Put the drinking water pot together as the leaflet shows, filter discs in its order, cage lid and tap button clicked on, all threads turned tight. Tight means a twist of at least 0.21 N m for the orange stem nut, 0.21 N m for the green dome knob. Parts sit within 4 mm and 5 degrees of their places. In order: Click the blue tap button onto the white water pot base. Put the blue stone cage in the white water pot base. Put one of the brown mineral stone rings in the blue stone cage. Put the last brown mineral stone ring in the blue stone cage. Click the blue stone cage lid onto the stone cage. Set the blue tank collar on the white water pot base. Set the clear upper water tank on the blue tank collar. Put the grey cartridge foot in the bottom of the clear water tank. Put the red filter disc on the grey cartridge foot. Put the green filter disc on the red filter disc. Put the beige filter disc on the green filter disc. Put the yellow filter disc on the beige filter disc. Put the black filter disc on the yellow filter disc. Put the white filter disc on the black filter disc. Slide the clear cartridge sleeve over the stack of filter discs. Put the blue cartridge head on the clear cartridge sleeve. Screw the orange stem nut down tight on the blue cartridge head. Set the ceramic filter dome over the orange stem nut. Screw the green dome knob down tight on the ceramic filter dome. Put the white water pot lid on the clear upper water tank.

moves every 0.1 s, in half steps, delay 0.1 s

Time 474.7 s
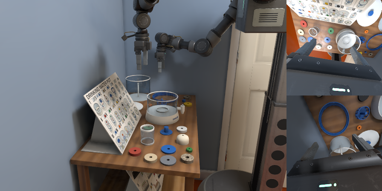C518 R526587641500600500476500403110e591546616 L496557531500600500524500597110e524466482

hold
B500500502
B500500506
B500500513
B500500521
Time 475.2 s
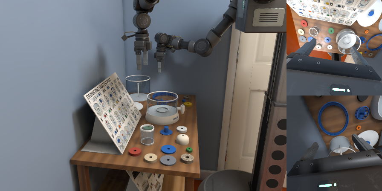C518 R525587640500600500477500403110e590546616 L496557529500600500523500597110e524466481

L500500496 B500500528
R500498496 B500500534
B500500540
B500500546
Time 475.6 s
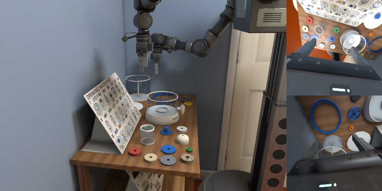C518 R517587629500600500486500401110e585546611 L498557515500600500514500599110e529466471

R500500500 B500500551
L503500499 B500500557
R499500497 B500500562
B500500567
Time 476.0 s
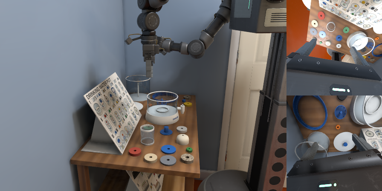C518 R506587607500600500501500400110e576546601 L505557492500600500499500600110e542466454

B500500571
L501498498 B500500575
B500500578
B500500580
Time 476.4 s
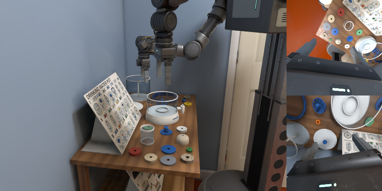C518 R496587574500600500522500403110e567546584 L519557462500600500477500597110e563466434

L502500501 B500500583
B500500585
L503500499 B500500587
B500500588
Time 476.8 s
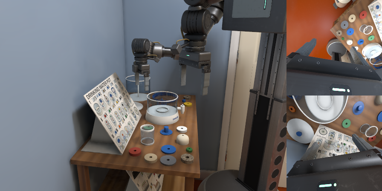C518 R494587536500600500545500411110e560546563 L544558433500600500455500589110e593466416

R503498499 B500500588
B500500588
B500500588
B500500587
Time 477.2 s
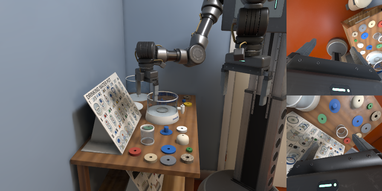C518 R502587497500600500567500425110e559546539 L576558409500600500433500575110e628466405

B500500584
B500500581
R499500502 B500500578
B500500574
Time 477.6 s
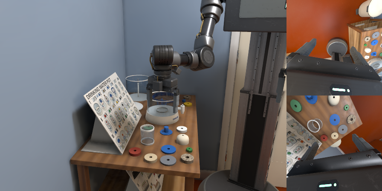C518 R519587462500600500583500444110e563546517 L612558395500600500417500556110e664466404

B500500571
B500500567
L499500502 B500500562
B500500557
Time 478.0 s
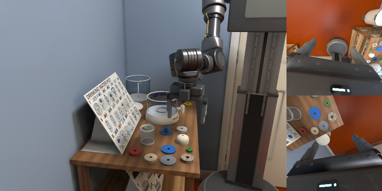C518 R539587437500600500592500462110e571546499 L644557391500600500408500538110e693466410

L497500501 B500500552
R497500503 B500500545
L497498501 B500500539
L497498501 B500500533
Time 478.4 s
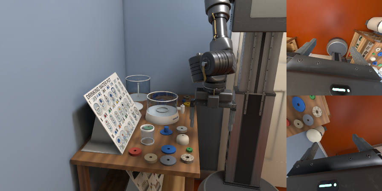C518 R556587422500600500597500476110e580546488 L666558391500600500403500524110e713466418

B500500527
B500500520
L497500501 B500500514
R497500501 L496500500 B500500507
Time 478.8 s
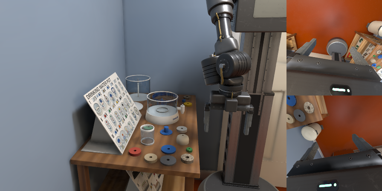C518 R565587415500600500599500483110e585546482 L677557393500600500401500517110e724466424

B504500502
B512500500
B523500499
B533500499
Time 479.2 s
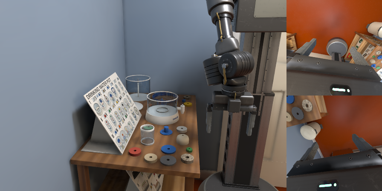C518 R565587412500600499599500484110e585546479 L678557391500600499401500516110e725466423

B543500499
B552500500
R499502497 B558500500
B563500500
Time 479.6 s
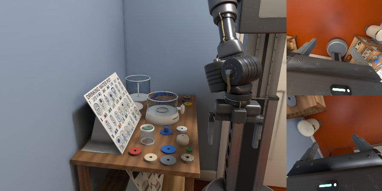C518 R562587393500600500599500484110e582546463 L674557371500600500401500516110e722466406

B565500499
B566500500
B564500500
B561500500
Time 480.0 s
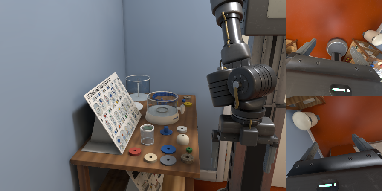C518 R557587366500600500599500484110e578546436 L670558344500600500401500516110e717466379

B556500499
B548500500
B540500500
B530500500
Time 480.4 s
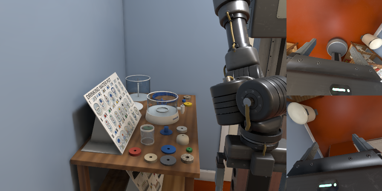C518 R553588344500600500599500483110e574546413 L666558322500600500401500516110e713466356

B519500500
hold
B501500496
B499500489
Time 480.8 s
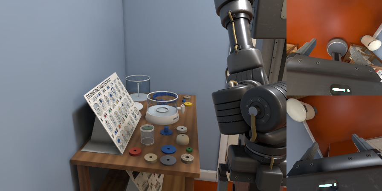C518 R552588337500600500599500483110e572546404 L665558315500600500401500516110e712466347

B500500481
B500500473
L495502496 B500500466
R496502498 B500500459
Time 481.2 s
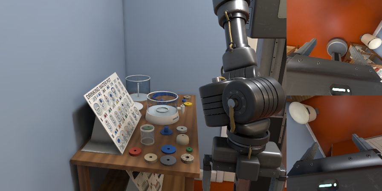C518 R545587343500600500597500477110e569546407 L655557314500600500403500523110e706466344

L497498501 B500500452
R498496506 B500500445
R498498504 B500500440
L497500501 B500500435
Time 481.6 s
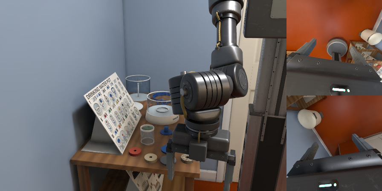C518 R527587358500600500593500463110e561546417 L632557313500600500407500537110e687466336

B500500430
R499500502 B500500425
B500500422
B500500418
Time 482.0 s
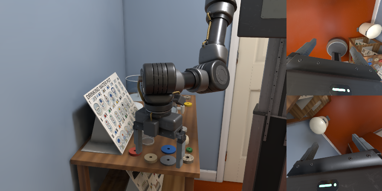C518 R506587384500600500583500445110e553546434 L599558318500600500417500555110e659466328

R499500502 B500500417
L499500502 B500500414
B500500413
B500500414
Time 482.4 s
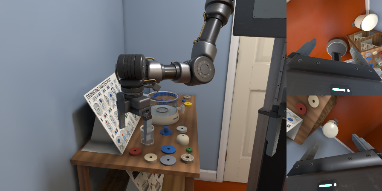C518 R489587419500600500567500426110e547546456 L563558332500600500433500574110e624466327

B500500415
L502498501 B500500415
B500500418
B500500421
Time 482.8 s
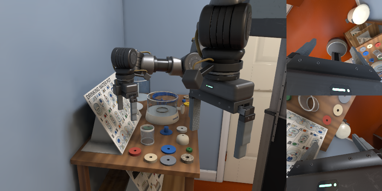C518 R481587458500600500547500412110e546546479 L532558355500600500453500588110e589466335

B500500424
B500500427
B500500433
B500500438
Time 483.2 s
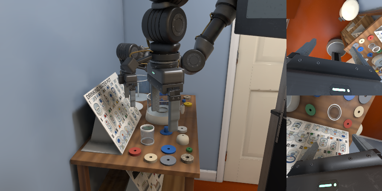C518 R483587492500600500526500404110e551546499 L509558381500600500474500596110e561466349

B500500444
L502500496 B500500450
R501498498 B500500457
L502500496 B500500464
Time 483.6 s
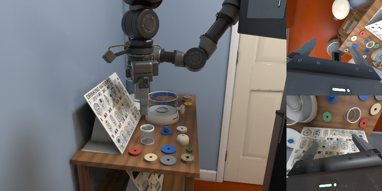C518 R488587517500600500511500401110e557546513 L497557402500600500489500599110e542466364

R500498496 B500500472
B500500479
B500500487
R501500498 L502500496
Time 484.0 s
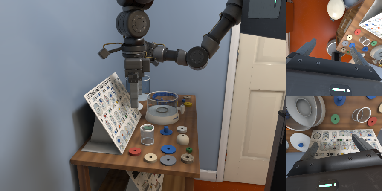C518 R492587528500600500503500400110e561546520 L492557413500600500497500600110e533466373

hold
R501500498
hold
hold
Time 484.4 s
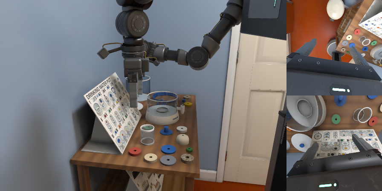C518 R493587528500600500502500400110e562546521 L492558413500600500497500600110e532466373

hold
L525500493500504500500
L550500484500510500500
L580500475500516500500
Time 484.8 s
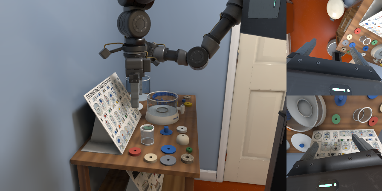C518 R492587528500600500502500400110e562546521 L495558413500600500499500600110e532466372

L597498469500518500500
L607498467500520500500e537494427
L609498467501520498500e537492431
L608500469501520498500e538496440
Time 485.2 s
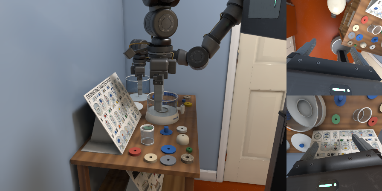C518 R493587528500600500502500400110e562546521 L513557406499600500512500599110e538465359

L608500469501520498500e538502444
L609502467501522498500e539502449
L607500467500520500500e534488454
L600500468500518500500e530482465
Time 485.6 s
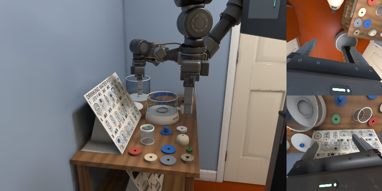C518 R492587528500600500502500400110e562546521 L534558400499600500525500597110e546465347

L587498473501516498500e528486470
L567500480499512497500
L548500488499510497500
L526500494
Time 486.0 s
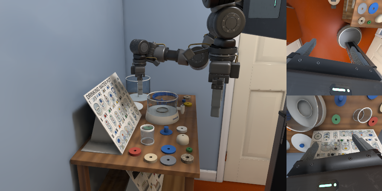C518 R493587528500600500502500400110e562546521 L550557395499600500535500594110e551463341

hold
hold
L500500500
hold
hold
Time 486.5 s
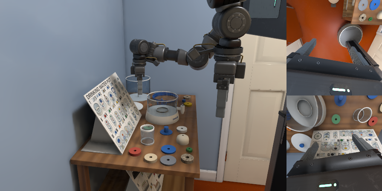C518 R492587528500600500502500400110e562546521 L552558394500600500536500593110e552463340

R496498498501498503500
R490494494502496505500
R480488490503492508500
R472482484505488513500
R465476479506484516500
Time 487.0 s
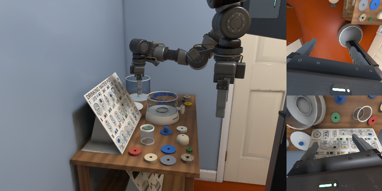C518 R491586527497600501505501400110e561546521 L552558394500600500536500593110e552463340

R461472473508480518500
R458470465509476521500
R456468456509472525500
R456466445509468525500
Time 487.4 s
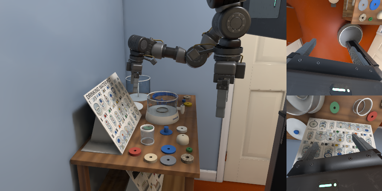C518 R483581522485599505517508402110e559545523 L552558394500600500536500593110e552463340

R458464439509462525500
R461464432511456526500
R465462429512452529500
R467460428513448527500
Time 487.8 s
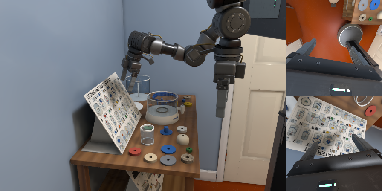C518 R475574510466594506538520410110e556543526 L552558394500600500536500593110e552463340

R469456433515442526500
R471454440519436527500e464466550
R475456451522432526500e459456563
R480460466528430522500e453446571
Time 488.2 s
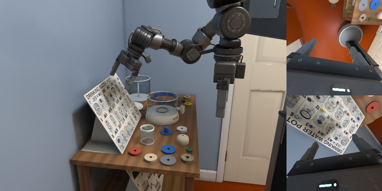C518 R469566497449586500564538433110e551538534 L552558394500600500536500593110e552463340

R486466481532426518500e455436577
R497476497535426515500e459430583
R509486510537428511500e463424584
R517494522539430505500e465418583
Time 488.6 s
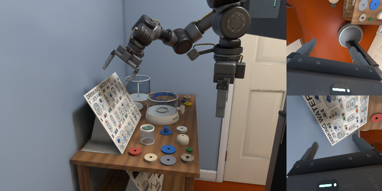C518 R466559492440579490579557479110e543527548 L552557394500600500536500593110e552463340

R523496533539432501500e471410581
R529494540538436498500e476404574
R536494550536440498500e482402570
R543494557535444495500e488400566
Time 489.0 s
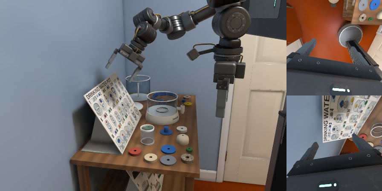C518 R470559497444581485576558530110e537510563 L552558394500600500536500593110e552463340

R550498568534448490500e494400562
R554500579531452487500e500400556
R560504590529458482500e507406555
R566506597526464478500e515410558
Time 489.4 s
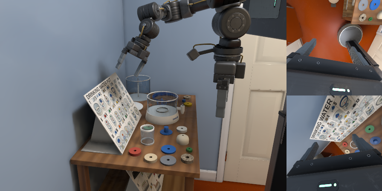C518 R479559510453587486561543567110e536491575 L552558394500600500536500593110e552463340

R573508600525468476500e519418553
R575506601522474474500e523426549
R577504597517478475500e526434546
R576502592515482474500e528438542
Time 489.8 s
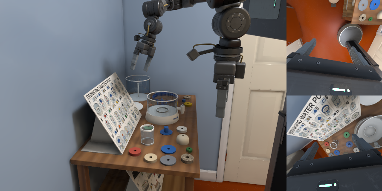C518 R493561529469595492549523584110e540476586 L552558394500600500536500593110e552463340

R576502582513484475500e530446538
R573500574510488476500e526454530
R567500563507492479500e528462531
R559496551503494482500e523466523
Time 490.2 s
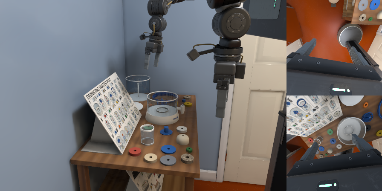C518 R508561546486599498542508590110e545465594 L552558394500600500536500593110e552463340

R552498541502494484500e520474519
R543496533502496486500e514480512
R531498524500498489500e511488509
R520498515500498494500
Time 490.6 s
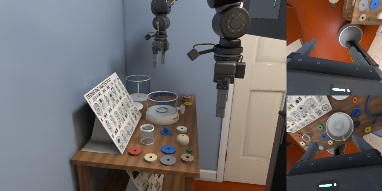C518 R519561554497600500539501592110e550460598 L552557394500600500536500593110e552463340

hold
hold
hold
B500500498
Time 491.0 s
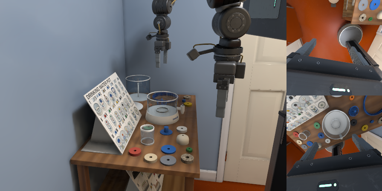C518 R521561556500600500538500592110e551459599 L552558394500600500536500593110e552463340

B500500489
B500500480
B500500478
hold
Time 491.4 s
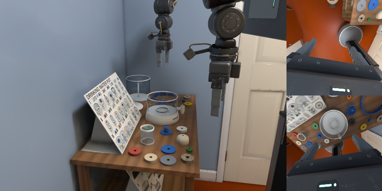C518 R524561560500600500542500591110e554459601 L549558397500600500540500592110e548463342

hold
hold
hold
hold
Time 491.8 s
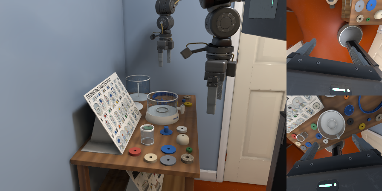C518 R526561562500600500543500590110e557459603 L548558399500600500541500591110e545463344

hold
hold
R514504523500500500460e521518522
R529508545500500500460e543526542
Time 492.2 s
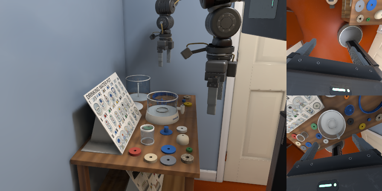C518 R526561562500600500543500590110e557459603 L548557399500600500541500591110e546463344

R545526569500500500460e566540560
R550542582500500500460e576550562
R554562588500500500460e576552556
R550570584500500500466
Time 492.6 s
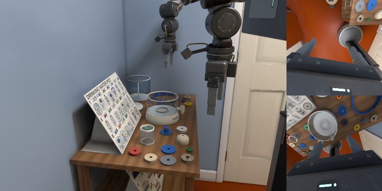C518 R534567575500600500543500590070e568466613 L548558399500600500541500591110e546463344

R546574578e567546537
R547578574
R546580571
R546582571
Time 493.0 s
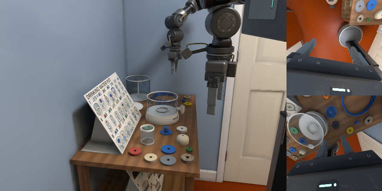C518 R544582590500600500543500590043e581475620 L548558399500600500541500591110e546463344

R544586570
R541586569e537542509
R541590567e524540504
R541590567e513536499
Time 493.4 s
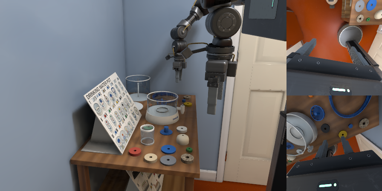C518 R552598604500600500543500590043e589483623 L548557399500600500541500591110e546463344

R538590564e502538494
R537588561e499548491
R533584555e505554489
R530576547e505554487
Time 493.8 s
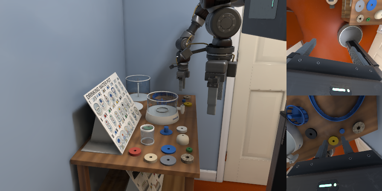C518 R560616616500600500543500590043e590491622 L548558399500600500541500591110e546463344

R523560538
R518544525500498500500
R509524515
hold
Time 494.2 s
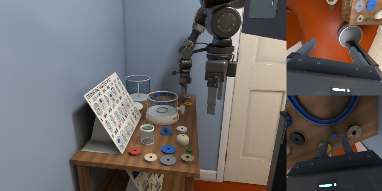C518 R564627623501600500542500591043e590500619 L548557399500600500541500591110e546463344

hold
hold
hold
R500520496
R500538494
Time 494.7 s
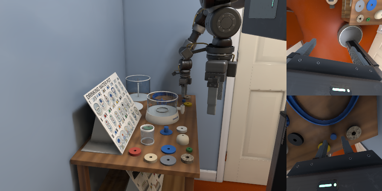C518 R564628623500600500542500591043e590501619 L548558399500600500541500591110e546463344

R500548494
R498542499
R498532499
R500520500
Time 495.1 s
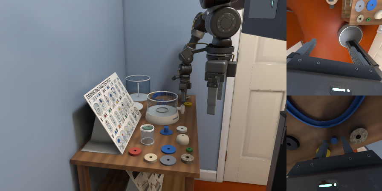C518 R564637623501600500542500591043e587508615 L548558399500600500541500591110e546463344

hold
hold
hold
R500500500499500502460
R500500500499500502460
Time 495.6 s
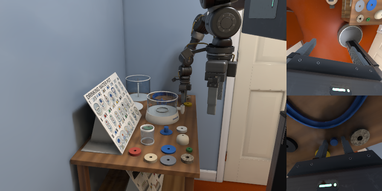C518 R564638623500600500542500591043e587510614 L548558399500600500541500591110e546463344

R500500500500500500460
R500500500500500500469
hold
hold
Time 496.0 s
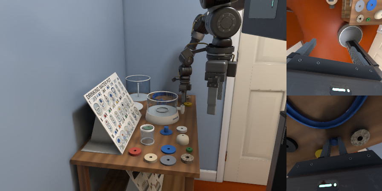C518 R564638623500600500542501591022e587511614 L548558399500600500541500591110e546463344

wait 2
R499474497
R499448493
R495424481
R495418461
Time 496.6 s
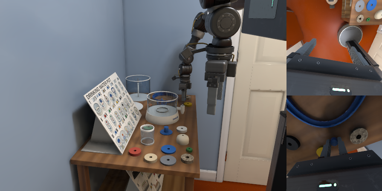C518 R564634622500600500542500591022e588506616 L548558399500600500541500591110e546463344

R489420437
R486428418
R482440404
R481450399e477480497
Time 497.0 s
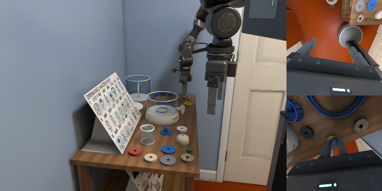C518 R562619612499600500542501591022e592495622 L549557399500600500541500591110e546463344

R482460393
R481468390
R479476389
R480484388
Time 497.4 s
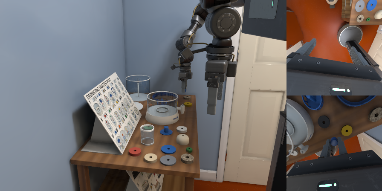C518 R558610591499600500542500591022e587493620 L548558399500600500541500591110e546463344

R480490388
R482496388e425526447
R482502397
R484504409
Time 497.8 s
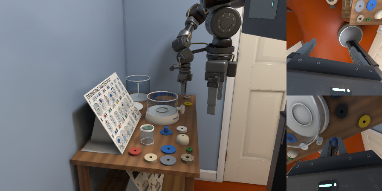C518 R554608570500600500542501591022e574497613 L548557399500600500541500591110e546463344

R488506430
R491506449
R496504474
hold
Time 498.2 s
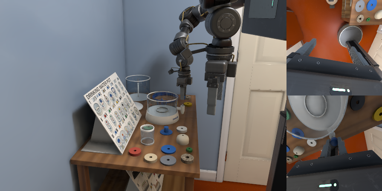C518 R551609555500600500542500591022e564502603 L548558399500600500541500591110e546463344

hold
hold
R501514498
R503528499
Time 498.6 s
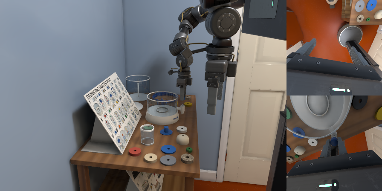C518 R551609554500600500542501591022e563502603 L548558399500600500541500591110e546463344

R502534501
R499530502
R500522500
R500516500
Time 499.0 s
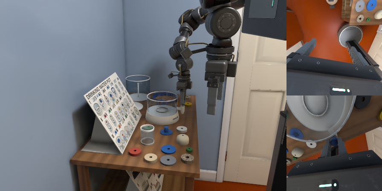C518 R551615554500600500542500591022e564506601 L548558399500600500541500591110e546463344

hold
hold
hold
R502504501
R502508501
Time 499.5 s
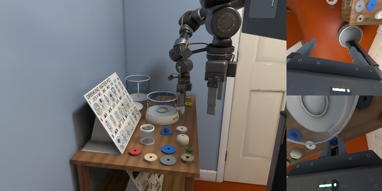C518 R551617554500600500542501591022e564507601 L548558399500600500541500591110e546463344

R500512500
R500512500
R500510500
R500512500
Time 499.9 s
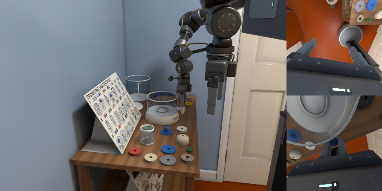C518 R551618554500600499542501591022e564508600 L548558399500600500541500591110e546463344

hold
hold
hold
R500502500
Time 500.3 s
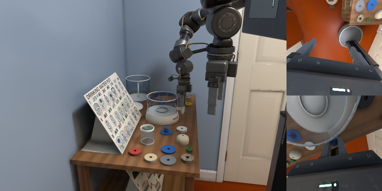C518 R551618554500600500542500591022e564508600 L549558399500600500541500591110e546463344

R500496500
R500494500
hold
hold
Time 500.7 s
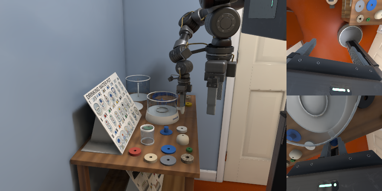C518 R551618554500600500542500591022e564508600 L548558399500600500541500591110e546463344

hold
R500496500500500500540
R500496500500500500540
R500496500502500501540
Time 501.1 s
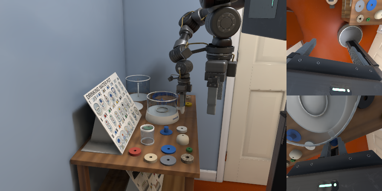C518 R551618554500600500542500591024e564508600 L548557399500600500541500591110e546463344

R503498499502500501540
R503500499500500500536
hold
hold
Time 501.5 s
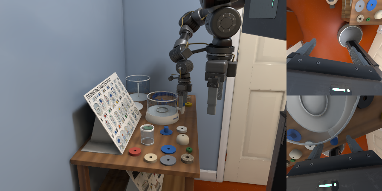C518 R551618553500600500542500591081e564508600 L548558399500600500541500591110e546463344

hold
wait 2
R500486500500504500500
R500464500500506500500e494476508
R498442504500514500500e494462515
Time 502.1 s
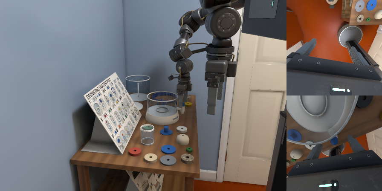C518 R551616554500600500543500590082e564508600 L548558399500600500541500591110e546463344

R497432507501522498500
R489430517500528500500
R481436531500530500500
R470446550500532500500
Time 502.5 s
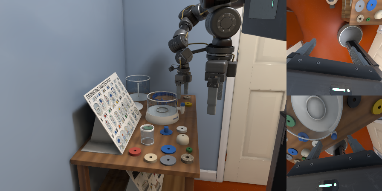C518 R550603556499600500556500583082e564500604 L548558399500600500541500591110e546463344

R459460567501536498500
R450472579501538498500
R448486584501538498500
R446500584500538500500
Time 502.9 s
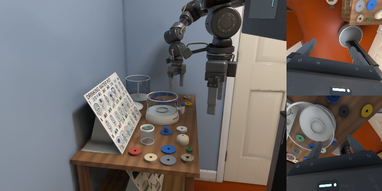C518 R542596569500600500574500567082e569492610 L548557399500600500541500591110e546463344

R448514584500540500500
R449528581500540500500e504502502
R452540578502540501500e491514490
R457552567502538501500e487524484
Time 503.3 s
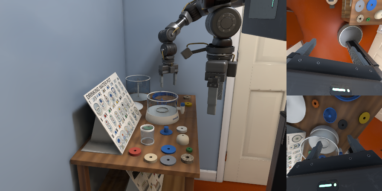C518 R532599585501600500589500545082e571491612 L548557399500600500541500591110e546463344

R464564556501536503500
R473570543499534502500
R481570529500530500500
R489566517502526501500
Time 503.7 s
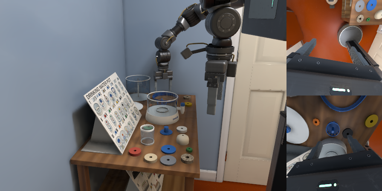C518 R525611596500600499598500521082e569498608 L548558399500600500541500591110e546463344

R494554508502520501500
R497534503501514503500
R500516500
hold
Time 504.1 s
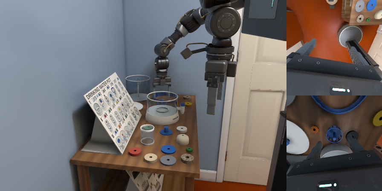C518 R524621597500600500600500509082e566506603 L548558399500600500541500591110e546463344

R500500500500500500500
R500498500
hold
hold
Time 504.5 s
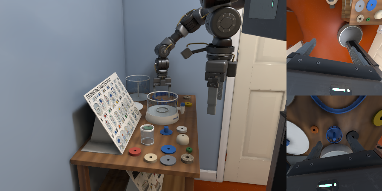C518 R524621597500600500600500509082e566507603 L548558399500600500541500591110e546463344

hold
R500524500
R500548500
R503562499
R500556500
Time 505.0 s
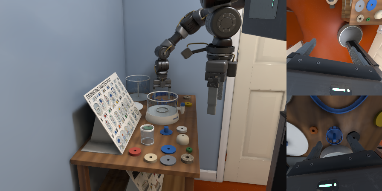C518 R524625597500600500600500509082e565510601 L549557399500600500541500591110e546463344

R500540500
R500522500
R500508500
hold
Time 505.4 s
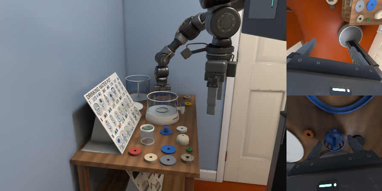C518 R524634597500600500600500509082e564516595 L548558399500600500541500591110e546463344

hold
hold
R500500500500500500460
R500500500500500500460
R500500500500500500460
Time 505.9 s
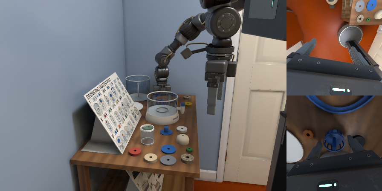C518 R524634597500600500600500509079e564517595 L548558399500600500541500591110e546463344

R500500500500500500460
R500500500500500500490
R500500500500500500490
R500500500500500500490
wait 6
R500474500
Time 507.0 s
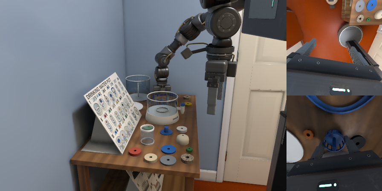C518 R524634597500600500600500509063e564517595 L548558399500600500541500591110e546463344

R501446498
R501416498
R502402494e513426551
R500390489e512422548
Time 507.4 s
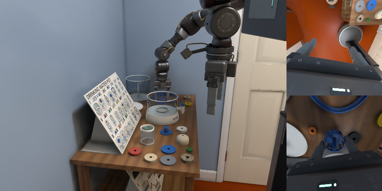C518 R524623597500600500600500509063e566510601 L548558399500600500541500591110e546463344

R500390480e512428540
R500396470e511440531
R499404456e505448519
R499426439
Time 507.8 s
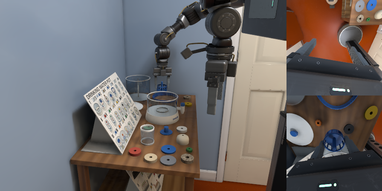C518 R524602593499600500600501509063e569496609 L548557399500600500541500591110e546463344

R497450423
R498478406
R496498396
R498512400
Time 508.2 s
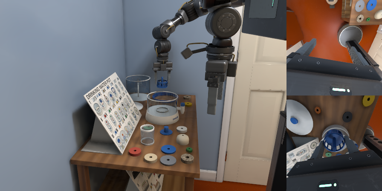C518 R523593577500600500600500509063e566491609 L549557399500600500541500591110e546463344

R498516410
R498514432e465514464
R499510450
R500504474
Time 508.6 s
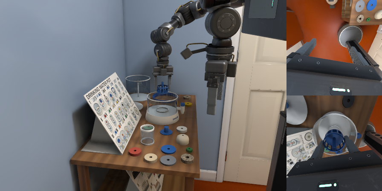C518 R523596561500600500600500509063e558496601 L548558399500600500541500591110e546463344

R500502489
hold
hold
hold
R500520500
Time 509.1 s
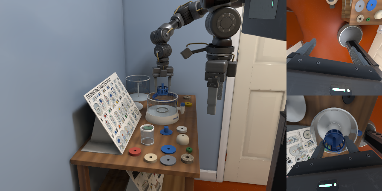C518 R523597559500600500600500509063e556496599 L548557399500600500541500591110e546463344

R500544500
R502570501
R500580500
R500582500
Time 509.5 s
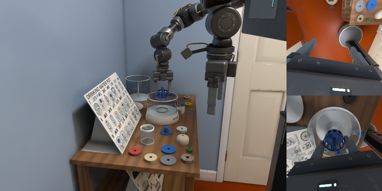C518 R523604559500600500600500509063e556501597 L548558399500600500541500591110e546463344

R500574500
R500558500
R501542498
R500526500
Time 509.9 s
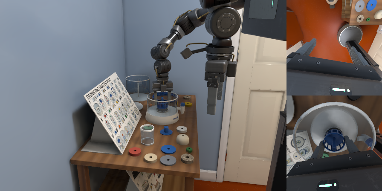C518 R523619559501600500600499509063e556510592 L548558399500600500541500591110e546463344

R502518501
R500510500
hold
hold
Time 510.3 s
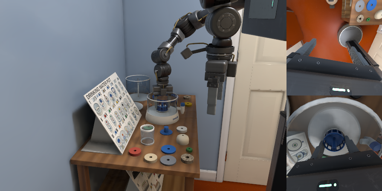C518 R523623559500600500600500509063e556512590 L548558399500600500541500591110e546463344

R500502500500500500512
hold
hold
hold
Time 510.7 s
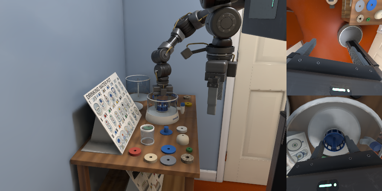C518 R523623559500600500600500509073e556512590 L548558399500600500541500591110e546463344

hold
hold
R502494501
R501472498500502500500
R502446496500504500500e496464520
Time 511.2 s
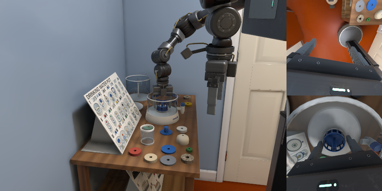C518 R523623559500600500600500509075e556512590 L548558399500600500541500591110e546463344

R501426487500506500500
R504420480498510499500
R507424462498510499500
R510436450498510499500
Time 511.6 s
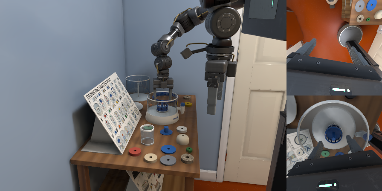C518 R523610557500600500600500505075e556505594 L548558399500600500541500591110e546463344

R513452432498510499500
R516464416498512499500
R517480401498512499500
R520492389498514499500e459516433
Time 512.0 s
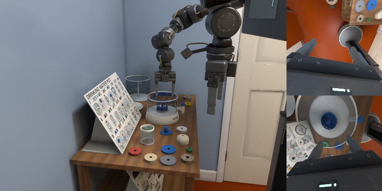C518 R526600544500600498600500497075e553502592 L548558399500600500541500591110e546463344

R522504384498514499500e457520421
R523512382498514499500e463530413
R522522384498514499500e469538409
R522528384498514499500
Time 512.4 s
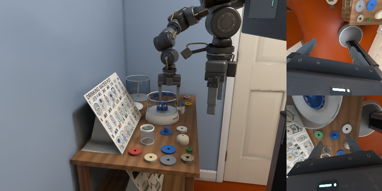C518 R529600522500600497599500488075e545506578 L548558399500600500541500591110e546463344

R522532386497514501500
R522534386497514501500
R523538388497514501500
R523540388497514501500
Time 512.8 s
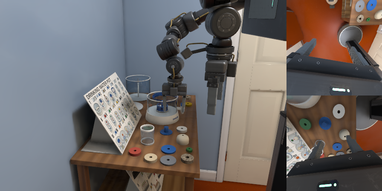C518 R533606500499600496598500478075e541515559 L548558399500600500541500591110e546463344

R522542390497514501500
R520544389497514501500
R521546392499514502500e519532393
R520548394499514502500e526528392
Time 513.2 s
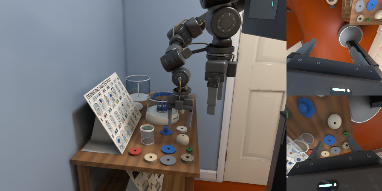C518 R537614478499600495595500469075e542524539 L548558399500600500541500591110e546463344

R519546402497514501500e531526400
R516542414497512501500
R512534434497510501500
R509524452
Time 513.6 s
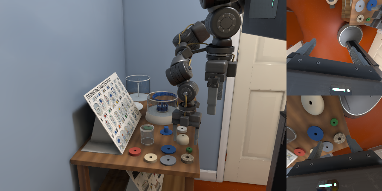C518 R541623459498600494592500460075e548529518 L548558399500600500541500591110e546463344

R506514476499504502500
R502504490
hold
hold
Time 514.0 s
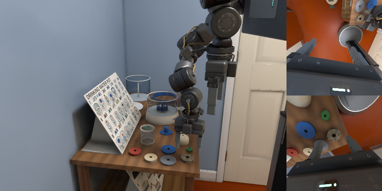C518 R542627452497600494590500457075e551530512 L548558399500600500541500591110e546463344

R500518500500500500493
R499536502
R502546501
R499540502
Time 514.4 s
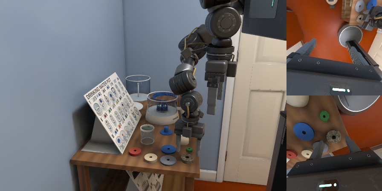C518 R542631452497600494590500457068e553532510 L548558399500600500541500591110e546463344

R500530500
R499518502
R500508500
hold
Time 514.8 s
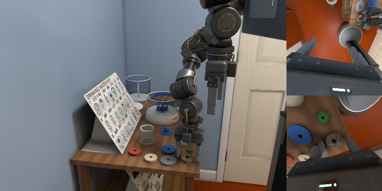C518 R542637452497600494591500457068e556534508 L548558399500600500541500591110e546463344

hold
R500500500
hold
R500500500500500500460
R500500500500498500460
R500500500500498500460
hold
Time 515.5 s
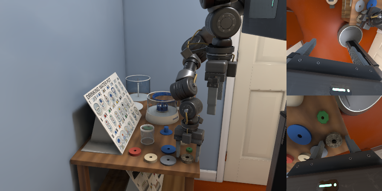C518 R542637452497600494591500458068e556534508 L548558399500600500541500591110e546463344

hold
R500500500500502500460
R500500500500502500460
R502500501498500499490
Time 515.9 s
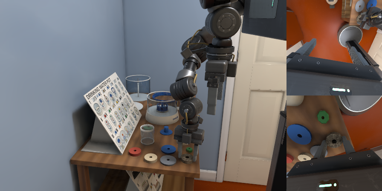C518 R542637452497600494591500458050e556534508 L548558399500600500541500591110e546463344

R502500501498500499490
R500500500500500500490
R500500500
hold
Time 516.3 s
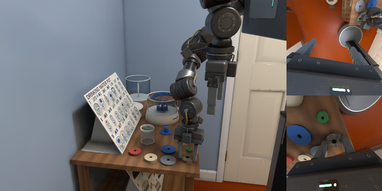C518 R542637452497600493591500458050e556534508 L548558399500600500541500591110e546463344

hold
hold
hold
R500476504500496500500
R498450510500490500500
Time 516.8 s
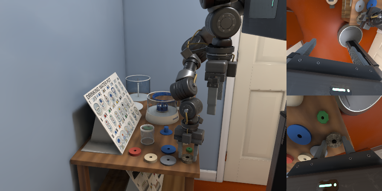C518 R542637452497600494591500458050e556534508 L548558399500600500541500591110e546463344

R492428529500480500500e452466554
R489426552501472498500e446458568
R486428576501468498500e446454588
R483434593501464498500e452454599
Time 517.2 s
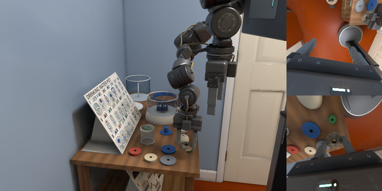C518 R541623459498600493596500471050e548529517 L548558399500600500541500591110e546463344

R481442603501462498500e461454605
R482450605501462498500e468454604
R481454609500462500500e476452605
R480458611500464500500
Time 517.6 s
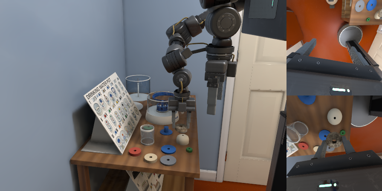C518 R537612478500600493600500496050e540520537 L548558399500600500541500591110e546463344

R480464611501464498500
R480468611501464498500
R479470613500462500500
R479472613500462500500
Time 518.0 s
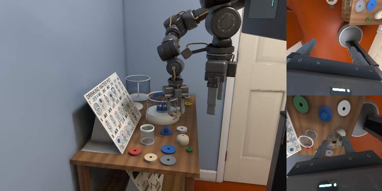C518 R533605500501600493598500521050e539511557 L548558399500600500541500591110e546463344

R479474613500464500500
R478478614500464500500e519452584
R480482615501464498500
R478484614500464500500
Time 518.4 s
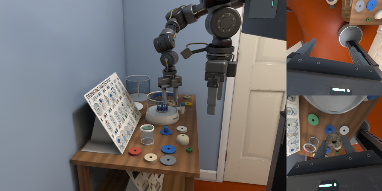C518 R529601522503600493590500544050e542503576 L548558399500600500541500591110e546463344

R478488614500464500500
R479492613500464500500
R480496606502466501500
R482502594502470501500
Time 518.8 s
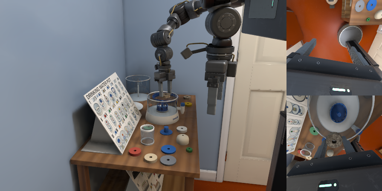C518 R525598545505600494576500565050e548496590 L548558399500600500541500591110e546463344

R487504573500476500500
R491504553500482500500
R495502528
hold
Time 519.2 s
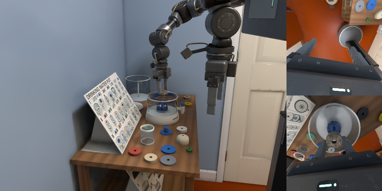C518 R523599558505600495565500576050e553493596 L548558399500600500541500591110e546463344

hold
hold
R501518498e493506491
R500538500
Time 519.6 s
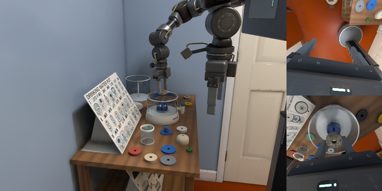C518 R523599559505600496565500576050e553493597 L548558399500600500541500591110e546463344

R500552500
R498550499
R500550500
R500548500
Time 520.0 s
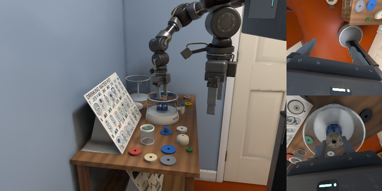C518 R523609559506600496565500576050e552498593 L548558399500600500541500591110e546463344

R502546501
R502538501
R500524500
hold
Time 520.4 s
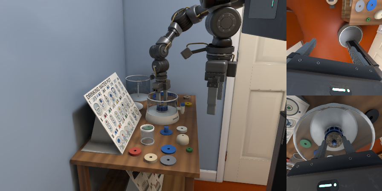C518 R523618559505600496565500576050e552504590 L548558399500600500541500591110e546463344

R500500500
hold
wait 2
R500500500500498500518
hold
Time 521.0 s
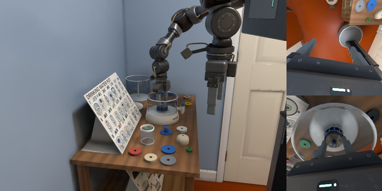C518 R523618559505600496565500576050e552505590 L548558399500600500541500591110e546463344

R500500500500500500500
hold
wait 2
R500496500
R502472501500498500500
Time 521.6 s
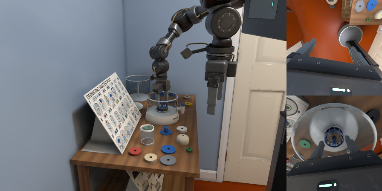C518 R523618559505600496565500576068e552505590 L548558399500600500541500591110e546463344

R504444506
R513422521502494501500
R523418538502494501500
R536430558502492501500e542440565
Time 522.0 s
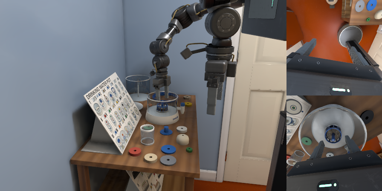C518 R524609560505600496564500577068e553499594 L548558399500600500541500591110e546463344

R546452576499492502500e556452569
R557476593500492500500
R561494599500492500500
R562508602502492501500
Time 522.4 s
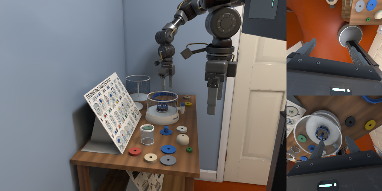C518 R532599574504600497559500580068e564489607 L548558399500600500541500591110e546463344

R562520602502492501500
R562528602501492503500
R562534602501492503500
R561538599501492503500
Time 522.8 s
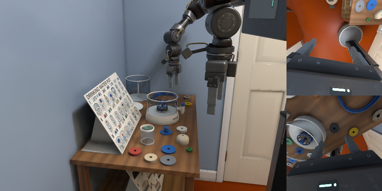C518 R544602593503600498555500584068e578488617 L548558399500600500541500591110e546463344

R559544598501492503500e546504519
R560548596501492503500e541512515
R558550596501490503500e543520511
R557552591502490501500
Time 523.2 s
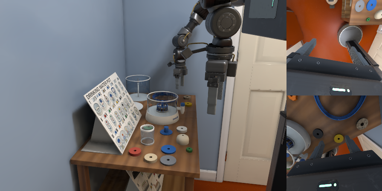C518 R556610613502600499550500587068e589489622 L548557399500600500541500591110e546463344

R556554590503492503500
R550554584503492503500
R546548576501494503500
R533538557501494503500
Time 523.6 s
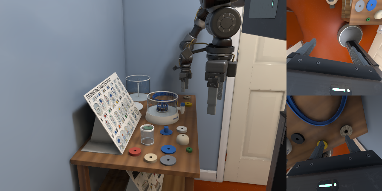C518 R567621630501600500545500589068e594495622 L548557399500600500541500591110e546463344

R526528541
R515516521
hold
R500500500
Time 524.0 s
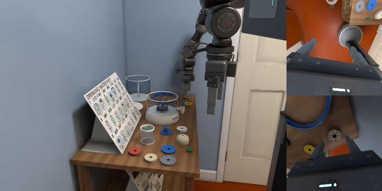C518 R573627639500600500542500591068e595500621 L548558399500600500541500591110e546463344

hold
hold
R500518500
R501538498
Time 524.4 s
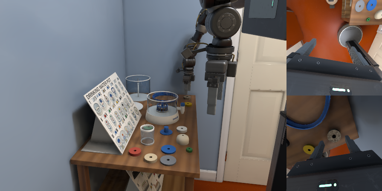C518 R573627639500600500542500591068e595501621 L548558399500600500541500591110e546463344

R499546497
R498540499
R500530500
R502520501
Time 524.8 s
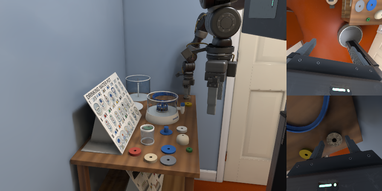C518 R572635639500600500542500591068e593508617 L548558399500600500541500591110e546463344

R500508500
hold
hold
R500500500500500500460
R500500500500500500460
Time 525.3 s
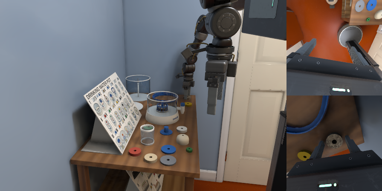C518 R572637639500600500542500591068e592511615 L548558399500600500541500591110e546463344

R502500501500500500460
R502500501500500500460
R500500500500500500460
R500500500500500500490
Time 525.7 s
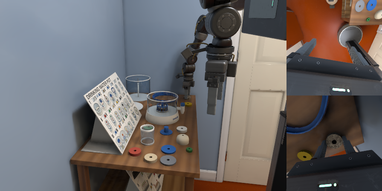C518 R572637639500600500542500591050e592511615 L548558399500600500541500591110e546463344

R500500500500500500490
R500500500500500500490
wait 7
R499472497
R497446492
R489420480
R479414461
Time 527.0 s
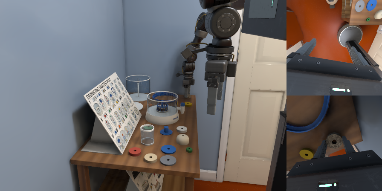C518 R572632639500600501542500591050e593506618 L548558399500600500541500591110e546463344

R466412442
R456418428
R449430420e494454508
R447438415
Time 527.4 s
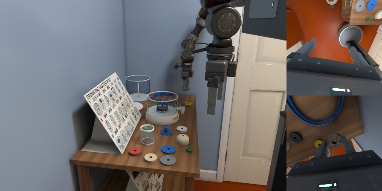C518 R566616629499600500542500591050e597492624 L549558399500600500541500591110e546463344

R443446409
R444454405
R441462402
R441466402
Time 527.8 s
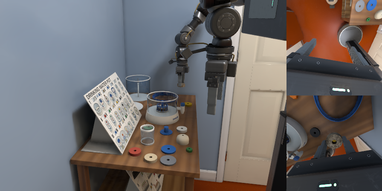C518 R556605612499600500542500591050e593487624 L548558399500600500541500591110e546463344

R439472401
R438478400e420502462
R438486398
R438488398
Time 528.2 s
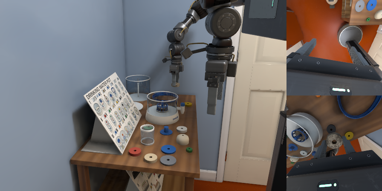C518 R544599593500600500543500591050e581487619 L548558399500600500541500591110e546463344

R439494397
R439498401
R445504408
R451508419
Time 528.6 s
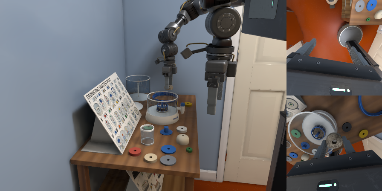C518 R532598573500600500542500591050e565490608 L548558399500600500541500591110e546463344

R462508436
R472506454
R485502474
hold
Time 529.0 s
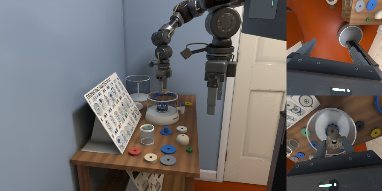C518 R523599560500600500542500591050e555493598 L548558399500600500541500591110e546463344

R500500500
hold
hold
R500518500
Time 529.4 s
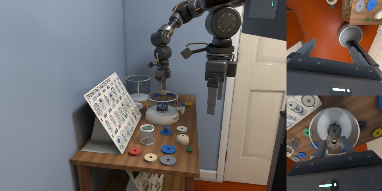C518 R523600559500600500542500591050e554494597 L548557399500600500541500591110e546463344

R500538500
R502552501
R500550500
R502550501e493526480
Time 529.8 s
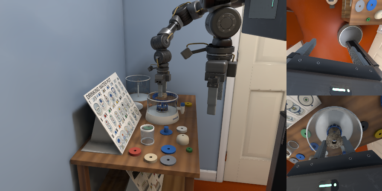C518 R522606559500600500542500591050e554497595 L548558399500600500541500591110e546463344

R500548500e493526480
R500546500
R500538500
R500522500
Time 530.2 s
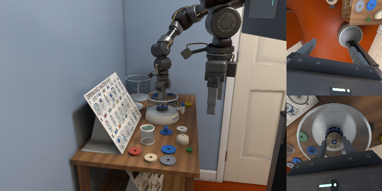C518 R523615559500600500542500591050e553503591 L548558399500600500541500591110e546463344

R500508500
hold
hold
R500500500500500500510
R500500500
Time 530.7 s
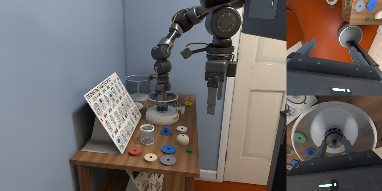C518 R523618559500600500542500591050e553505590 L548558399500600500541500591110e546463344

hold
hold
hold
hold
R501486498500498500500
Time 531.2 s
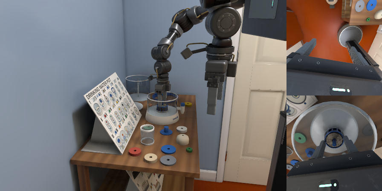C518 R523618559500600500542500591060e553505590 L548558399500600500541500591110e546463344

R500462496500496500500
R501438483500494500500
R503422462501492498500
R506420440501490498500
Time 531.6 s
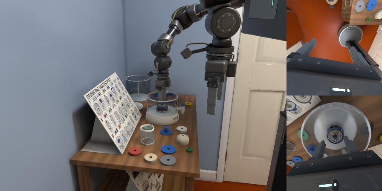C518 R523610557500600500540500592060e553501592 L548558399500600500541500591110e546463344

R505426420500490500500
R505444405500490500500
R505462394501490498500e452488434
R507486395501488498500e452498424
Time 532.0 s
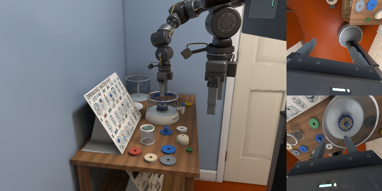C518 R524597541499600500534500594060e547495589 L548558399500600500541500591110e546463344

R506508403501490498500
R507532416500490500500
R505550426498492499500
R505568441498492499500
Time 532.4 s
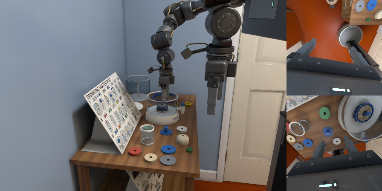C518 R525600522500600501527499596060e539497573 L548558399500600500541500591110e546463344

R502584453500490500500
R503592467499490502500
R501590477499490502500
R501580487499492502500
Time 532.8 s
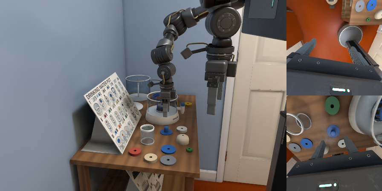C518 R525616514501600500521500598060e539508562 L548558399500600500541500591110e546463344

R500562496500494500500
R500540500
hold
hold
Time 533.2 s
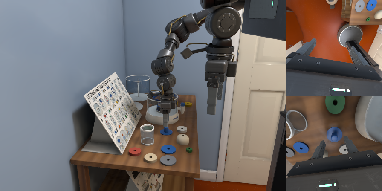C518 R525627513501600500517500598060e541517556 L548558399500600500541500591110e546463344

R500500500499500502500
hold
R502500501
R502502501500500500486
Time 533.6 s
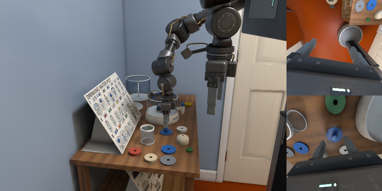C518 R525627513500600500517500598060e541517556 L548558399500600500541500591110e546463344

R502518501
R502536501
R502546501
R500544500
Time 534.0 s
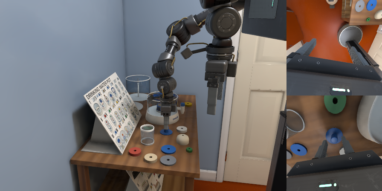C518 R525632513500600500517500598046e542519555 L548558399500600500541500591110e546463344

R500532500
R500520500
hold
hold
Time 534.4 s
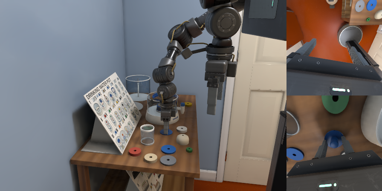C518 R525638513500600500517500599046e544524551 L548558399500600500541500591110e546463344

hold
R500500500500500500460
R500500500500500500460
R500500500500500500460
R500500500500500500471
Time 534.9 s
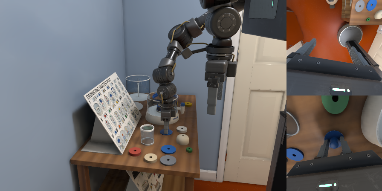C518 R525638513500600500517500599029e544524551 L548558399500600500541500591110e546463344

hold
hold
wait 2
R500474500
R500444500e479460524
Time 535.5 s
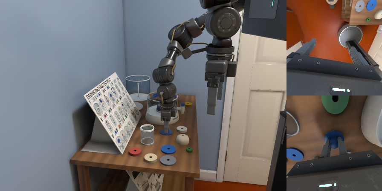C518 R525638513500600500517500599023e544524551 L548558399500600500541500591110e546463344

R498412506
R502398512
R499392523
R499392534
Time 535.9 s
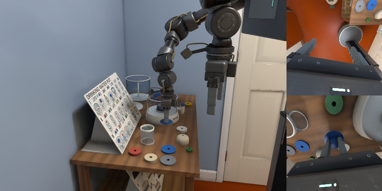C518 R525621514500600500517500598023e540514558 L548558399500600500541500591110e546463344

R498400551
R496412566
R496432583
R494452597e523446579
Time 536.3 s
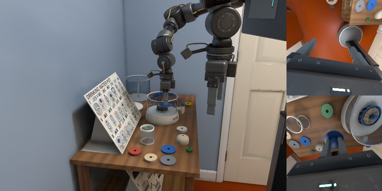C518 R524602524500600500517500599023e539501571 L548558399500600500541500591110e546463344

R494476608e534462579
R493494610
R496508604
R494512593
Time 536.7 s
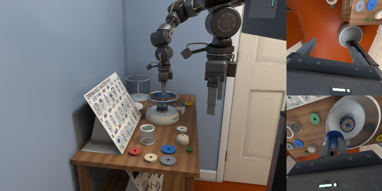C518 R523598545500600500517500599023e546493587 L548558399500600500541500591110e546463344

R496512572
R498510551
R499506528
R500502511502500501500
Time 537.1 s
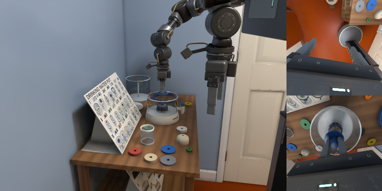C518 R523600558500600500517500598023e552492595 L548558399500600500541500591110e546463344

hold
hold
hold
R500524500
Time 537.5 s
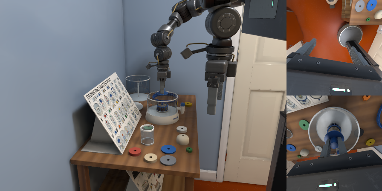C518 R523600559500600501517499599023e553492596 L548558399500600500541500591110e546463344

R500548500
R502560501
R500556500
R500546500
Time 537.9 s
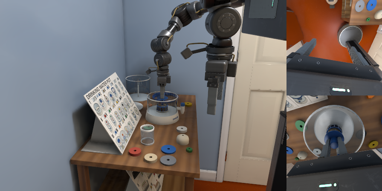C518 R523609559500600501517499598023e552497594 L548558399500600500541500591110e546463344

R500538500
R500528500
R500522500
R500518500
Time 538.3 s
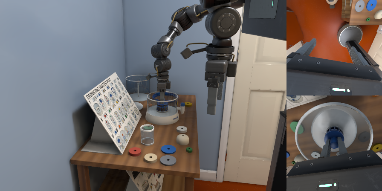C518 R523616559500600500517499599023e552503591 L548558399500600500541500591110e546463344

R500514500
R500512500e496502494
R500514500
hold
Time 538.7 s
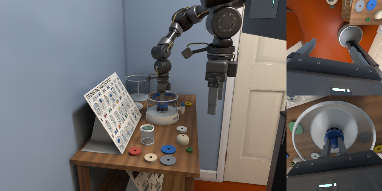C518 R523618559500600500517500599023e552504590 L549557399500600500541500591110e546463344

hold
R500504500
R500494500
R500492500
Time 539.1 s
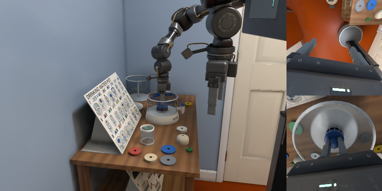C518 R523617559500600500517500599023e552503590 L549558399500600500541500591110e546463344

hold
hold
hold
hold
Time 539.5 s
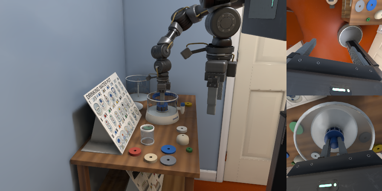C518 R523617559500600500517500599023e552503590 L548557399500600500541500591110e546463344

hold
R500504500
R500506500
hold
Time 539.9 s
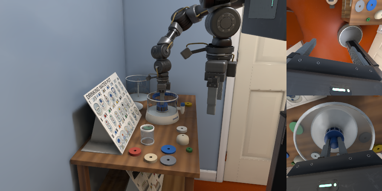C518 R523617559500600500517500599023e552503590 L548558399500600500541500591110e546463344

hold
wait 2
R500500500500500500515
hold
hold
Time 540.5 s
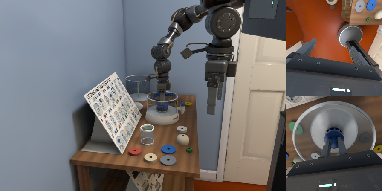C518 R523617559500600500517500599023e552503590 L548558399500600500541500591110e546463344

hold
hold
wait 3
R502486501
R501460503
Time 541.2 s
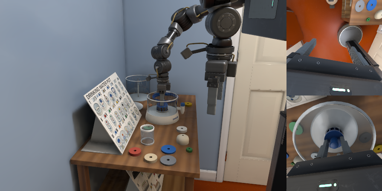C518 R523617559500600500517500599038e552503590 L548558399500600500541500591110e546463344

R501436518
R503424545
R508432575
R510448600
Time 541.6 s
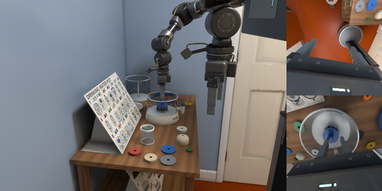C518 R523605564500600501517499599038e554496596 L548558399500600500541500591110e546463344

R513472614
R515494621e549478549
R514520618e540494534
R511540613
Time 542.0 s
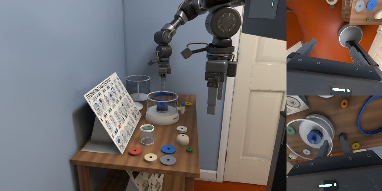C518 R526601586500600500517500599038e564489607 L548557399500600500541500591110e546463344

R510560606
R509574597500500500500
R508582584
R508584570
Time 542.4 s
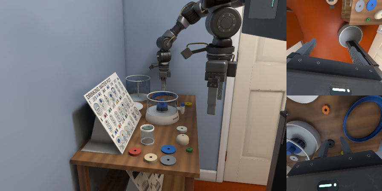C518 R528613606501600500517500599038e568494609 L548557399500600500541500591110e546463344

R506574554
R504560538
R502538520
R501518507
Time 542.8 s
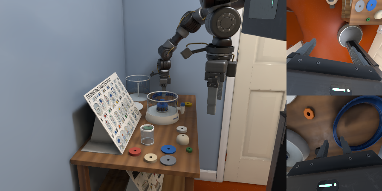C518 R529626616501600500517500599038e566507603 L548557399500600500541500591110e546463344

hold
hold
R500518500
R500538500
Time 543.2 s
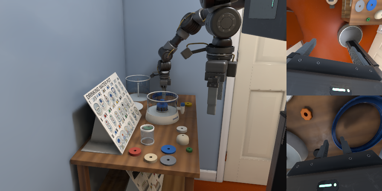C518 R529628617500600500517500599038e566509602 L548558399500600500541500591110e546463344

R501550498
R500544500
R500532500
R500520500
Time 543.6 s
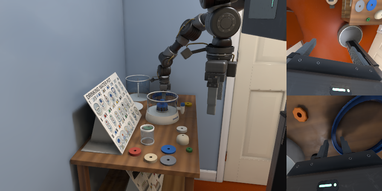C518 R529636617500600500517500599038e565518595 L548558399500600500541500591110e546463344

hold
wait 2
R500500500500500500462
hold
hold
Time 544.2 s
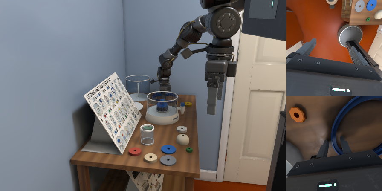C518 R529638617500600500517500599038e565521592 L548558399500600500541500591110e546463344

hold
hold
hold
hold
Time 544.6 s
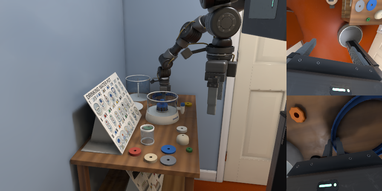C518 R529638617500600500517500599013e565521592 L548558399500600500541500591110e546463344

hold
R500472500
R501442498
R499412493
R500404478
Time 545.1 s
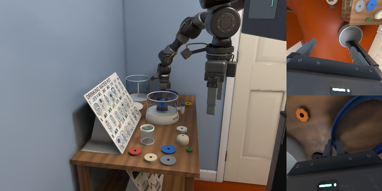C518 R529631617500600500517500598013e566515598 L548558399500600500541500591110e546463344

R496398462e513406553
R493400443e509414541
R488410424e501432524
R488422408e495448511
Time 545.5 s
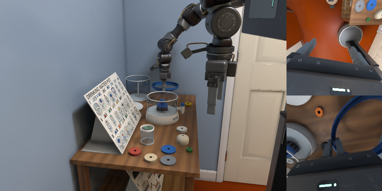C518 R528612608500600500517500599013e569497609 L548558399500600500541500591110e546463344

R487436395e486464498
R486450388e470480483
R485464381e461486473
R485474379
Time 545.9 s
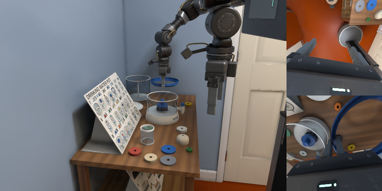C518 R526600588500600500517500599013e566489609 L548557399500600500541500591110e546463344

R484484376
R484490376
R485498379
R485502379
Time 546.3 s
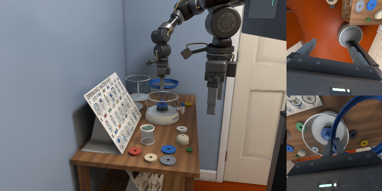C518 R522597564500600500517500598013e556489601 L548558399500600500541500591110e546463344

R489508387e445518425
R488508398
R490508420
R493506443
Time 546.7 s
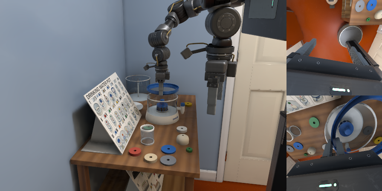C518 R520599543500600500517500598013e546493587 L548558399500600500541500591110e546463344

R497504471
R500502489
hold
hold
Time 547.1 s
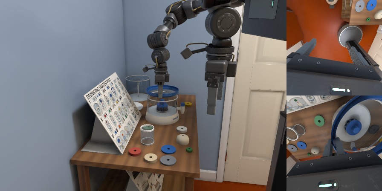C518 R519600537500600500517500598013e543495581 L548558399500600500541500591110e546463344

hold
R500512500504500500500
R502524501
R502530501504500500500
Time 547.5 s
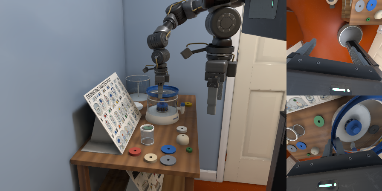C518 R519601537500600501517499599013e542495581 L548558399500600500541500591110e546463344

R499524502
R500520500
R500516500
hold
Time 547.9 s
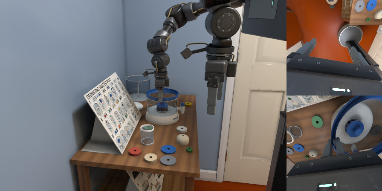C518 R519606538501600502517497598013e542499578 L548558399500600500541500591110e546463344

R500502500
hold
hold
R500502500500500500512
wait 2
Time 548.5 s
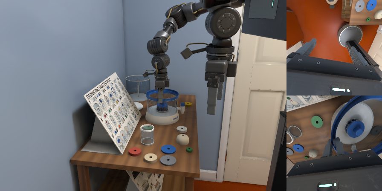C518 R519607537501600503517497598013e542500578 L548558399500600500541500591110e546463344

hold
hold
R500498500
hold
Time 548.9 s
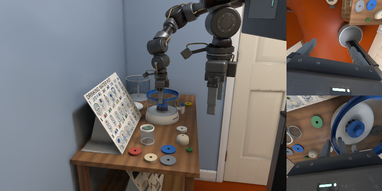C518 R519607537501600503517497598025e542500578 L548558399500600500541500591110e546463344

hold
R500484500
R500458500496500500500
R498426499495500502500
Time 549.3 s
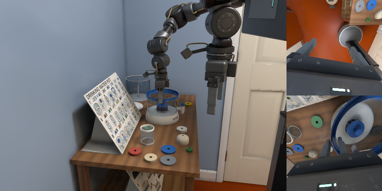C518 R519606537501600503517497598025e542499578 L548558399500600500541500591110e546463344

R502402501e498432530
R501384498
R501378498
R501384498
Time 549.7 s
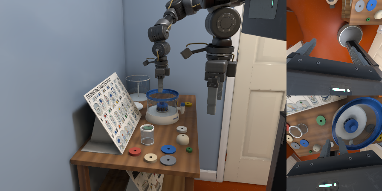C518 R519588537499600500517500599025e542487584 L548558399500600500541500591110e546463344

R500394500
R499412502e501432507
R501432503e500436504
R502456501e499452497
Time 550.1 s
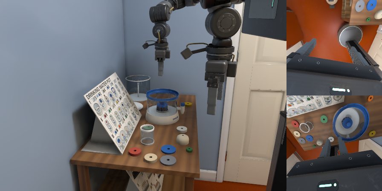C518 R519567537499600500517500599025e543474587 L548558399500600500541500591110e546463344

R503478499e499474497
hold
hold
hold
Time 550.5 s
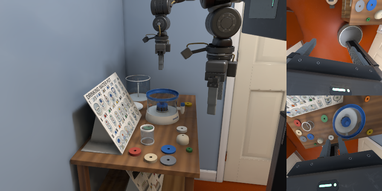C518 R519561537500600500517500598025e543467587 L548558399500600500541500591110e546463344

R500502500
R500508500e500508500 L500506500e500506500
R500520500e500520500 L500520500e500520500
R500534500e500534500 L500534500e500534500
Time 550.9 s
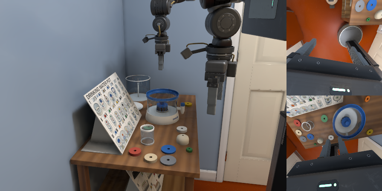C518 R519562537500600500517500599025e543468587 L548558399500600500541500591110e546463344

R498546499e500546500 L500546500e500546500
R498556499e500556500 L500556500e500556500
R500560500e500558500 L500562500e498560499
R500550500e500548500 L500550500e500550500
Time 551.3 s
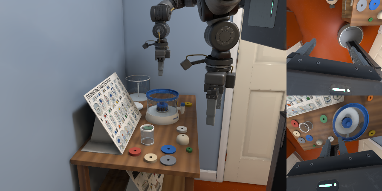C518 R519571537500600500517500599025e543476587 L548567399500600500541500591110e546472344

R500546500e500546500 L500546500e500546500
R502550501e500550500 L502548501e500550500
R502550501e500550500 L502550501e500550500
R500548500e500548500 L500548500e500548500
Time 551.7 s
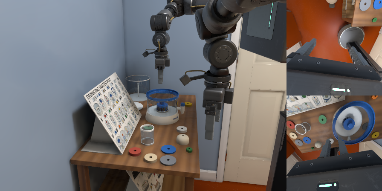C518 R519581537500600500517500599025e543486587 L548577399500600500541500591110e545482344

R500546500e500548500 L500548500e500546500
R500546500e500548500 L500546500e500546500
R500544500e500546500 L500544500e500544500
R500542500e500542500 L500542500e501542498
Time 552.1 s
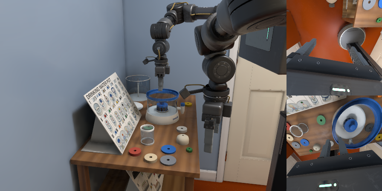C518 R519590537500600500517500599025e543496587 L548586399500600500541500591110e545491344

R500536500e502538501 L501536498e503538499
R500524500e502528501 L500524500e503528499
R500510500 Le501510498
L502502501
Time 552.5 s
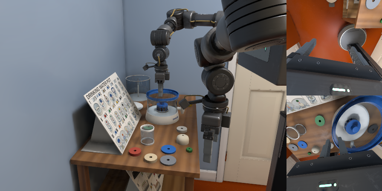C518 R519598537500600500517500598025e543503587 L548593399500600500541500591110e546499344

hold
hold
hold
R491498527500496500507
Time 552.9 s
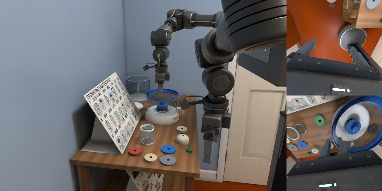C518 R519598537500600500517500599025e543503587 L549594399500600500541500591110e546499344

R482494558499490502500
R473490591500486504500
R469490606500482504500
R464492617500480504500
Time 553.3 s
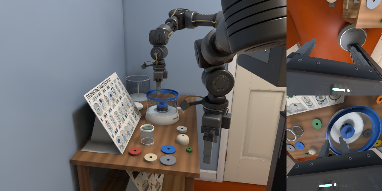C518 R516597546498600500512500599032e547502593 L548594399500600500541500591110e546499344

R463494621500480504500
R463496619500480506500
R464498617500480506500
R463498619500480506500
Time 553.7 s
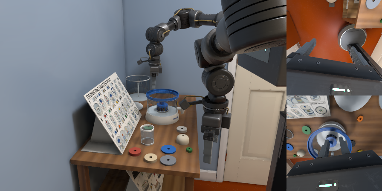C518 R509595569496600499498501600032e557501603 L548594399500600500541500591110e546499344

R463500621501480507500e526494522
R462500618501480507500
R462502618500480504500
R464502617500480504500
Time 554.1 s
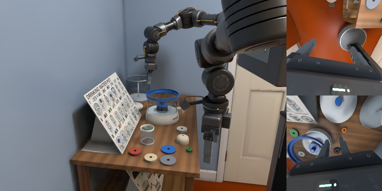C518 R502595593492600498485500599032e562501608 L549594399500600500541500591110e546499344

R465506615500480506500
R466506607500482506500
R468508597500484504500 L500500500
R475508576500488504500
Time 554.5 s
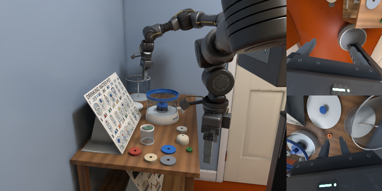C518 R495596616489599496472501596032e560504606 L549594399500600500541500591110e546499344

R482508553501490503500
R490506528
hold
R499500502
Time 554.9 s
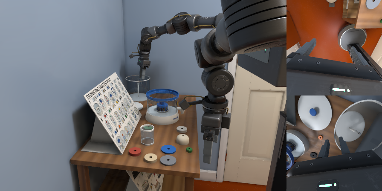C518 R492597627488599495465500594032e553509600 L548594399500600500541500591110e546499344

hold
hold
R500524500
R500550500499500502500
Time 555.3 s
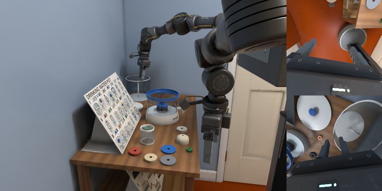C518 R491598628487599495465500594032e553509600 L548594399500600500541500591110e546499344

R503566499
R500560500
R500542500
R500522500
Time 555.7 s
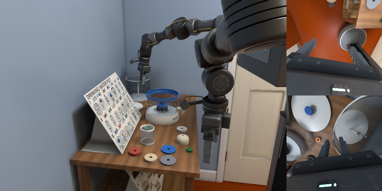C518 R492608628487599495465500594032e552517598 L548594399500600500541500591110e546499344

R500508500
hold
hold
R500500500
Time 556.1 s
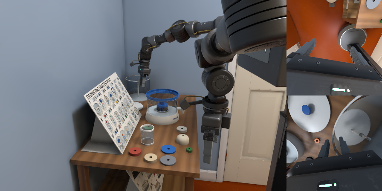C518 R492611628487599495465500594032e551519597 L548594399500600500541500591110e546499344

hold
R501498498500500500468
hold
R500500500
hold
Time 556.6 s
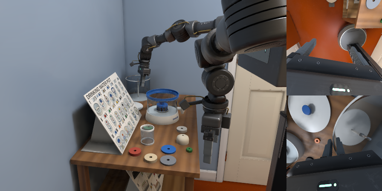C518 R492611627487599495465500594007e552519597 L548594399500600500541500591110e546499344

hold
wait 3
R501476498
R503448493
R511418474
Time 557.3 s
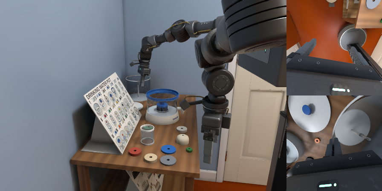C518 R492610627487599494465501594003e552518597 L548594399500600500541500591110e546499344

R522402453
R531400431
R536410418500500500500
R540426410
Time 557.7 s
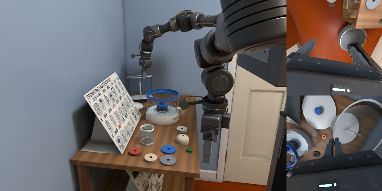C518 R495594619486599495466500594008e561503607 L548594399500600500541500591110e546499344

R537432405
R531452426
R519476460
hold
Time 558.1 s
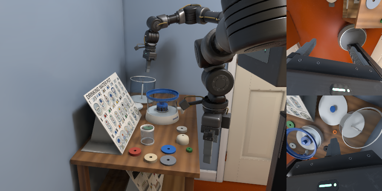C518 R502580603486599496466499594000e570495613 L548594399500600500541500591110e546499344

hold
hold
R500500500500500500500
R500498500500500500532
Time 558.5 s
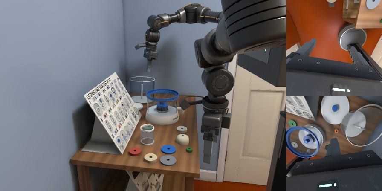C518 R503580602487599495466500594000e570495613 L548594399500600500541500591110e546499344

R503498508500494500500
R509498521501486498500
R513504536501476498500
R516512546501468498500
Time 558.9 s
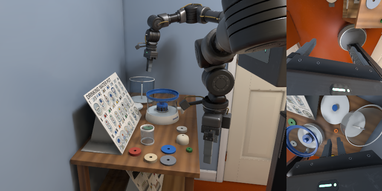C518 R503580603487599495462500592024e571495613 L548594399500600500541500591110e546499344

R518522551503462497500
R518530551503460497500
R516536546503460497500
R515544541503460497500
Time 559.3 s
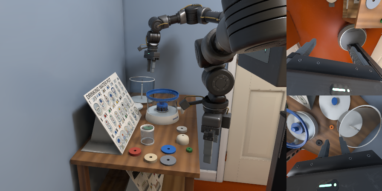C518 R507583612491599494441500581032e572496614 L549594399500600500541500591110e546499344

R513546536503460497500
R511542531503464497500e489526495
R508536523503472499500
R506528518503478499500
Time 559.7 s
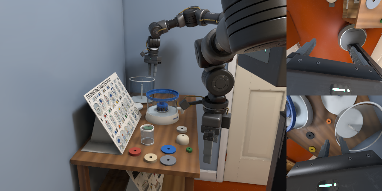C518 R509592620494600493422500562032e570500613 L548594399500600500541500591110e546499344

R504516510500486500500
R502508505500494500500
hold
R500500500
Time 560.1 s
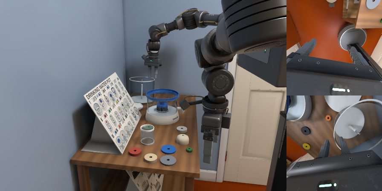C518 R510596622496600493416500554032e569502613 L548594399500600500541500591110e546499344

hold
R500504500
R500526500
R501550498
R501564498501500498500
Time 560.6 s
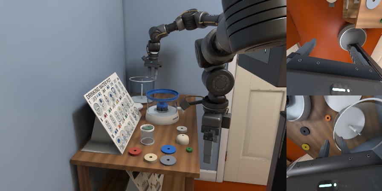C518 R510599622495600494416500554032e568503613 L549594399500600500541500591110e546499344

R500560500
R500542500
R500522500
hold
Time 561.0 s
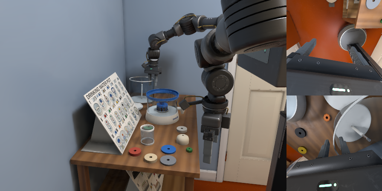C518 R510609622496600494416500554032e566510611 L548594399500600500541500591110e546499344

hold
hold
R501500503500500500468
hold
R502500501
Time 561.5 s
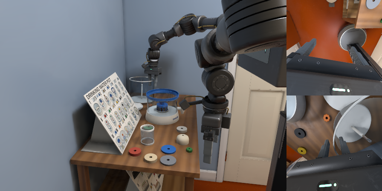C518 R510610622496600494416500554032e566510611 L548594399500600500541500591110e546499344

hold
hold
hold
R500472500500502500500
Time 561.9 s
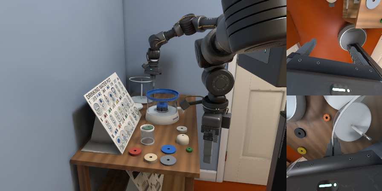C518 R510610622496600494416500554002e566510611 L548594399500600500541500591110e546499344

R501444498500504500500
R499416491502508501500
R504400480504508502500
R510396465504510502500
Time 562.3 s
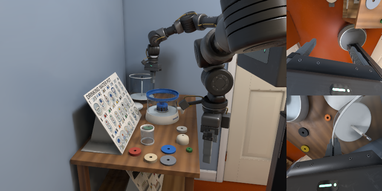C518 R510602622497600494417501556002e567506612 L548594399500600500541500591110e546499344

R514400452502510501500
R519414439502512501500
R520422426502512501500
R526434411502512501500e523464507
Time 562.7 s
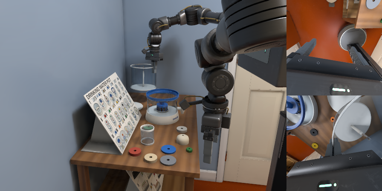C518 R513583613498600496422501562002e573496615 L548594399500600500541500591110e546499344

R528442401502512501500e516460502
R534454393502512501500e508462497
R533462390502512501500e498462490
R534472386502512501500e486462481
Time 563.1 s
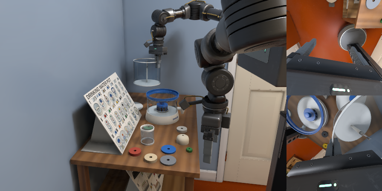C518 R518572596498600498428500569002e576489615 L548594399500600500541500591110e546499344

R534478386500512500500e478466476
R537486385501512498500e468474472
R535490385503512499500e456480464
R536496383502512501500e449480455
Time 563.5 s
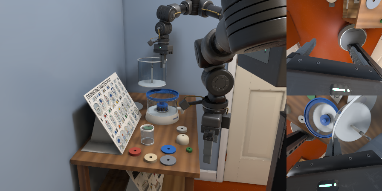C518 R525568574499600498434501575002e572483611 L548594399500600500541500591110e546499344

R535502385502512501500e445484451
R534504393500510500500e445482445
R530506406501508498500
R524506428500508500500
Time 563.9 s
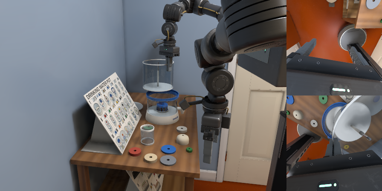C518 R531569552500600500440500580002e561480602 L548594399500600500541500591110e546499344

R519504445502506501500
R509502469
hold
R501498498
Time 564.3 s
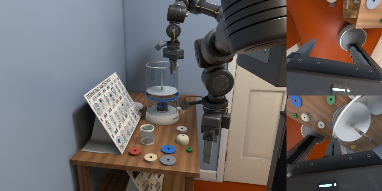C518 R535570541500600500443501582002e554478594 L548594399500600500541500591110e546499344

hold
hold
R503498503504500502500
R505502504
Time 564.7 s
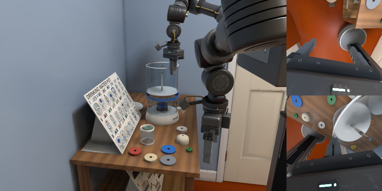C518 R535570541501600499443501582002e554479594 L548594399500600500541500591110e546499344

R505508504
R504514502
R502518501
R500518500
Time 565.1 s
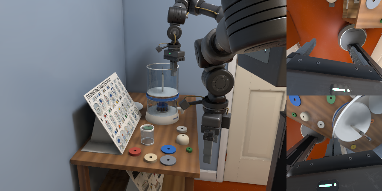C518 R536572541501600500443500582002e554480594 L548594399500600500541500591110e546499344

R500518500504500502500
R500514500
hold
R500500500
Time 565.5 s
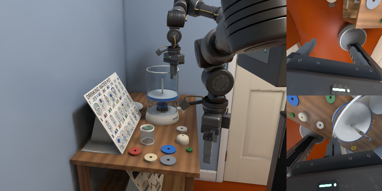C518 R536576541500600501443500582002e552483594 L548594399500600500541500591110e546499344

hold
hold
R502500501500500500540
R502500501500500500540
R502500501500500500540
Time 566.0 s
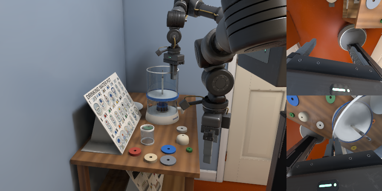C518 R536576541501600500443500582013e552483594 L548594399500600500541500591110e546499344

R500500500502500501540
R500500500502500501540
R500500500500500500533
hold
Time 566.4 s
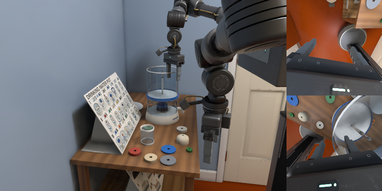C518 R536576541500600501443499582070e552483594 L548594399500600500541500591110e546499344

hold
hold
hold
R500496500
R501472498500506500500
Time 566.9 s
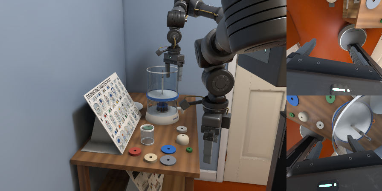C518 R536576541500600501443500582082e552483594 L548594399500600500541500591110e546499344

R500446494500510500500
R498432480502518501500e506446481
R495436459503524499500e493444460
R490450435502530496500
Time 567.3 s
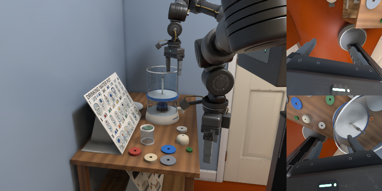C518 R535566539500600501451499587082e554477593 L549594399500600500541500591110e546499344

R487468417502532496500
R484490398502536496500
R484508387502540496500
R484524383500542496500e441512391
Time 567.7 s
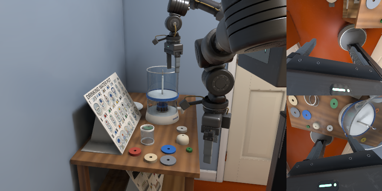C518 R533561522503600502472499596082e547471579 L548594399500600500541500591110e546499344

R485534381499542497500e448522392
R485542385499542497500e453534394
R486550388499540497500e459544396
R486556392499542497500
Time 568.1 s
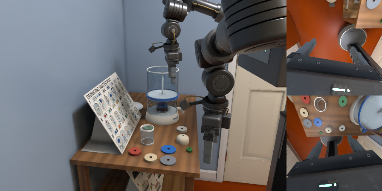C518 R530568499506600501500499600082e536475558 L548594399500600500541500591110e546499344

R486564394499542497500
R486570399499542497500
R485574401499542497500
R486580408497542497500
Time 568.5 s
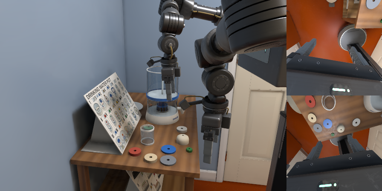C518 R527581479509600499528499596082e529486538 L548594399500600500541500591110e546499344

R489586413496542498500
R488594419498542499500
R490598426498542499500
R489604437496542498500
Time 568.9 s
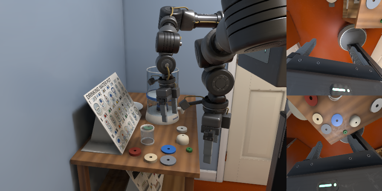C518 R524598462510599495554499584082e528502522 L548594399500600500541500591110e546499344

R491606449496540498500e513586449
R492604462498538499500
R494596474497534501500
R496578488497526501500
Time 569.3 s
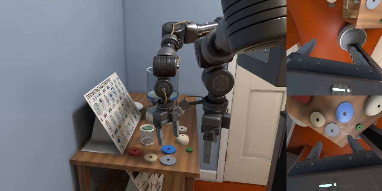C518 R523618452510599491574498567082e531519511 L548594399500600500541500591110e546499344

R498558495497520501500
R498534499
hold
hold
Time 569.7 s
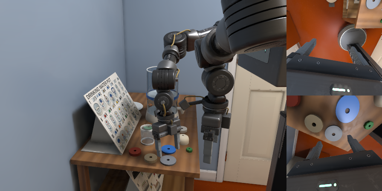C518 R522628450509599489582499557082e533529509 L548594399500600500541500591110e546499344

hold
R499518502
R499536502
R501546503
R500540500
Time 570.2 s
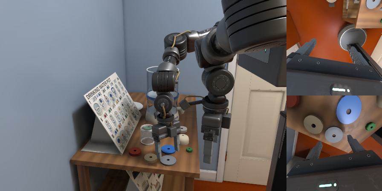C518 R522631450509599489582499558082e534532508 L548594399500600500541500591110e546499344

R500530500
R500518500
R500508500
hold
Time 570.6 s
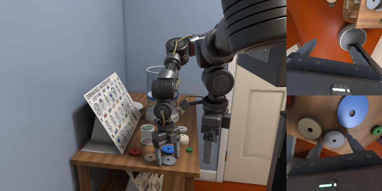C518 R522638450509599489582499558082e536536506 L548594399500600500541500591110e546499344

hold
hold
R500500500500500500460
R500500500500500500460
R502500501500500500460
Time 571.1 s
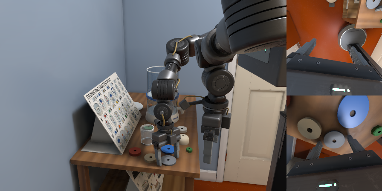C518 R522638450508599489582500558080e536536506 L548594399500600500541500591110e546499344

R502498501500500500460
R499498502500500500490
R499500502500500500490
R500500500500500500490
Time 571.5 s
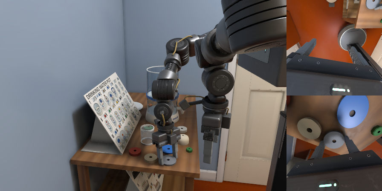C518 R522638450508599489582500558063e536536506 L548594399500600500541500591110e546499344

hold
hold
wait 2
R500474504
R500446511
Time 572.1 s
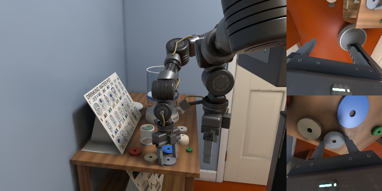C518 R522638450508599489582499558063e536536506 L548594399500600500541500591110e546499344

R498420530
R500408546e467430564
R501400561
R500402567
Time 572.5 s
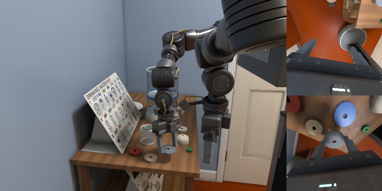C518 R522625455508599489582500558063e531527515 L548594399500600500541500591110e546499344

R500404572
R499406575
R500408578
R499410580e499428586
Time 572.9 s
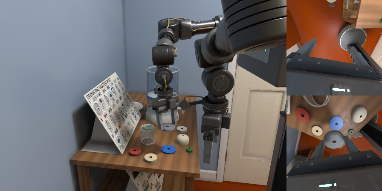C518 R522606468508599489582500558063e527513531 L548594399500600500541500591110e546499344

R500412582
R500414582
R501418587
R500418589
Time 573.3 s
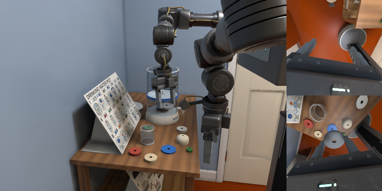C518 R522589484508599489582500558063e528500548 L548594399500600500541500591110e546499344

R500422593e533438592
R502426594e543424585
R500430598e549424581
R500432600
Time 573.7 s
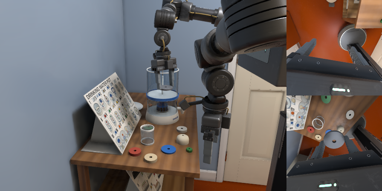C518 R523573502508599489582500558063e534488566 L548594399500600500541500591110e546499344

R500440604
R501448607e562454580
R500458610e566454575
R499468612
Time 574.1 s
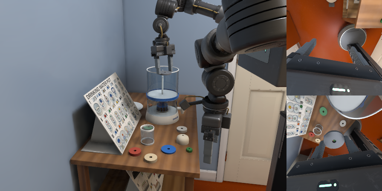C518 R523561522508599489582500558063e546477582 L548594399500600500541500591110e546499344

R500482608
R500494604e553494559
R499510597e547492548
R500520589e540500540
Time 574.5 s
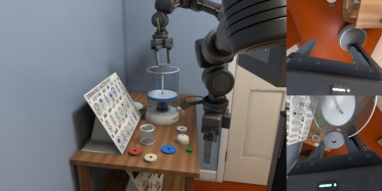C518 R523557543508599488582500558063e557474595 L549594399500600500541500591110e546499344

R501524570
R501520550
R500512526
R500506511
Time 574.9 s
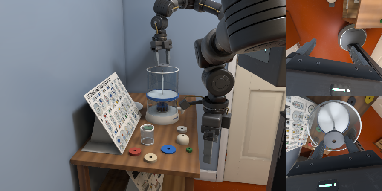C518 R523561557509599488582500558063e564475602 L548594399500600500541500591110e546499344

hold
hold
hold
R500510500
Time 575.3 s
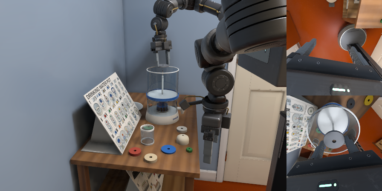C518 R523562559508599489582500558063e564476603 L548594399500600500541500591110e546499344

R498524499
R498538499
R500546500
R500554500
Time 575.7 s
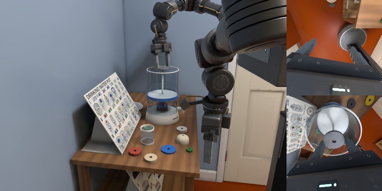C518 R523566559509599489582499558063e563478603 L548594399500600500541500591110e546499344

R502560501
R501564498
R500562500
R500550500
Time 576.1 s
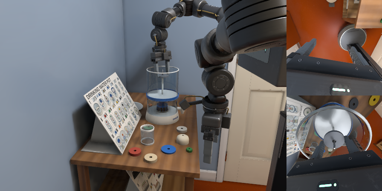C518 R523577558509599489582499558063e560485603 L548594399500600500541500591110e546499344

R500536500e497534507
R500518500e500524506
R502508501e499512502
hold
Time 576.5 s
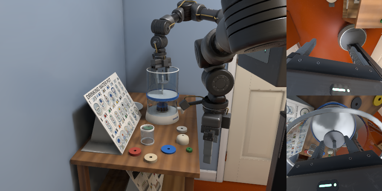C518 R523585558508599489582500558063e559491603 L548594399500600500541500591110e546499344

hold
hold
R500500500500500500511
hold
hold
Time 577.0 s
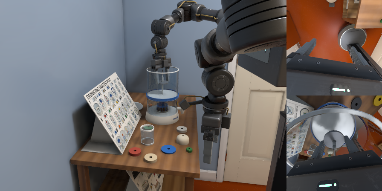C518 R523585558508599489582500558063e559491603 L548594399500600500541500591110e546499344

hold
R500484500500504500500
R501456498500510500500
R498426495498518499500
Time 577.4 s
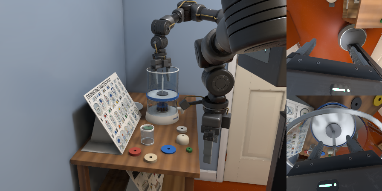C518 R523585559508599489582499557074e559491603 L548594399500600500541500591110e546499344

R496406490498526499500
R492406477498530499500
R487416464500530500500e501452483
R481436447498528499500e484460470
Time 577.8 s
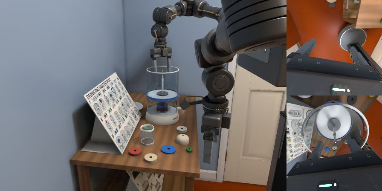C518 R522569557506599487590500544074e562483604 L549594399500600500541500591110e546499344

R476458434499528497500e469472459
R469482418499530497500e455488451
R464504405498532499500e445500440
R461524395497534501500e439512433
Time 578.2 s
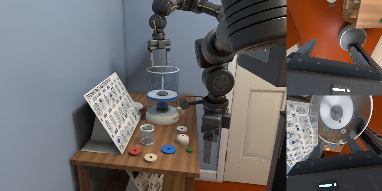C518 R517559544504599485597499525074e557477597 L549594399500600500541500591110e546499344

R460540392497538501500
R462550393497540501500
R463560396497540501500
R464566400497538501500
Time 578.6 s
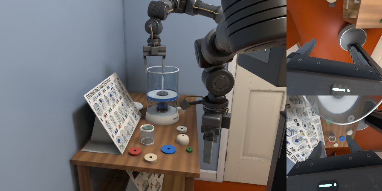C518 R510566524500599483600500500074e545481583 L548594399500600500541500591110e546499344

R464572405497538501500
R465576407497538501500e455554416
R464580409497540501500
R467582413499540502500
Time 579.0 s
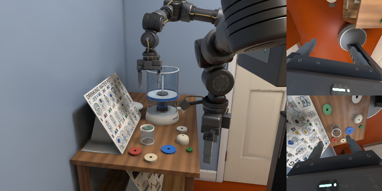C518 R503579505496598483597499474074e534492567 L548594399500600500541500591110e546499344

R467584417499538502500
R469588418498538504500
R468590422498540504500
R469594424498540504500
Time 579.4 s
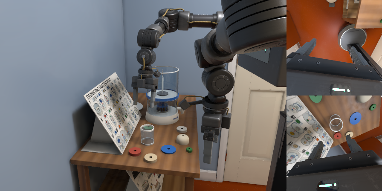C518 R496596488492598484587499450074e528505550 L548594399500600500541500591110e546499344

R471596429498538504500e500576407
R473596435498536504500e508574408
R476590442498534504500
R480576455499530502500
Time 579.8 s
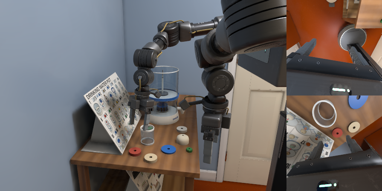C518 R491614473486598486571499429074e528520531 L548594399500600500541500591110e546499344

R485562468499524502500
R490538483501514503500
R496518494501506503500
hold
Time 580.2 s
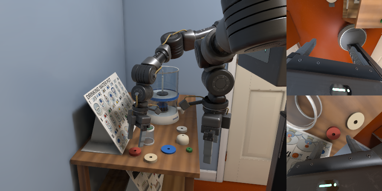C518 R488627466484598488558499419074e531530519 L548594399500600500541500591110e546499344

hold
R499500502
R499504502500500500496
R497518501
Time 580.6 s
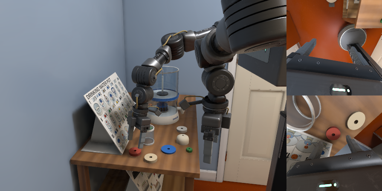C518 R487627466483598488557500418074e531531518 L548594399500600500541500591110e546499344

R499536502
R500544500
R500542500
R500530500
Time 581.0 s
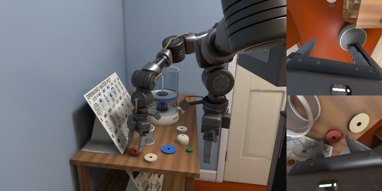C518 R487633466483598488557500418070e533535516 L548594399500600500541500591110e546499344

R502520501
hold
R500502500
hold
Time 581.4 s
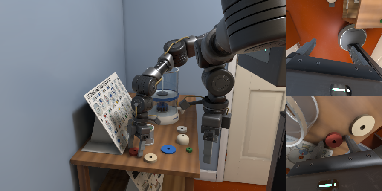C518 R487637466483598488557500418070e535538514 L548594399500600500541500591110e546499344

hold
R500500500500500500460
R500500500500500500460
R500500500500500500460
hold
R502500501500500500460
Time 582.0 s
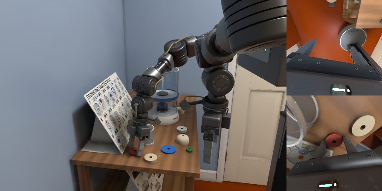C518 R487637466483598488557500418053e535538514 L548594399500600500541500591110e546499344

R502500501500500500490
R499500502500500500490
R499500502500500500490
R500500500
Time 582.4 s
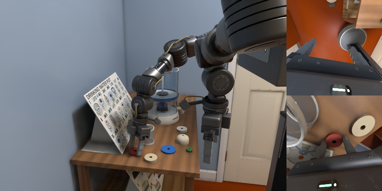C518 R487637466483598488557500418052e535538514 L548594399500600500541500591110e546499344

hold
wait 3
R502472505500498500500
R504442510500494500500e476452542
R509412525499488502500e466428570
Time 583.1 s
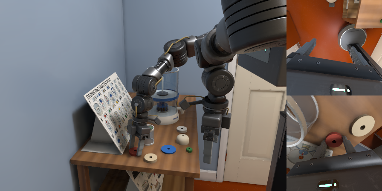C518 R487636466483598488558500418052e534538515 L548594399500600500541500591110e546499344

R517400542500482500500
R521392554500480500500
R523392559499478497500
R523396564499478497500
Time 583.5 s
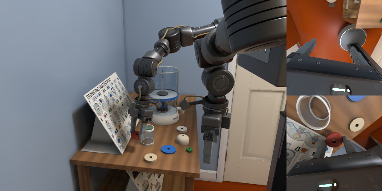C518 R490618473483598486566501425052e528523531 L548594399500600500541500591110e546499344

R524398566501478498500e500418589
R527402570501480498500e506418585 Le500498500
R528404572501480498500
R529404577501480498500
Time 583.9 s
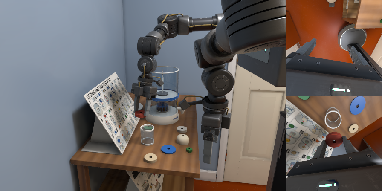C518 R495598485486598484576500435052e528508549 L548594399500600500541500591110e546499344

R530408578501478498500
R531410582501478498500
R532414585501478498500
R533418587500480500500e548442587
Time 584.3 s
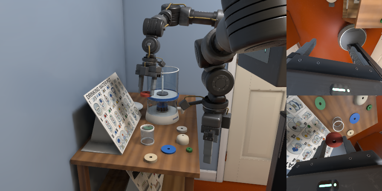C518 R501580501488598482584500446052e533495566 L548594399500600500541500591110e546499344

R535422593500480500500e554446588
R535430597501478498500e561454588
R536438600501478498500e564464585
R539450605501478498500e570474586
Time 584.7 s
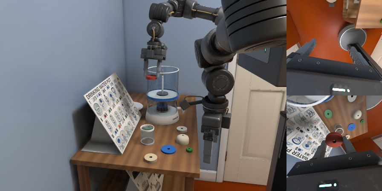C518 R507565518490598481591501458052e544485583 L548594399500600500541500591110e546499344

R540460606501480498500e572484582
R540474606501480498500e575482575
R538488602501482498500e574486568
R536506595500482500500e567498558
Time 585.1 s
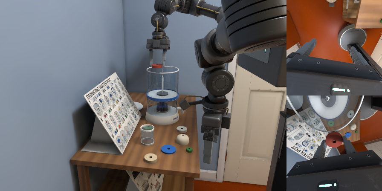C518 R515557538494598480596500471052e558481599 L548594399500600500541500591110e546499344

R532520585500484500500
R525524569500488500500
R518522551501492498500
R510514528501494498500
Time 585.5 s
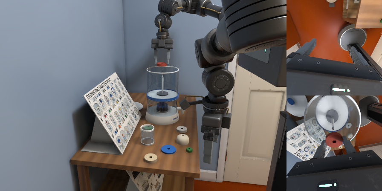C518 R521559555496598479598500482052e570482610 L549594399500600500541500591110e546499344

hold
hold
hold
hold
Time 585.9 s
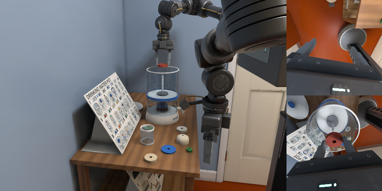C518 R523561558497598479599499485052e571484611 L548594399500600500541500591110e546499344

R500512500
R500524500
R500538500
R500546500
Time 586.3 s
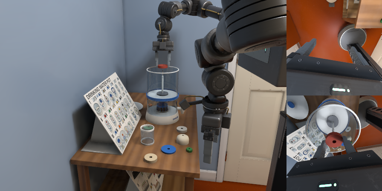C518 R523563558497598479599499485052e571485611 L549594399500600500541500591110e546499344

R500554500
R500558500
R500562500
R500562500e490524498
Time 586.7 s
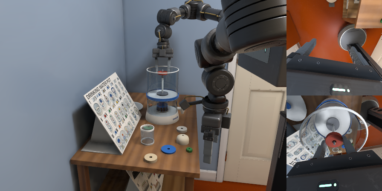C518 R523573558498598479599499485052e569490612 L548594399500600500541500591110e546499344

R502552501
R502536501
R502520501
hold
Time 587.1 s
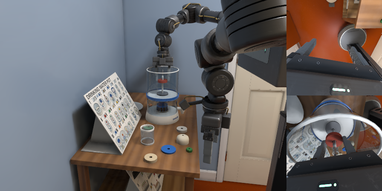C518 R523584558498598479599499485052e567495611 L548594399500600500541500591110e546499344

R500500500
hold
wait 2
R500500500500500500517
hold
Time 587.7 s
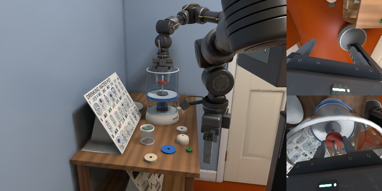C518 R523585558497598479599499484052e567495611 L548594399500600500541500591110e546499344

hold
hold
R500496500502502501500
R500478500502508501500
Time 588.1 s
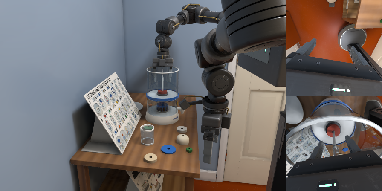C518 R523585558497598479599499484069e567495611 L548594399500600500541500591110e546499344

R500456500504514500500
R497438497504524500500
R495432491507530499500
R487432479510536498500
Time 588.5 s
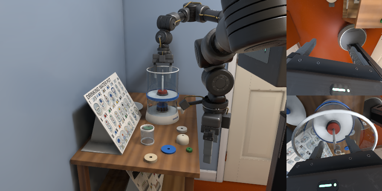C518 R522578558495598482597500476069e568492611 L548594399500600500541500591110e546499344

R481434468510538496500
R474442454509538493500e454442444
R470450446509538493500e449432429
R466462440509538493500e446440421
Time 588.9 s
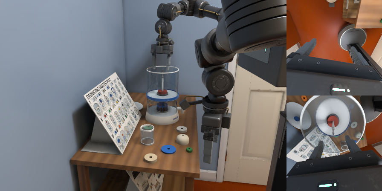C518 R519565553494599489588500452069e563483605 L548594399500600500541500591110e546499344

R465474438509538495500
R464488435507538494500e445474419
R465502438507538494500e447474413
R468518441508536492500e448488416
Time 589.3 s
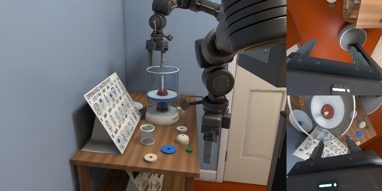C518 R512559541496600496573500431069e552474589 L549594399500600500541500591110e546499344

R470530446505534493500e451510425
R475546451505536493500e453528435
R476558458505538493500
R482572464504536491500
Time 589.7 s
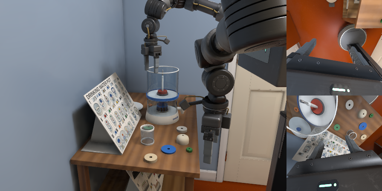C518 R506565530501600501554500416069e542474574 L548594399500600500541500591110e546499344

R486582472503532493500
R490598478502520496500
R493610486
R497620492
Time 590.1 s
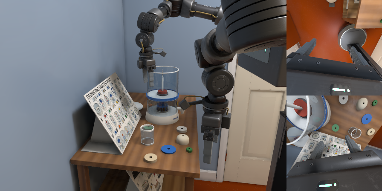C518 R503580524507600502535500406069e535486565 L548594399500600500541500591110e546499344

R499622497
R500622500
R500618500
R502612501
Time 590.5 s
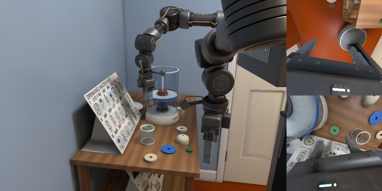C518 R502604523507600502534500406069e531503562 L548594399500600500541500591110e546499344

R502600501e498566480
R500578500
R500556500
R500530500
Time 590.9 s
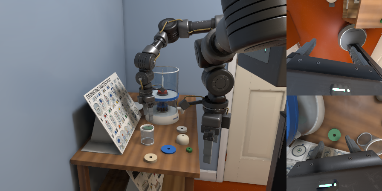C518 R502624523507600502534500406069e530517558 L548594399500600500541500591110e546499344

hold
hold
hold
R499518502
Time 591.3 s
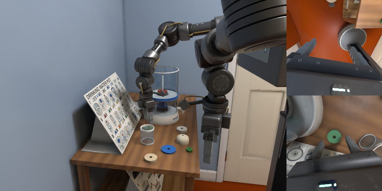C518 R502628523506600502534500406069e530520557 L548594399500600500541500591110e546499344

R499536502
R502548501
R500540500
R500530500
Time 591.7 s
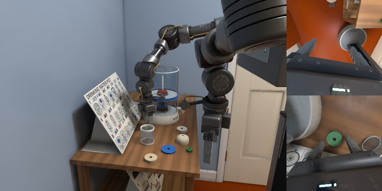C518 R502634523507600502534500406069e531524555 L548594399500600500541500591110e546499344

R500518500
hold
hold
R500500500
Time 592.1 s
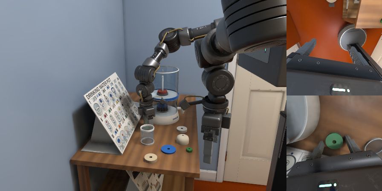C518 R502638523506600502534500406069e531528554 L548594399500600500541500591110e546499344

hold
hold
R500500500500500500460
R500500500500500500460
R500500500500500500460
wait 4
R500498500500500500460
R500498500500500500490
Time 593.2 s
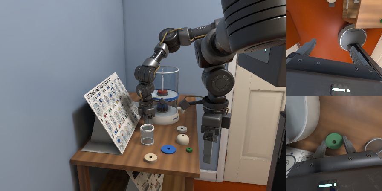C518 R502638523506600502534500406052e531528554 L548594399500600500541500591110e546499344

R500500500500500500490
R502500501500500500490
hold
hold
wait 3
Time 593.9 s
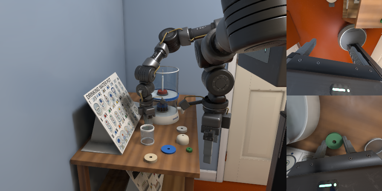C518 R503638523506600502534500406051e531528554 L548594399500600500541500591110e546499344

R500472500
R500440500e492454514
R498406499e493428523
R502390501e496418526
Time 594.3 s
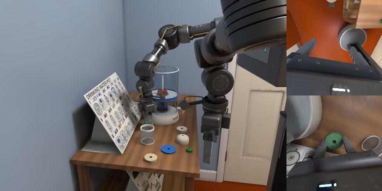C518 R502630523506600502534500406051e531524556 L548594399500600500541500591110e546499344

R500376500e499412528
R500376500e503410523
R500376500
R502376501
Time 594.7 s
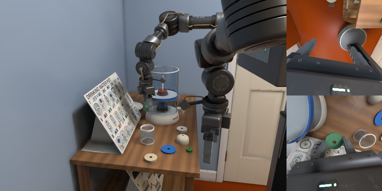C518 R502607523506600502534500406051e531507561 L548594399500600500541500591110e546499344

R503374503
R506380507501498498500
R506398511501486498500e519426512
R507418514501472498500e518434508
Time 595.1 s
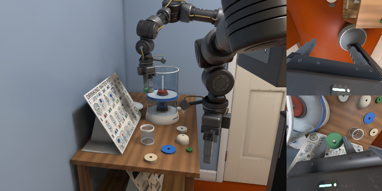C518 R503583524506600502535500406051e534491565 L548594399500600500541500591110e546499344

R508432516500462500500
R510440517500458500500
R512442522500458500500
R514446528501458498500
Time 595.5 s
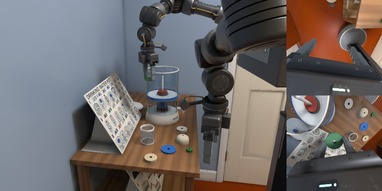C518 R505570527505600504558500418051e538480568 L548594399500600500541500591110e546499344

R517452531501458498500
R520458534500458500500
R522464540500460500500
R525470545500460500500e533468535
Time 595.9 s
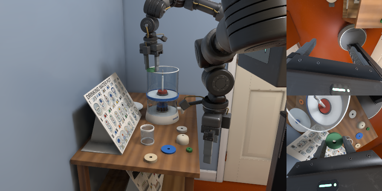C518 R508561533504600505578500438051e542472573 L548594399500600500541500591110e546499344

R526478548501460498500
R527484550500458500500
R530494554500458500500
R532500554500458500500
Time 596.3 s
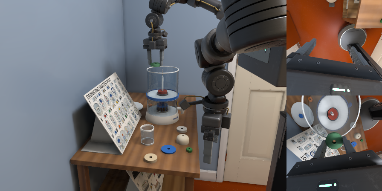C518 R513557543502600506593500462051e549467580 L548594399500600500541500591110e546499344

R530508554500458500500
R529512551500458500500
R526516546502462501500
R522516540502466501500
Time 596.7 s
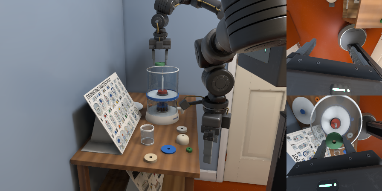C518 R519559553500600506599500490051e556468590 L548594399500600500541500591110e546499344

R517516531501474498500
R514514523501480498500
hold
hold
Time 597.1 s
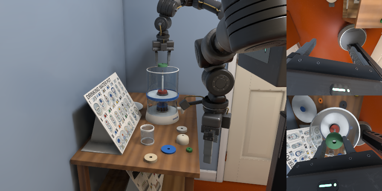C518 R523562559500600507600500507051e560470596 L548594399500600500541500591110e546499344

R501500498500500500500
hold
hold
R500510500
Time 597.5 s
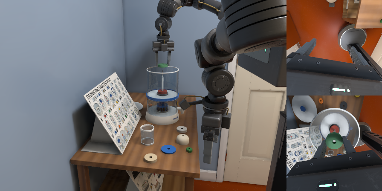C518 R523562559500600507600500508051e560471597 L548594399500600500541500591110e546499344

R500524500e494508500
R500538500e489516500
R500548500e487524501
R500558500e484534502
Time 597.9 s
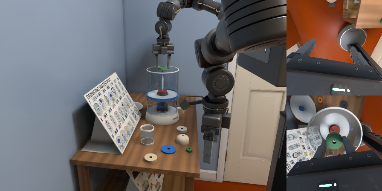C518 R523567559500600507600500508051e559472596 L548594399500600500541500591110e546499344

R500564500e482538501
R500566500e481540499
R500566500e483550504
R500556500e488554508
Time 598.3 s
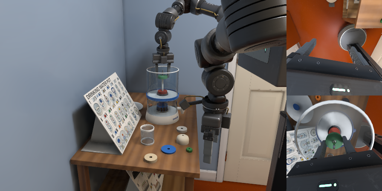C518 R523580559500600507600500508051e555480596 L548594399500600500541500591110e546499344

R502540501
R502520501
hold
R500500500
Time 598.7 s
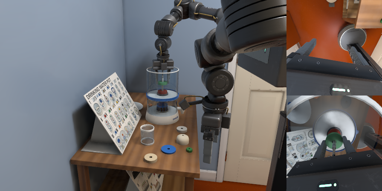C518 R523587559500600507600500508051e553487597 L548594399500600500541500591110e546499344

hold
hold
R500500500500500500518
hold
hold
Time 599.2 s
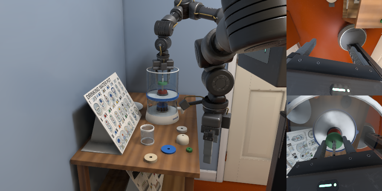C518 R523587559500600507600500508051e553488597 L548594399500600500541500591110e546499344

hold
hold
hold
R500486500
R500460500498500499500
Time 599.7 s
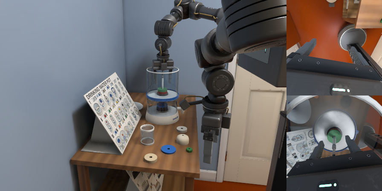C518 R523587559500600507600500508069e553488597 L548594399500600500541500591110e546499344

R500430496496502500500
R500410489496504500500
R500408480496504500500
R495416465496504500500
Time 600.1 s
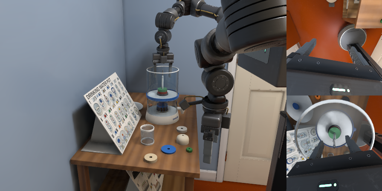C518 R523575558499600505600500506069e557481598 L548594399500600500541500591110e546499344

R491434449496504498500e493456471
R488452434496504498500e480462459
R487472421494504498500e469474450
R484490409494506500500
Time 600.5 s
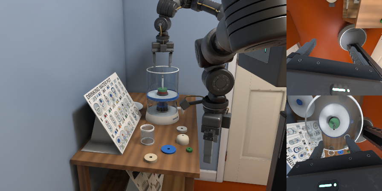C518 R521561549500600502600500504069e556473594 L548594399500600500541500591110e546499344

R483510400494506500500
R482526393494506500500
R483538389494506500500
R481546390493506501500e447528419
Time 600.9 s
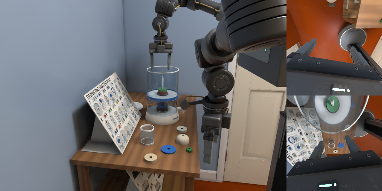C518 R518562530500600498600500500069e547473581 L549594399500600500541500591110e546499344

R482554393493504501500
R483560395493504501500
R484564398491506501500
R484566402493506501500
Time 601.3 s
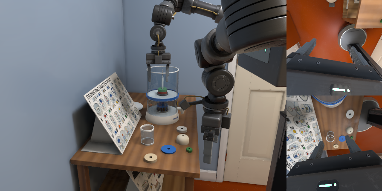C518 R514572509500600494600500496069e536480565 L548594399500600500541500591110e546499344

R484572404493506501500
R485574407493506501500e473558424
R484578409493506501500e478562422
R485578411493506501500e484562424
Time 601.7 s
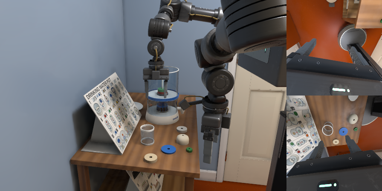C518 R511586490500599490600499492069e530492550 L548594399500600500541500591110e546499344

R486584414493506501500
R484586418492506503500
R485588422492506503500
R486590425492506503500
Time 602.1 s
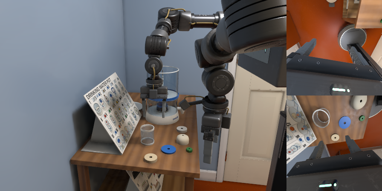C518 R508602473499599485599499488069e527505534 L548594399500600500541500591110e546499344

R487588432495506502500
R488584441495504502500
R490572452495504502500
R492558466
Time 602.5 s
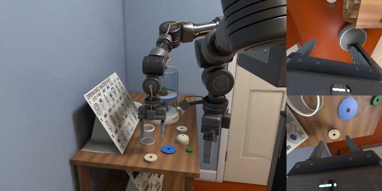C518 R506619458498598481599499484069e529520521 L548594399500600500541500591110e546499344

R494536482497502503500
R496516494
hold
hold
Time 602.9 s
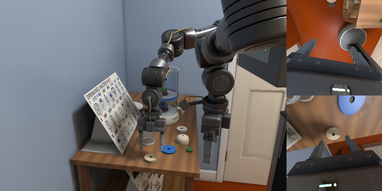C518 R505627453497598479599500483069e531528516 L548594399500600500541500591110e546499344

hold
R500518500e503506488
R500536500
R502546501
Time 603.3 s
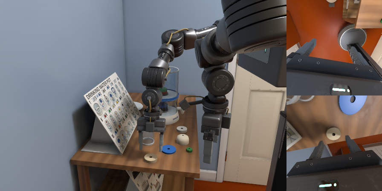C518 R504628454496598479599500483069e531528515 L548594399500600500541500591110e546499344

R499542502
R499530502
R500520500
hold
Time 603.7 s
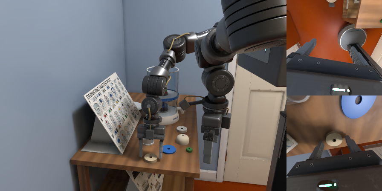C518 R504636454497598479599500483069e533533513 L548594399500600500541500591110e546499344

hold
hold
R500500500500500500460
R500500500500500500460
R502500501500500500460
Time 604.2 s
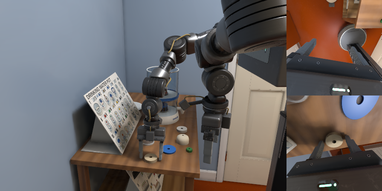C518 R504637454496598479599500483069e534534512 L548594399500600500541500591110e546499344

R502500501500500500460
R500500500500500500490
R500500500500500500490
R500500500502500501490
hold
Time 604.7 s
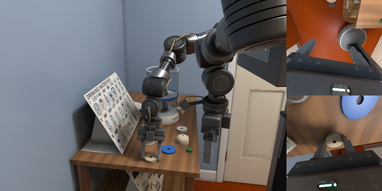C518 R504637454496598479599500483053e534534512 L548594399500600500541500591110e546499344

hold
hold
hold
hold
R501472507
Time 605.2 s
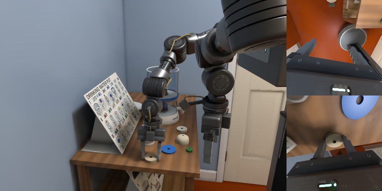C518 R504637454496598480599500483053e534534512 L548594399500600500541500591110e546499344

R503442514
R503410529
R508400549e472418573
R511394563
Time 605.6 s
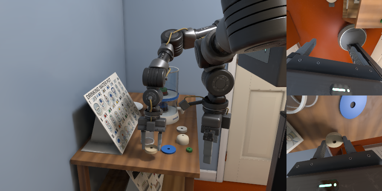C518 R505626457495598480599501483053e531527518 L548594399500600500541500591110e546499344

R513394573499500497500
R512398574
R513400577
R514402580e507418587
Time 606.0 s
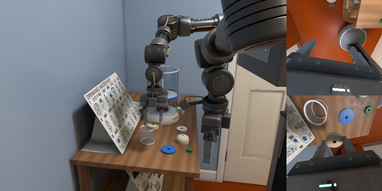C518 R507605471496598479599501483053e527511536 L548594399500600500541500591110e546499344

R515404584
R514406586
R515410589
R515414593
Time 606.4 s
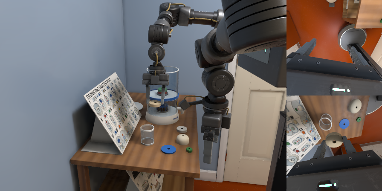C518 R510587487496598479599501483053e530496553 L548594399500600500541500591110e546499344

R516416596
R518420598e548444592
R518424603e557446593
R518430607e564452592
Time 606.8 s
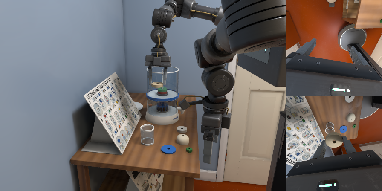C518 R514571506496598479599501483053e538485572 L548594399500600500541500591110e546499344

R518438612
R520448614
R520458619
R520474619
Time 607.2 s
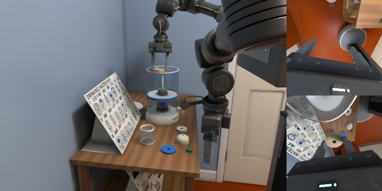C518 R517559527496598479599500483053e551478590 L548594399500600500541500591110e546499344

R520488614e571504573
R518506607e563512561
R515518595e556518554
R512524574
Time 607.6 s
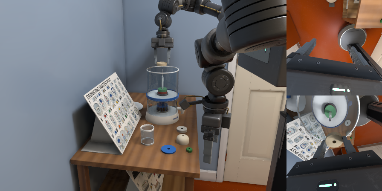C518 R521558549496598479599500483053e565479605 L549594399500600500541500591110e546499344

R508522553
R505516530
hold
hold
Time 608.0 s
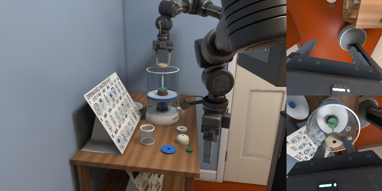C518 R523561558496598479599500483053e572483611 L548594399500600500541500591110e546499344

hold
hold
R500512500
R500524500
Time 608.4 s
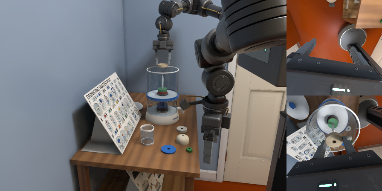C518 R523561558496598479599500483053e572483611 L548594399500600500541500591110e546499344

R500538500
R500544500
R502554501
R502560501
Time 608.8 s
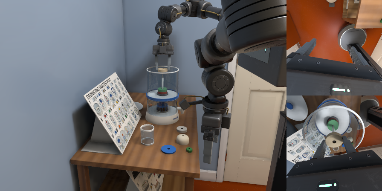C518 R523569558497598479599500483053e570486611 L548594399500600500541500591110e546499344

R502562501
R500560500e487526495
R500550500
R500538500
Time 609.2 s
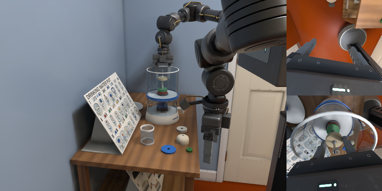C518 R523581558497598479599500483053e568492611 L548594399500600500541500591110e546499344

R500520500
hold
hold
hold
hold
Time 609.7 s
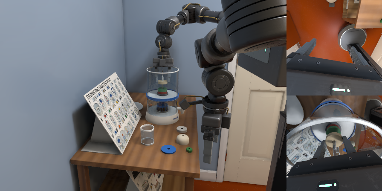C518 R523585558496598479599500483053e567494611 L548594399500600500541500591110e546499344

R500500500500500500510
R500500500500500500508
hold
hold
R500496500
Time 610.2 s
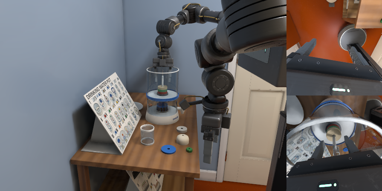C518 R523585558496598479599500483061e567494611 L548594399500600500541500591110e546499344

R500478500
R500456500
R500434500
R503424499
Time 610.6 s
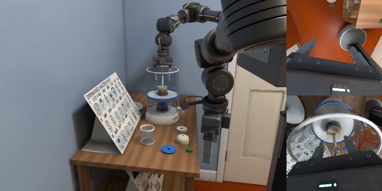C518 R522581558496598479599500483061e568493611 L548594399500600500541500591110e546499344

R503422499e515454500
R500430500e512462498
R500450500e506472496
R500468500
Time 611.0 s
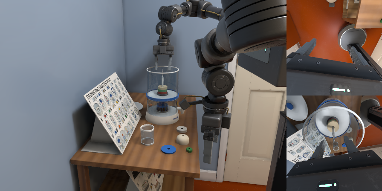C518 R523566558496598479599500483061e571485612 L548594399500600500541500591110e546499344

R500486500
hold
hold
hold
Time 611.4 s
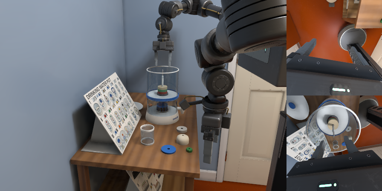C518 R523562558496598479599500483061e572483611 L548594399500600500541500591110e546499344

B500500496
B500500483
B500500465
R502500505 B500500449
L500498506 B500500438
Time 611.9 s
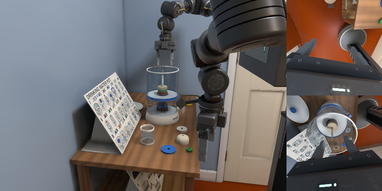C518 R527562563496598480598500478061e578483614 L545594403500600500545500589110e540499349

R504500506 B500500434
B500500437
B500500446
B500500459
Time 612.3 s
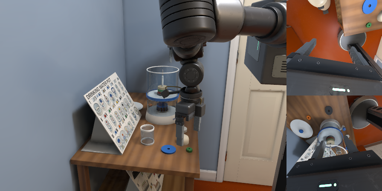C518 R547562583492598481592500461061e607483623 L535594422500600500561500579110e519499369

B500500477
R497500497
R495500496 L500500496
hold
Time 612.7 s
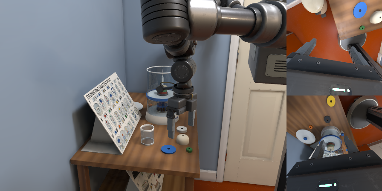C518 R556562590490598481588500453061e619483625 L531594430500600500567500574110e512499379

hold
hold
hold
R512500514500490500509
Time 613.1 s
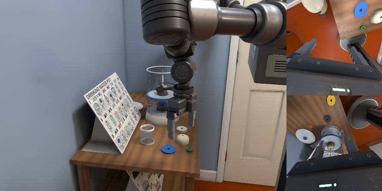C518 R555562589490598481589500454061e618483625 L531594429500600500567500574110e512499379

R523504527503480499500
R533516540505472498500
R535530545505468498500
R534548544505464498500
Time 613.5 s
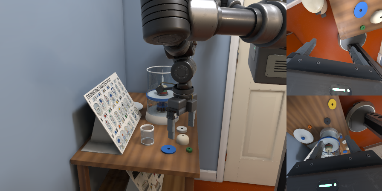C518 R559563593493598482593500464070e621484626 L531594429500600500567500574110e512499378

R530560538507460499500
R524568532507458499500
R520572524506458500500e494524504
R516574520506460500500e487522501
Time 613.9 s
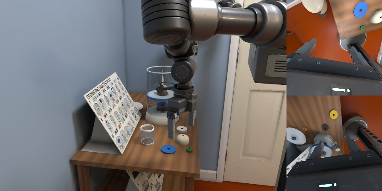C518 R565574601499599485599500489070e623489627 L531594429500600500567500574110e512499378

R515576517508460501500
R510578513508460501500
R509580510507458503500e484544502
R505578509506458502500e484546502
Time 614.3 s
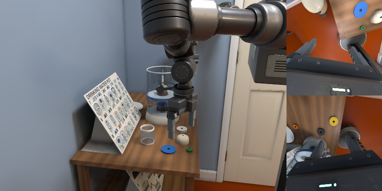C518 R568589605502599489599500517070e619494627 L531594429500600500567500574110e512499378

R504578506506460502500e481550499
R500578504507460503500e481552499
R501578503507460503500
R501578503505458504500
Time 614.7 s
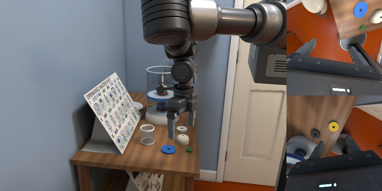C518 R569605606503600494590500544070e615504627 L531594429500600500567500574110e512499378

R500576500505460504500
R500572500505462504500e493554495
R500564500505466504500e493546495
R501550503503474503500
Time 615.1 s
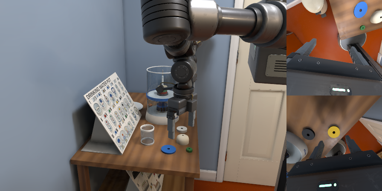C518 R568620606502600498574500567070e612513626 L531594429500600500567500574110e512499378

R499536502503482503500
R500520500501490503500
hold
hold
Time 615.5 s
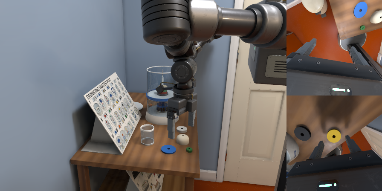C518 R568628606501600500564500577070e610518625 L531594429500600500567500574110e512499378

hold
R500516500
R500534500
R500546500
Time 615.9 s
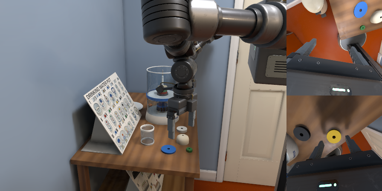C518 R569630606500600500564500577070e611519625 L531594429500600500567500574110e512499378

R500542500
R500530500
R500518500
hold
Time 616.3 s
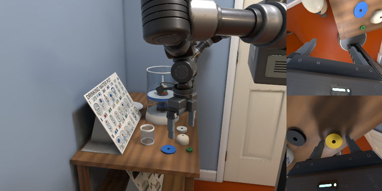C518 R568637607500600500564500577070e609524623 L531594429500600500567500574110e512499378

hold
hold
R500500500500500500460
R500500500500500500460
R500500500500500500460
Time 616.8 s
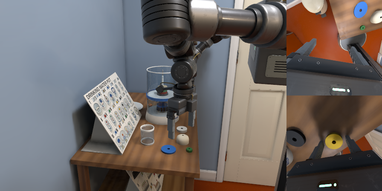C518 R568638606500600500564500577065e608524623 L531594429500600500567500574110e512499378

R500500500500500500460
R500500500500500500490
R501500498500500500490
R501500498500500500490
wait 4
R500470500
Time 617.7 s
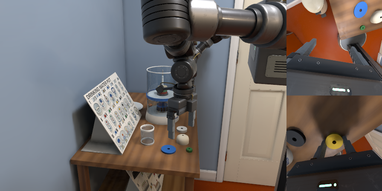C518 R568638606500600500564500577052e608524623 L531594429500600500567500574110e512499378

R496438498
R492404492
R489388485500500500500
R482378480e506432507
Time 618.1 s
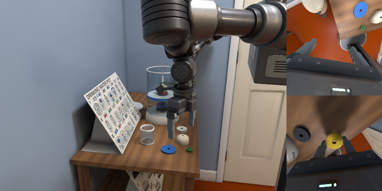C518 R568628606500600500564500577052e611519625 L531594429500600500567500574110e512499378

R477378477e497426503
R472380473
R472382469
R465380464
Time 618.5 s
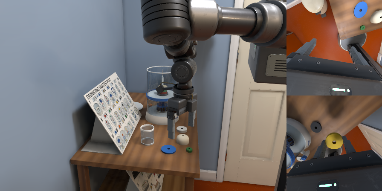C518 R564604602499600500564500577052e611505626 L531594429500600500567500574110e512499379

R462384460e469424481
R458388454e460414470
R454390450e454404459
R450398444e451408451
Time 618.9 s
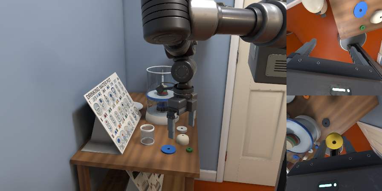C518 R557582594499600500564501577052e606491622 L531593429500600500567500574110e512499379

R443404439e447418445
R437418433e441428439
R432434428e436436430
R425456421e428454424
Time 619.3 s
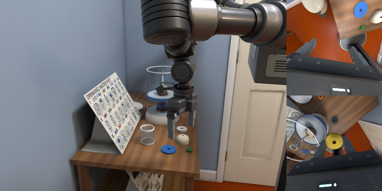C518 R546563583500600500564500577052e596475612 L531594429500600500567500574110e512499379

R422478416e424476423
R425500419e423500429
R432516428e431514437
R449526446e445520451
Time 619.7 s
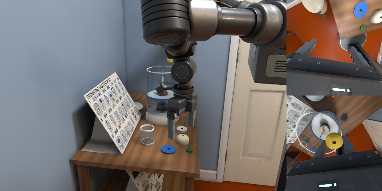C518 R531557567500600500564500577052e581469597 L531594429500600500567500574110e512499379

R462526460
R481516479
hold
hold
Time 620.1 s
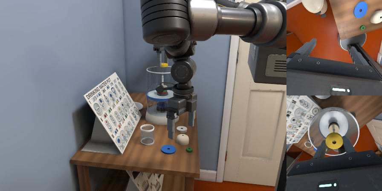C518 R523562559500600500564500577052e572472589 L531594429500600500567500574110e512499379

hold
hold
R499512502
R499524502
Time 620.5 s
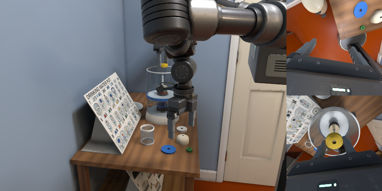C518 R523562559500600500564500577052e572472590 L531594429500600500567500574110e512499379

R499540502
R500550500
R500562500
R500566500
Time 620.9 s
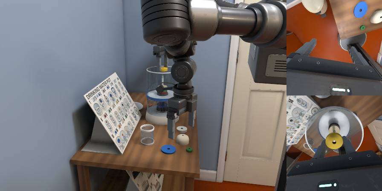C518 R523569559500600500564500577052e571477590 L531594429500600500567500574110e512499378

R500568500
R502568501
R502556501
R500542500
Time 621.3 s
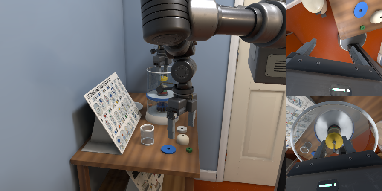C518 R523582559500600500564500577052e568486591 L531594429500600500567500574110e512499378

R500522500
hold
hold
hold
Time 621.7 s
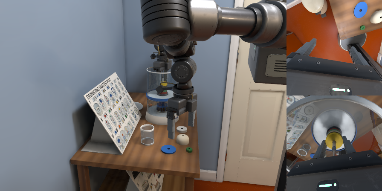C518 R523588559500600500564500577052e567490591 L531594429500600500567500574110e512499378

hold
R500500500500500500518
hold
hold
hold
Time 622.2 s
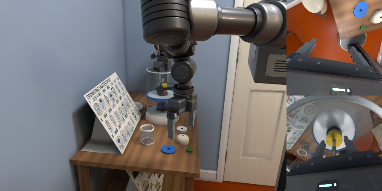C518 R523588559500600500564500577067e567490591 L531594429500600500567500574110e512499379

R500494500
R500470500500506500500e505474498
R502442501500514500500
R504414502499524497500
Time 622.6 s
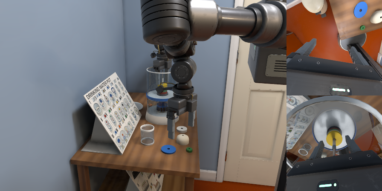C518 R522584559500600500566500575070e567488591 L531594429500600500567500574110e512499378

R508398508497530497500
R517398522497532497500
R529410545497534497500
R543432568497534497500
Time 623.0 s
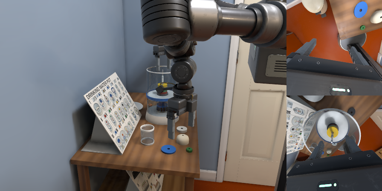C518 R525566562501600498580500561070e572477593 L531594429500600500567500574110e512499378

R553452585496536498500e578464558
R561482593496536498500e581474560
R561508593496536498500e576498562
R555538581497536497500e560526560
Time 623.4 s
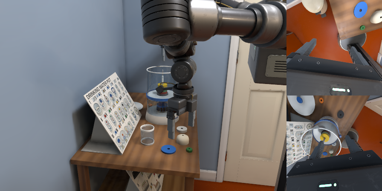C518 R535558578501600496592501539070e586471603 L531594429500600500567500574110e512499378

R543564568496534498500
R529588549496534498500
R519602532496534498500
R509612515496534498500
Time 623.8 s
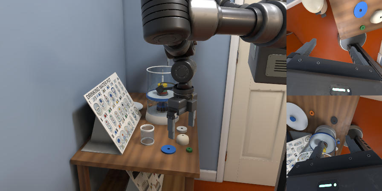C518 R543571590501600492599500517070e596479614 L531594429500600500567500574110e512499378

R503618503497536501500
R500622500497538501500
R501624498497538501500
R500622500496538500500
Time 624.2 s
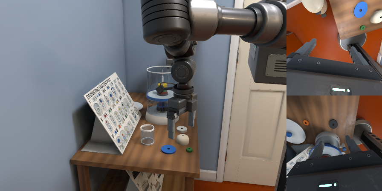C518 R544594591500600490600500492070e595494617 L531594429500600500567500574110e512499378

R498622499495538502500
R498612499497536503500e493572495
R499600497497532503500
R499578497499524502500
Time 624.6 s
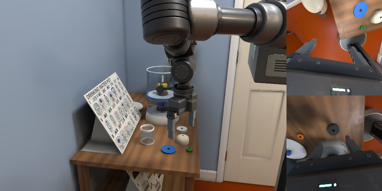C518 R544618591496599488595500468070e593511617 L531593429500600500567500574110e512499378

R499558497499518502500
R498530499
hold
hold
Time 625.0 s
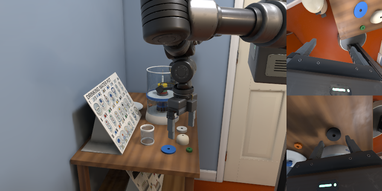C518 R544628591494599488591500458070e592519616 L531594429500600500567500574110e512499379

hold
R500500500
R500504500
R500518500
R500534500
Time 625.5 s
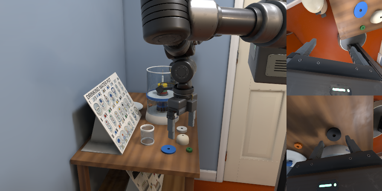C518 R544628591494599488591500458070e592519616 L531594429500600500567500574110e512499379

R500544500
R500542500
R500530500
R500518500
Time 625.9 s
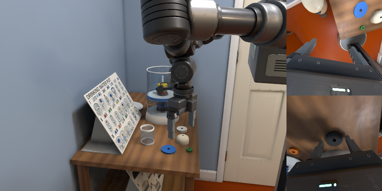C518 R544636591494599488591500458070e591525614 L531594429500600500567500574110e512499379

hold
hold
R500500500
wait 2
R500500500500500500460
R500500500500500500460
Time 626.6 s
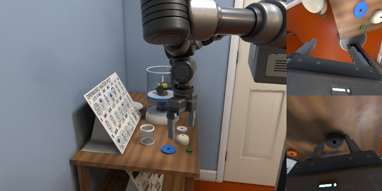C518 R544638591494599488591500458070e591526613 L531594429500600500567500574110e512499379

R500500500500500500460
R500498500500500500460
R500498500500500500490
R500498500500500500490
R500500500500500500490
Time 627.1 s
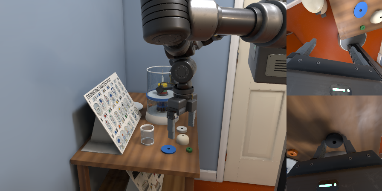C518 R543638591494599488591500458052e591526613 L531594429500600500567500574110e512499379

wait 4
R501474498
R501444498500496500500
R500412500500492500500e511438520
R502396501498490499500e509426519
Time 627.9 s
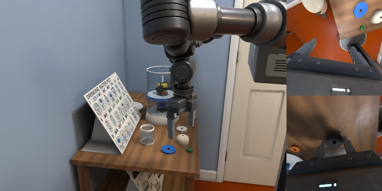C518 R543631591494599488591501459052e592523615 L531594429500600500567500574110e512499379

R502384501498488499500
R501380498498488499500
R501382498501488498500
R500380500501486498500
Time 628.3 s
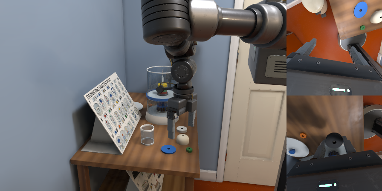C518 R544609591495599487594501466052e595509619 L531594429500600500567500574110e512499378

R500382500501486498500e514422502
R500382500500488500500
R499382497500488500500
R499382493499486497500
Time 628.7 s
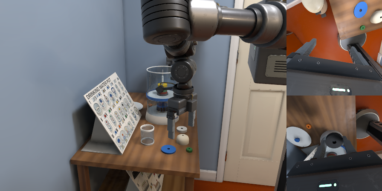C518 R544586591496599487597501475052e599494619 L531594429500600500567500574110e512499378

R490390483499486497500
R479402467499488497500
R466422447500490500500
R455440431500488500500e449456455
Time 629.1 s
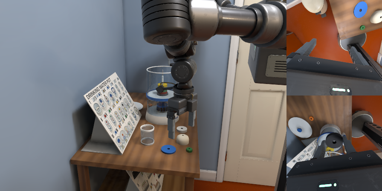C518 R541565587498599486599500483052e600483617 L531594429500600500567500574110e512499378

R446466417500488500500e432468444
R440484410500488500500e424482438
R444506412500490500500e428498440
R448512422500490500500
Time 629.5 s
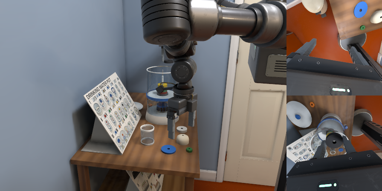C518 R531559570499599486600500491052e588476607 L531594429500600500567500574110e512499379

R461514438500492500500
R473512456499494502500
R486506477499496502500
R495502491
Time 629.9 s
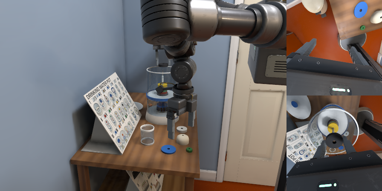C518 R523562559500599486600500496052e577477598 L531594429500600500567500574110e512499378

hold
hold
hold
R500512500
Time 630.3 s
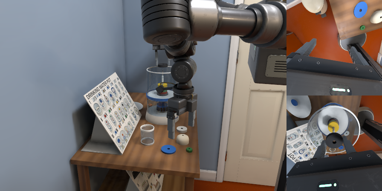C518 R523562559499599486600500497052e576478597 L531594429500600500567500574110e512499378

R501524503
R501540503
R499546502
R500556500
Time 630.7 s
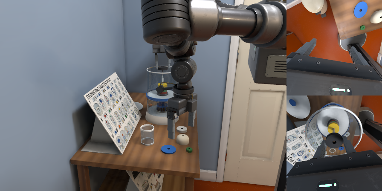C518 R523567559500599486600500497052e575480597 L531594429500600500567500574110e512499378

R500560500
R501566498
R500564500
R502552501e492528499
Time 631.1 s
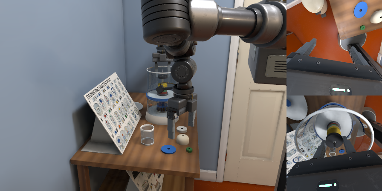C518 R523579559500599486600500497052e573488598 L531594429500600500567500574110e512499378

R500538500
R502520501
R500508500
hold
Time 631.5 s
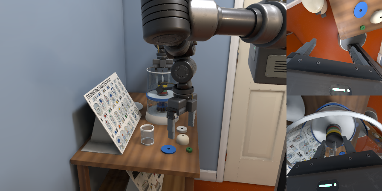C518 R523586559500599486600500497052e572493598 L531594429500600500567500574110e512499378

hold
R500498500500500500517
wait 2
R502500501
hold
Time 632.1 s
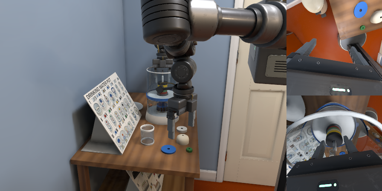C518 R523586559500599486600500497066e572493598 L531594429500600500567500574110e512499378

hold
R500486500500496500500
R500464500500490500500
R502438496502482501500
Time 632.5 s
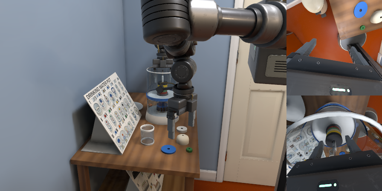C518 R523585559500599486600500497069e572492598 L531594429500600500567500574110e512499378

R506420492503472499500
R511414483504464500500
R519420471503462499500
R525436456502464501500e503444477
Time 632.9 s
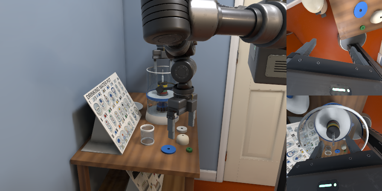C518 R524571558502599488599500514069e573482596 L531594429500600500567500574110e512499378

R531452446502466501500
R538470434504464502500
R545488423504462500500
R547506418503460499500
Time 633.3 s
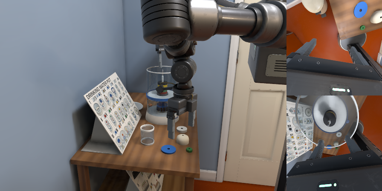C518 R529561548503599490593501538069e573473591 L531594429500600500567500574110e512499379

R545522419502460501500
R543540423502460501500
R541552428501460503500
R536562435501460503500e462530452
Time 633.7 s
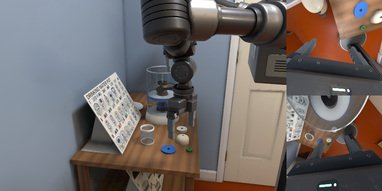C518 R538565532505600494579500561069e567473583 L531594429500600500567500574110e512499379

R532572444501460503500e462536452
R526580454501460503500
R520586467501460503500
R513590479501460503500
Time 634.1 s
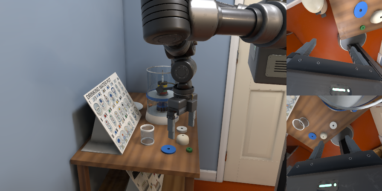C518 R544578520505600497560500580069e560481574 L531594429500600500567500574110e512499378

R506594490501460503500
R502598496501460503500
R500598500500460504500
R500598500500460504500e486566477
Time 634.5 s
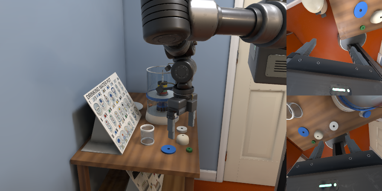C518 R546597517504600499535500593069e554494569 L531594429500600500567500574110e512499378

R500598500500458504500
R499594502500460504500
R499586502500464504500e501580498
R499570502500472504500e504574500
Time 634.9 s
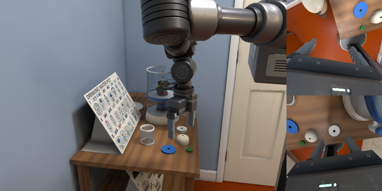C518 R546616517502600500508500600069e552508565 L531594429500600500567500574110e512499379

R502556501501478503500e504556500
R500534500499486502500
hold
hold
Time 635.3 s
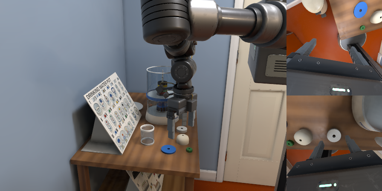C518 R546628518500600500492500600069e553519564 L531594429500600500567500574110e512499378

hold
hold
R500518500
R500538500
R502548501e508550497
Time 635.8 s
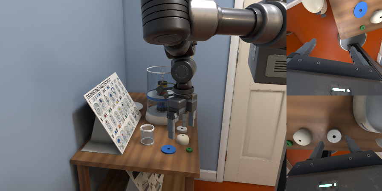C518 R545629518500600500491500600069e553520564 L531594429500600500567500574110e512499378

R500540500e511548505
R500530500e510538506
R502518501e506520502
R500508500e504512502
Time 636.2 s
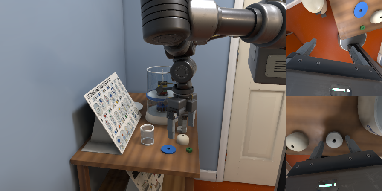C518 R546637517500600500491500600069e555529564 L531594429500600500567500574110e512499378

Re502504501
R500500500
hold
hold
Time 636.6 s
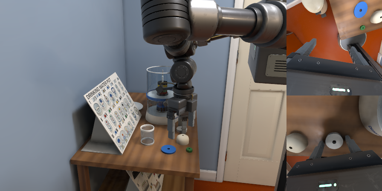C518 R546638517500600500491500600069e555530565 L531594429500600500567500574110e512499378

R500500500500500500460
R500500500500500500460
R500500500500500500460
R500500500500500500460
R500500500500500500460
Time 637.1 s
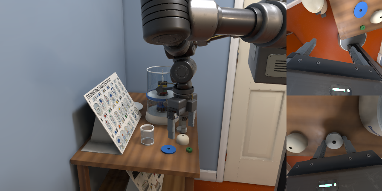C518 R546638517500600500491500600053e555530565 L531594429500600500567500574110e512499379

R500500500500500500490
R500500500500500500490
R500500500500500500490
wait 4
R500472500
R500442500
R500408500
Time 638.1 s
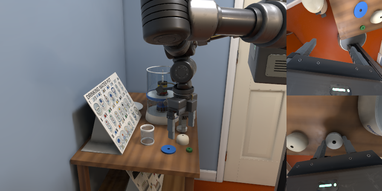C518 R545635517500600500492500600052e555529565 L531594429500600500567500574110e512499379

R502392501
R500380500
R500380500e497400512
R500380500
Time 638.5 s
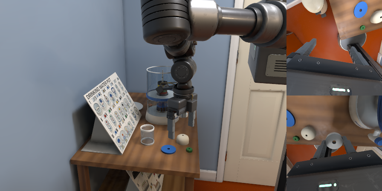C518 R546614517500600500491500600052e554515568 L531594429500600500567500574110e512499378

R502380501
R501380503
R497378507
R491382516
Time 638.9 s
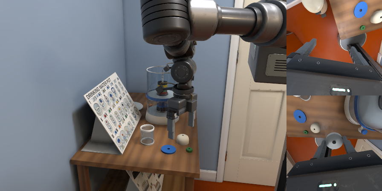C518 R546590518500600500492500600052e555495571 L531594429500600500567500574110e512499379

R485386526e536406524
R477394540
R469404554
R458424574
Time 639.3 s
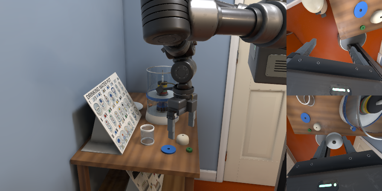C518 R542569524500600500491500600052e561478576 L531594429500600500567500574110e512499379

R452446588e545456543
R446472599e540464534
R442490602e529482529
R445506596
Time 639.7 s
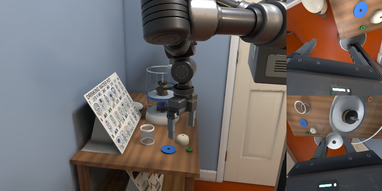C518 R533559541501600500491501600052e570469584 L531594429500600500567500574110e512499378

R451514586
R463516569
R473512549
R485506526
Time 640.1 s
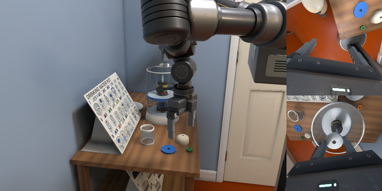C518 R524562557501600499491501600052e572471589 L531594429500600500567500574110e512499378

hold
hold
hold
hold
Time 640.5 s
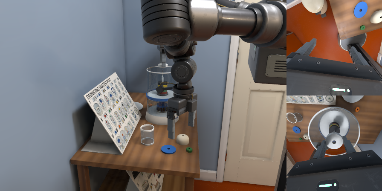C518 R523562559500600500491500600052e572471589 L531594429500600500567500574110e512499378

R500512500
R500524500
R500536500
R500542500
R500548500
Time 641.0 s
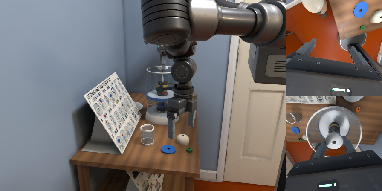C518 R523566559500600500491500600052e571474589 L531594429500600500567500574110e512499378

R500554500
R500556500
R500556500
R500546500
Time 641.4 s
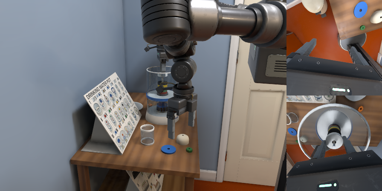C518 R523576559500600500491500600052e569481590 L531594429500600500567500574110e512499378

R500536500
R500518500
hold
hold
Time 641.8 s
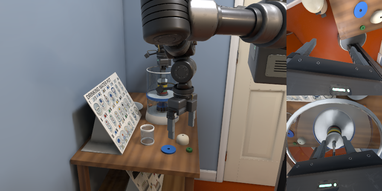C518 R523584559500600500491500600052e567486590 L531594429500600500567500574110e512499378

R502502501500500500510
R500502500500500500509
hold
R500500500
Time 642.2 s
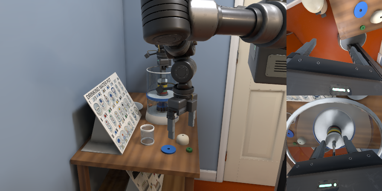C518 R523584559500600500492500600061e567486590 L531594429500600500567500574110e512499378

R500488500e503482497
R501468498e506472496
R501444498
R502424501
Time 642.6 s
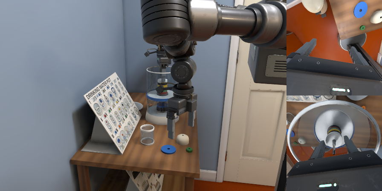C518 R523580559500600500491500600061e568484590 L531594429500600500567500574110e512499378

R502420501
R502424501
R500442500
R498458499
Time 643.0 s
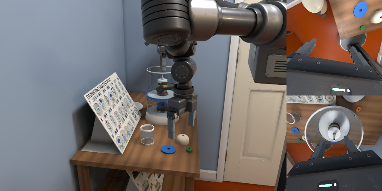C518 R523565559500600500491500600061e571475590 L531594429500600500567500574110e512499378

R500478500
hold
hold
R500500500
hold
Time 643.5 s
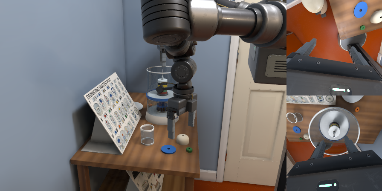C518 R523561559500600500492500600061e573471589 L531594429500600500567500574110e512499378

B500500501
B500500509
B500500526
L501500498 B500500544
R498498495 L500500494 B500500557
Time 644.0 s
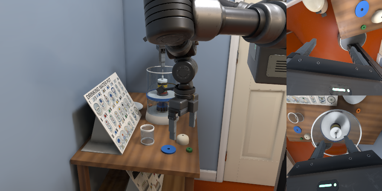C518 R520562556500600500488500599061e569471587 L533593427500600499565500576110e515499375

R497498492502498501500 B500500564
B500500565
L502500501 B500500560
B500500547
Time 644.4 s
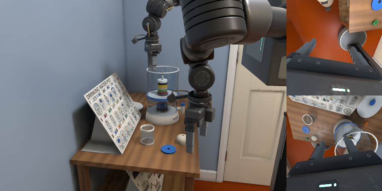C518 R506561532500600500470500595061e549471572 L542594407500600500550500587110e534499354

B500500531
R502500505
R501500507 L498500504
hold
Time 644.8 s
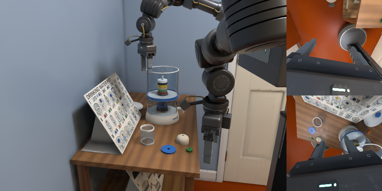C518 R501561519500600501461499592061e539471563 L549594398500600500541500591110e546499344

hold
hold
hold
R501502472500500500519
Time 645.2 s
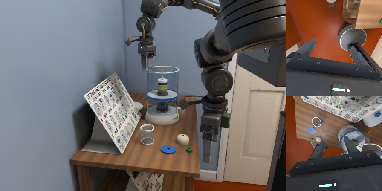C518 R501561520500600500461500592061e540471564 L548594399500600500541500591110e545499345

R501510446
R501532425500502500500
R502554418
R500578422500504500500
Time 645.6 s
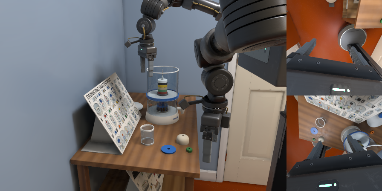C518 R501564512500600500462500592080e537473557 L548594399500600500541500591110e545499345

R501594431
R502604444
R502608453500502500500
R502612460
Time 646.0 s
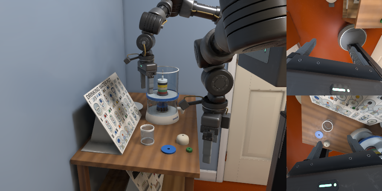C518 R501581498500600501463499593080e530485545 L548594399500600500541500591110e545499345

R501614461499504502500e486582455
R500608470e491578464
R500596478e494566467
R500576489
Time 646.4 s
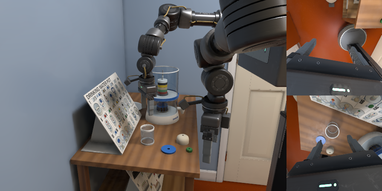C518 R501603490500600501465500594080e527501536 L548594399500600500541500591110e545499345

R500554494
R501530498500502500500
hold
R499500502
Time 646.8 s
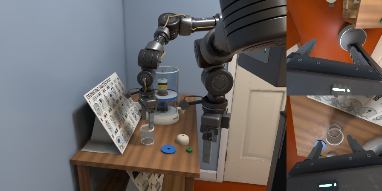C518 R501615489500600501465500594080e527510532 L548594399500600500541500591110e545499345

hold
R500500500
R500510500
R500528500
R499540502498498499500
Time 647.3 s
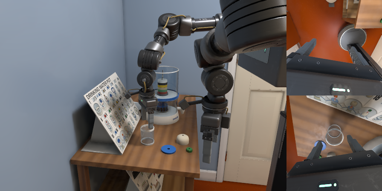C518 R501615489500600501466500594080e527511532 L548594399500600500541500591110e545499345

R499544502
R499536502499500502500
R503526499
R500512500
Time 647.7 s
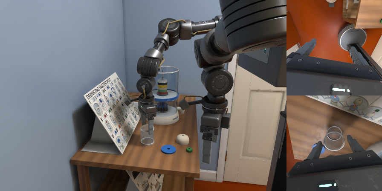C518 R501623489500600500465500594080e528517531 L548594399500600500541500591110e545499345

hold
hold
hold
R502500501500500500460
R502500501500500500460
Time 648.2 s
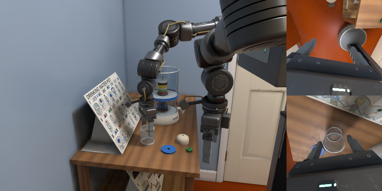C518 R501625489500600500466500594080e528518530 L548594399500600500541500591110e545499345

R500500500500500500460
R500500500500500500460
R500500500500500500490
R500500500500500500490
R500500500498500499490
hold
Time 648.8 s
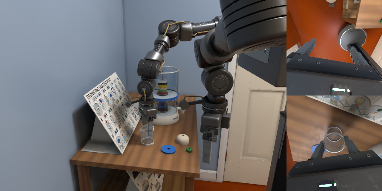C518 R501625489500600500466500594063e528518530 L548594399500600500541500591110e545499345

hold
hold
hold
hold
R502472501
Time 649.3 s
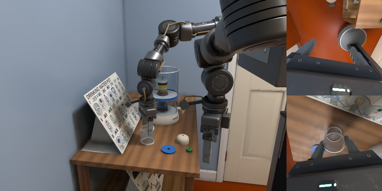C518 R501625489500600500466500594063e528518531 L548594399500600500541500591110e545499345

R502444505500500500500
R504412517
R508396527
R510386534
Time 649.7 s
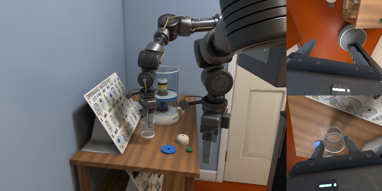C518 R502613491499600500466500594063e527511534 L548594399500600500541500591110e545499345

R512386540
R514388545e514410554
R515388547
R515390552
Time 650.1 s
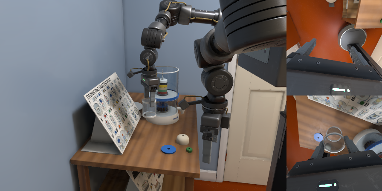C518 R504591498499600499466500594063e529494545 L548594399500600500541500591110e545499345

R516392554
R518396560
R520400562
R519402569
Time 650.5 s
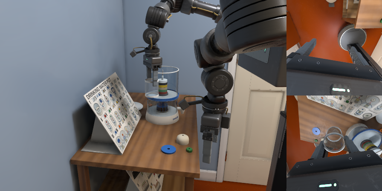C518 R507570509499600499465500594063e535479557 L548594399500600500541500591110e545499345

R522406572e552434563
R524412582
R527422587
R527436591e566448564
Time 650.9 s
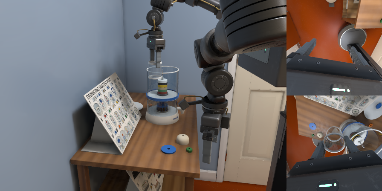C518 R512553523499600500465500594063e545466570 L548594399500600500541500591110e545499345

R528452594e566454560
R528470594
R529486592
R528506590
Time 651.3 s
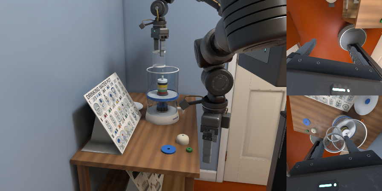C518 R517544541500600499466500594063e557459584 L548594399500600500541500591110e545499345

R526518584
R520524567
R514522549
R507514525
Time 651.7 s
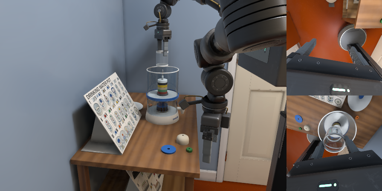C518 R522547556500600499466501594063e566463596 L548594399500600500541500591110e545499345

hold
hold
hold
hold
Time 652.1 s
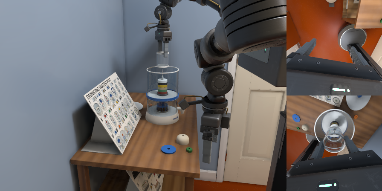C518 R523549558500600500466500594063e567464599 L548594399500600500541500591110e545499345

R501522503e496506500
R501546503e488518502
R501570503
R500576500
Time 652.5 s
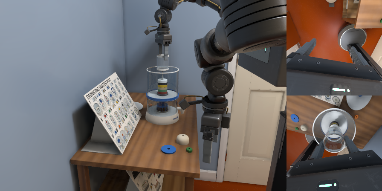C518 R523554559500600500466500594063e566465599 L548594399500600500541500591110e545499345

R500570500
R502558501
R502558501
R503568499e482552508
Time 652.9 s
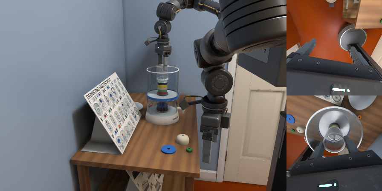C518 R523568559500600500465500594063e562473600 L548594399500600500541500591110e545499345

R500576500e480560507
R498574499
R498558499
R500538500
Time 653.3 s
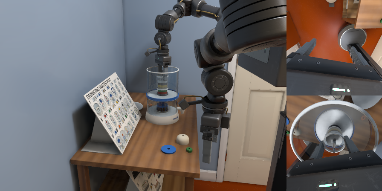C518 R523582559500600500466500594063e558484600 L548594399500600500541500591110e545499345

R502520501
R503512499e498518504
R500506500
hold
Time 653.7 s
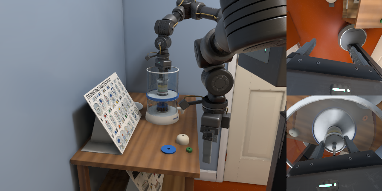C518 R523586559500600500466500594063e557488601 L548594399500600500541500591110e545499345

hold
hold
R501500498500500500519
hold
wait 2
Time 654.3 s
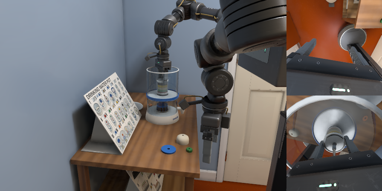C518 R523587559500600500466500594066e557489601 L548594399500600500541500591110e545499345

hold
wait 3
R500496500
R500474500
R500446500
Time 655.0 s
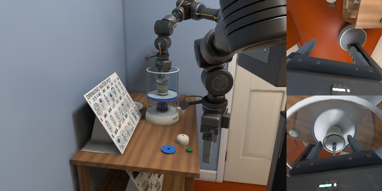C518 R523586559500600500466500594082e557489601 L548594399500600500541500591110e545499345

R502420496
R501408487
R503410473
R502422460
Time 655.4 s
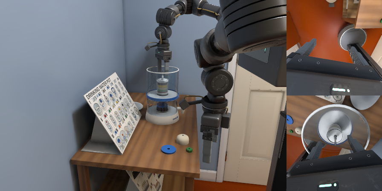C518 R523571557499600499466500594082e560481601 L548594399500600500541500591110e545499345

R502438444e485452459
R501454431
R501470409
R503486395
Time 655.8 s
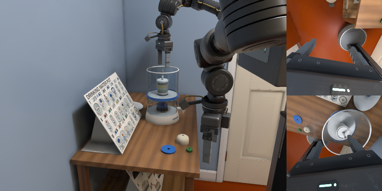C518 R523559546500600500466500594082e558472595 L548594399500600500541500591110e545499345

R505504385
R504520382e442498406
R503532384
R503540389
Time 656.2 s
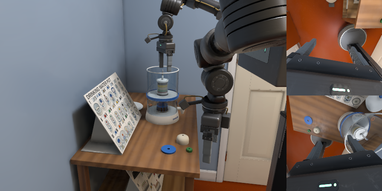C518 R523561524500600500466500594082e547470579 L548594399500600500541500591110e545499345

R504548391
R503554395
R503562399
R502566401e464546398
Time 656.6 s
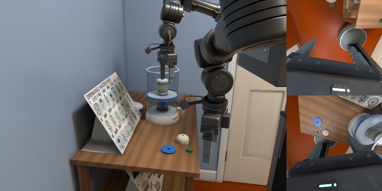C518 R524570502500600500466500594082e536475560 L548594399500600500541500591110e545499345

R502572406
R503578410
R503586419
R502590427
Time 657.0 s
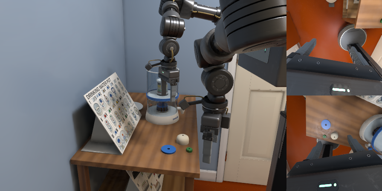C518 R524585484500600500466500594082e530486540 L548594399500600500541500591110e545499345

R501592440
R500596452
R502602470
R500606485e502576468
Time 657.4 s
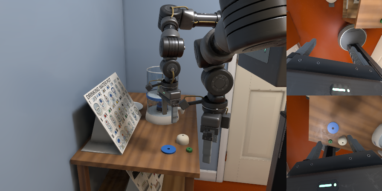C518 R524603472500600500466500594082e528501526 L548594399500600500541500591110e545499345

R499604497
R499596502
R501576503
R499556502
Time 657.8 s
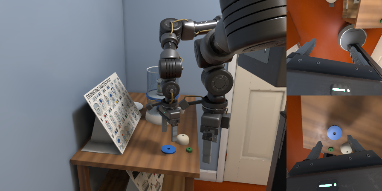C518 R525623471500600500466500594082e529516521 L548594399500600500541500591110e545499345

R499530502
hold
hold
hold
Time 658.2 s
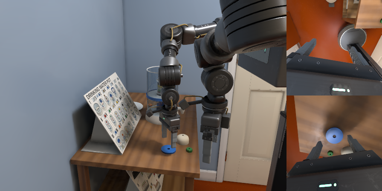C518 R524629471500600500466500594082e529522520 L548594399500600500541500591110e545499345

R500516500e504520502
R500536500e507540503
R500546500e510550498
R499542502
R500530500
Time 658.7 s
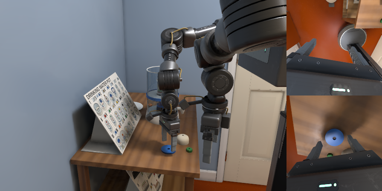C518 R524634471500600500466500594082e531527520 L548594399500600500541500591110e545499345

R502518501
R500508500
hold
hold
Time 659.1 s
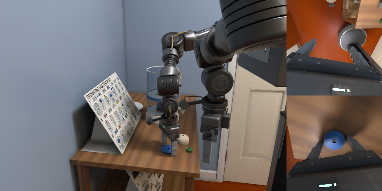C518 R524638471500600500466500594082e531531519 L548594399500600500541500591110e545499345

hold
R500498500500500500460
R500498500500500500460
R500500500500500500460
R502500501500500500460
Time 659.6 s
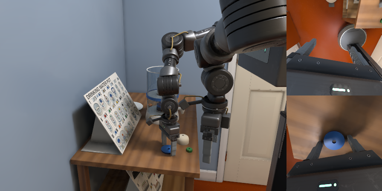C518 R524638471500600500466500594078e531531519 L548594399500600500541500591110e545499345

R502500501500500500460
R500500500500500500490
R500500500500500500490
R500500500500500500490
hold
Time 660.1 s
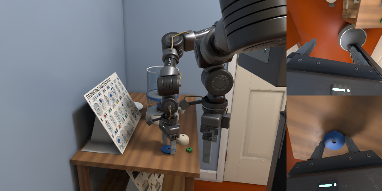C518 R524638471500600500466500594065e531531519 L548594399500600500541500591110e545499345

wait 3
R501474503
R500446506
R498416521
R500404537
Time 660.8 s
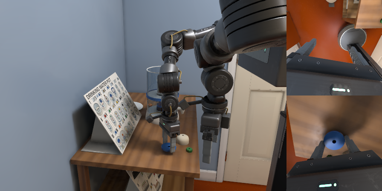C518 R524634472500600499466500594065e530528521 L548594399500600500541500591110e545499345

R500394546
R500394552501500498500
R498396556e494412562
R499398560
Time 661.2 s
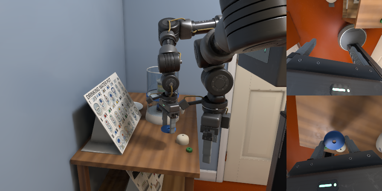C518 R524614480499600499466500594065e527513532 L548594399500600500541500591110e545499345

R498398562
R498402566
R497404570
R498406573
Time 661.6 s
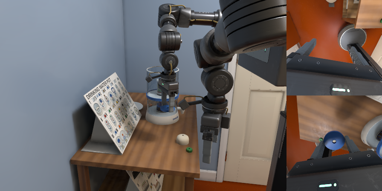C518 R524594491500600500466500594065e528497545 L548594399500600500541500591110e545499345

R499410575
R499412580
R500418584e544438581
R497422590e550440582
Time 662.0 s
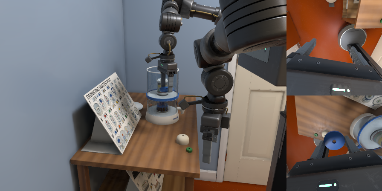C518 R524577506500600500466500594065e534484561 L548594399500600500541500591110e545499345

R498430594e558436578
R497436596e564438574
R498450599e562456574
R498464599e558478574
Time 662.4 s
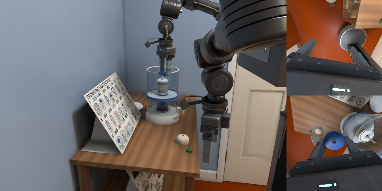C518 R523563524500600499466500594065e545471577 L548594399500600500541500591110e545499345

R498480599
R498492599
R498508594
R497518585
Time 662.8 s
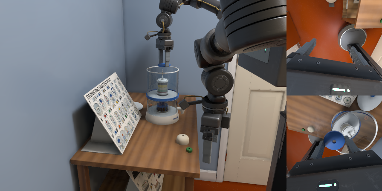C518 R523558543500600499466501594065e556469592 L548594399500600500541500591110e545499345

R498524568
R499522549
R500514526
hold
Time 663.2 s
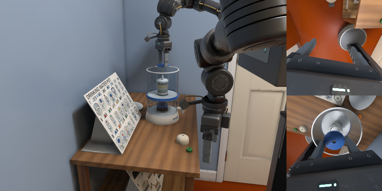C518 R523562557500600500466500594065e562474600 L548594399500600500541500591110e545499345

hold
hold
hold
R500512500
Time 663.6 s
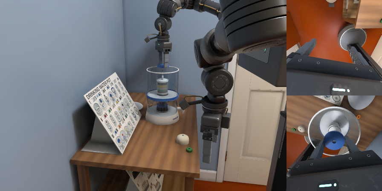C518 R523562559500600500466500594065e563475601 L548594399500600500541500591110e545499345

R499526502
R499542502e490516498
R500552500
R499560497
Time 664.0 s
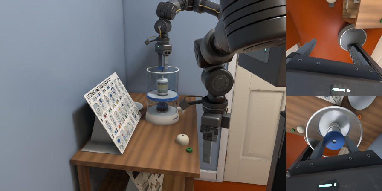C518 R523567559500600500466500594065e562477601 L548594399500600500541500591110e545499345

R501562498
R500552500
R502538501
R502520501
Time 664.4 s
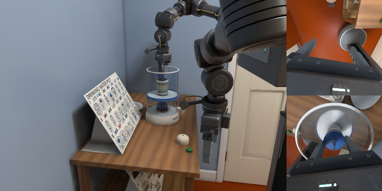C518 R523578558500600500466500594065e558483601 L548594399500600500541500591110e545499345

hold
R500500500
hold
hold
R500500500500500500510
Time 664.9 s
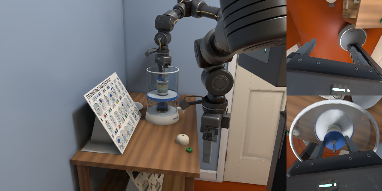C518 R523581559500600500466500594065e558485601 L548594399500600500541500591110e545499345

R500500500500500500509
hold
hold
R500486500500498500500
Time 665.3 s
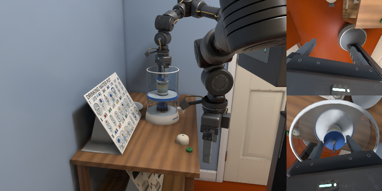C518 R523581559500600500466500594074e558485601 L548594399500600500541500591110e545499345

R500460500500492500500
R496434509500486500500
R490420524500480500500
R483420547500476500500e536454513
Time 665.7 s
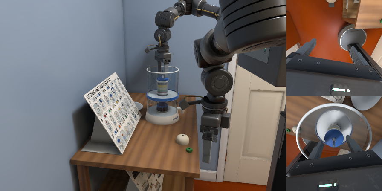C518 R522574559500600500461500592074e560481601 L548594399500600500541500591110e545499345

R473428569500474500500
R465446589500472500500
R460464602500470500500
R457490608502470501500
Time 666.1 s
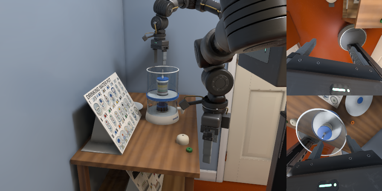C518 R518560571500600499446500584074e567474604 L548594399500600500541500591110e545499345

R458514606502470501500
R459540598502470501500
R465560585502472501500
R472580568502472501500
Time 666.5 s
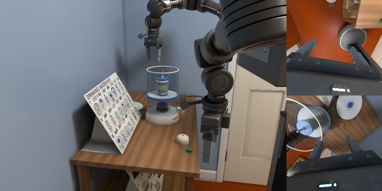C518 R510561591500600499430501571074e568477606 L548594399500600500541500591110e545499345

R478596552502472501500e475564503
R485610537502470501500e476580505
R490618524502470501500e482590508
R495622513502470501500e483592504
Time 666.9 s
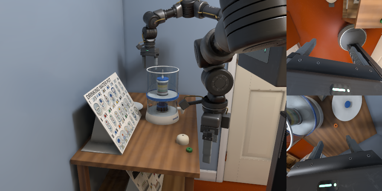C518 R505578603500600500418501557074e563488606 L548594399500600500541500591110e545499345

R498624506500470500500e483586499
R502622501499470502500
R501622498499470502500
R502618496502472501500
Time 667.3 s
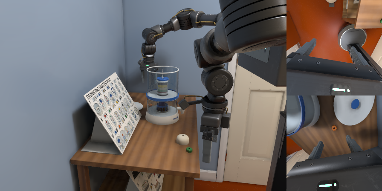C518 R505602605501600500408501539074e559504606 L548594399500600500541500591110e545499345

R499608497502474501500
R501588498499478502500
R501566498499482502500
R501544498499488502500
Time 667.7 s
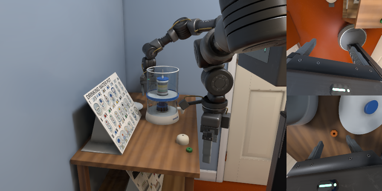C518 R505623605501600500402501522074e555517601 L548594399500600500541500591110e545499345

hold
hold
hold
hold
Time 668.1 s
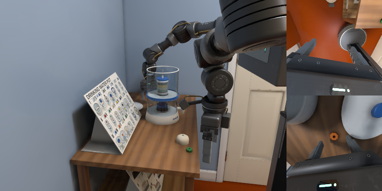C518 R505628604500600500401500517074e554520599 L548594399500600500541500591110e545499345

R502500501500500500474
hold
hold
hold
hold
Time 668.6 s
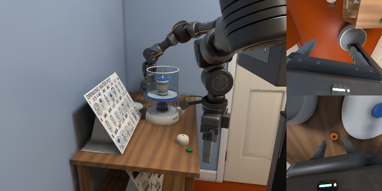C518 R505628605500600500401500517048e554520600 L548594399500600500541500591110e545499345

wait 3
R500502500
R501518498
R501536498
R501544498
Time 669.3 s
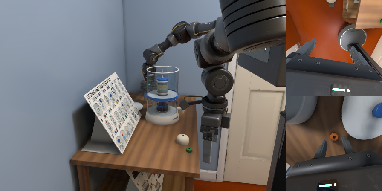C518 R505630604500600500401500517048e554521599 L548594399500600500541500591110e545499345

R498540499
R500530500
R500520500
hold
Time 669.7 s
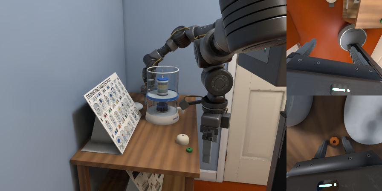C518 R505637604500600500401500517048e553527596 L548594399500600500541500591110e545499345

hold
hold
R500500500502500501460
R500500500500500500460
R500500500500500500460
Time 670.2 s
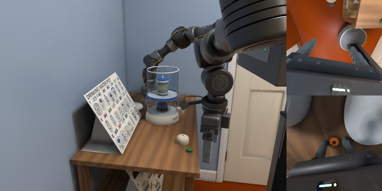C518 R505638604500600500401500517047e552528596 L548594399500600500541500591110e545499345

R500500500500500500460
hold
hold
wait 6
R502472501
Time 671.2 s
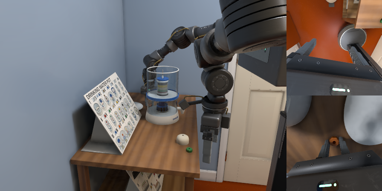C518 R505638604500600500401500517031e552528596 L548594399500600500541500591110e545499345

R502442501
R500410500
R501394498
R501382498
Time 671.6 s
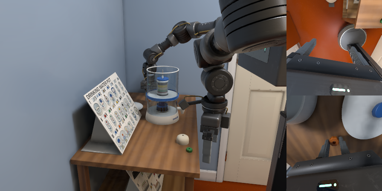C518 R505626605499600500401499517031e554521600 L548594399500600500541500591110e545499345

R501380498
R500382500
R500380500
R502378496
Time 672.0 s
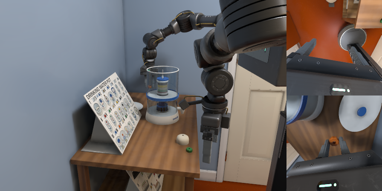C518 R505603604499600500401499517031e559506605 L548594399500600500541500591110e545499345

R506382492
R508386482501492498500
R510392472501482498500e514434497
R514406460499472497500e515438495
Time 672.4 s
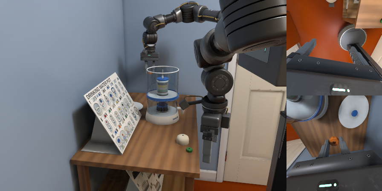C518 R506580602499600500401499514031e563493608 L548594399500600500541500591110e545499345

R522418448499464497500
R527434435501460498500e512448492
R530446424500458500500e511448489
R533464416500458500500
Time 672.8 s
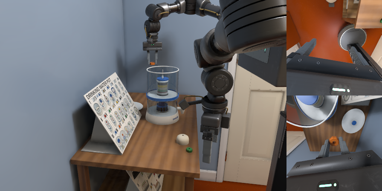C518 R510565592500600501401500490031e567482607 L548594399500600500541500591110e545499345

R536476409498458499500
R537488407499458497500
R536498409499460497500
R534504414498462499500
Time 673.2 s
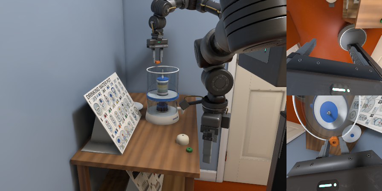C518 R517560574500600501407500462031e567476605 L548594399500600500541500591110e545499345

R530508424498466499500
R524508438498474499500e484490482
R518508456498482499500
R510504476498490499500
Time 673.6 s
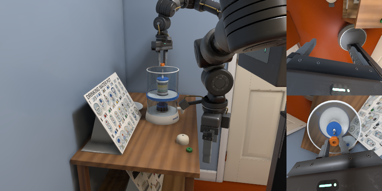C518 R522562560500600500417500444031e564474601 L548594399500600500541500591110e545499345

hold
hold
hold
R500512500
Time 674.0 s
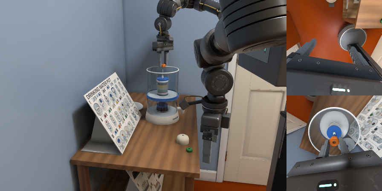C518 R523562559500600500419500441031e563473600 L548594399500600500541500591110e545499345

R500524500
R500538500
R500546500
R502552501
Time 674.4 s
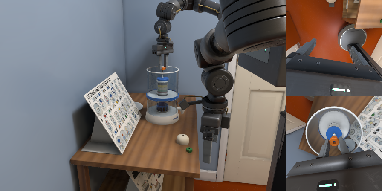C518 R523567558500600500419500441031e562476601 L548594399500600500541500591110e545499345

R500550500
R500540500
R500530500
R500516500
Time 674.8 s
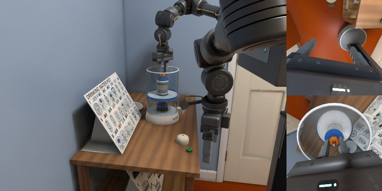C518 R523576559500600500419500441031e559482601 L548594399500600500541500591110e545499345

R500506500
hold
hold
R500504500500514500500
R500502500500534500500
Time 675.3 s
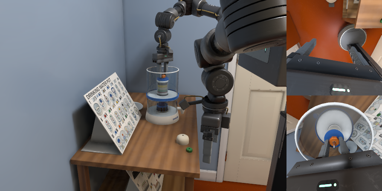C518 R523577559500600500419500442031e559483601 L548594399500600500541500591110e545499345

R500502500500568500500e500502500
R500502500500596500500
R500502500500610500500
R500502500500614500500
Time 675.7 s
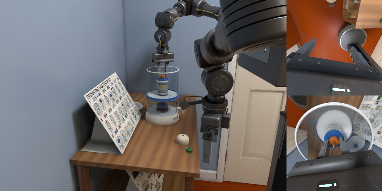C518 R523577559500600500403500477031e559483601 L548594399500600500541500591110e545499345

R500502500500616500500e499506502
R500502500500616500500
R500502500500616500500
R500502500500614500500
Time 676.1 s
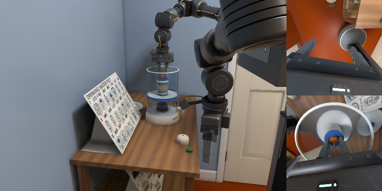C518 R523577559500600500414500551031e559485601 L548594399500600500541500591110e545499345

R500502500500614500500e501506503
R500502500500616500500
R500502500500616500500
R500502500500616500500
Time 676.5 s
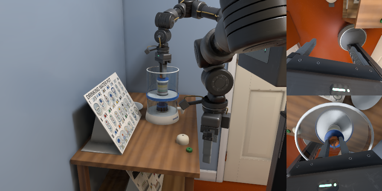C518 R523577559500600500473500596031e559486602 L548594399500600500541500591110e545499345

R500502500500616500500e498506499
R500502500500616500500e498492495
R500502500501616498500e498488495
R500502500501614498500
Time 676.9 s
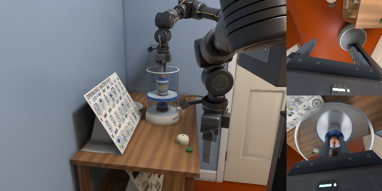C518 R523577559500600500548501587031e559487602 L548594399500600500541500591110e545499345

R500502500500614500500e500500500
R500502500500616500500
R500502500500614500500
R500502500500616500500
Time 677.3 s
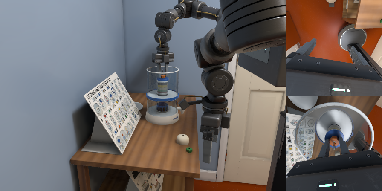C518 R523577559500600500595500530030e559487602 L548594399500600500541500591110e545499345

R500502500500614500500e500502500
R500502500500614500500e500486496
R500502500500616500500
R500502500500616500500e500498500
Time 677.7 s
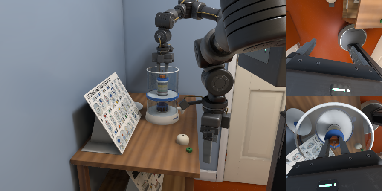C518 R523577559500600500589500455030e559487602 L548594399500600500541500591110e545499345

R500502500500614500500
R500502500500614500500
R500502500500614500500e499508502
R500502500500608500500
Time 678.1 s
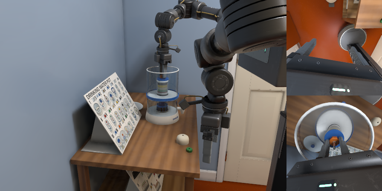C518 R523578559500600500532500405030e559487602 L548594399500600500541500591110e545499345

R500502500500570500500
R500502500500532500500
hold
hold
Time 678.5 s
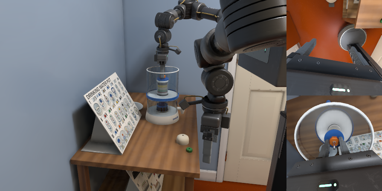C518 R523578559500600500482500402030e559488603 L548594399500600500541500591110e545499345

hold
R500502500500498500511
hold
R500500500
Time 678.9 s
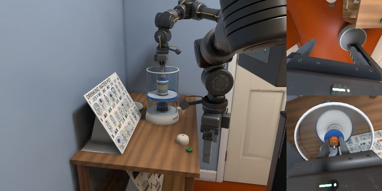C518 R523578559500600500481500402037e559488603 L548594399500600500541500591110e545499345

hold
hold
hold
R500500500500476500500
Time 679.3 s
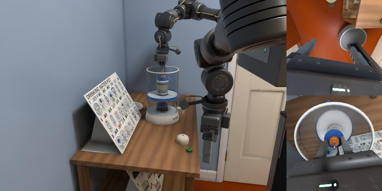C518 R523578559500600500482500402041e559488603 L548594399500600500541500591110e545499345

R500500500500434500500e502492501
R500500500500398500500
R500500500500382500500
R500500500500380500500e501490498
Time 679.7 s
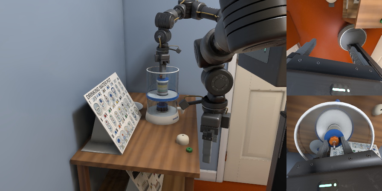C518 R523578559500600500529500404041e559488602 L548594399500600500541500591110e545499345

R500500500500382500500
R500500500500380500500
R500500500500380500500e501490498
R500500500500380500500
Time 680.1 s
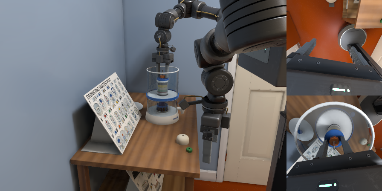C518 R523578559500600500589500455041e559486602 L548594399500600500541500591110e545499345

R502498501500382500500
R501500498500382500500e498490495
R500500500500382500500
R500500500500380500500
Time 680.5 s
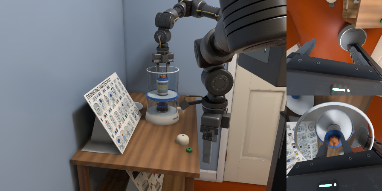C518 R523578558500600500595500533041e559484601 L548594399500600500541500591110e545499345

R500500500500380500500e501490498
R500500500500382500500
R500500500500382500500
R500498500500382500500e500490496
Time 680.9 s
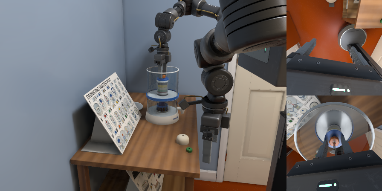C518 R523578559501600500542500591041e558483600 L548594399500600500541500591110e545499345

R500498500500382500500
R502500501500382500500e502506505
R502500501500380500500
R500500500498380499500
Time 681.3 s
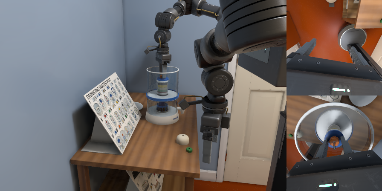C518 R523578558500600500464500593041e558482600 L548594399500600500541500591110e545499345

R500500500500382500500
R500500500500382500500e500490496
R500500500500382500500
R500498500500380500500e502506505
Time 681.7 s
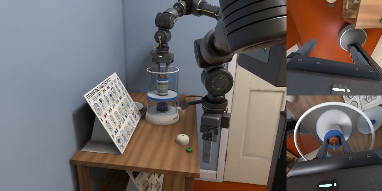C518 R523578559500600501408500539041e558482600 L548594399500600500541500591110e545499345

R500500500500380500500
R500500500498404499500
R500500500500448500500
hold
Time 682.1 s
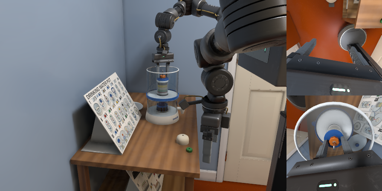C518 R523578559500600500405500469041e558483600 L548594399500600500541500591110e545499345

R500500500500498500500
hold
hold
R500500500500500500460
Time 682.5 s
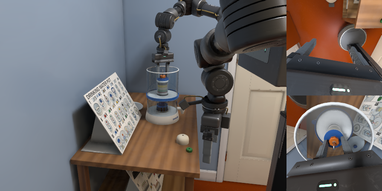C518 R523578559500600500406500466041e559482601 L548594399500600500541500591110e545499345

R500500500500500500460
R501500498500500500460
hold
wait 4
R500500500500516500500
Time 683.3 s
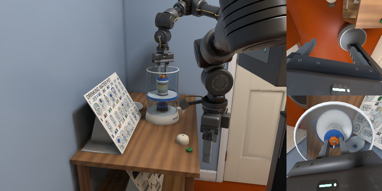C518 R523578559500600500406500466031e559482600 L548594399500600500541500591110e545499345

R500500500500536500500
R500500500500568500500
R500500500500596500500e501504503
R500500500500612500500
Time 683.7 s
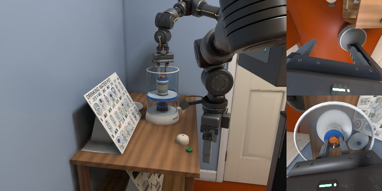C518 R523578559500600500401500488031e559483601 L548594399500600500541500591110e545499345

R500500500500616500500
R500500500500616500500
R500500500500616500500e501504503
R500500500500616500500
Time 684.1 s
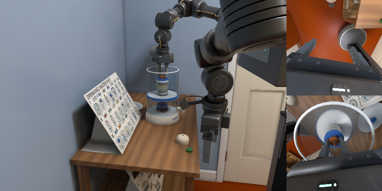C518 R523578559500600500421500561031e559485602 L548594399500600500541500591110e545499345

R500500500500616500500
R500500500500616500500
R500500500500616500500e499506502
R500500500500616500500
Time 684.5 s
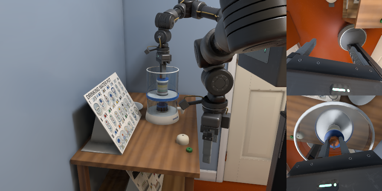C518 R523578559500600500487500599031e559487602 L548594399500600500541500591110e545499345

R500500500500616500500
R500500500500616500500
R500500500500616500500e501492498
R500500500500616500500e499484493
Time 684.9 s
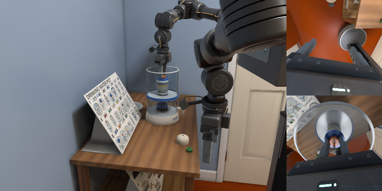C518 R523578559500600500561500579031e559488603 L548594399500600500541500591110e545499345

R500500500500616500500
R500500500500616500500
R502500501500616500500e501504503
R502500501500618500500
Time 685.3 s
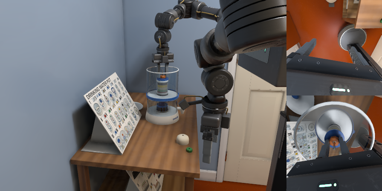C518 R523578558500600500599500514031e559487602 L548594399500600500541500591110e545499345

R502500501500616500500
R500500500500616500500e501502503
R500500500500616500500e500486496
R500500500500616500500
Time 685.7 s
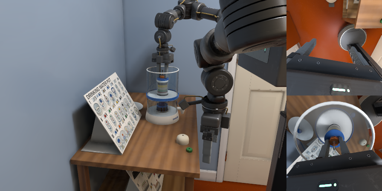C518 R523578559500600500580500440031e559488603 L548594399500600500541500591110e545499345

R500500500500616500500e500500500
R500500500500616500500
R500500500500608500500
R500500500500572500500e501504503
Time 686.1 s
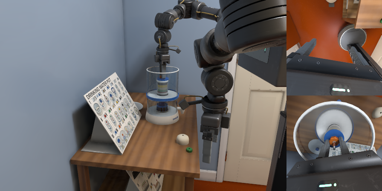C518 R523578559500600500514500401031e559487602 L548594399500600500541500591110e545499345

R500500500500532500500
hold
hold
R501500498500500500511
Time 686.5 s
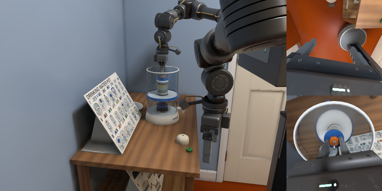C518 R523578559500600500482500402031e559488602 L548594399500600500541500591110e545499345

hold
hold
hold
hold
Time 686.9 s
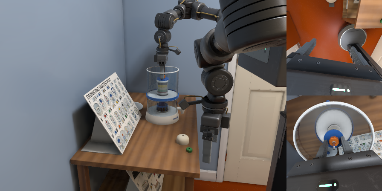C518 R523578558500600500482500402042e559488602 L548594399500600500541500591110e545499345

hold
R501500503500492500500
R501498503500456500500
R500498500500416500500e501490498
R501500498500390500500
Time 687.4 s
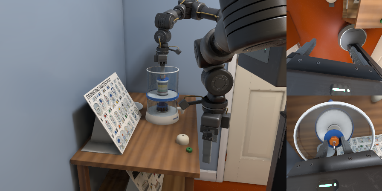C518 R523578559500600500500500400042e559488603 L548594399500600500541500591110e545499345

R501500498500386500500
R500500500500384500500e501490498
R500500500499384502500
R500500500500384500500
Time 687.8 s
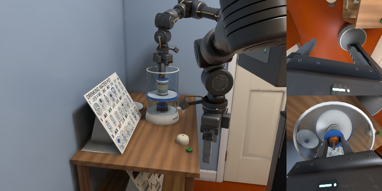C518 R523578559500600500570500428042e559486602 L548594399500600500541500591110e545499345

R502500501500384500500e501490498
R500498500500384500500
R500498500500384500500
R500500500500384500500
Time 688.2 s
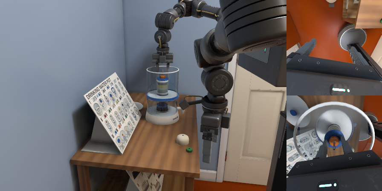C518 R523578559500600500600500499042e559484601 L548594399500600500541500591110e545499345

R500500500500384500500e500488496
R500500500500384500500
R500500500500384500500
R500500500500384500500e498492495
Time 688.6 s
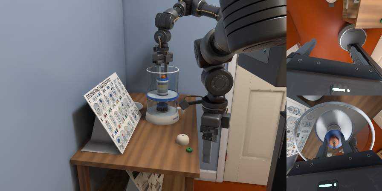C518 R523578559501600500572500570042e558483600 L548594399500600500541500591110e545499345

R500498500499384502500
R500498500499384502500e502506505
R500500500500384500500
R500502500500384500500
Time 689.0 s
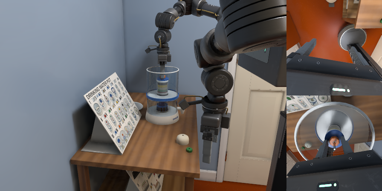C518 R523578558500600500502500600042e559482600 L548594399500600500541500591110e545499345

R500500500500382500500
R500500500500384500500e500492496
R500498500500384500500
R500498500500384500500e501504503
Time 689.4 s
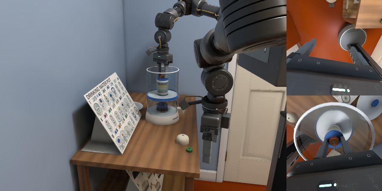C518 R523578559500600500431500572042e558482600 L548594399500600500541500591110e545499345

R502500501500390500500
R502502501500428500500
R500500500500468500500
hold
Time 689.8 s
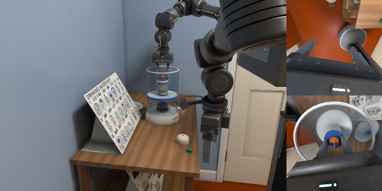C518 R523578559500600500402500519042e559483601 L548594399500600500541500591110e545499345

hold
hold
R500500500500500500460
R499500502500500500460
R500500500500500500460
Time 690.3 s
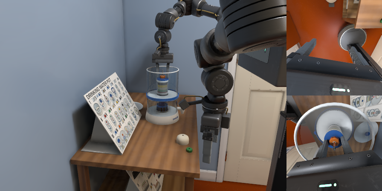C518 R523578559500600500402500518042e558483600 L548594399500600500541500591110e545499345

R500500500500500500469
hold
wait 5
R500500500500516500500
R500500500500536500500
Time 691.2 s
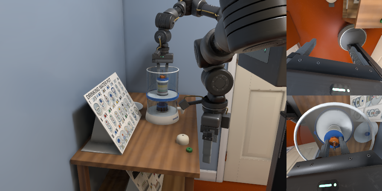C518 R523578559500600500402500518031e558483600 L548594399500600500541500591110e545499345

R500500500500568500500
R500500500500594500500
R500500500500608500500
R502502501500612500500e501506503
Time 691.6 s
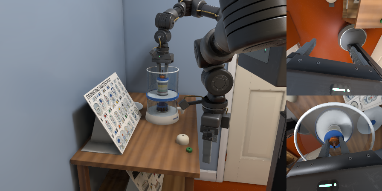C518 R523578559500600500416500555031e558484601 L548594399500600500541500591110e545499345

R502502501500614500500
R502502501500612500500
R500502500500612500500
R500502500500612500500e499506502
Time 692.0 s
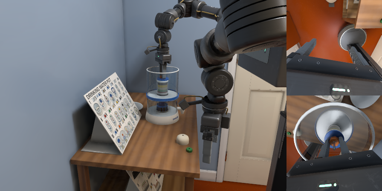C518 R523578559500600500477500597031e559486602 L548594399500600500541500591110e545499345

R501502498500614500500
R501502498500614500500
R501502498500614500500
R500502500500612500500e502506505
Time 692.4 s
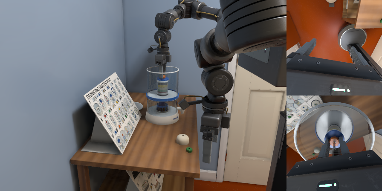C518 R523578559500600500551500586031e559487602 L548594399500600500541500591110e545499345

R500502500500612500500
R500502500500612500500e500488496
R500502500500612500500
R500502500500612500500e499494497
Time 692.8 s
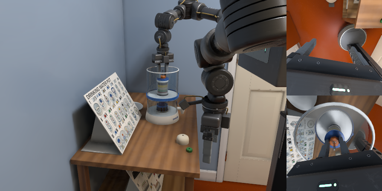C518 R523578559500600500596500527031e559488602 L548594399500600500541500591110e545499345

R500502500500614500500
R500502500500614500500
R500502500500614500500e501506503
R498500499500614500500
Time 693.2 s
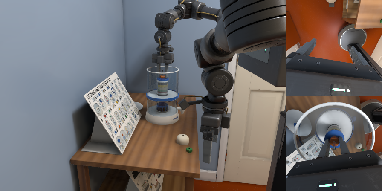C518 R523578559500600500588500453031e559488602 L548594399500600500541500591110e545499345

R498500499500614500500e501488498
R498500499500612500500
R500502500500612500500e499494497
R500500500500606500500
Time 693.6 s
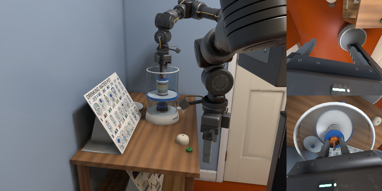C518 R523578559500600500532500405031e559487602 L548594399500600500541500591110e545499345

R500500500500570500500
R500500500500532500500
hold
hold
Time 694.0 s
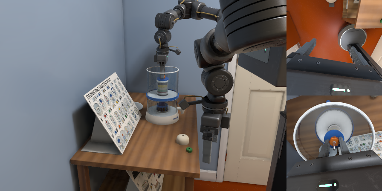C518 R523578559500600500482500402031e559488602 L548594399500600500541500591110e545499345

hold
R500500500500498500511
hold
hold
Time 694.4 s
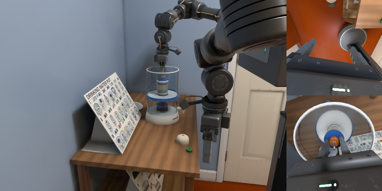C518 R523578559500600500482500402040e559488602 L548594399500600500541500591110e545499345

hold
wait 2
R500500500500478500500
R500500500500436500500e502492501
R500500500500400500500
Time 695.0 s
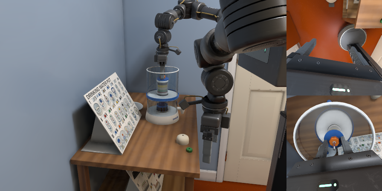C518 R523578559500600500491500400041e559488602 L548594399500600500541500591110e545499345

R500498500500386500500
R500498500500384500500e501490498
R500500500500384500500
R500500500500384500500
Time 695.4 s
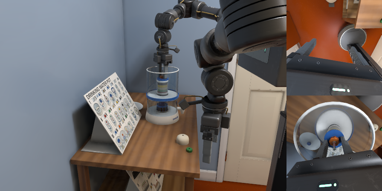C518 R523578559500600500562500421042e559486602 L548594399500600500541500591110e545499345

R500500500500382500500e501490498
R500500500500384500500
R500500500500384500500
R500500500500384500500e500488496
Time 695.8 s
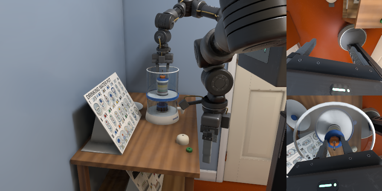C518 R523578559500600500599500489042e559484601 L548594399500600500541500591110e545499345

R500498500499384502500
R500498500500384500500
R502500501500384500500e500490496
R500500500500384500500
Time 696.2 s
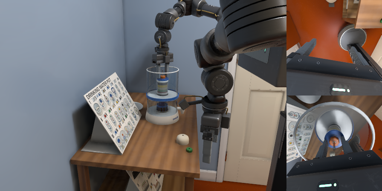C518 R523578559500600500578500562042e559483601 L548594399500600500541500591110e545499345

R500500500500384500500e500508504
R500500500500384500500
R502500501500384500500
R500500500500384500500
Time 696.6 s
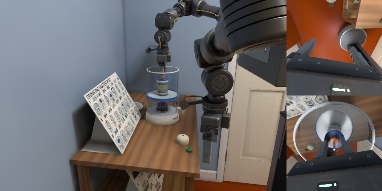C518 R523578559500600500512500599042e558483601 L548594399500600500541500591110e545499345

R500500500500382500500e500488496
R500500500500382500500
R500498500500384500500e501504503
R501500498500384500500
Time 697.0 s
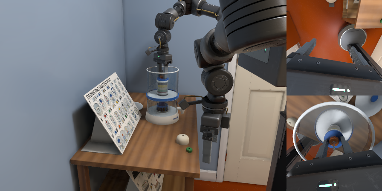C518 R523578559500600500437500578042e558482600 L548594399500600500541500591110e545499345

R500500500500386500500
R500500500500406500500
R500500500500448500500
hold
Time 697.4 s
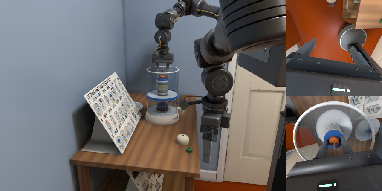C518 R523578559500600500402500521041e558483600 L548594399500600500541500591110e545499345

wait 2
R502500501500500500460
R500498500500500500460
R500498500500500500460
R500500500500500500460
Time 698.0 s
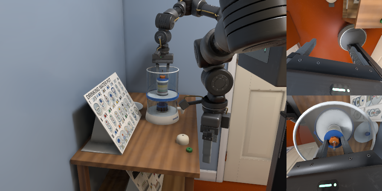C518 R523578559500600500402500518040e558483600 L548594399500600500541500591110e545499345

R500500500
hold
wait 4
R500500500500516500500
R500500500500536500500
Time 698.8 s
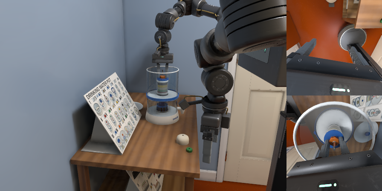C518 R523578559500600500402500519031e558483600 L548594399500600500541500591110e545499345

R500502500500570500500
R500502500500598500500e499506502
R500502500500612500500
R500502500500616500500
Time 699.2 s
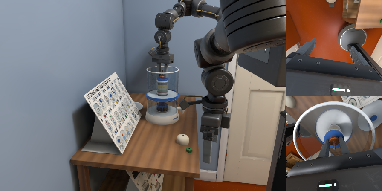C518 R523578559500600501423500564031e558484601 L548594399500600500541500591110e545499345

R500502500500618500500e502508505
R500502500500618500500
R500502500500618500500
R500502500500618500500e500508504
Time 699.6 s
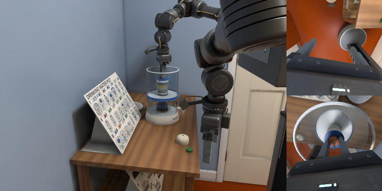C518 R523578559500600500492500600031e558485601 L548594399500600500541500591110e545499345

R500502500500618500500
R500502500500618500500
R500502500500618500500e502508505
R500502500500618500500
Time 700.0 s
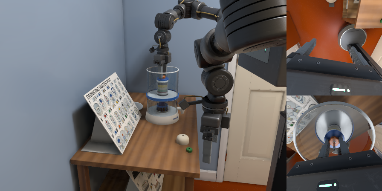C518 R523578559500600500565500576031e558487602 L548594399500600500541500591110e545499345

R500502500500618500500
R500502500500614500500
R500504500500590500500e501504503
R500506500500564500500
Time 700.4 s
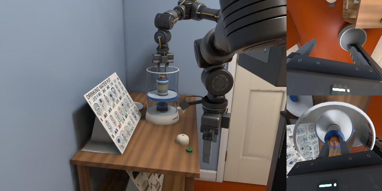C518 R523578559500600500600500508031e559489603 L548594399500600500541500591110e545499345

R500508500500546500500e498488495
R500510500500544500500e498488495
R500510500500544500500e499494497
R502512501500542500500e498506499
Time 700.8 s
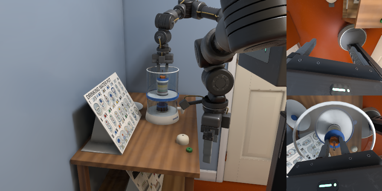C518 R523579558500600500597500475031e559487602 L548594399500600500541500591110e545499345

R501510503500542500500
R501510503500542500500
R502510501500542500500
R502510501500542500500
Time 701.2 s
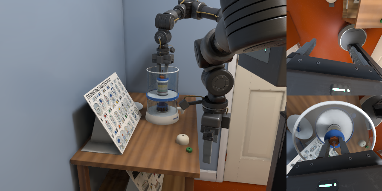C518 R523579558499600500586501449030e559487602 L548594399500600500541500591110e545499345

R502510501499544497500
R502510501499544497500
R502510501498544499500
R502510501500544500500e501504503
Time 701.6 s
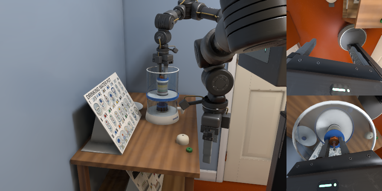C518 R522579558500600500568500427030e558488602 L548594399500600500541500591110e545499345

R502510501500546500500e500502500
R502510501501546498500
R502508501499544497500
R501508503498544499500
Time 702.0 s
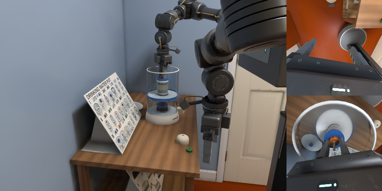C518 R523579558499600500544500410030e559489602 L548594399500600500541500591110e545499345

R501508503500544500500
R501508503500544500500
R499508502500544500500
R499508502498542499500
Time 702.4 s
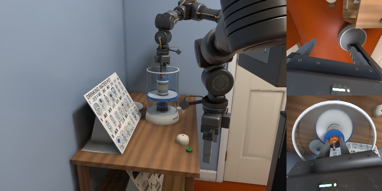C518 R523579559499600500516500401030e559490603 L548594399500600500541500591110e545499345

R500508500498528499500
hold
hold
hold
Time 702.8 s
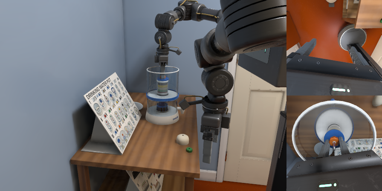C518 R523579558499600500501500400030e559490603 L548594399500600500541500591110e545499345

R502504501500502500540
R502500501500502500540
R499500502500500500540
R500496500500500500539e501486498
R501476498500496500500e504466495
R502454494500490500500e508450492
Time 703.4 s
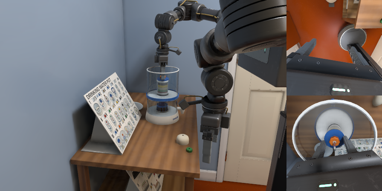C518 R523579559500600500500500400064e559490603 L548594399500600500541500591110e545499345

R505434483500482500500e507446488
R509426467500476500500e503436477
R515432448501472498500e494432463
R521444429501470498500e485438453
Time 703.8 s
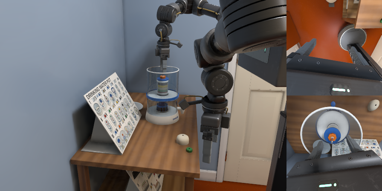C518 R523568556499600500510500401074e560479601 L548594399500600500541500591110e545499345

R527462409500466500500
R530476398500464500500
R533496390500464500500
R532512388501464498500
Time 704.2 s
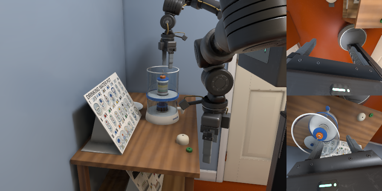C518 R528559539499600500532500405074e555469590 L548594399500600500541500591110e545499345

R531528389498464499500e443500409
R530538391498462499500e443508403
R530550398498462499500e445522399
R530562402498462499500e444542401
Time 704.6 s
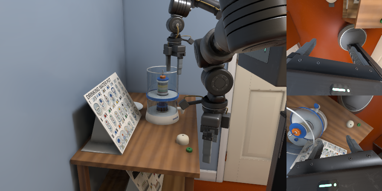C518 R534563518500600500554501416074e544469573 L548594399500600500541500591110e545499345

R527574409498462499500e446564406
R524582417498464499500e452574408
R521592429500464500500
R518598442499464502500
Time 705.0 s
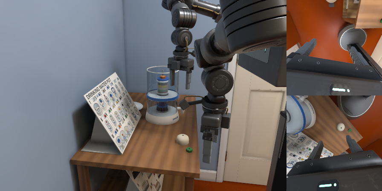C518 R539577500501600500574500433074e533479553 L548594399500600500541500591110e545499345

R514606456499462502500
R509610467497462501500
R506614481500464500500e489596465
R503616493500464500500e493590475
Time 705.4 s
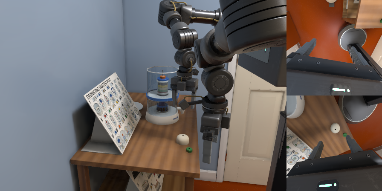C518 R542597490500600500588500453074e528497540 L548594399500600500541500591110e545499345

R501610498499466502500e500582480
R499598502499470502500
R499574502499476502500
R501556503500482500500
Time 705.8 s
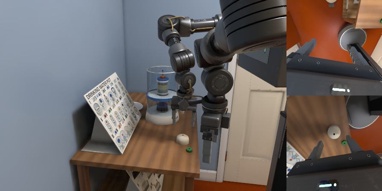C518 R542619488500600500597500475074e527514536 L548594399500600500541500591110e545499345

R500530500
hold
R500500500
hold
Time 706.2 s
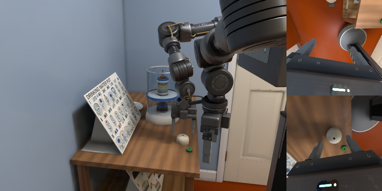C518 R542626488500600500598500483074e528520535 L548594399500600500541500591110e545499345

hold
R499522502
R499544502
R502556501
R500550500
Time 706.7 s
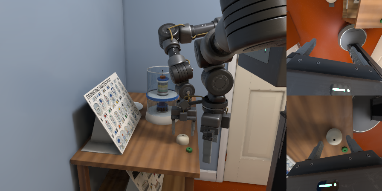C518 R542630489500600500598500482074e528523535 L548594399500600500541500591110e545499345

R500536500e510542508
R500520500e508534516
R500508500e506522511
Re501506503
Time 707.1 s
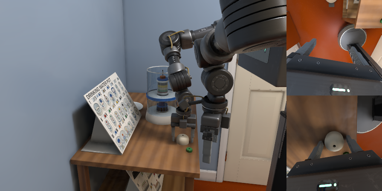C518 R542638489500600500598500482074e530531536 L548594399500600500541500591110e545499345

hold
hold
hold
R500500500500498500460
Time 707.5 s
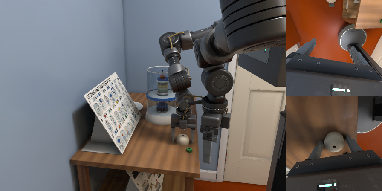C518 R542638489500600500598500482074e530532536 L548594399500600500541500591110e545499345

R500500500500498500460
R500500500500500500460
R500500500500500500460
R500500500500500500490
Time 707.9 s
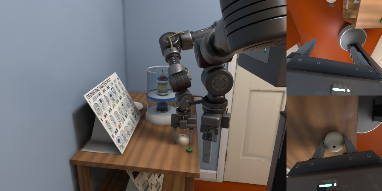C518 R542638489500600500599500483057e530532536 L548594399500600500541500591110e545499345

R502500501500500500490
R502500501500500500490
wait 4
R499472502
R498442506500498500500
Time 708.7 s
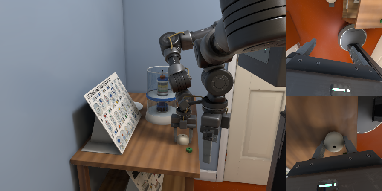C518 R543638489500600500599500483057e530532536 L548594399500600500541500591110e545499345

R494412515499494502500
R494398526500490500500e487412531
R490390535500488500500e491400537
R488386538501488498500e496398546
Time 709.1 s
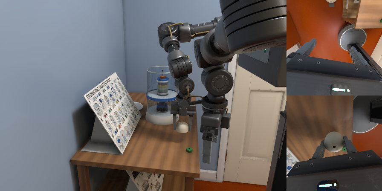C518 R541621492499600500599500488057e528521541 L548594399500600500541500591110e545499345

R489388543501488498500e504398554
R487390547501488498500
R487392551500488500500
R484392554500488500500
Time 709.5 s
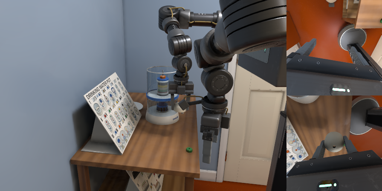C518 R539599501500600500600500496057e529501550 L548594399500600500541500591110e545499345

R484396558500490500500
R481400561501490498500
R480404568501488498500e550420573
R478406573501488498500
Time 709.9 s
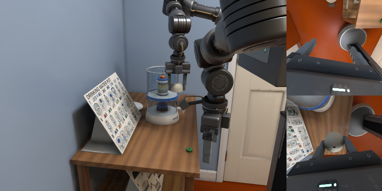C518 R536579512500600500600500503057e535484565 L548594399500600500541500591110e545499345

R478414580500488500500
R476422583500488500500
R474438589502490501500
R473452591502490501500
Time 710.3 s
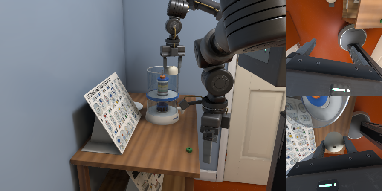C518 R531562528500600499599500512057e547472581 L548594399500600500541500591110e545499345

R473472595500490500500e553494561
R474488593500490500500e548502557
R474506589500492500500
R476518583502492501500
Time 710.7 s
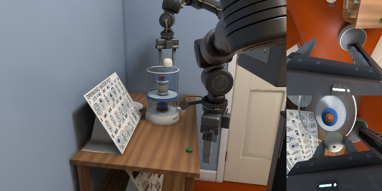C518 R526558546500600499598500518057e558470594 L548594399500600500541500591110e545499345

R481524566502494501500
R486522548502494501500
R492514525
hold
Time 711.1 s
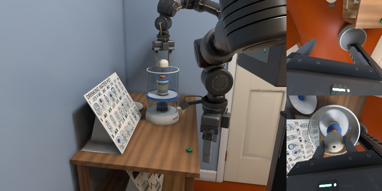C518 R523562558500600500597500523057e562474601 L548594399500600500541500591110e545499345

hold
hold
hold
R500518500
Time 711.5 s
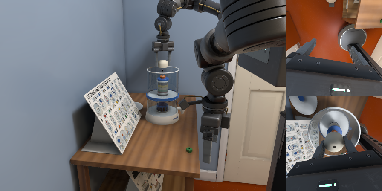C518 R523562558500600500597500523057e563475601 L548594399500600500541500591110e545499345

R502538501
R502554501
R500556500
R500550500e489522500
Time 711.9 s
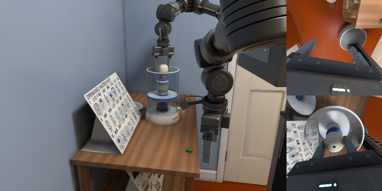C518 R523570559500600500597500523057e561479601 L548594399500600500541500591110e545499345

R501540498
R503528499
R503522499
R500512500
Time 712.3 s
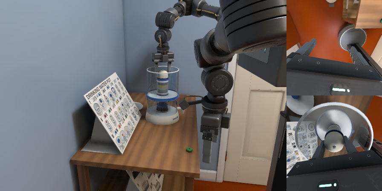C518 R523577558500600500597500523057e559483601 L548594399500600500541500591110e545499345

hold
hold
hold
R500500500500500500512
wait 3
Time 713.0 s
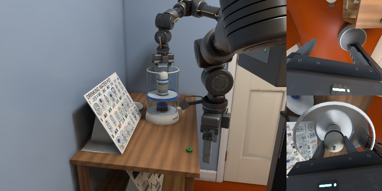C518 R523578558500600500597500523057e558484601 L548594399500600500541500591110e545499345

hold
hold
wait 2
R500486500500498500500
R500460500500492500500
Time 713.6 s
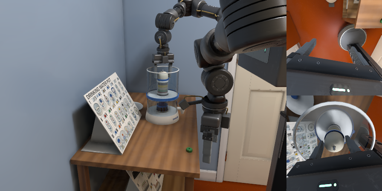C518 R523578558500600500597500523069e558484601 L548594399500600500541500591110e545499345

R502432494500484500500
R505416487500476500500
R509418473500470500500
R511428459500470500500e504446476
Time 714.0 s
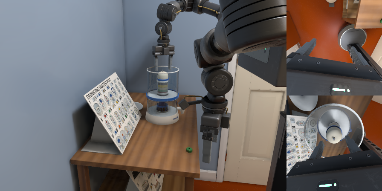C518 R523565557500600500594500534069e561478601 L548594399500600500541500591110e545499345

R516448442501470498500
R519472428501468498500
R525498415500466500500
R526520407498464499500
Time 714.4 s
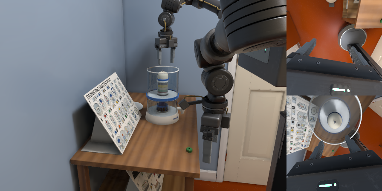C518 R527557545500600500584500554069e559469595 L548594399500600500541500591110e545499345

R526538400498460499500
R526552400500460500500e437514422
R527560403500458500500e436522415
R528566406500458500500e437534411
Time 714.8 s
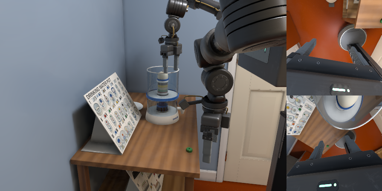C518 R532564526500600500567500574069e549470582 L548594399500600500541500591110e545499345

R525572409498458499500e440546410
R524576412498458499500
R524578417498458499500
R524582417500458500500
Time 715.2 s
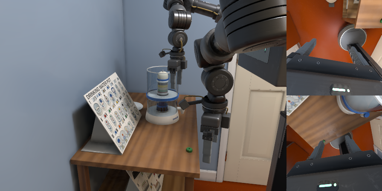C518 R536579508500600500543500590069e537478564 L548594399500600500541500591110e545499345

R523584419499458502500
R522586420499456502500
R523586425498458499500e481572410
R522588427498458499500e489570407
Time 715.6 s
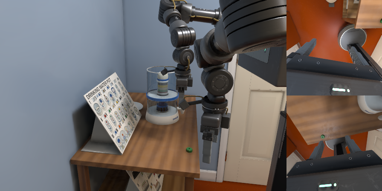C518 R541595492500600501515499599069e529492545 L548594399500600500541500591110e545499345

R519592428499458502500e495576409
R518594430499458502500e502580416
R518592436499460502500
R514586445499462502500
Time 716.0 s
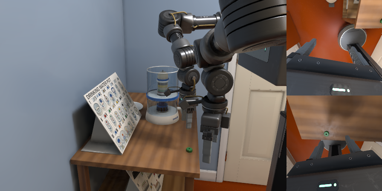C518 R544614478501600501487499599069e528507527 L548594399500600500541500591110e545499345

R512570455497468501500e512572460
R509556467498476499500e513566475
R507538479500484500500e509548489
Re505522493
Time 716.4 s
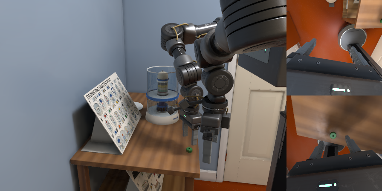C518 R547627470501600500467500595069e530521517 L548594399500600500541500591110e545499345

R501504498
hold
hold
R499518502500500500475
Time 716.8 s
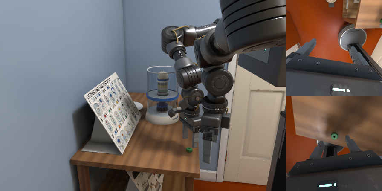C518 R547628469500600500465500594069e530524516 L548594399500600500541500591110e545499345

R500536500e507536505
R502546501e511556511
R502542501e510546508
R499532502e507530505
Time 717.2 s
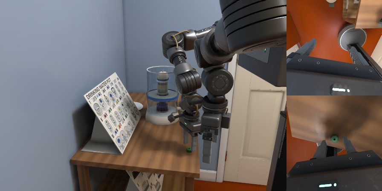C518 R547635469501600500465500594046e532530517 L548594399500600500541500591110e545499345

R500518500
R500508500
hold
hold
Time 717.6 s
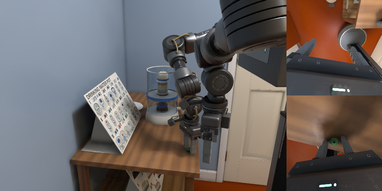C518 R547638469500600501465500594044e533534517 L548594399500600500541500591110e545499345

hold
R500500500498500499460
R500500500500500500460
R500500500500500500460
R500498500500500500460
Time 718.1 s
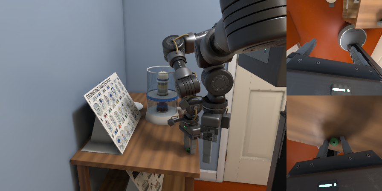C518 R547638469500600500465500594033e533534518 L548594399500600500541500591110e545499345

hold
R500500500
hold
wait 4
R500472504500494500500
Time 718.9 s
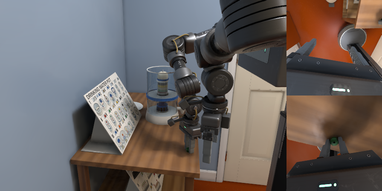C518 R547638469500600500465500594027e533534518 L548594399500600500541500591110e545499345

R499444508500486500500
R493418521500474500500
R492410534500466500500
R488404545500460500500
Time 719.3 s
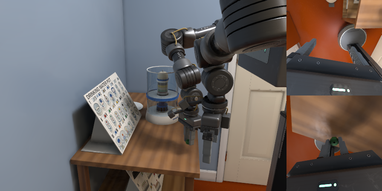C518 R546627472500600500455500589027e530527520 L548594399500600500541500591110e545499345

R486404550500458500500
R487406553501456498500e491404553 Le500502500
R486408555501458498500
R485408557501458498500
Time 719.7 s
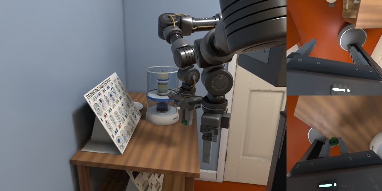C518 R544608482500600500431500572027e527510530 L548594399500600500541500591110e545499345

R484410560500458500500
R482414564500456500500
R481414566500456500500
R480416568503458499500
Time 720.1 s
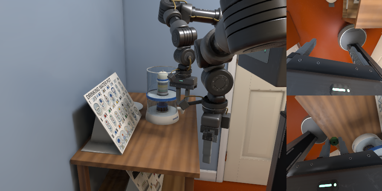C518 R540591493500600499413500549027e529493543 L548594399500600500541500591110e545499345

R482420570503458499500
R481424572500458500500e542428582
R479426576500458500500e547436585
R478430580500458500500e551446586
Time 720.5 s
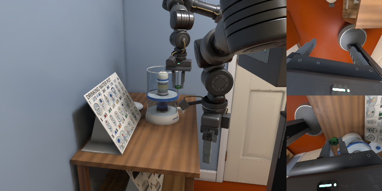C518 R537575507500600500403500523027e535478559 L548594399500600500541500591110e545499345

R477434586501456498500
R476440588501456498500
R475448591502458501500
R474460593502460501500
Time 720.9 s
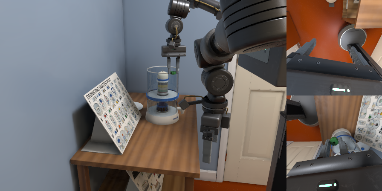C518 R532562524500600500400500493027e546469577 L548594399500600500541500591110e545499345

R473470595502460501500
R474484593500460500500e547500559
R475496591500462500500
R477510586500464500500
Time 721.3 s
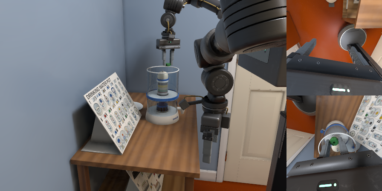C518 R527557542500600500406500467027e557468591 L548594399500600500541500591110e545499345

R478520578502466501500
R483524562502472501500
R488522545502480501500
R493512523502488501500
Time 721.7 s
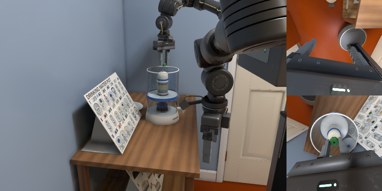C518 R524561556500600500414500448027e562472599 L548594399500600500541500591110e545499345

hold
R500500500
hold
hold
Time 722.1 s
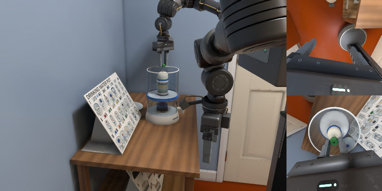C518 R523562558500600501416500445027e563473600 L548594399500600500541500591110e545499345

R500510500
R500520500
R500526500
R500524500
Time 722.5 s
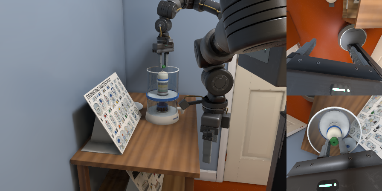C518 R523565558500600501416500445027e562474600 L548594399500600500541500591110e545499345

R500522500
R500520500
R500512500
hold
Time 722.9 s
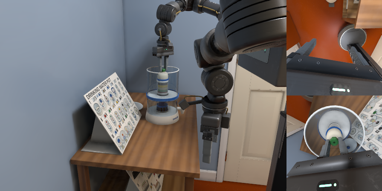C518 R523569558500600501416500445027e561477600 L548594399500600500541500591110e545499345

hold
R500502500498516499500
R500502500498536499500e501498498
R500502500500570500500
R500502500500600500500
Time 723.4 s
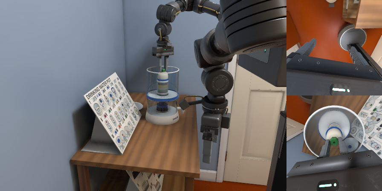C518 R523569558500600500411500454027e561477600 L548594399500600500541500591110e545499345

R500502500500618500500
R500502500500622500500e499506502
R500502500500622500500
R500502500500624500500
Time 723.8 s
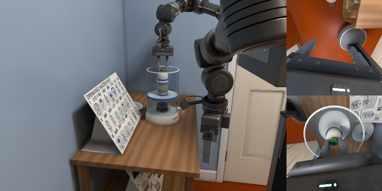C518 R523569558500600500403500523027e561478601 L548594399500600500541500591110e545499345

R500502500500622500500
R500502500500622500500e499506502
R500502500500622500500
R500502500500622500500
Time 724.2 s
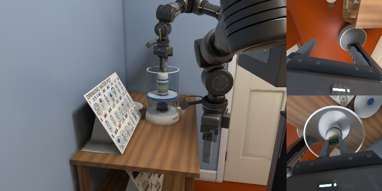C518 R523569558500600500451500587027e561480601 L548594399500600500541500591110e545499345

R500502500500622500500
R500502500500622500500e499496497
R500502500500622500500e500484494
R500502500500622500500
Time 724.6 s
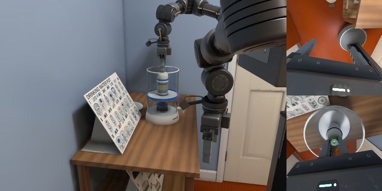C518 R523569558500600500530500595027e561481602 L548594399500600500541500591110e545499345

R500502500500622500500
R500502500500622500500e499506502
R500502500500620500500
R500502500500622500500
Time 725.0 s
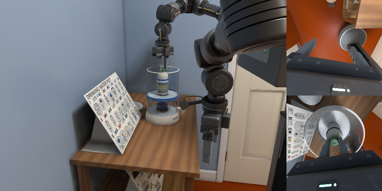C518 R523569558500600500590500543027e561480602 L548594399500600500541500591110e545499345

R500502500500622500500e499496497
R500502500500622500500e500484494
R500502500500620500500
R500502500500622500500
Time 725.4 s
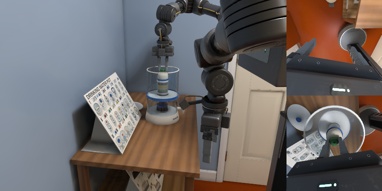C518 R523569558500600500593500463027e561479601 L548594399500600500541500591110e545499345

R500502500500620500500e497508501
R500502500500622500500
R500502500500620500500
R500502500500614500500e499506502
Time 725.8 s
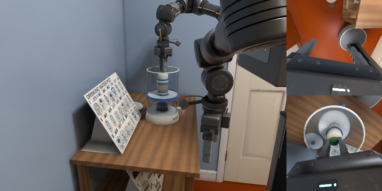C518 R523569558500600500537500407027e561480602 L548594399500600500541500591110e545499345

R500502500500576500500
R500502500500534500500
hold
hold
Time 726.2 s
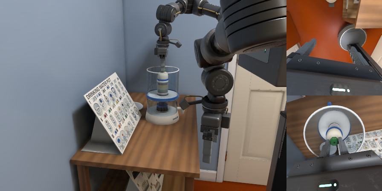C518 R523569558500600500483500401027e561481602 L548594399500600500541500591110e545499345

R500502500500500500511
R500500500
hold
hold
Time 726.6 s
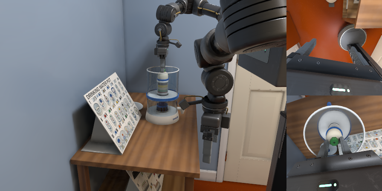C518 R523569558500600500483500401038e561481602 L548594399500600500541500591110e545499345

hold
hold
R500500500500492500500
R500500500500454500500
R500500500500414500500
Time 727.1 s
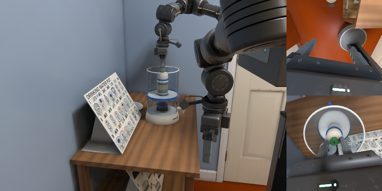C518 R523569558500600500487500401038e561481602 L548594399500600500541500591110e545499345

R500500500500388500500e501492498
R500500500500382500500
R500500500500380500500
R500498500500380500500e502490496
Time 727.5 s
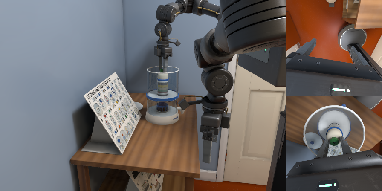C518 R523569558500600500557500418038e561480602 L548594399500600500541500591110e545499345

R500498500500380500500
R500500500500382500500
R500500500500382500500e500492496
R500500500500382500500
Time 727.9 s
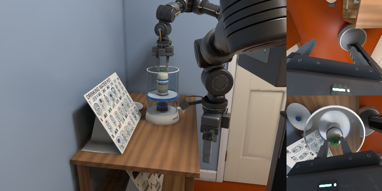C518 R523569558500600500599500485038e561479601 L548594399500600500541500591110e545499345

R500500500500382500500
R503500499500380500500e500490496
R502500501500380500500
R500498500500380500500
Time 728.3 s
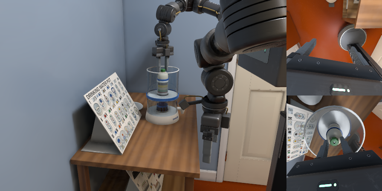C518 R523569558500600500580500560038e561477601 L548594399500600500541500591110e545499345

R500500500500382500500e502490496
R500500500500382500500
R500500500500380500500
R500498500500382500500
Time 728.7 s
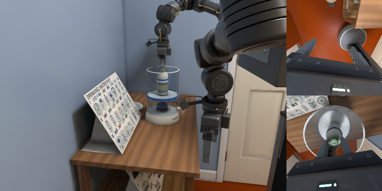C518 R523569558500600500512500599038e561475599 L548594399500600500541500591110e545499345

R500500500500380500500e498508504
R500500500500380500500
R500500500498380499500
R500500500498382499500
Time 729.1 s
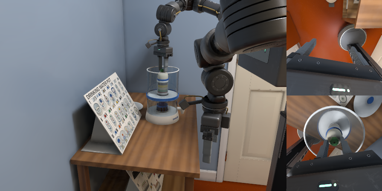C518 R523569558500600500436500577038e561476600 L548594399500600500541500591110e545499345

R502500501500382500500e502490496
R500500500499382502500
R500498500500382500500e501504503
R500500500500388500500
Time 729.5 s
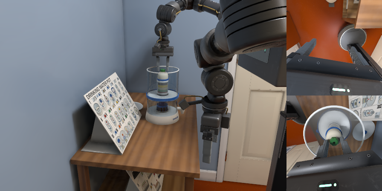C518 R523569558500600500400500508038e561475599 L548594399500600500541500591110e545499345

R502500501500426500500
R500500500500466500500
hold
hold
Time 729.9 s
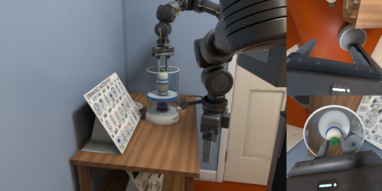C518 R523569559500600500406500465038e561476600 L548594399500600500541500591110e545499345

hold
R500500500500500500462
hold
hold
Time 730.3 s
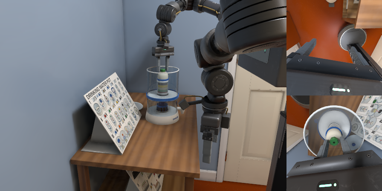C518 R523569558500600500406500465033e561476600 L548594399500600500541500591110e545499345

R500500500
hold
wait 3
R500500500500516500500
R500500500500536500500
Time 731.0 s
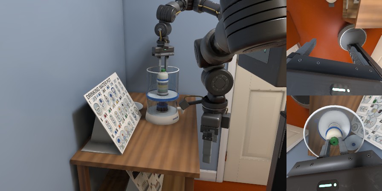C518 R523569558500600500406500465027e561476600 L548594399500600500541500591110e545499345

R500502500500570500500
R500502500500596500500
R500502500500612500500
R500502500500616500500e500506504
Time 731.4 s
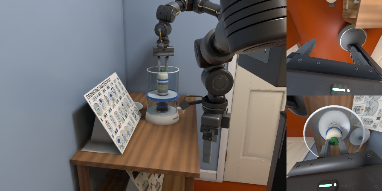C518 R523569558500600500400500505027e561477600 L548594399500600500541500591110e545499345

R500502500500616500500
R500502500500616500500
R500502500500616500500e499506502
R500502500500616500500
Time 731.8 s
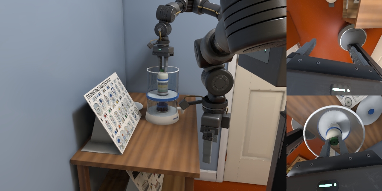C518 R523569558500600500433500574027e561479601 L548594399500600500541500591110e545499345

R500502500500616500500
R500502500500616500500
R500502500500616500500e499506502
R500502500500616500500
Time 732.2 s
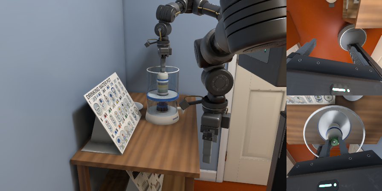C518 R523569558500600500505500600027e561481602 L548594399500600500541500591110e545499345

R500502500500616500500e501494498
R499502502500616500500e502488496
R499502502500616500500
R499502502500616500500
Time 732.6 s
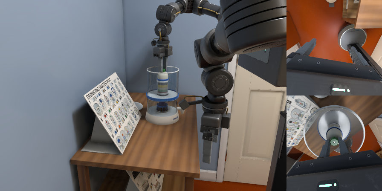C518 R523569558500600500574500568027e561480602 L548594399500600500541500591110e545499345

R499502502500616500500e499506502
R499502502500616500500
R499502502500616500500
R499502502500616500500e500502500
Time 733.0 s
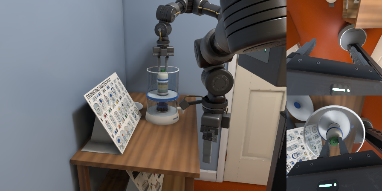C518 R523569558500600500600500495027e561480602 L548594399500600500541500591110e545499345

R499502502500616500500e500486494
R499502502500616500500
R499502502500616500500
R499502502500616500500e498504499
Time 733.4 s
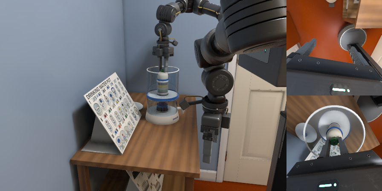C518 R523569558500600500568500427027e561480602 L548594399500600500541500591110e545499345

R499502502500616500500
R499502502500610500500
R499502502500572500500
R500500500500532500500
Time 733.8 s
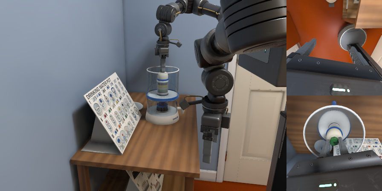C518 R523569558500600500497500400027e561481602 L548594399500600500541500591110e545499345

hold
hold
hold
R500500500500498500511
hold
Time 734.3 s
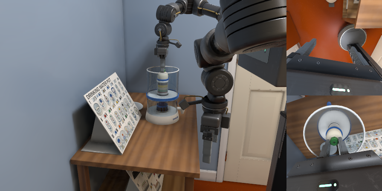C518 R523569558500600500483500401027e561481602 L548594399500600500541500591110e545499345

hold
hold
hold
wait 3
R500500500500478500500
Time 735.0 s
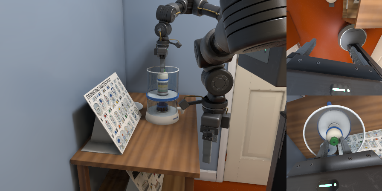C518 R523569558500600500484500401038e561481602 L548594399500600500541500591110e545499345

R500500500500436500500e501492498
R500500500500400500500
R500498500500386500500
R500498500500384500500e502490496
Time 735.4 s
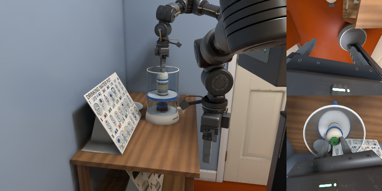C518 R523569558500600500519500402038e561480602 L548594399500600500541500591110e545499345

R499500502500384500500
R502500501500384500500
R500500500500384500500e500490496
R500500500500384500500
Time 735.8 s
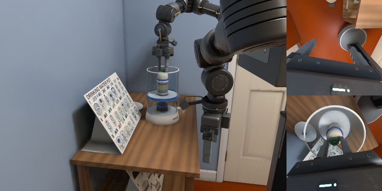C518 R523569559500600500583500444038e561479601 L548594399500600500541500591110e545499345

R500500500500384500500
R501500498500382500500
R500500500500382500500e500488496
R500500500500384500500
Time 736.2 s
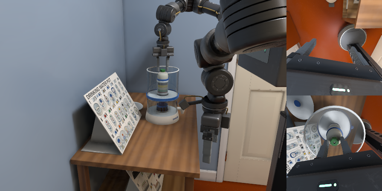C518 R523569559500600500598500519038e561478601 L548594399500600500541500591110e545499345

R502498501500384500500
R502500501499384502500
R500500500499384502500e503490497
R500500500500384500500
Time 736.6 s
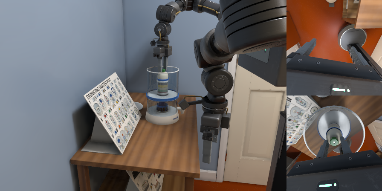C518 R523569559500600500556500583038e561476600 L548594399500600500541500591110e545499345

R500498500500384500500e498504499
R500498500500384500500
R500500500500384500500
R500500500500384500500
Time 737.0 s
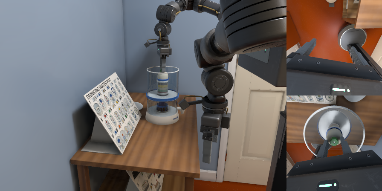C518 R523569559500600500481500598038e561476600 L548594399500600500541500591110e545499345

R500500500500382500500
R500500500500384500500e502490496
R500500500500384500500
R500500500500408500500e500510504
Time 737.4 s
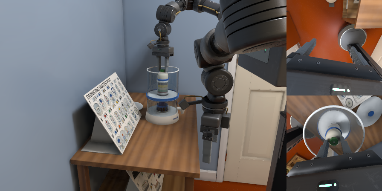C518 R523569559500600500417500556038e561475599 L548594399500600500541500591110e545499345

R500498500500450500500
R502500501500484500500
hold
hold
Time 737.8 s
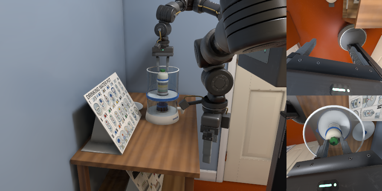C518 R523569559500600500401500517038e561476600 L548594399500600500541500591110e545499345

R500500500500500500462
hold
hold
hold
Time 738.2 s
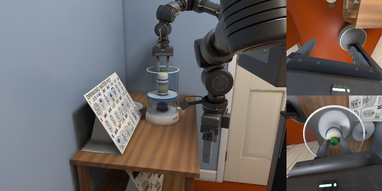C518 R523569559500600500401500516037e561476600 L548594399500600500541500591110e545499345

hold
hold
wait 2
R500500500500516500500
R500500500500536500500
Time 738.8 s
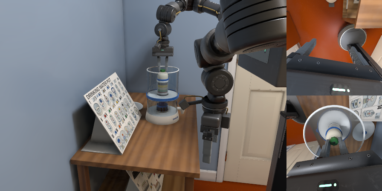C518 R523569559500600500401500517027e561476600 L548594399500600500541500591110e545499345

R500500500500568500500
R500500500500594500500
R500500500500610500500
R500500500500612500500e499506502
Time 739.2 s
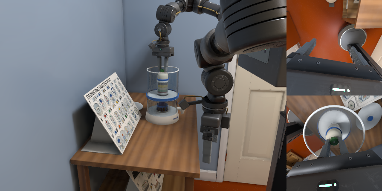C518 R523569559500600500421500562027e561478601 L548594399500600500541500591110e545499345

R500500500500612500500
R500500500500612500500
R499500502500614500500e499506502
R499500502500614500500
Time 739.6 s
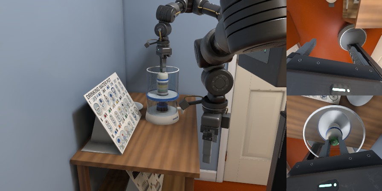C518 R523569558500600500485500599027e561480601 L548594399500600500541500591110e545499345

R500500500500614500500
R500500500500612500500
R500500500500612500500e501504503
R500500500500612500500e499496497
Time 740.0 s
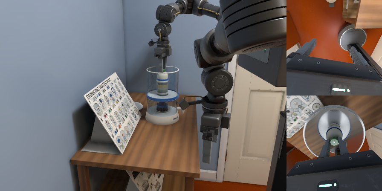C518 R523569559500600500558500581027e561481602 L548594399500600500541500591110e545499345

R500500500500612500500e500484494
R500500500500614500500
R500500500500612500500
R500500500500614500500e501502503
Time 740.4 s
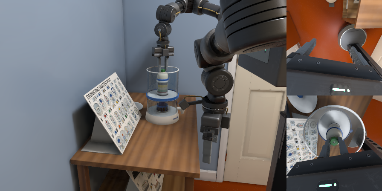C518 R523569559500600500598500519027e561480602 L548594399500600500541500591110e545499345

R502500501500614500500
R502500501500614500500
R502500501500614500500
R500500500500612500500e500490496
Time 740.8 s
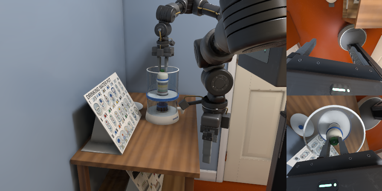C518 R523569559500600500584500446027e561481602 L548594399500600500541500591110e545499345

R500500500500612500500e500482494
R500500500500612500500
R500500500500614500500
R502500501500606500500e499506502
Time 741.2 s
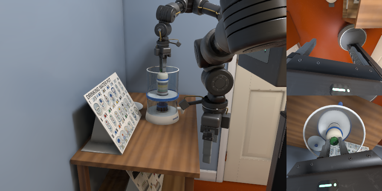C518 R523569559500600500523500403027e561480601 L548594399500600500541500591110e545499345

R502500501500570500500
R502500501500532500500
hold
hold
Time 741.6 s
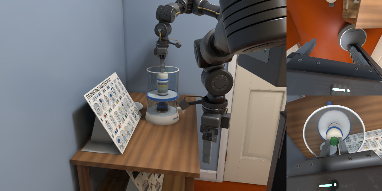C518 R523569559500600500482500402027e561480602 L548594399500600500541500591110e545499345

hold
R500500500500500500511
hold
hold
hold
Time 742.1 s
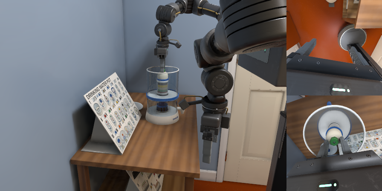C518 R523569559500600500482500402038e561481602 L548594399500600500541500591110e545499345

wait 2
R501500498500476500500
R501500498500434500500
R500500500500400500500e500492496
R500498500500386500500
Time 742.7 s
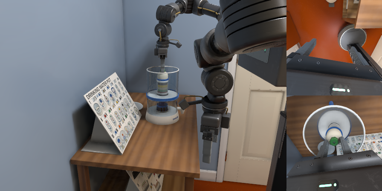C518 R523569559500600500500500400038e561481602 L548594399500600500541500591110e545499345

R502498501500384500500
R502500501500384500500e502492496
R500500500500384500500
R500500500500384500500
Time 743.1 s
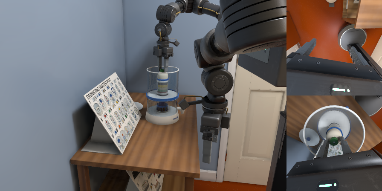C518 R523569559500600500570500429038e561479601 L548594399500600500541500591110e545499345

R500498500500384500500e500490496
R500500500500384500500
R500500500500384500500
R500500500500384500500e500490496
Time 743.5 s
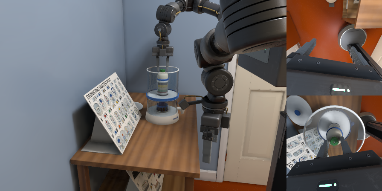C518 R523569559500600500600500499038e561477601 L548594399500600500541500591110e545499345

R500500500500384500500
R500500500500384500500
R500500500500382500500
R500498500499382502500
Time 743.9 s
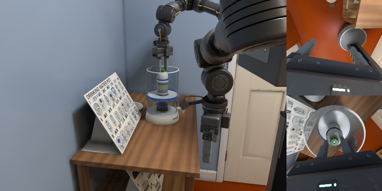C518 R523569559500600500572500570038e561476600 L548594399500600500541500591110e545499345

R500500500499384502500e501506503
R502500501500384500500
R502500501500384500500
R500498500500384500500
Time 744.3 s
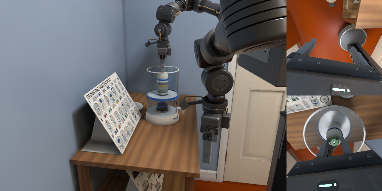C518 R523570559500600500501500600038e561476600 L548594399500600500541500591110e545499345

R500500500500384500500
R500500500500384500500
R500500500500384500500
R500500500500382500500
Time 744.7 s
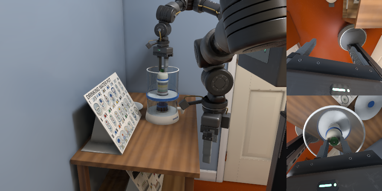C518 R523569559500600500430500572038e561476600 L548594399500600500541500591110e545499345

R500500500500406500500
R500500500500448500500
hold
hold
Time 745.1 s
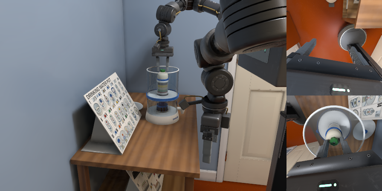C518 R523569559500600500402500518038e561475600 L548594399500600500541500591110e545499345

hold
R502500501500500500462
hold
hold
hold
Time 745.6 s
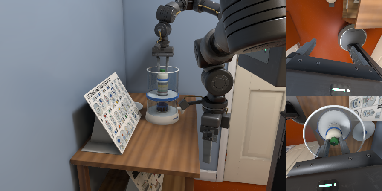C518 R523569559500600500401500517027e561475600 L548594399500600500541500591110e545499345

hold
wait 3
R500500500500516500500
R500500500500536500500
R500500500500570500500
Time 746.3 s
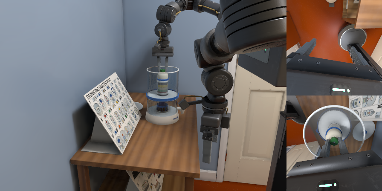C518 R523569559500600500402500520027e561476600 L548594399500600500541500591110e545499345

R500500500500598500500
R500500500500616500500
R500500500500620500500
R500500500500620500500e499508502
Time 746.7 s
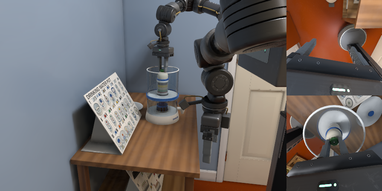C518 R523569559500600500430500571027e561478601 L548594399500600500541500591110e545499345

R500500500500620500500
R500500500500620500500
R500500500500620500500e499506502
R500500500500622500500
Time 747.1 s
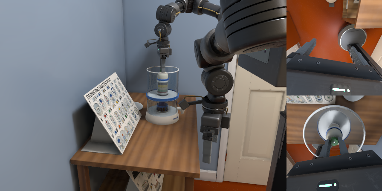C518 R523569559500600500503500600027e561480601 L548594399500600500541500591110e545499345

R500500500500622500500
R500500500500622500500
R500500500500620500500e499504502
R500500500500620500500e500490496
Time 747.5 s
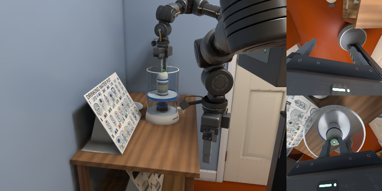C518 R523570559500600500575500566027e561481602 L548594399500600500541500591110e545499345

R500500500500614500500e500484494
R500502500500590500500
R500504500500566500500
R500506500500548500500
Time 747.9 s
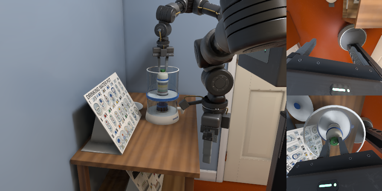C518 R523570559500600500600500498027e561480602 L548594399500600500541500591110e545499345

R500508500500542500500
R500508500500542500500
R500510500500542500500e498502499
R500510500500542500500
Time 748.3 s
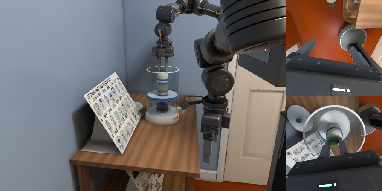C518 R523570559500600500594500467027e561481602 L548594399500600500541500591110e545499345

R500510500500542500500
R500510500500544500500
R500510500499544497500
R502508501499544497500
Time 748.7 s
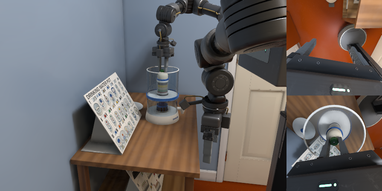C518 R523570559499600500581501442027e561481602 L548594399500600500541500591110e545499345

R502508501500544500500
R502506501500544500500
R502506501500542500500
R502506501498542499500e502498501
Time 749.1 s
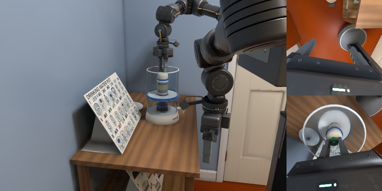C518 R523570559499600500561501421026e560482602 L548594399500600500541500591110e545499345

R502506501500544500500
R502504501501544498500
R502504501501544498500
R500504500500544500500
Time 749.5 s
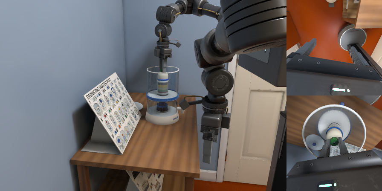C518 R523570559499600500536500407026e560482602 L548594399500600500541500591110e545499345

R500504500500540500500
R500504500500528500500
hold
hold
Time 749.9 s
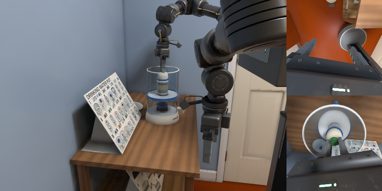C518 R523570558500600500512500401026e560482602 L548594399500600500541500591110e545499345

hold
R501502503500500500526
R501500503e503490499
Re502488496
R500496500
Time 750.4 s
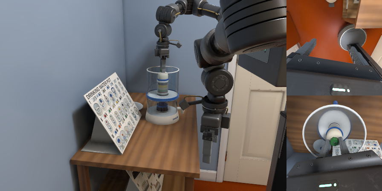C518 R523570559500600501510501401037e560482602 L548594399500600500541500591110e545499345

R500478500e507480499
R494456504499498502500e513468499
R479444513498498506500e519466501
R463446526499496508500
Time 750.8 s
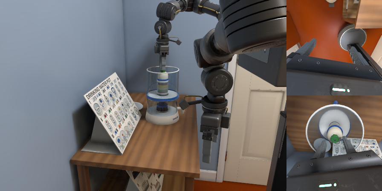C518 R522565559499600500511500401052e562478602 L548594399500600500541500591110e545499345

R442458545499494508500
R423474559498494510500
R411494567499494513500
R408510570499492513500
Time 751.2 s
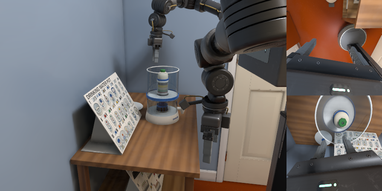C518 R510557568493600498514499401052e564475602 L548594399500600500541500591110e545499345

R409524568499492513500
R411538567499492513500
R415552564498494514500
R419562559498494514500
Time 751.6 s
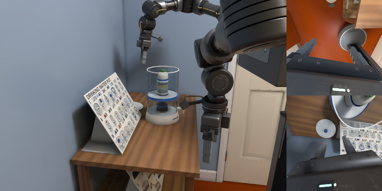C518 R493563582485599496520499402052e561480602 L548594399500600500541500591110e545499345

R426574554498494514500
R434584548499492513500
R444594542498492514500
R451600534498492514500
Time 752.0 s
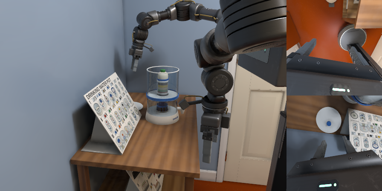C518 R479577592478597494524500403052e555490599 L548594399500600500541500591110e545499345

R463608526496492514500
R473612519496494514500
R483616510496494514500
R490616502496494514500
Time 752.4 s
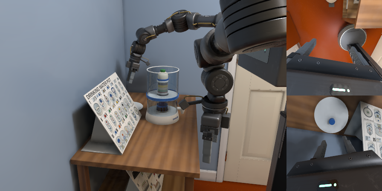C518 R472598597470595490529500404052e551505597 L548594399500600500541500591110e545499345

R496606498497494512500
R499596497497494512500
R500576496498494510500
R500556496
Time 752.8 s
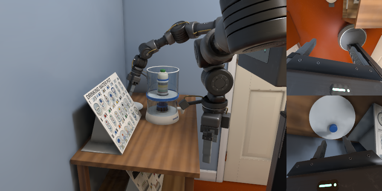C518 R471617597463592487533500406052e551520596 L548594399500600500541500591110e545499345

R499530497498498504500
hold
hold
R501500498
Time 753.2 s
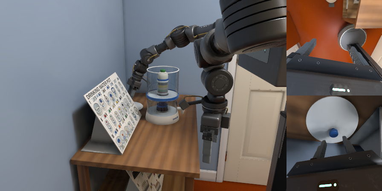C518 R471623597462591486534500406052e551526595 L548594399500600500541500591110e545499345

hold
hold
R500518500
R500536500
R501548498
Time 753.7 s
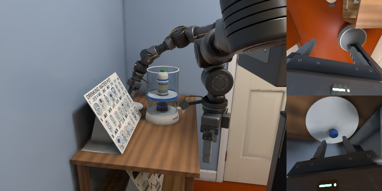C518 R471625597462591486534500406052e551527594 L548594399500600500541500591110e545499345

R500542500
R500530500
R500518500
hold
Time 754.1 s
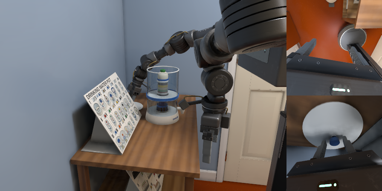C518 R471632597462591486534500406052e550534590 L548594399500600500541500591110e545499345

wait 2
R500500500500500500460
R500500500500500500460
R501500498500500500460
hold
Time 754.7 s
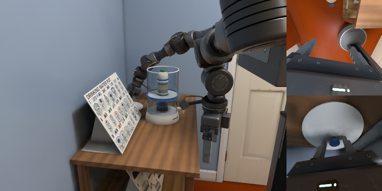C518 R471633597462591486534500406052e550535589 L548594399500600500541500591110e545499345

R502500501500500500463
hold
hold
R500500500
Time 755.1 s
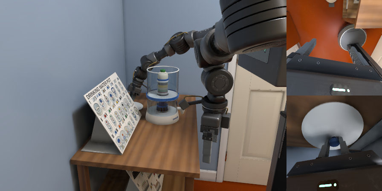C518 R471633597462591486534500406030e550535589 L548594399500600500541500591110e545499345

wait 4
R500472500500496500500e500468515
R501442498500490500500
R500408500500482500500
R503392497500474500500
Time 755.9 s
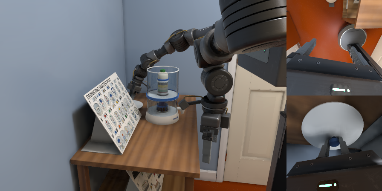C518 R470628597462591485537500407030e550530592 L548594399500600500541500591110e545499345

R503380497500468500500
R502378496500466500500
R502378496498464499500
R502378496499466497500e498432499
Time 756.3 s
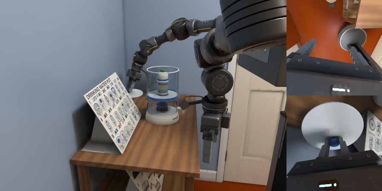C518 R471606596465591478554501416030e552514598 L548594399500600500541500591110e545499345

R503376497501466498500e496436494
R502376496500466500500e492440484
R504378495500466500500
R508380492500466500500
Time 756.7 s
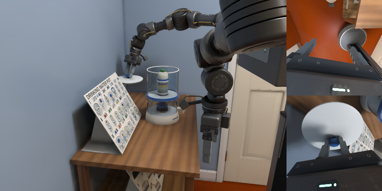C518 R472583596471591471572500431030e552501598 L548594399500600500541500591110e545499345

R520384484500466500500e494434478
R535394473500468500500e508440492
R556408458498468499500
R572424448499466497500
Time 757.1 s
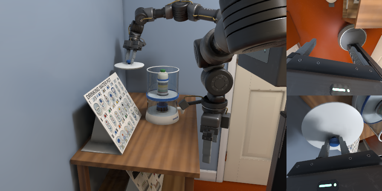C518 R475561593478591466585501448030e551489595 L548594399500600500541500591110e545499345

R586444438498466499500
R595462433498466499500
R599480429498466499500
R600494427499464497500
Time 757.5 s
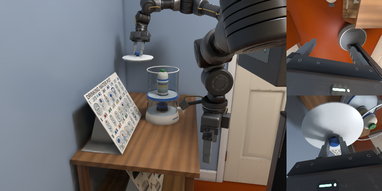C518 R490550582486591462595501468031e563481604 L548594399500600500541500591110e545499345

R602508428501464498500e550502536
R598516430500466500500e543506531
R590524436498470499500e533510525
R580526444498472499500
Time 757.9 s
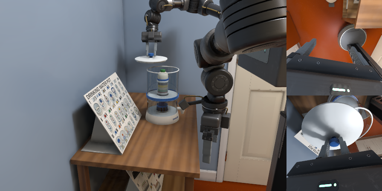C518 R509551568496592460600501491031e573481611 L548594399500600500541500591110e545499345

R562528456498478499500
R543524470498484499500
R522514483499490497500
R509506493
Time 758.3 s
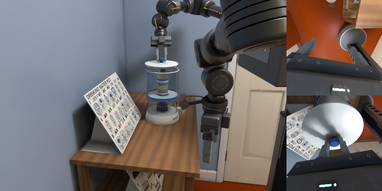C518 R522556559502591459600500506030e577484614 L548594399500600500541500591110e545499345

hold
hold
hold
R500508500
R498516499
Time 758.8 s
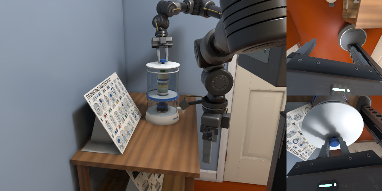C518 R523557558504591459600500508030e576484614 L548594399500600500541500591110e545499345

R498522499
R500520500
R500518500
R500516500
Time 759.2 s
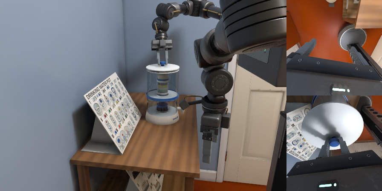C518 R523560558504591459600499508030e576486614 L548594399500600500541500591110e545499345

R500510500
hold
hold
R502504501500500500512
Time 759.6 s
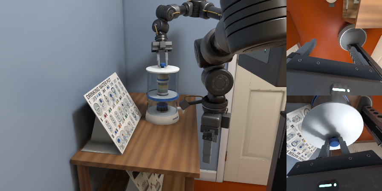C518 R523562558504591459600500508030e575487614 L548594399500600500541500591110e545499345

hold
R500502500
hold
hold
hold
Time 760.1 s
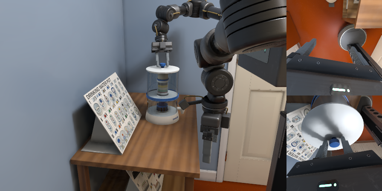C518 R523563558504591459600500508042e575487615 L548594399500600500541500591110e545499345

R500486500
R500460500
R500434500
R501418498
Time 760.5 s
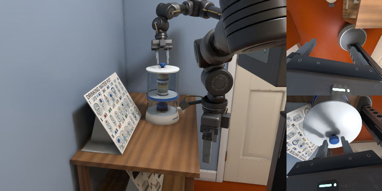C518 R523558558504591459600500508042e576486614 L548594399500600500541500591110e545499345

R501422498e509460493
R501436498e508464492
R500460500500500500500
R500480500
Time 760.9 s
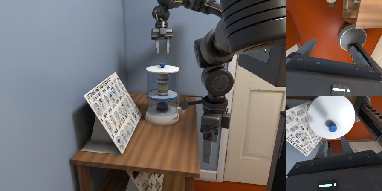C518 R523544558503591459600500508042e577479613 L548594399500600500541500591110e545499345

hold
hold
hold
hold
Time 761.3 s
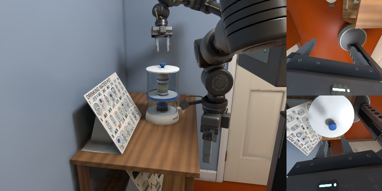C518 R523543558503591459600500508042e578478613 L548594399500600500541500591110e545499345

hold
hold
hold
hold
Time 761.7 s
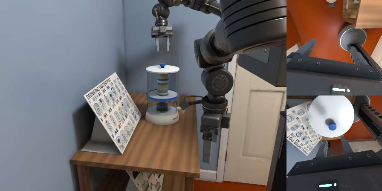C518 R523543558503591459600500508042e578478613 L548594399500600500541500591110e545499345

hold
hold
hold
hold
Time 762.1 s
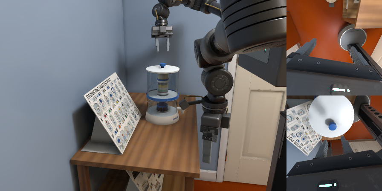C518 R523543558503591459600500508042e578478613 L548594399500600500541500591110e545499345

done
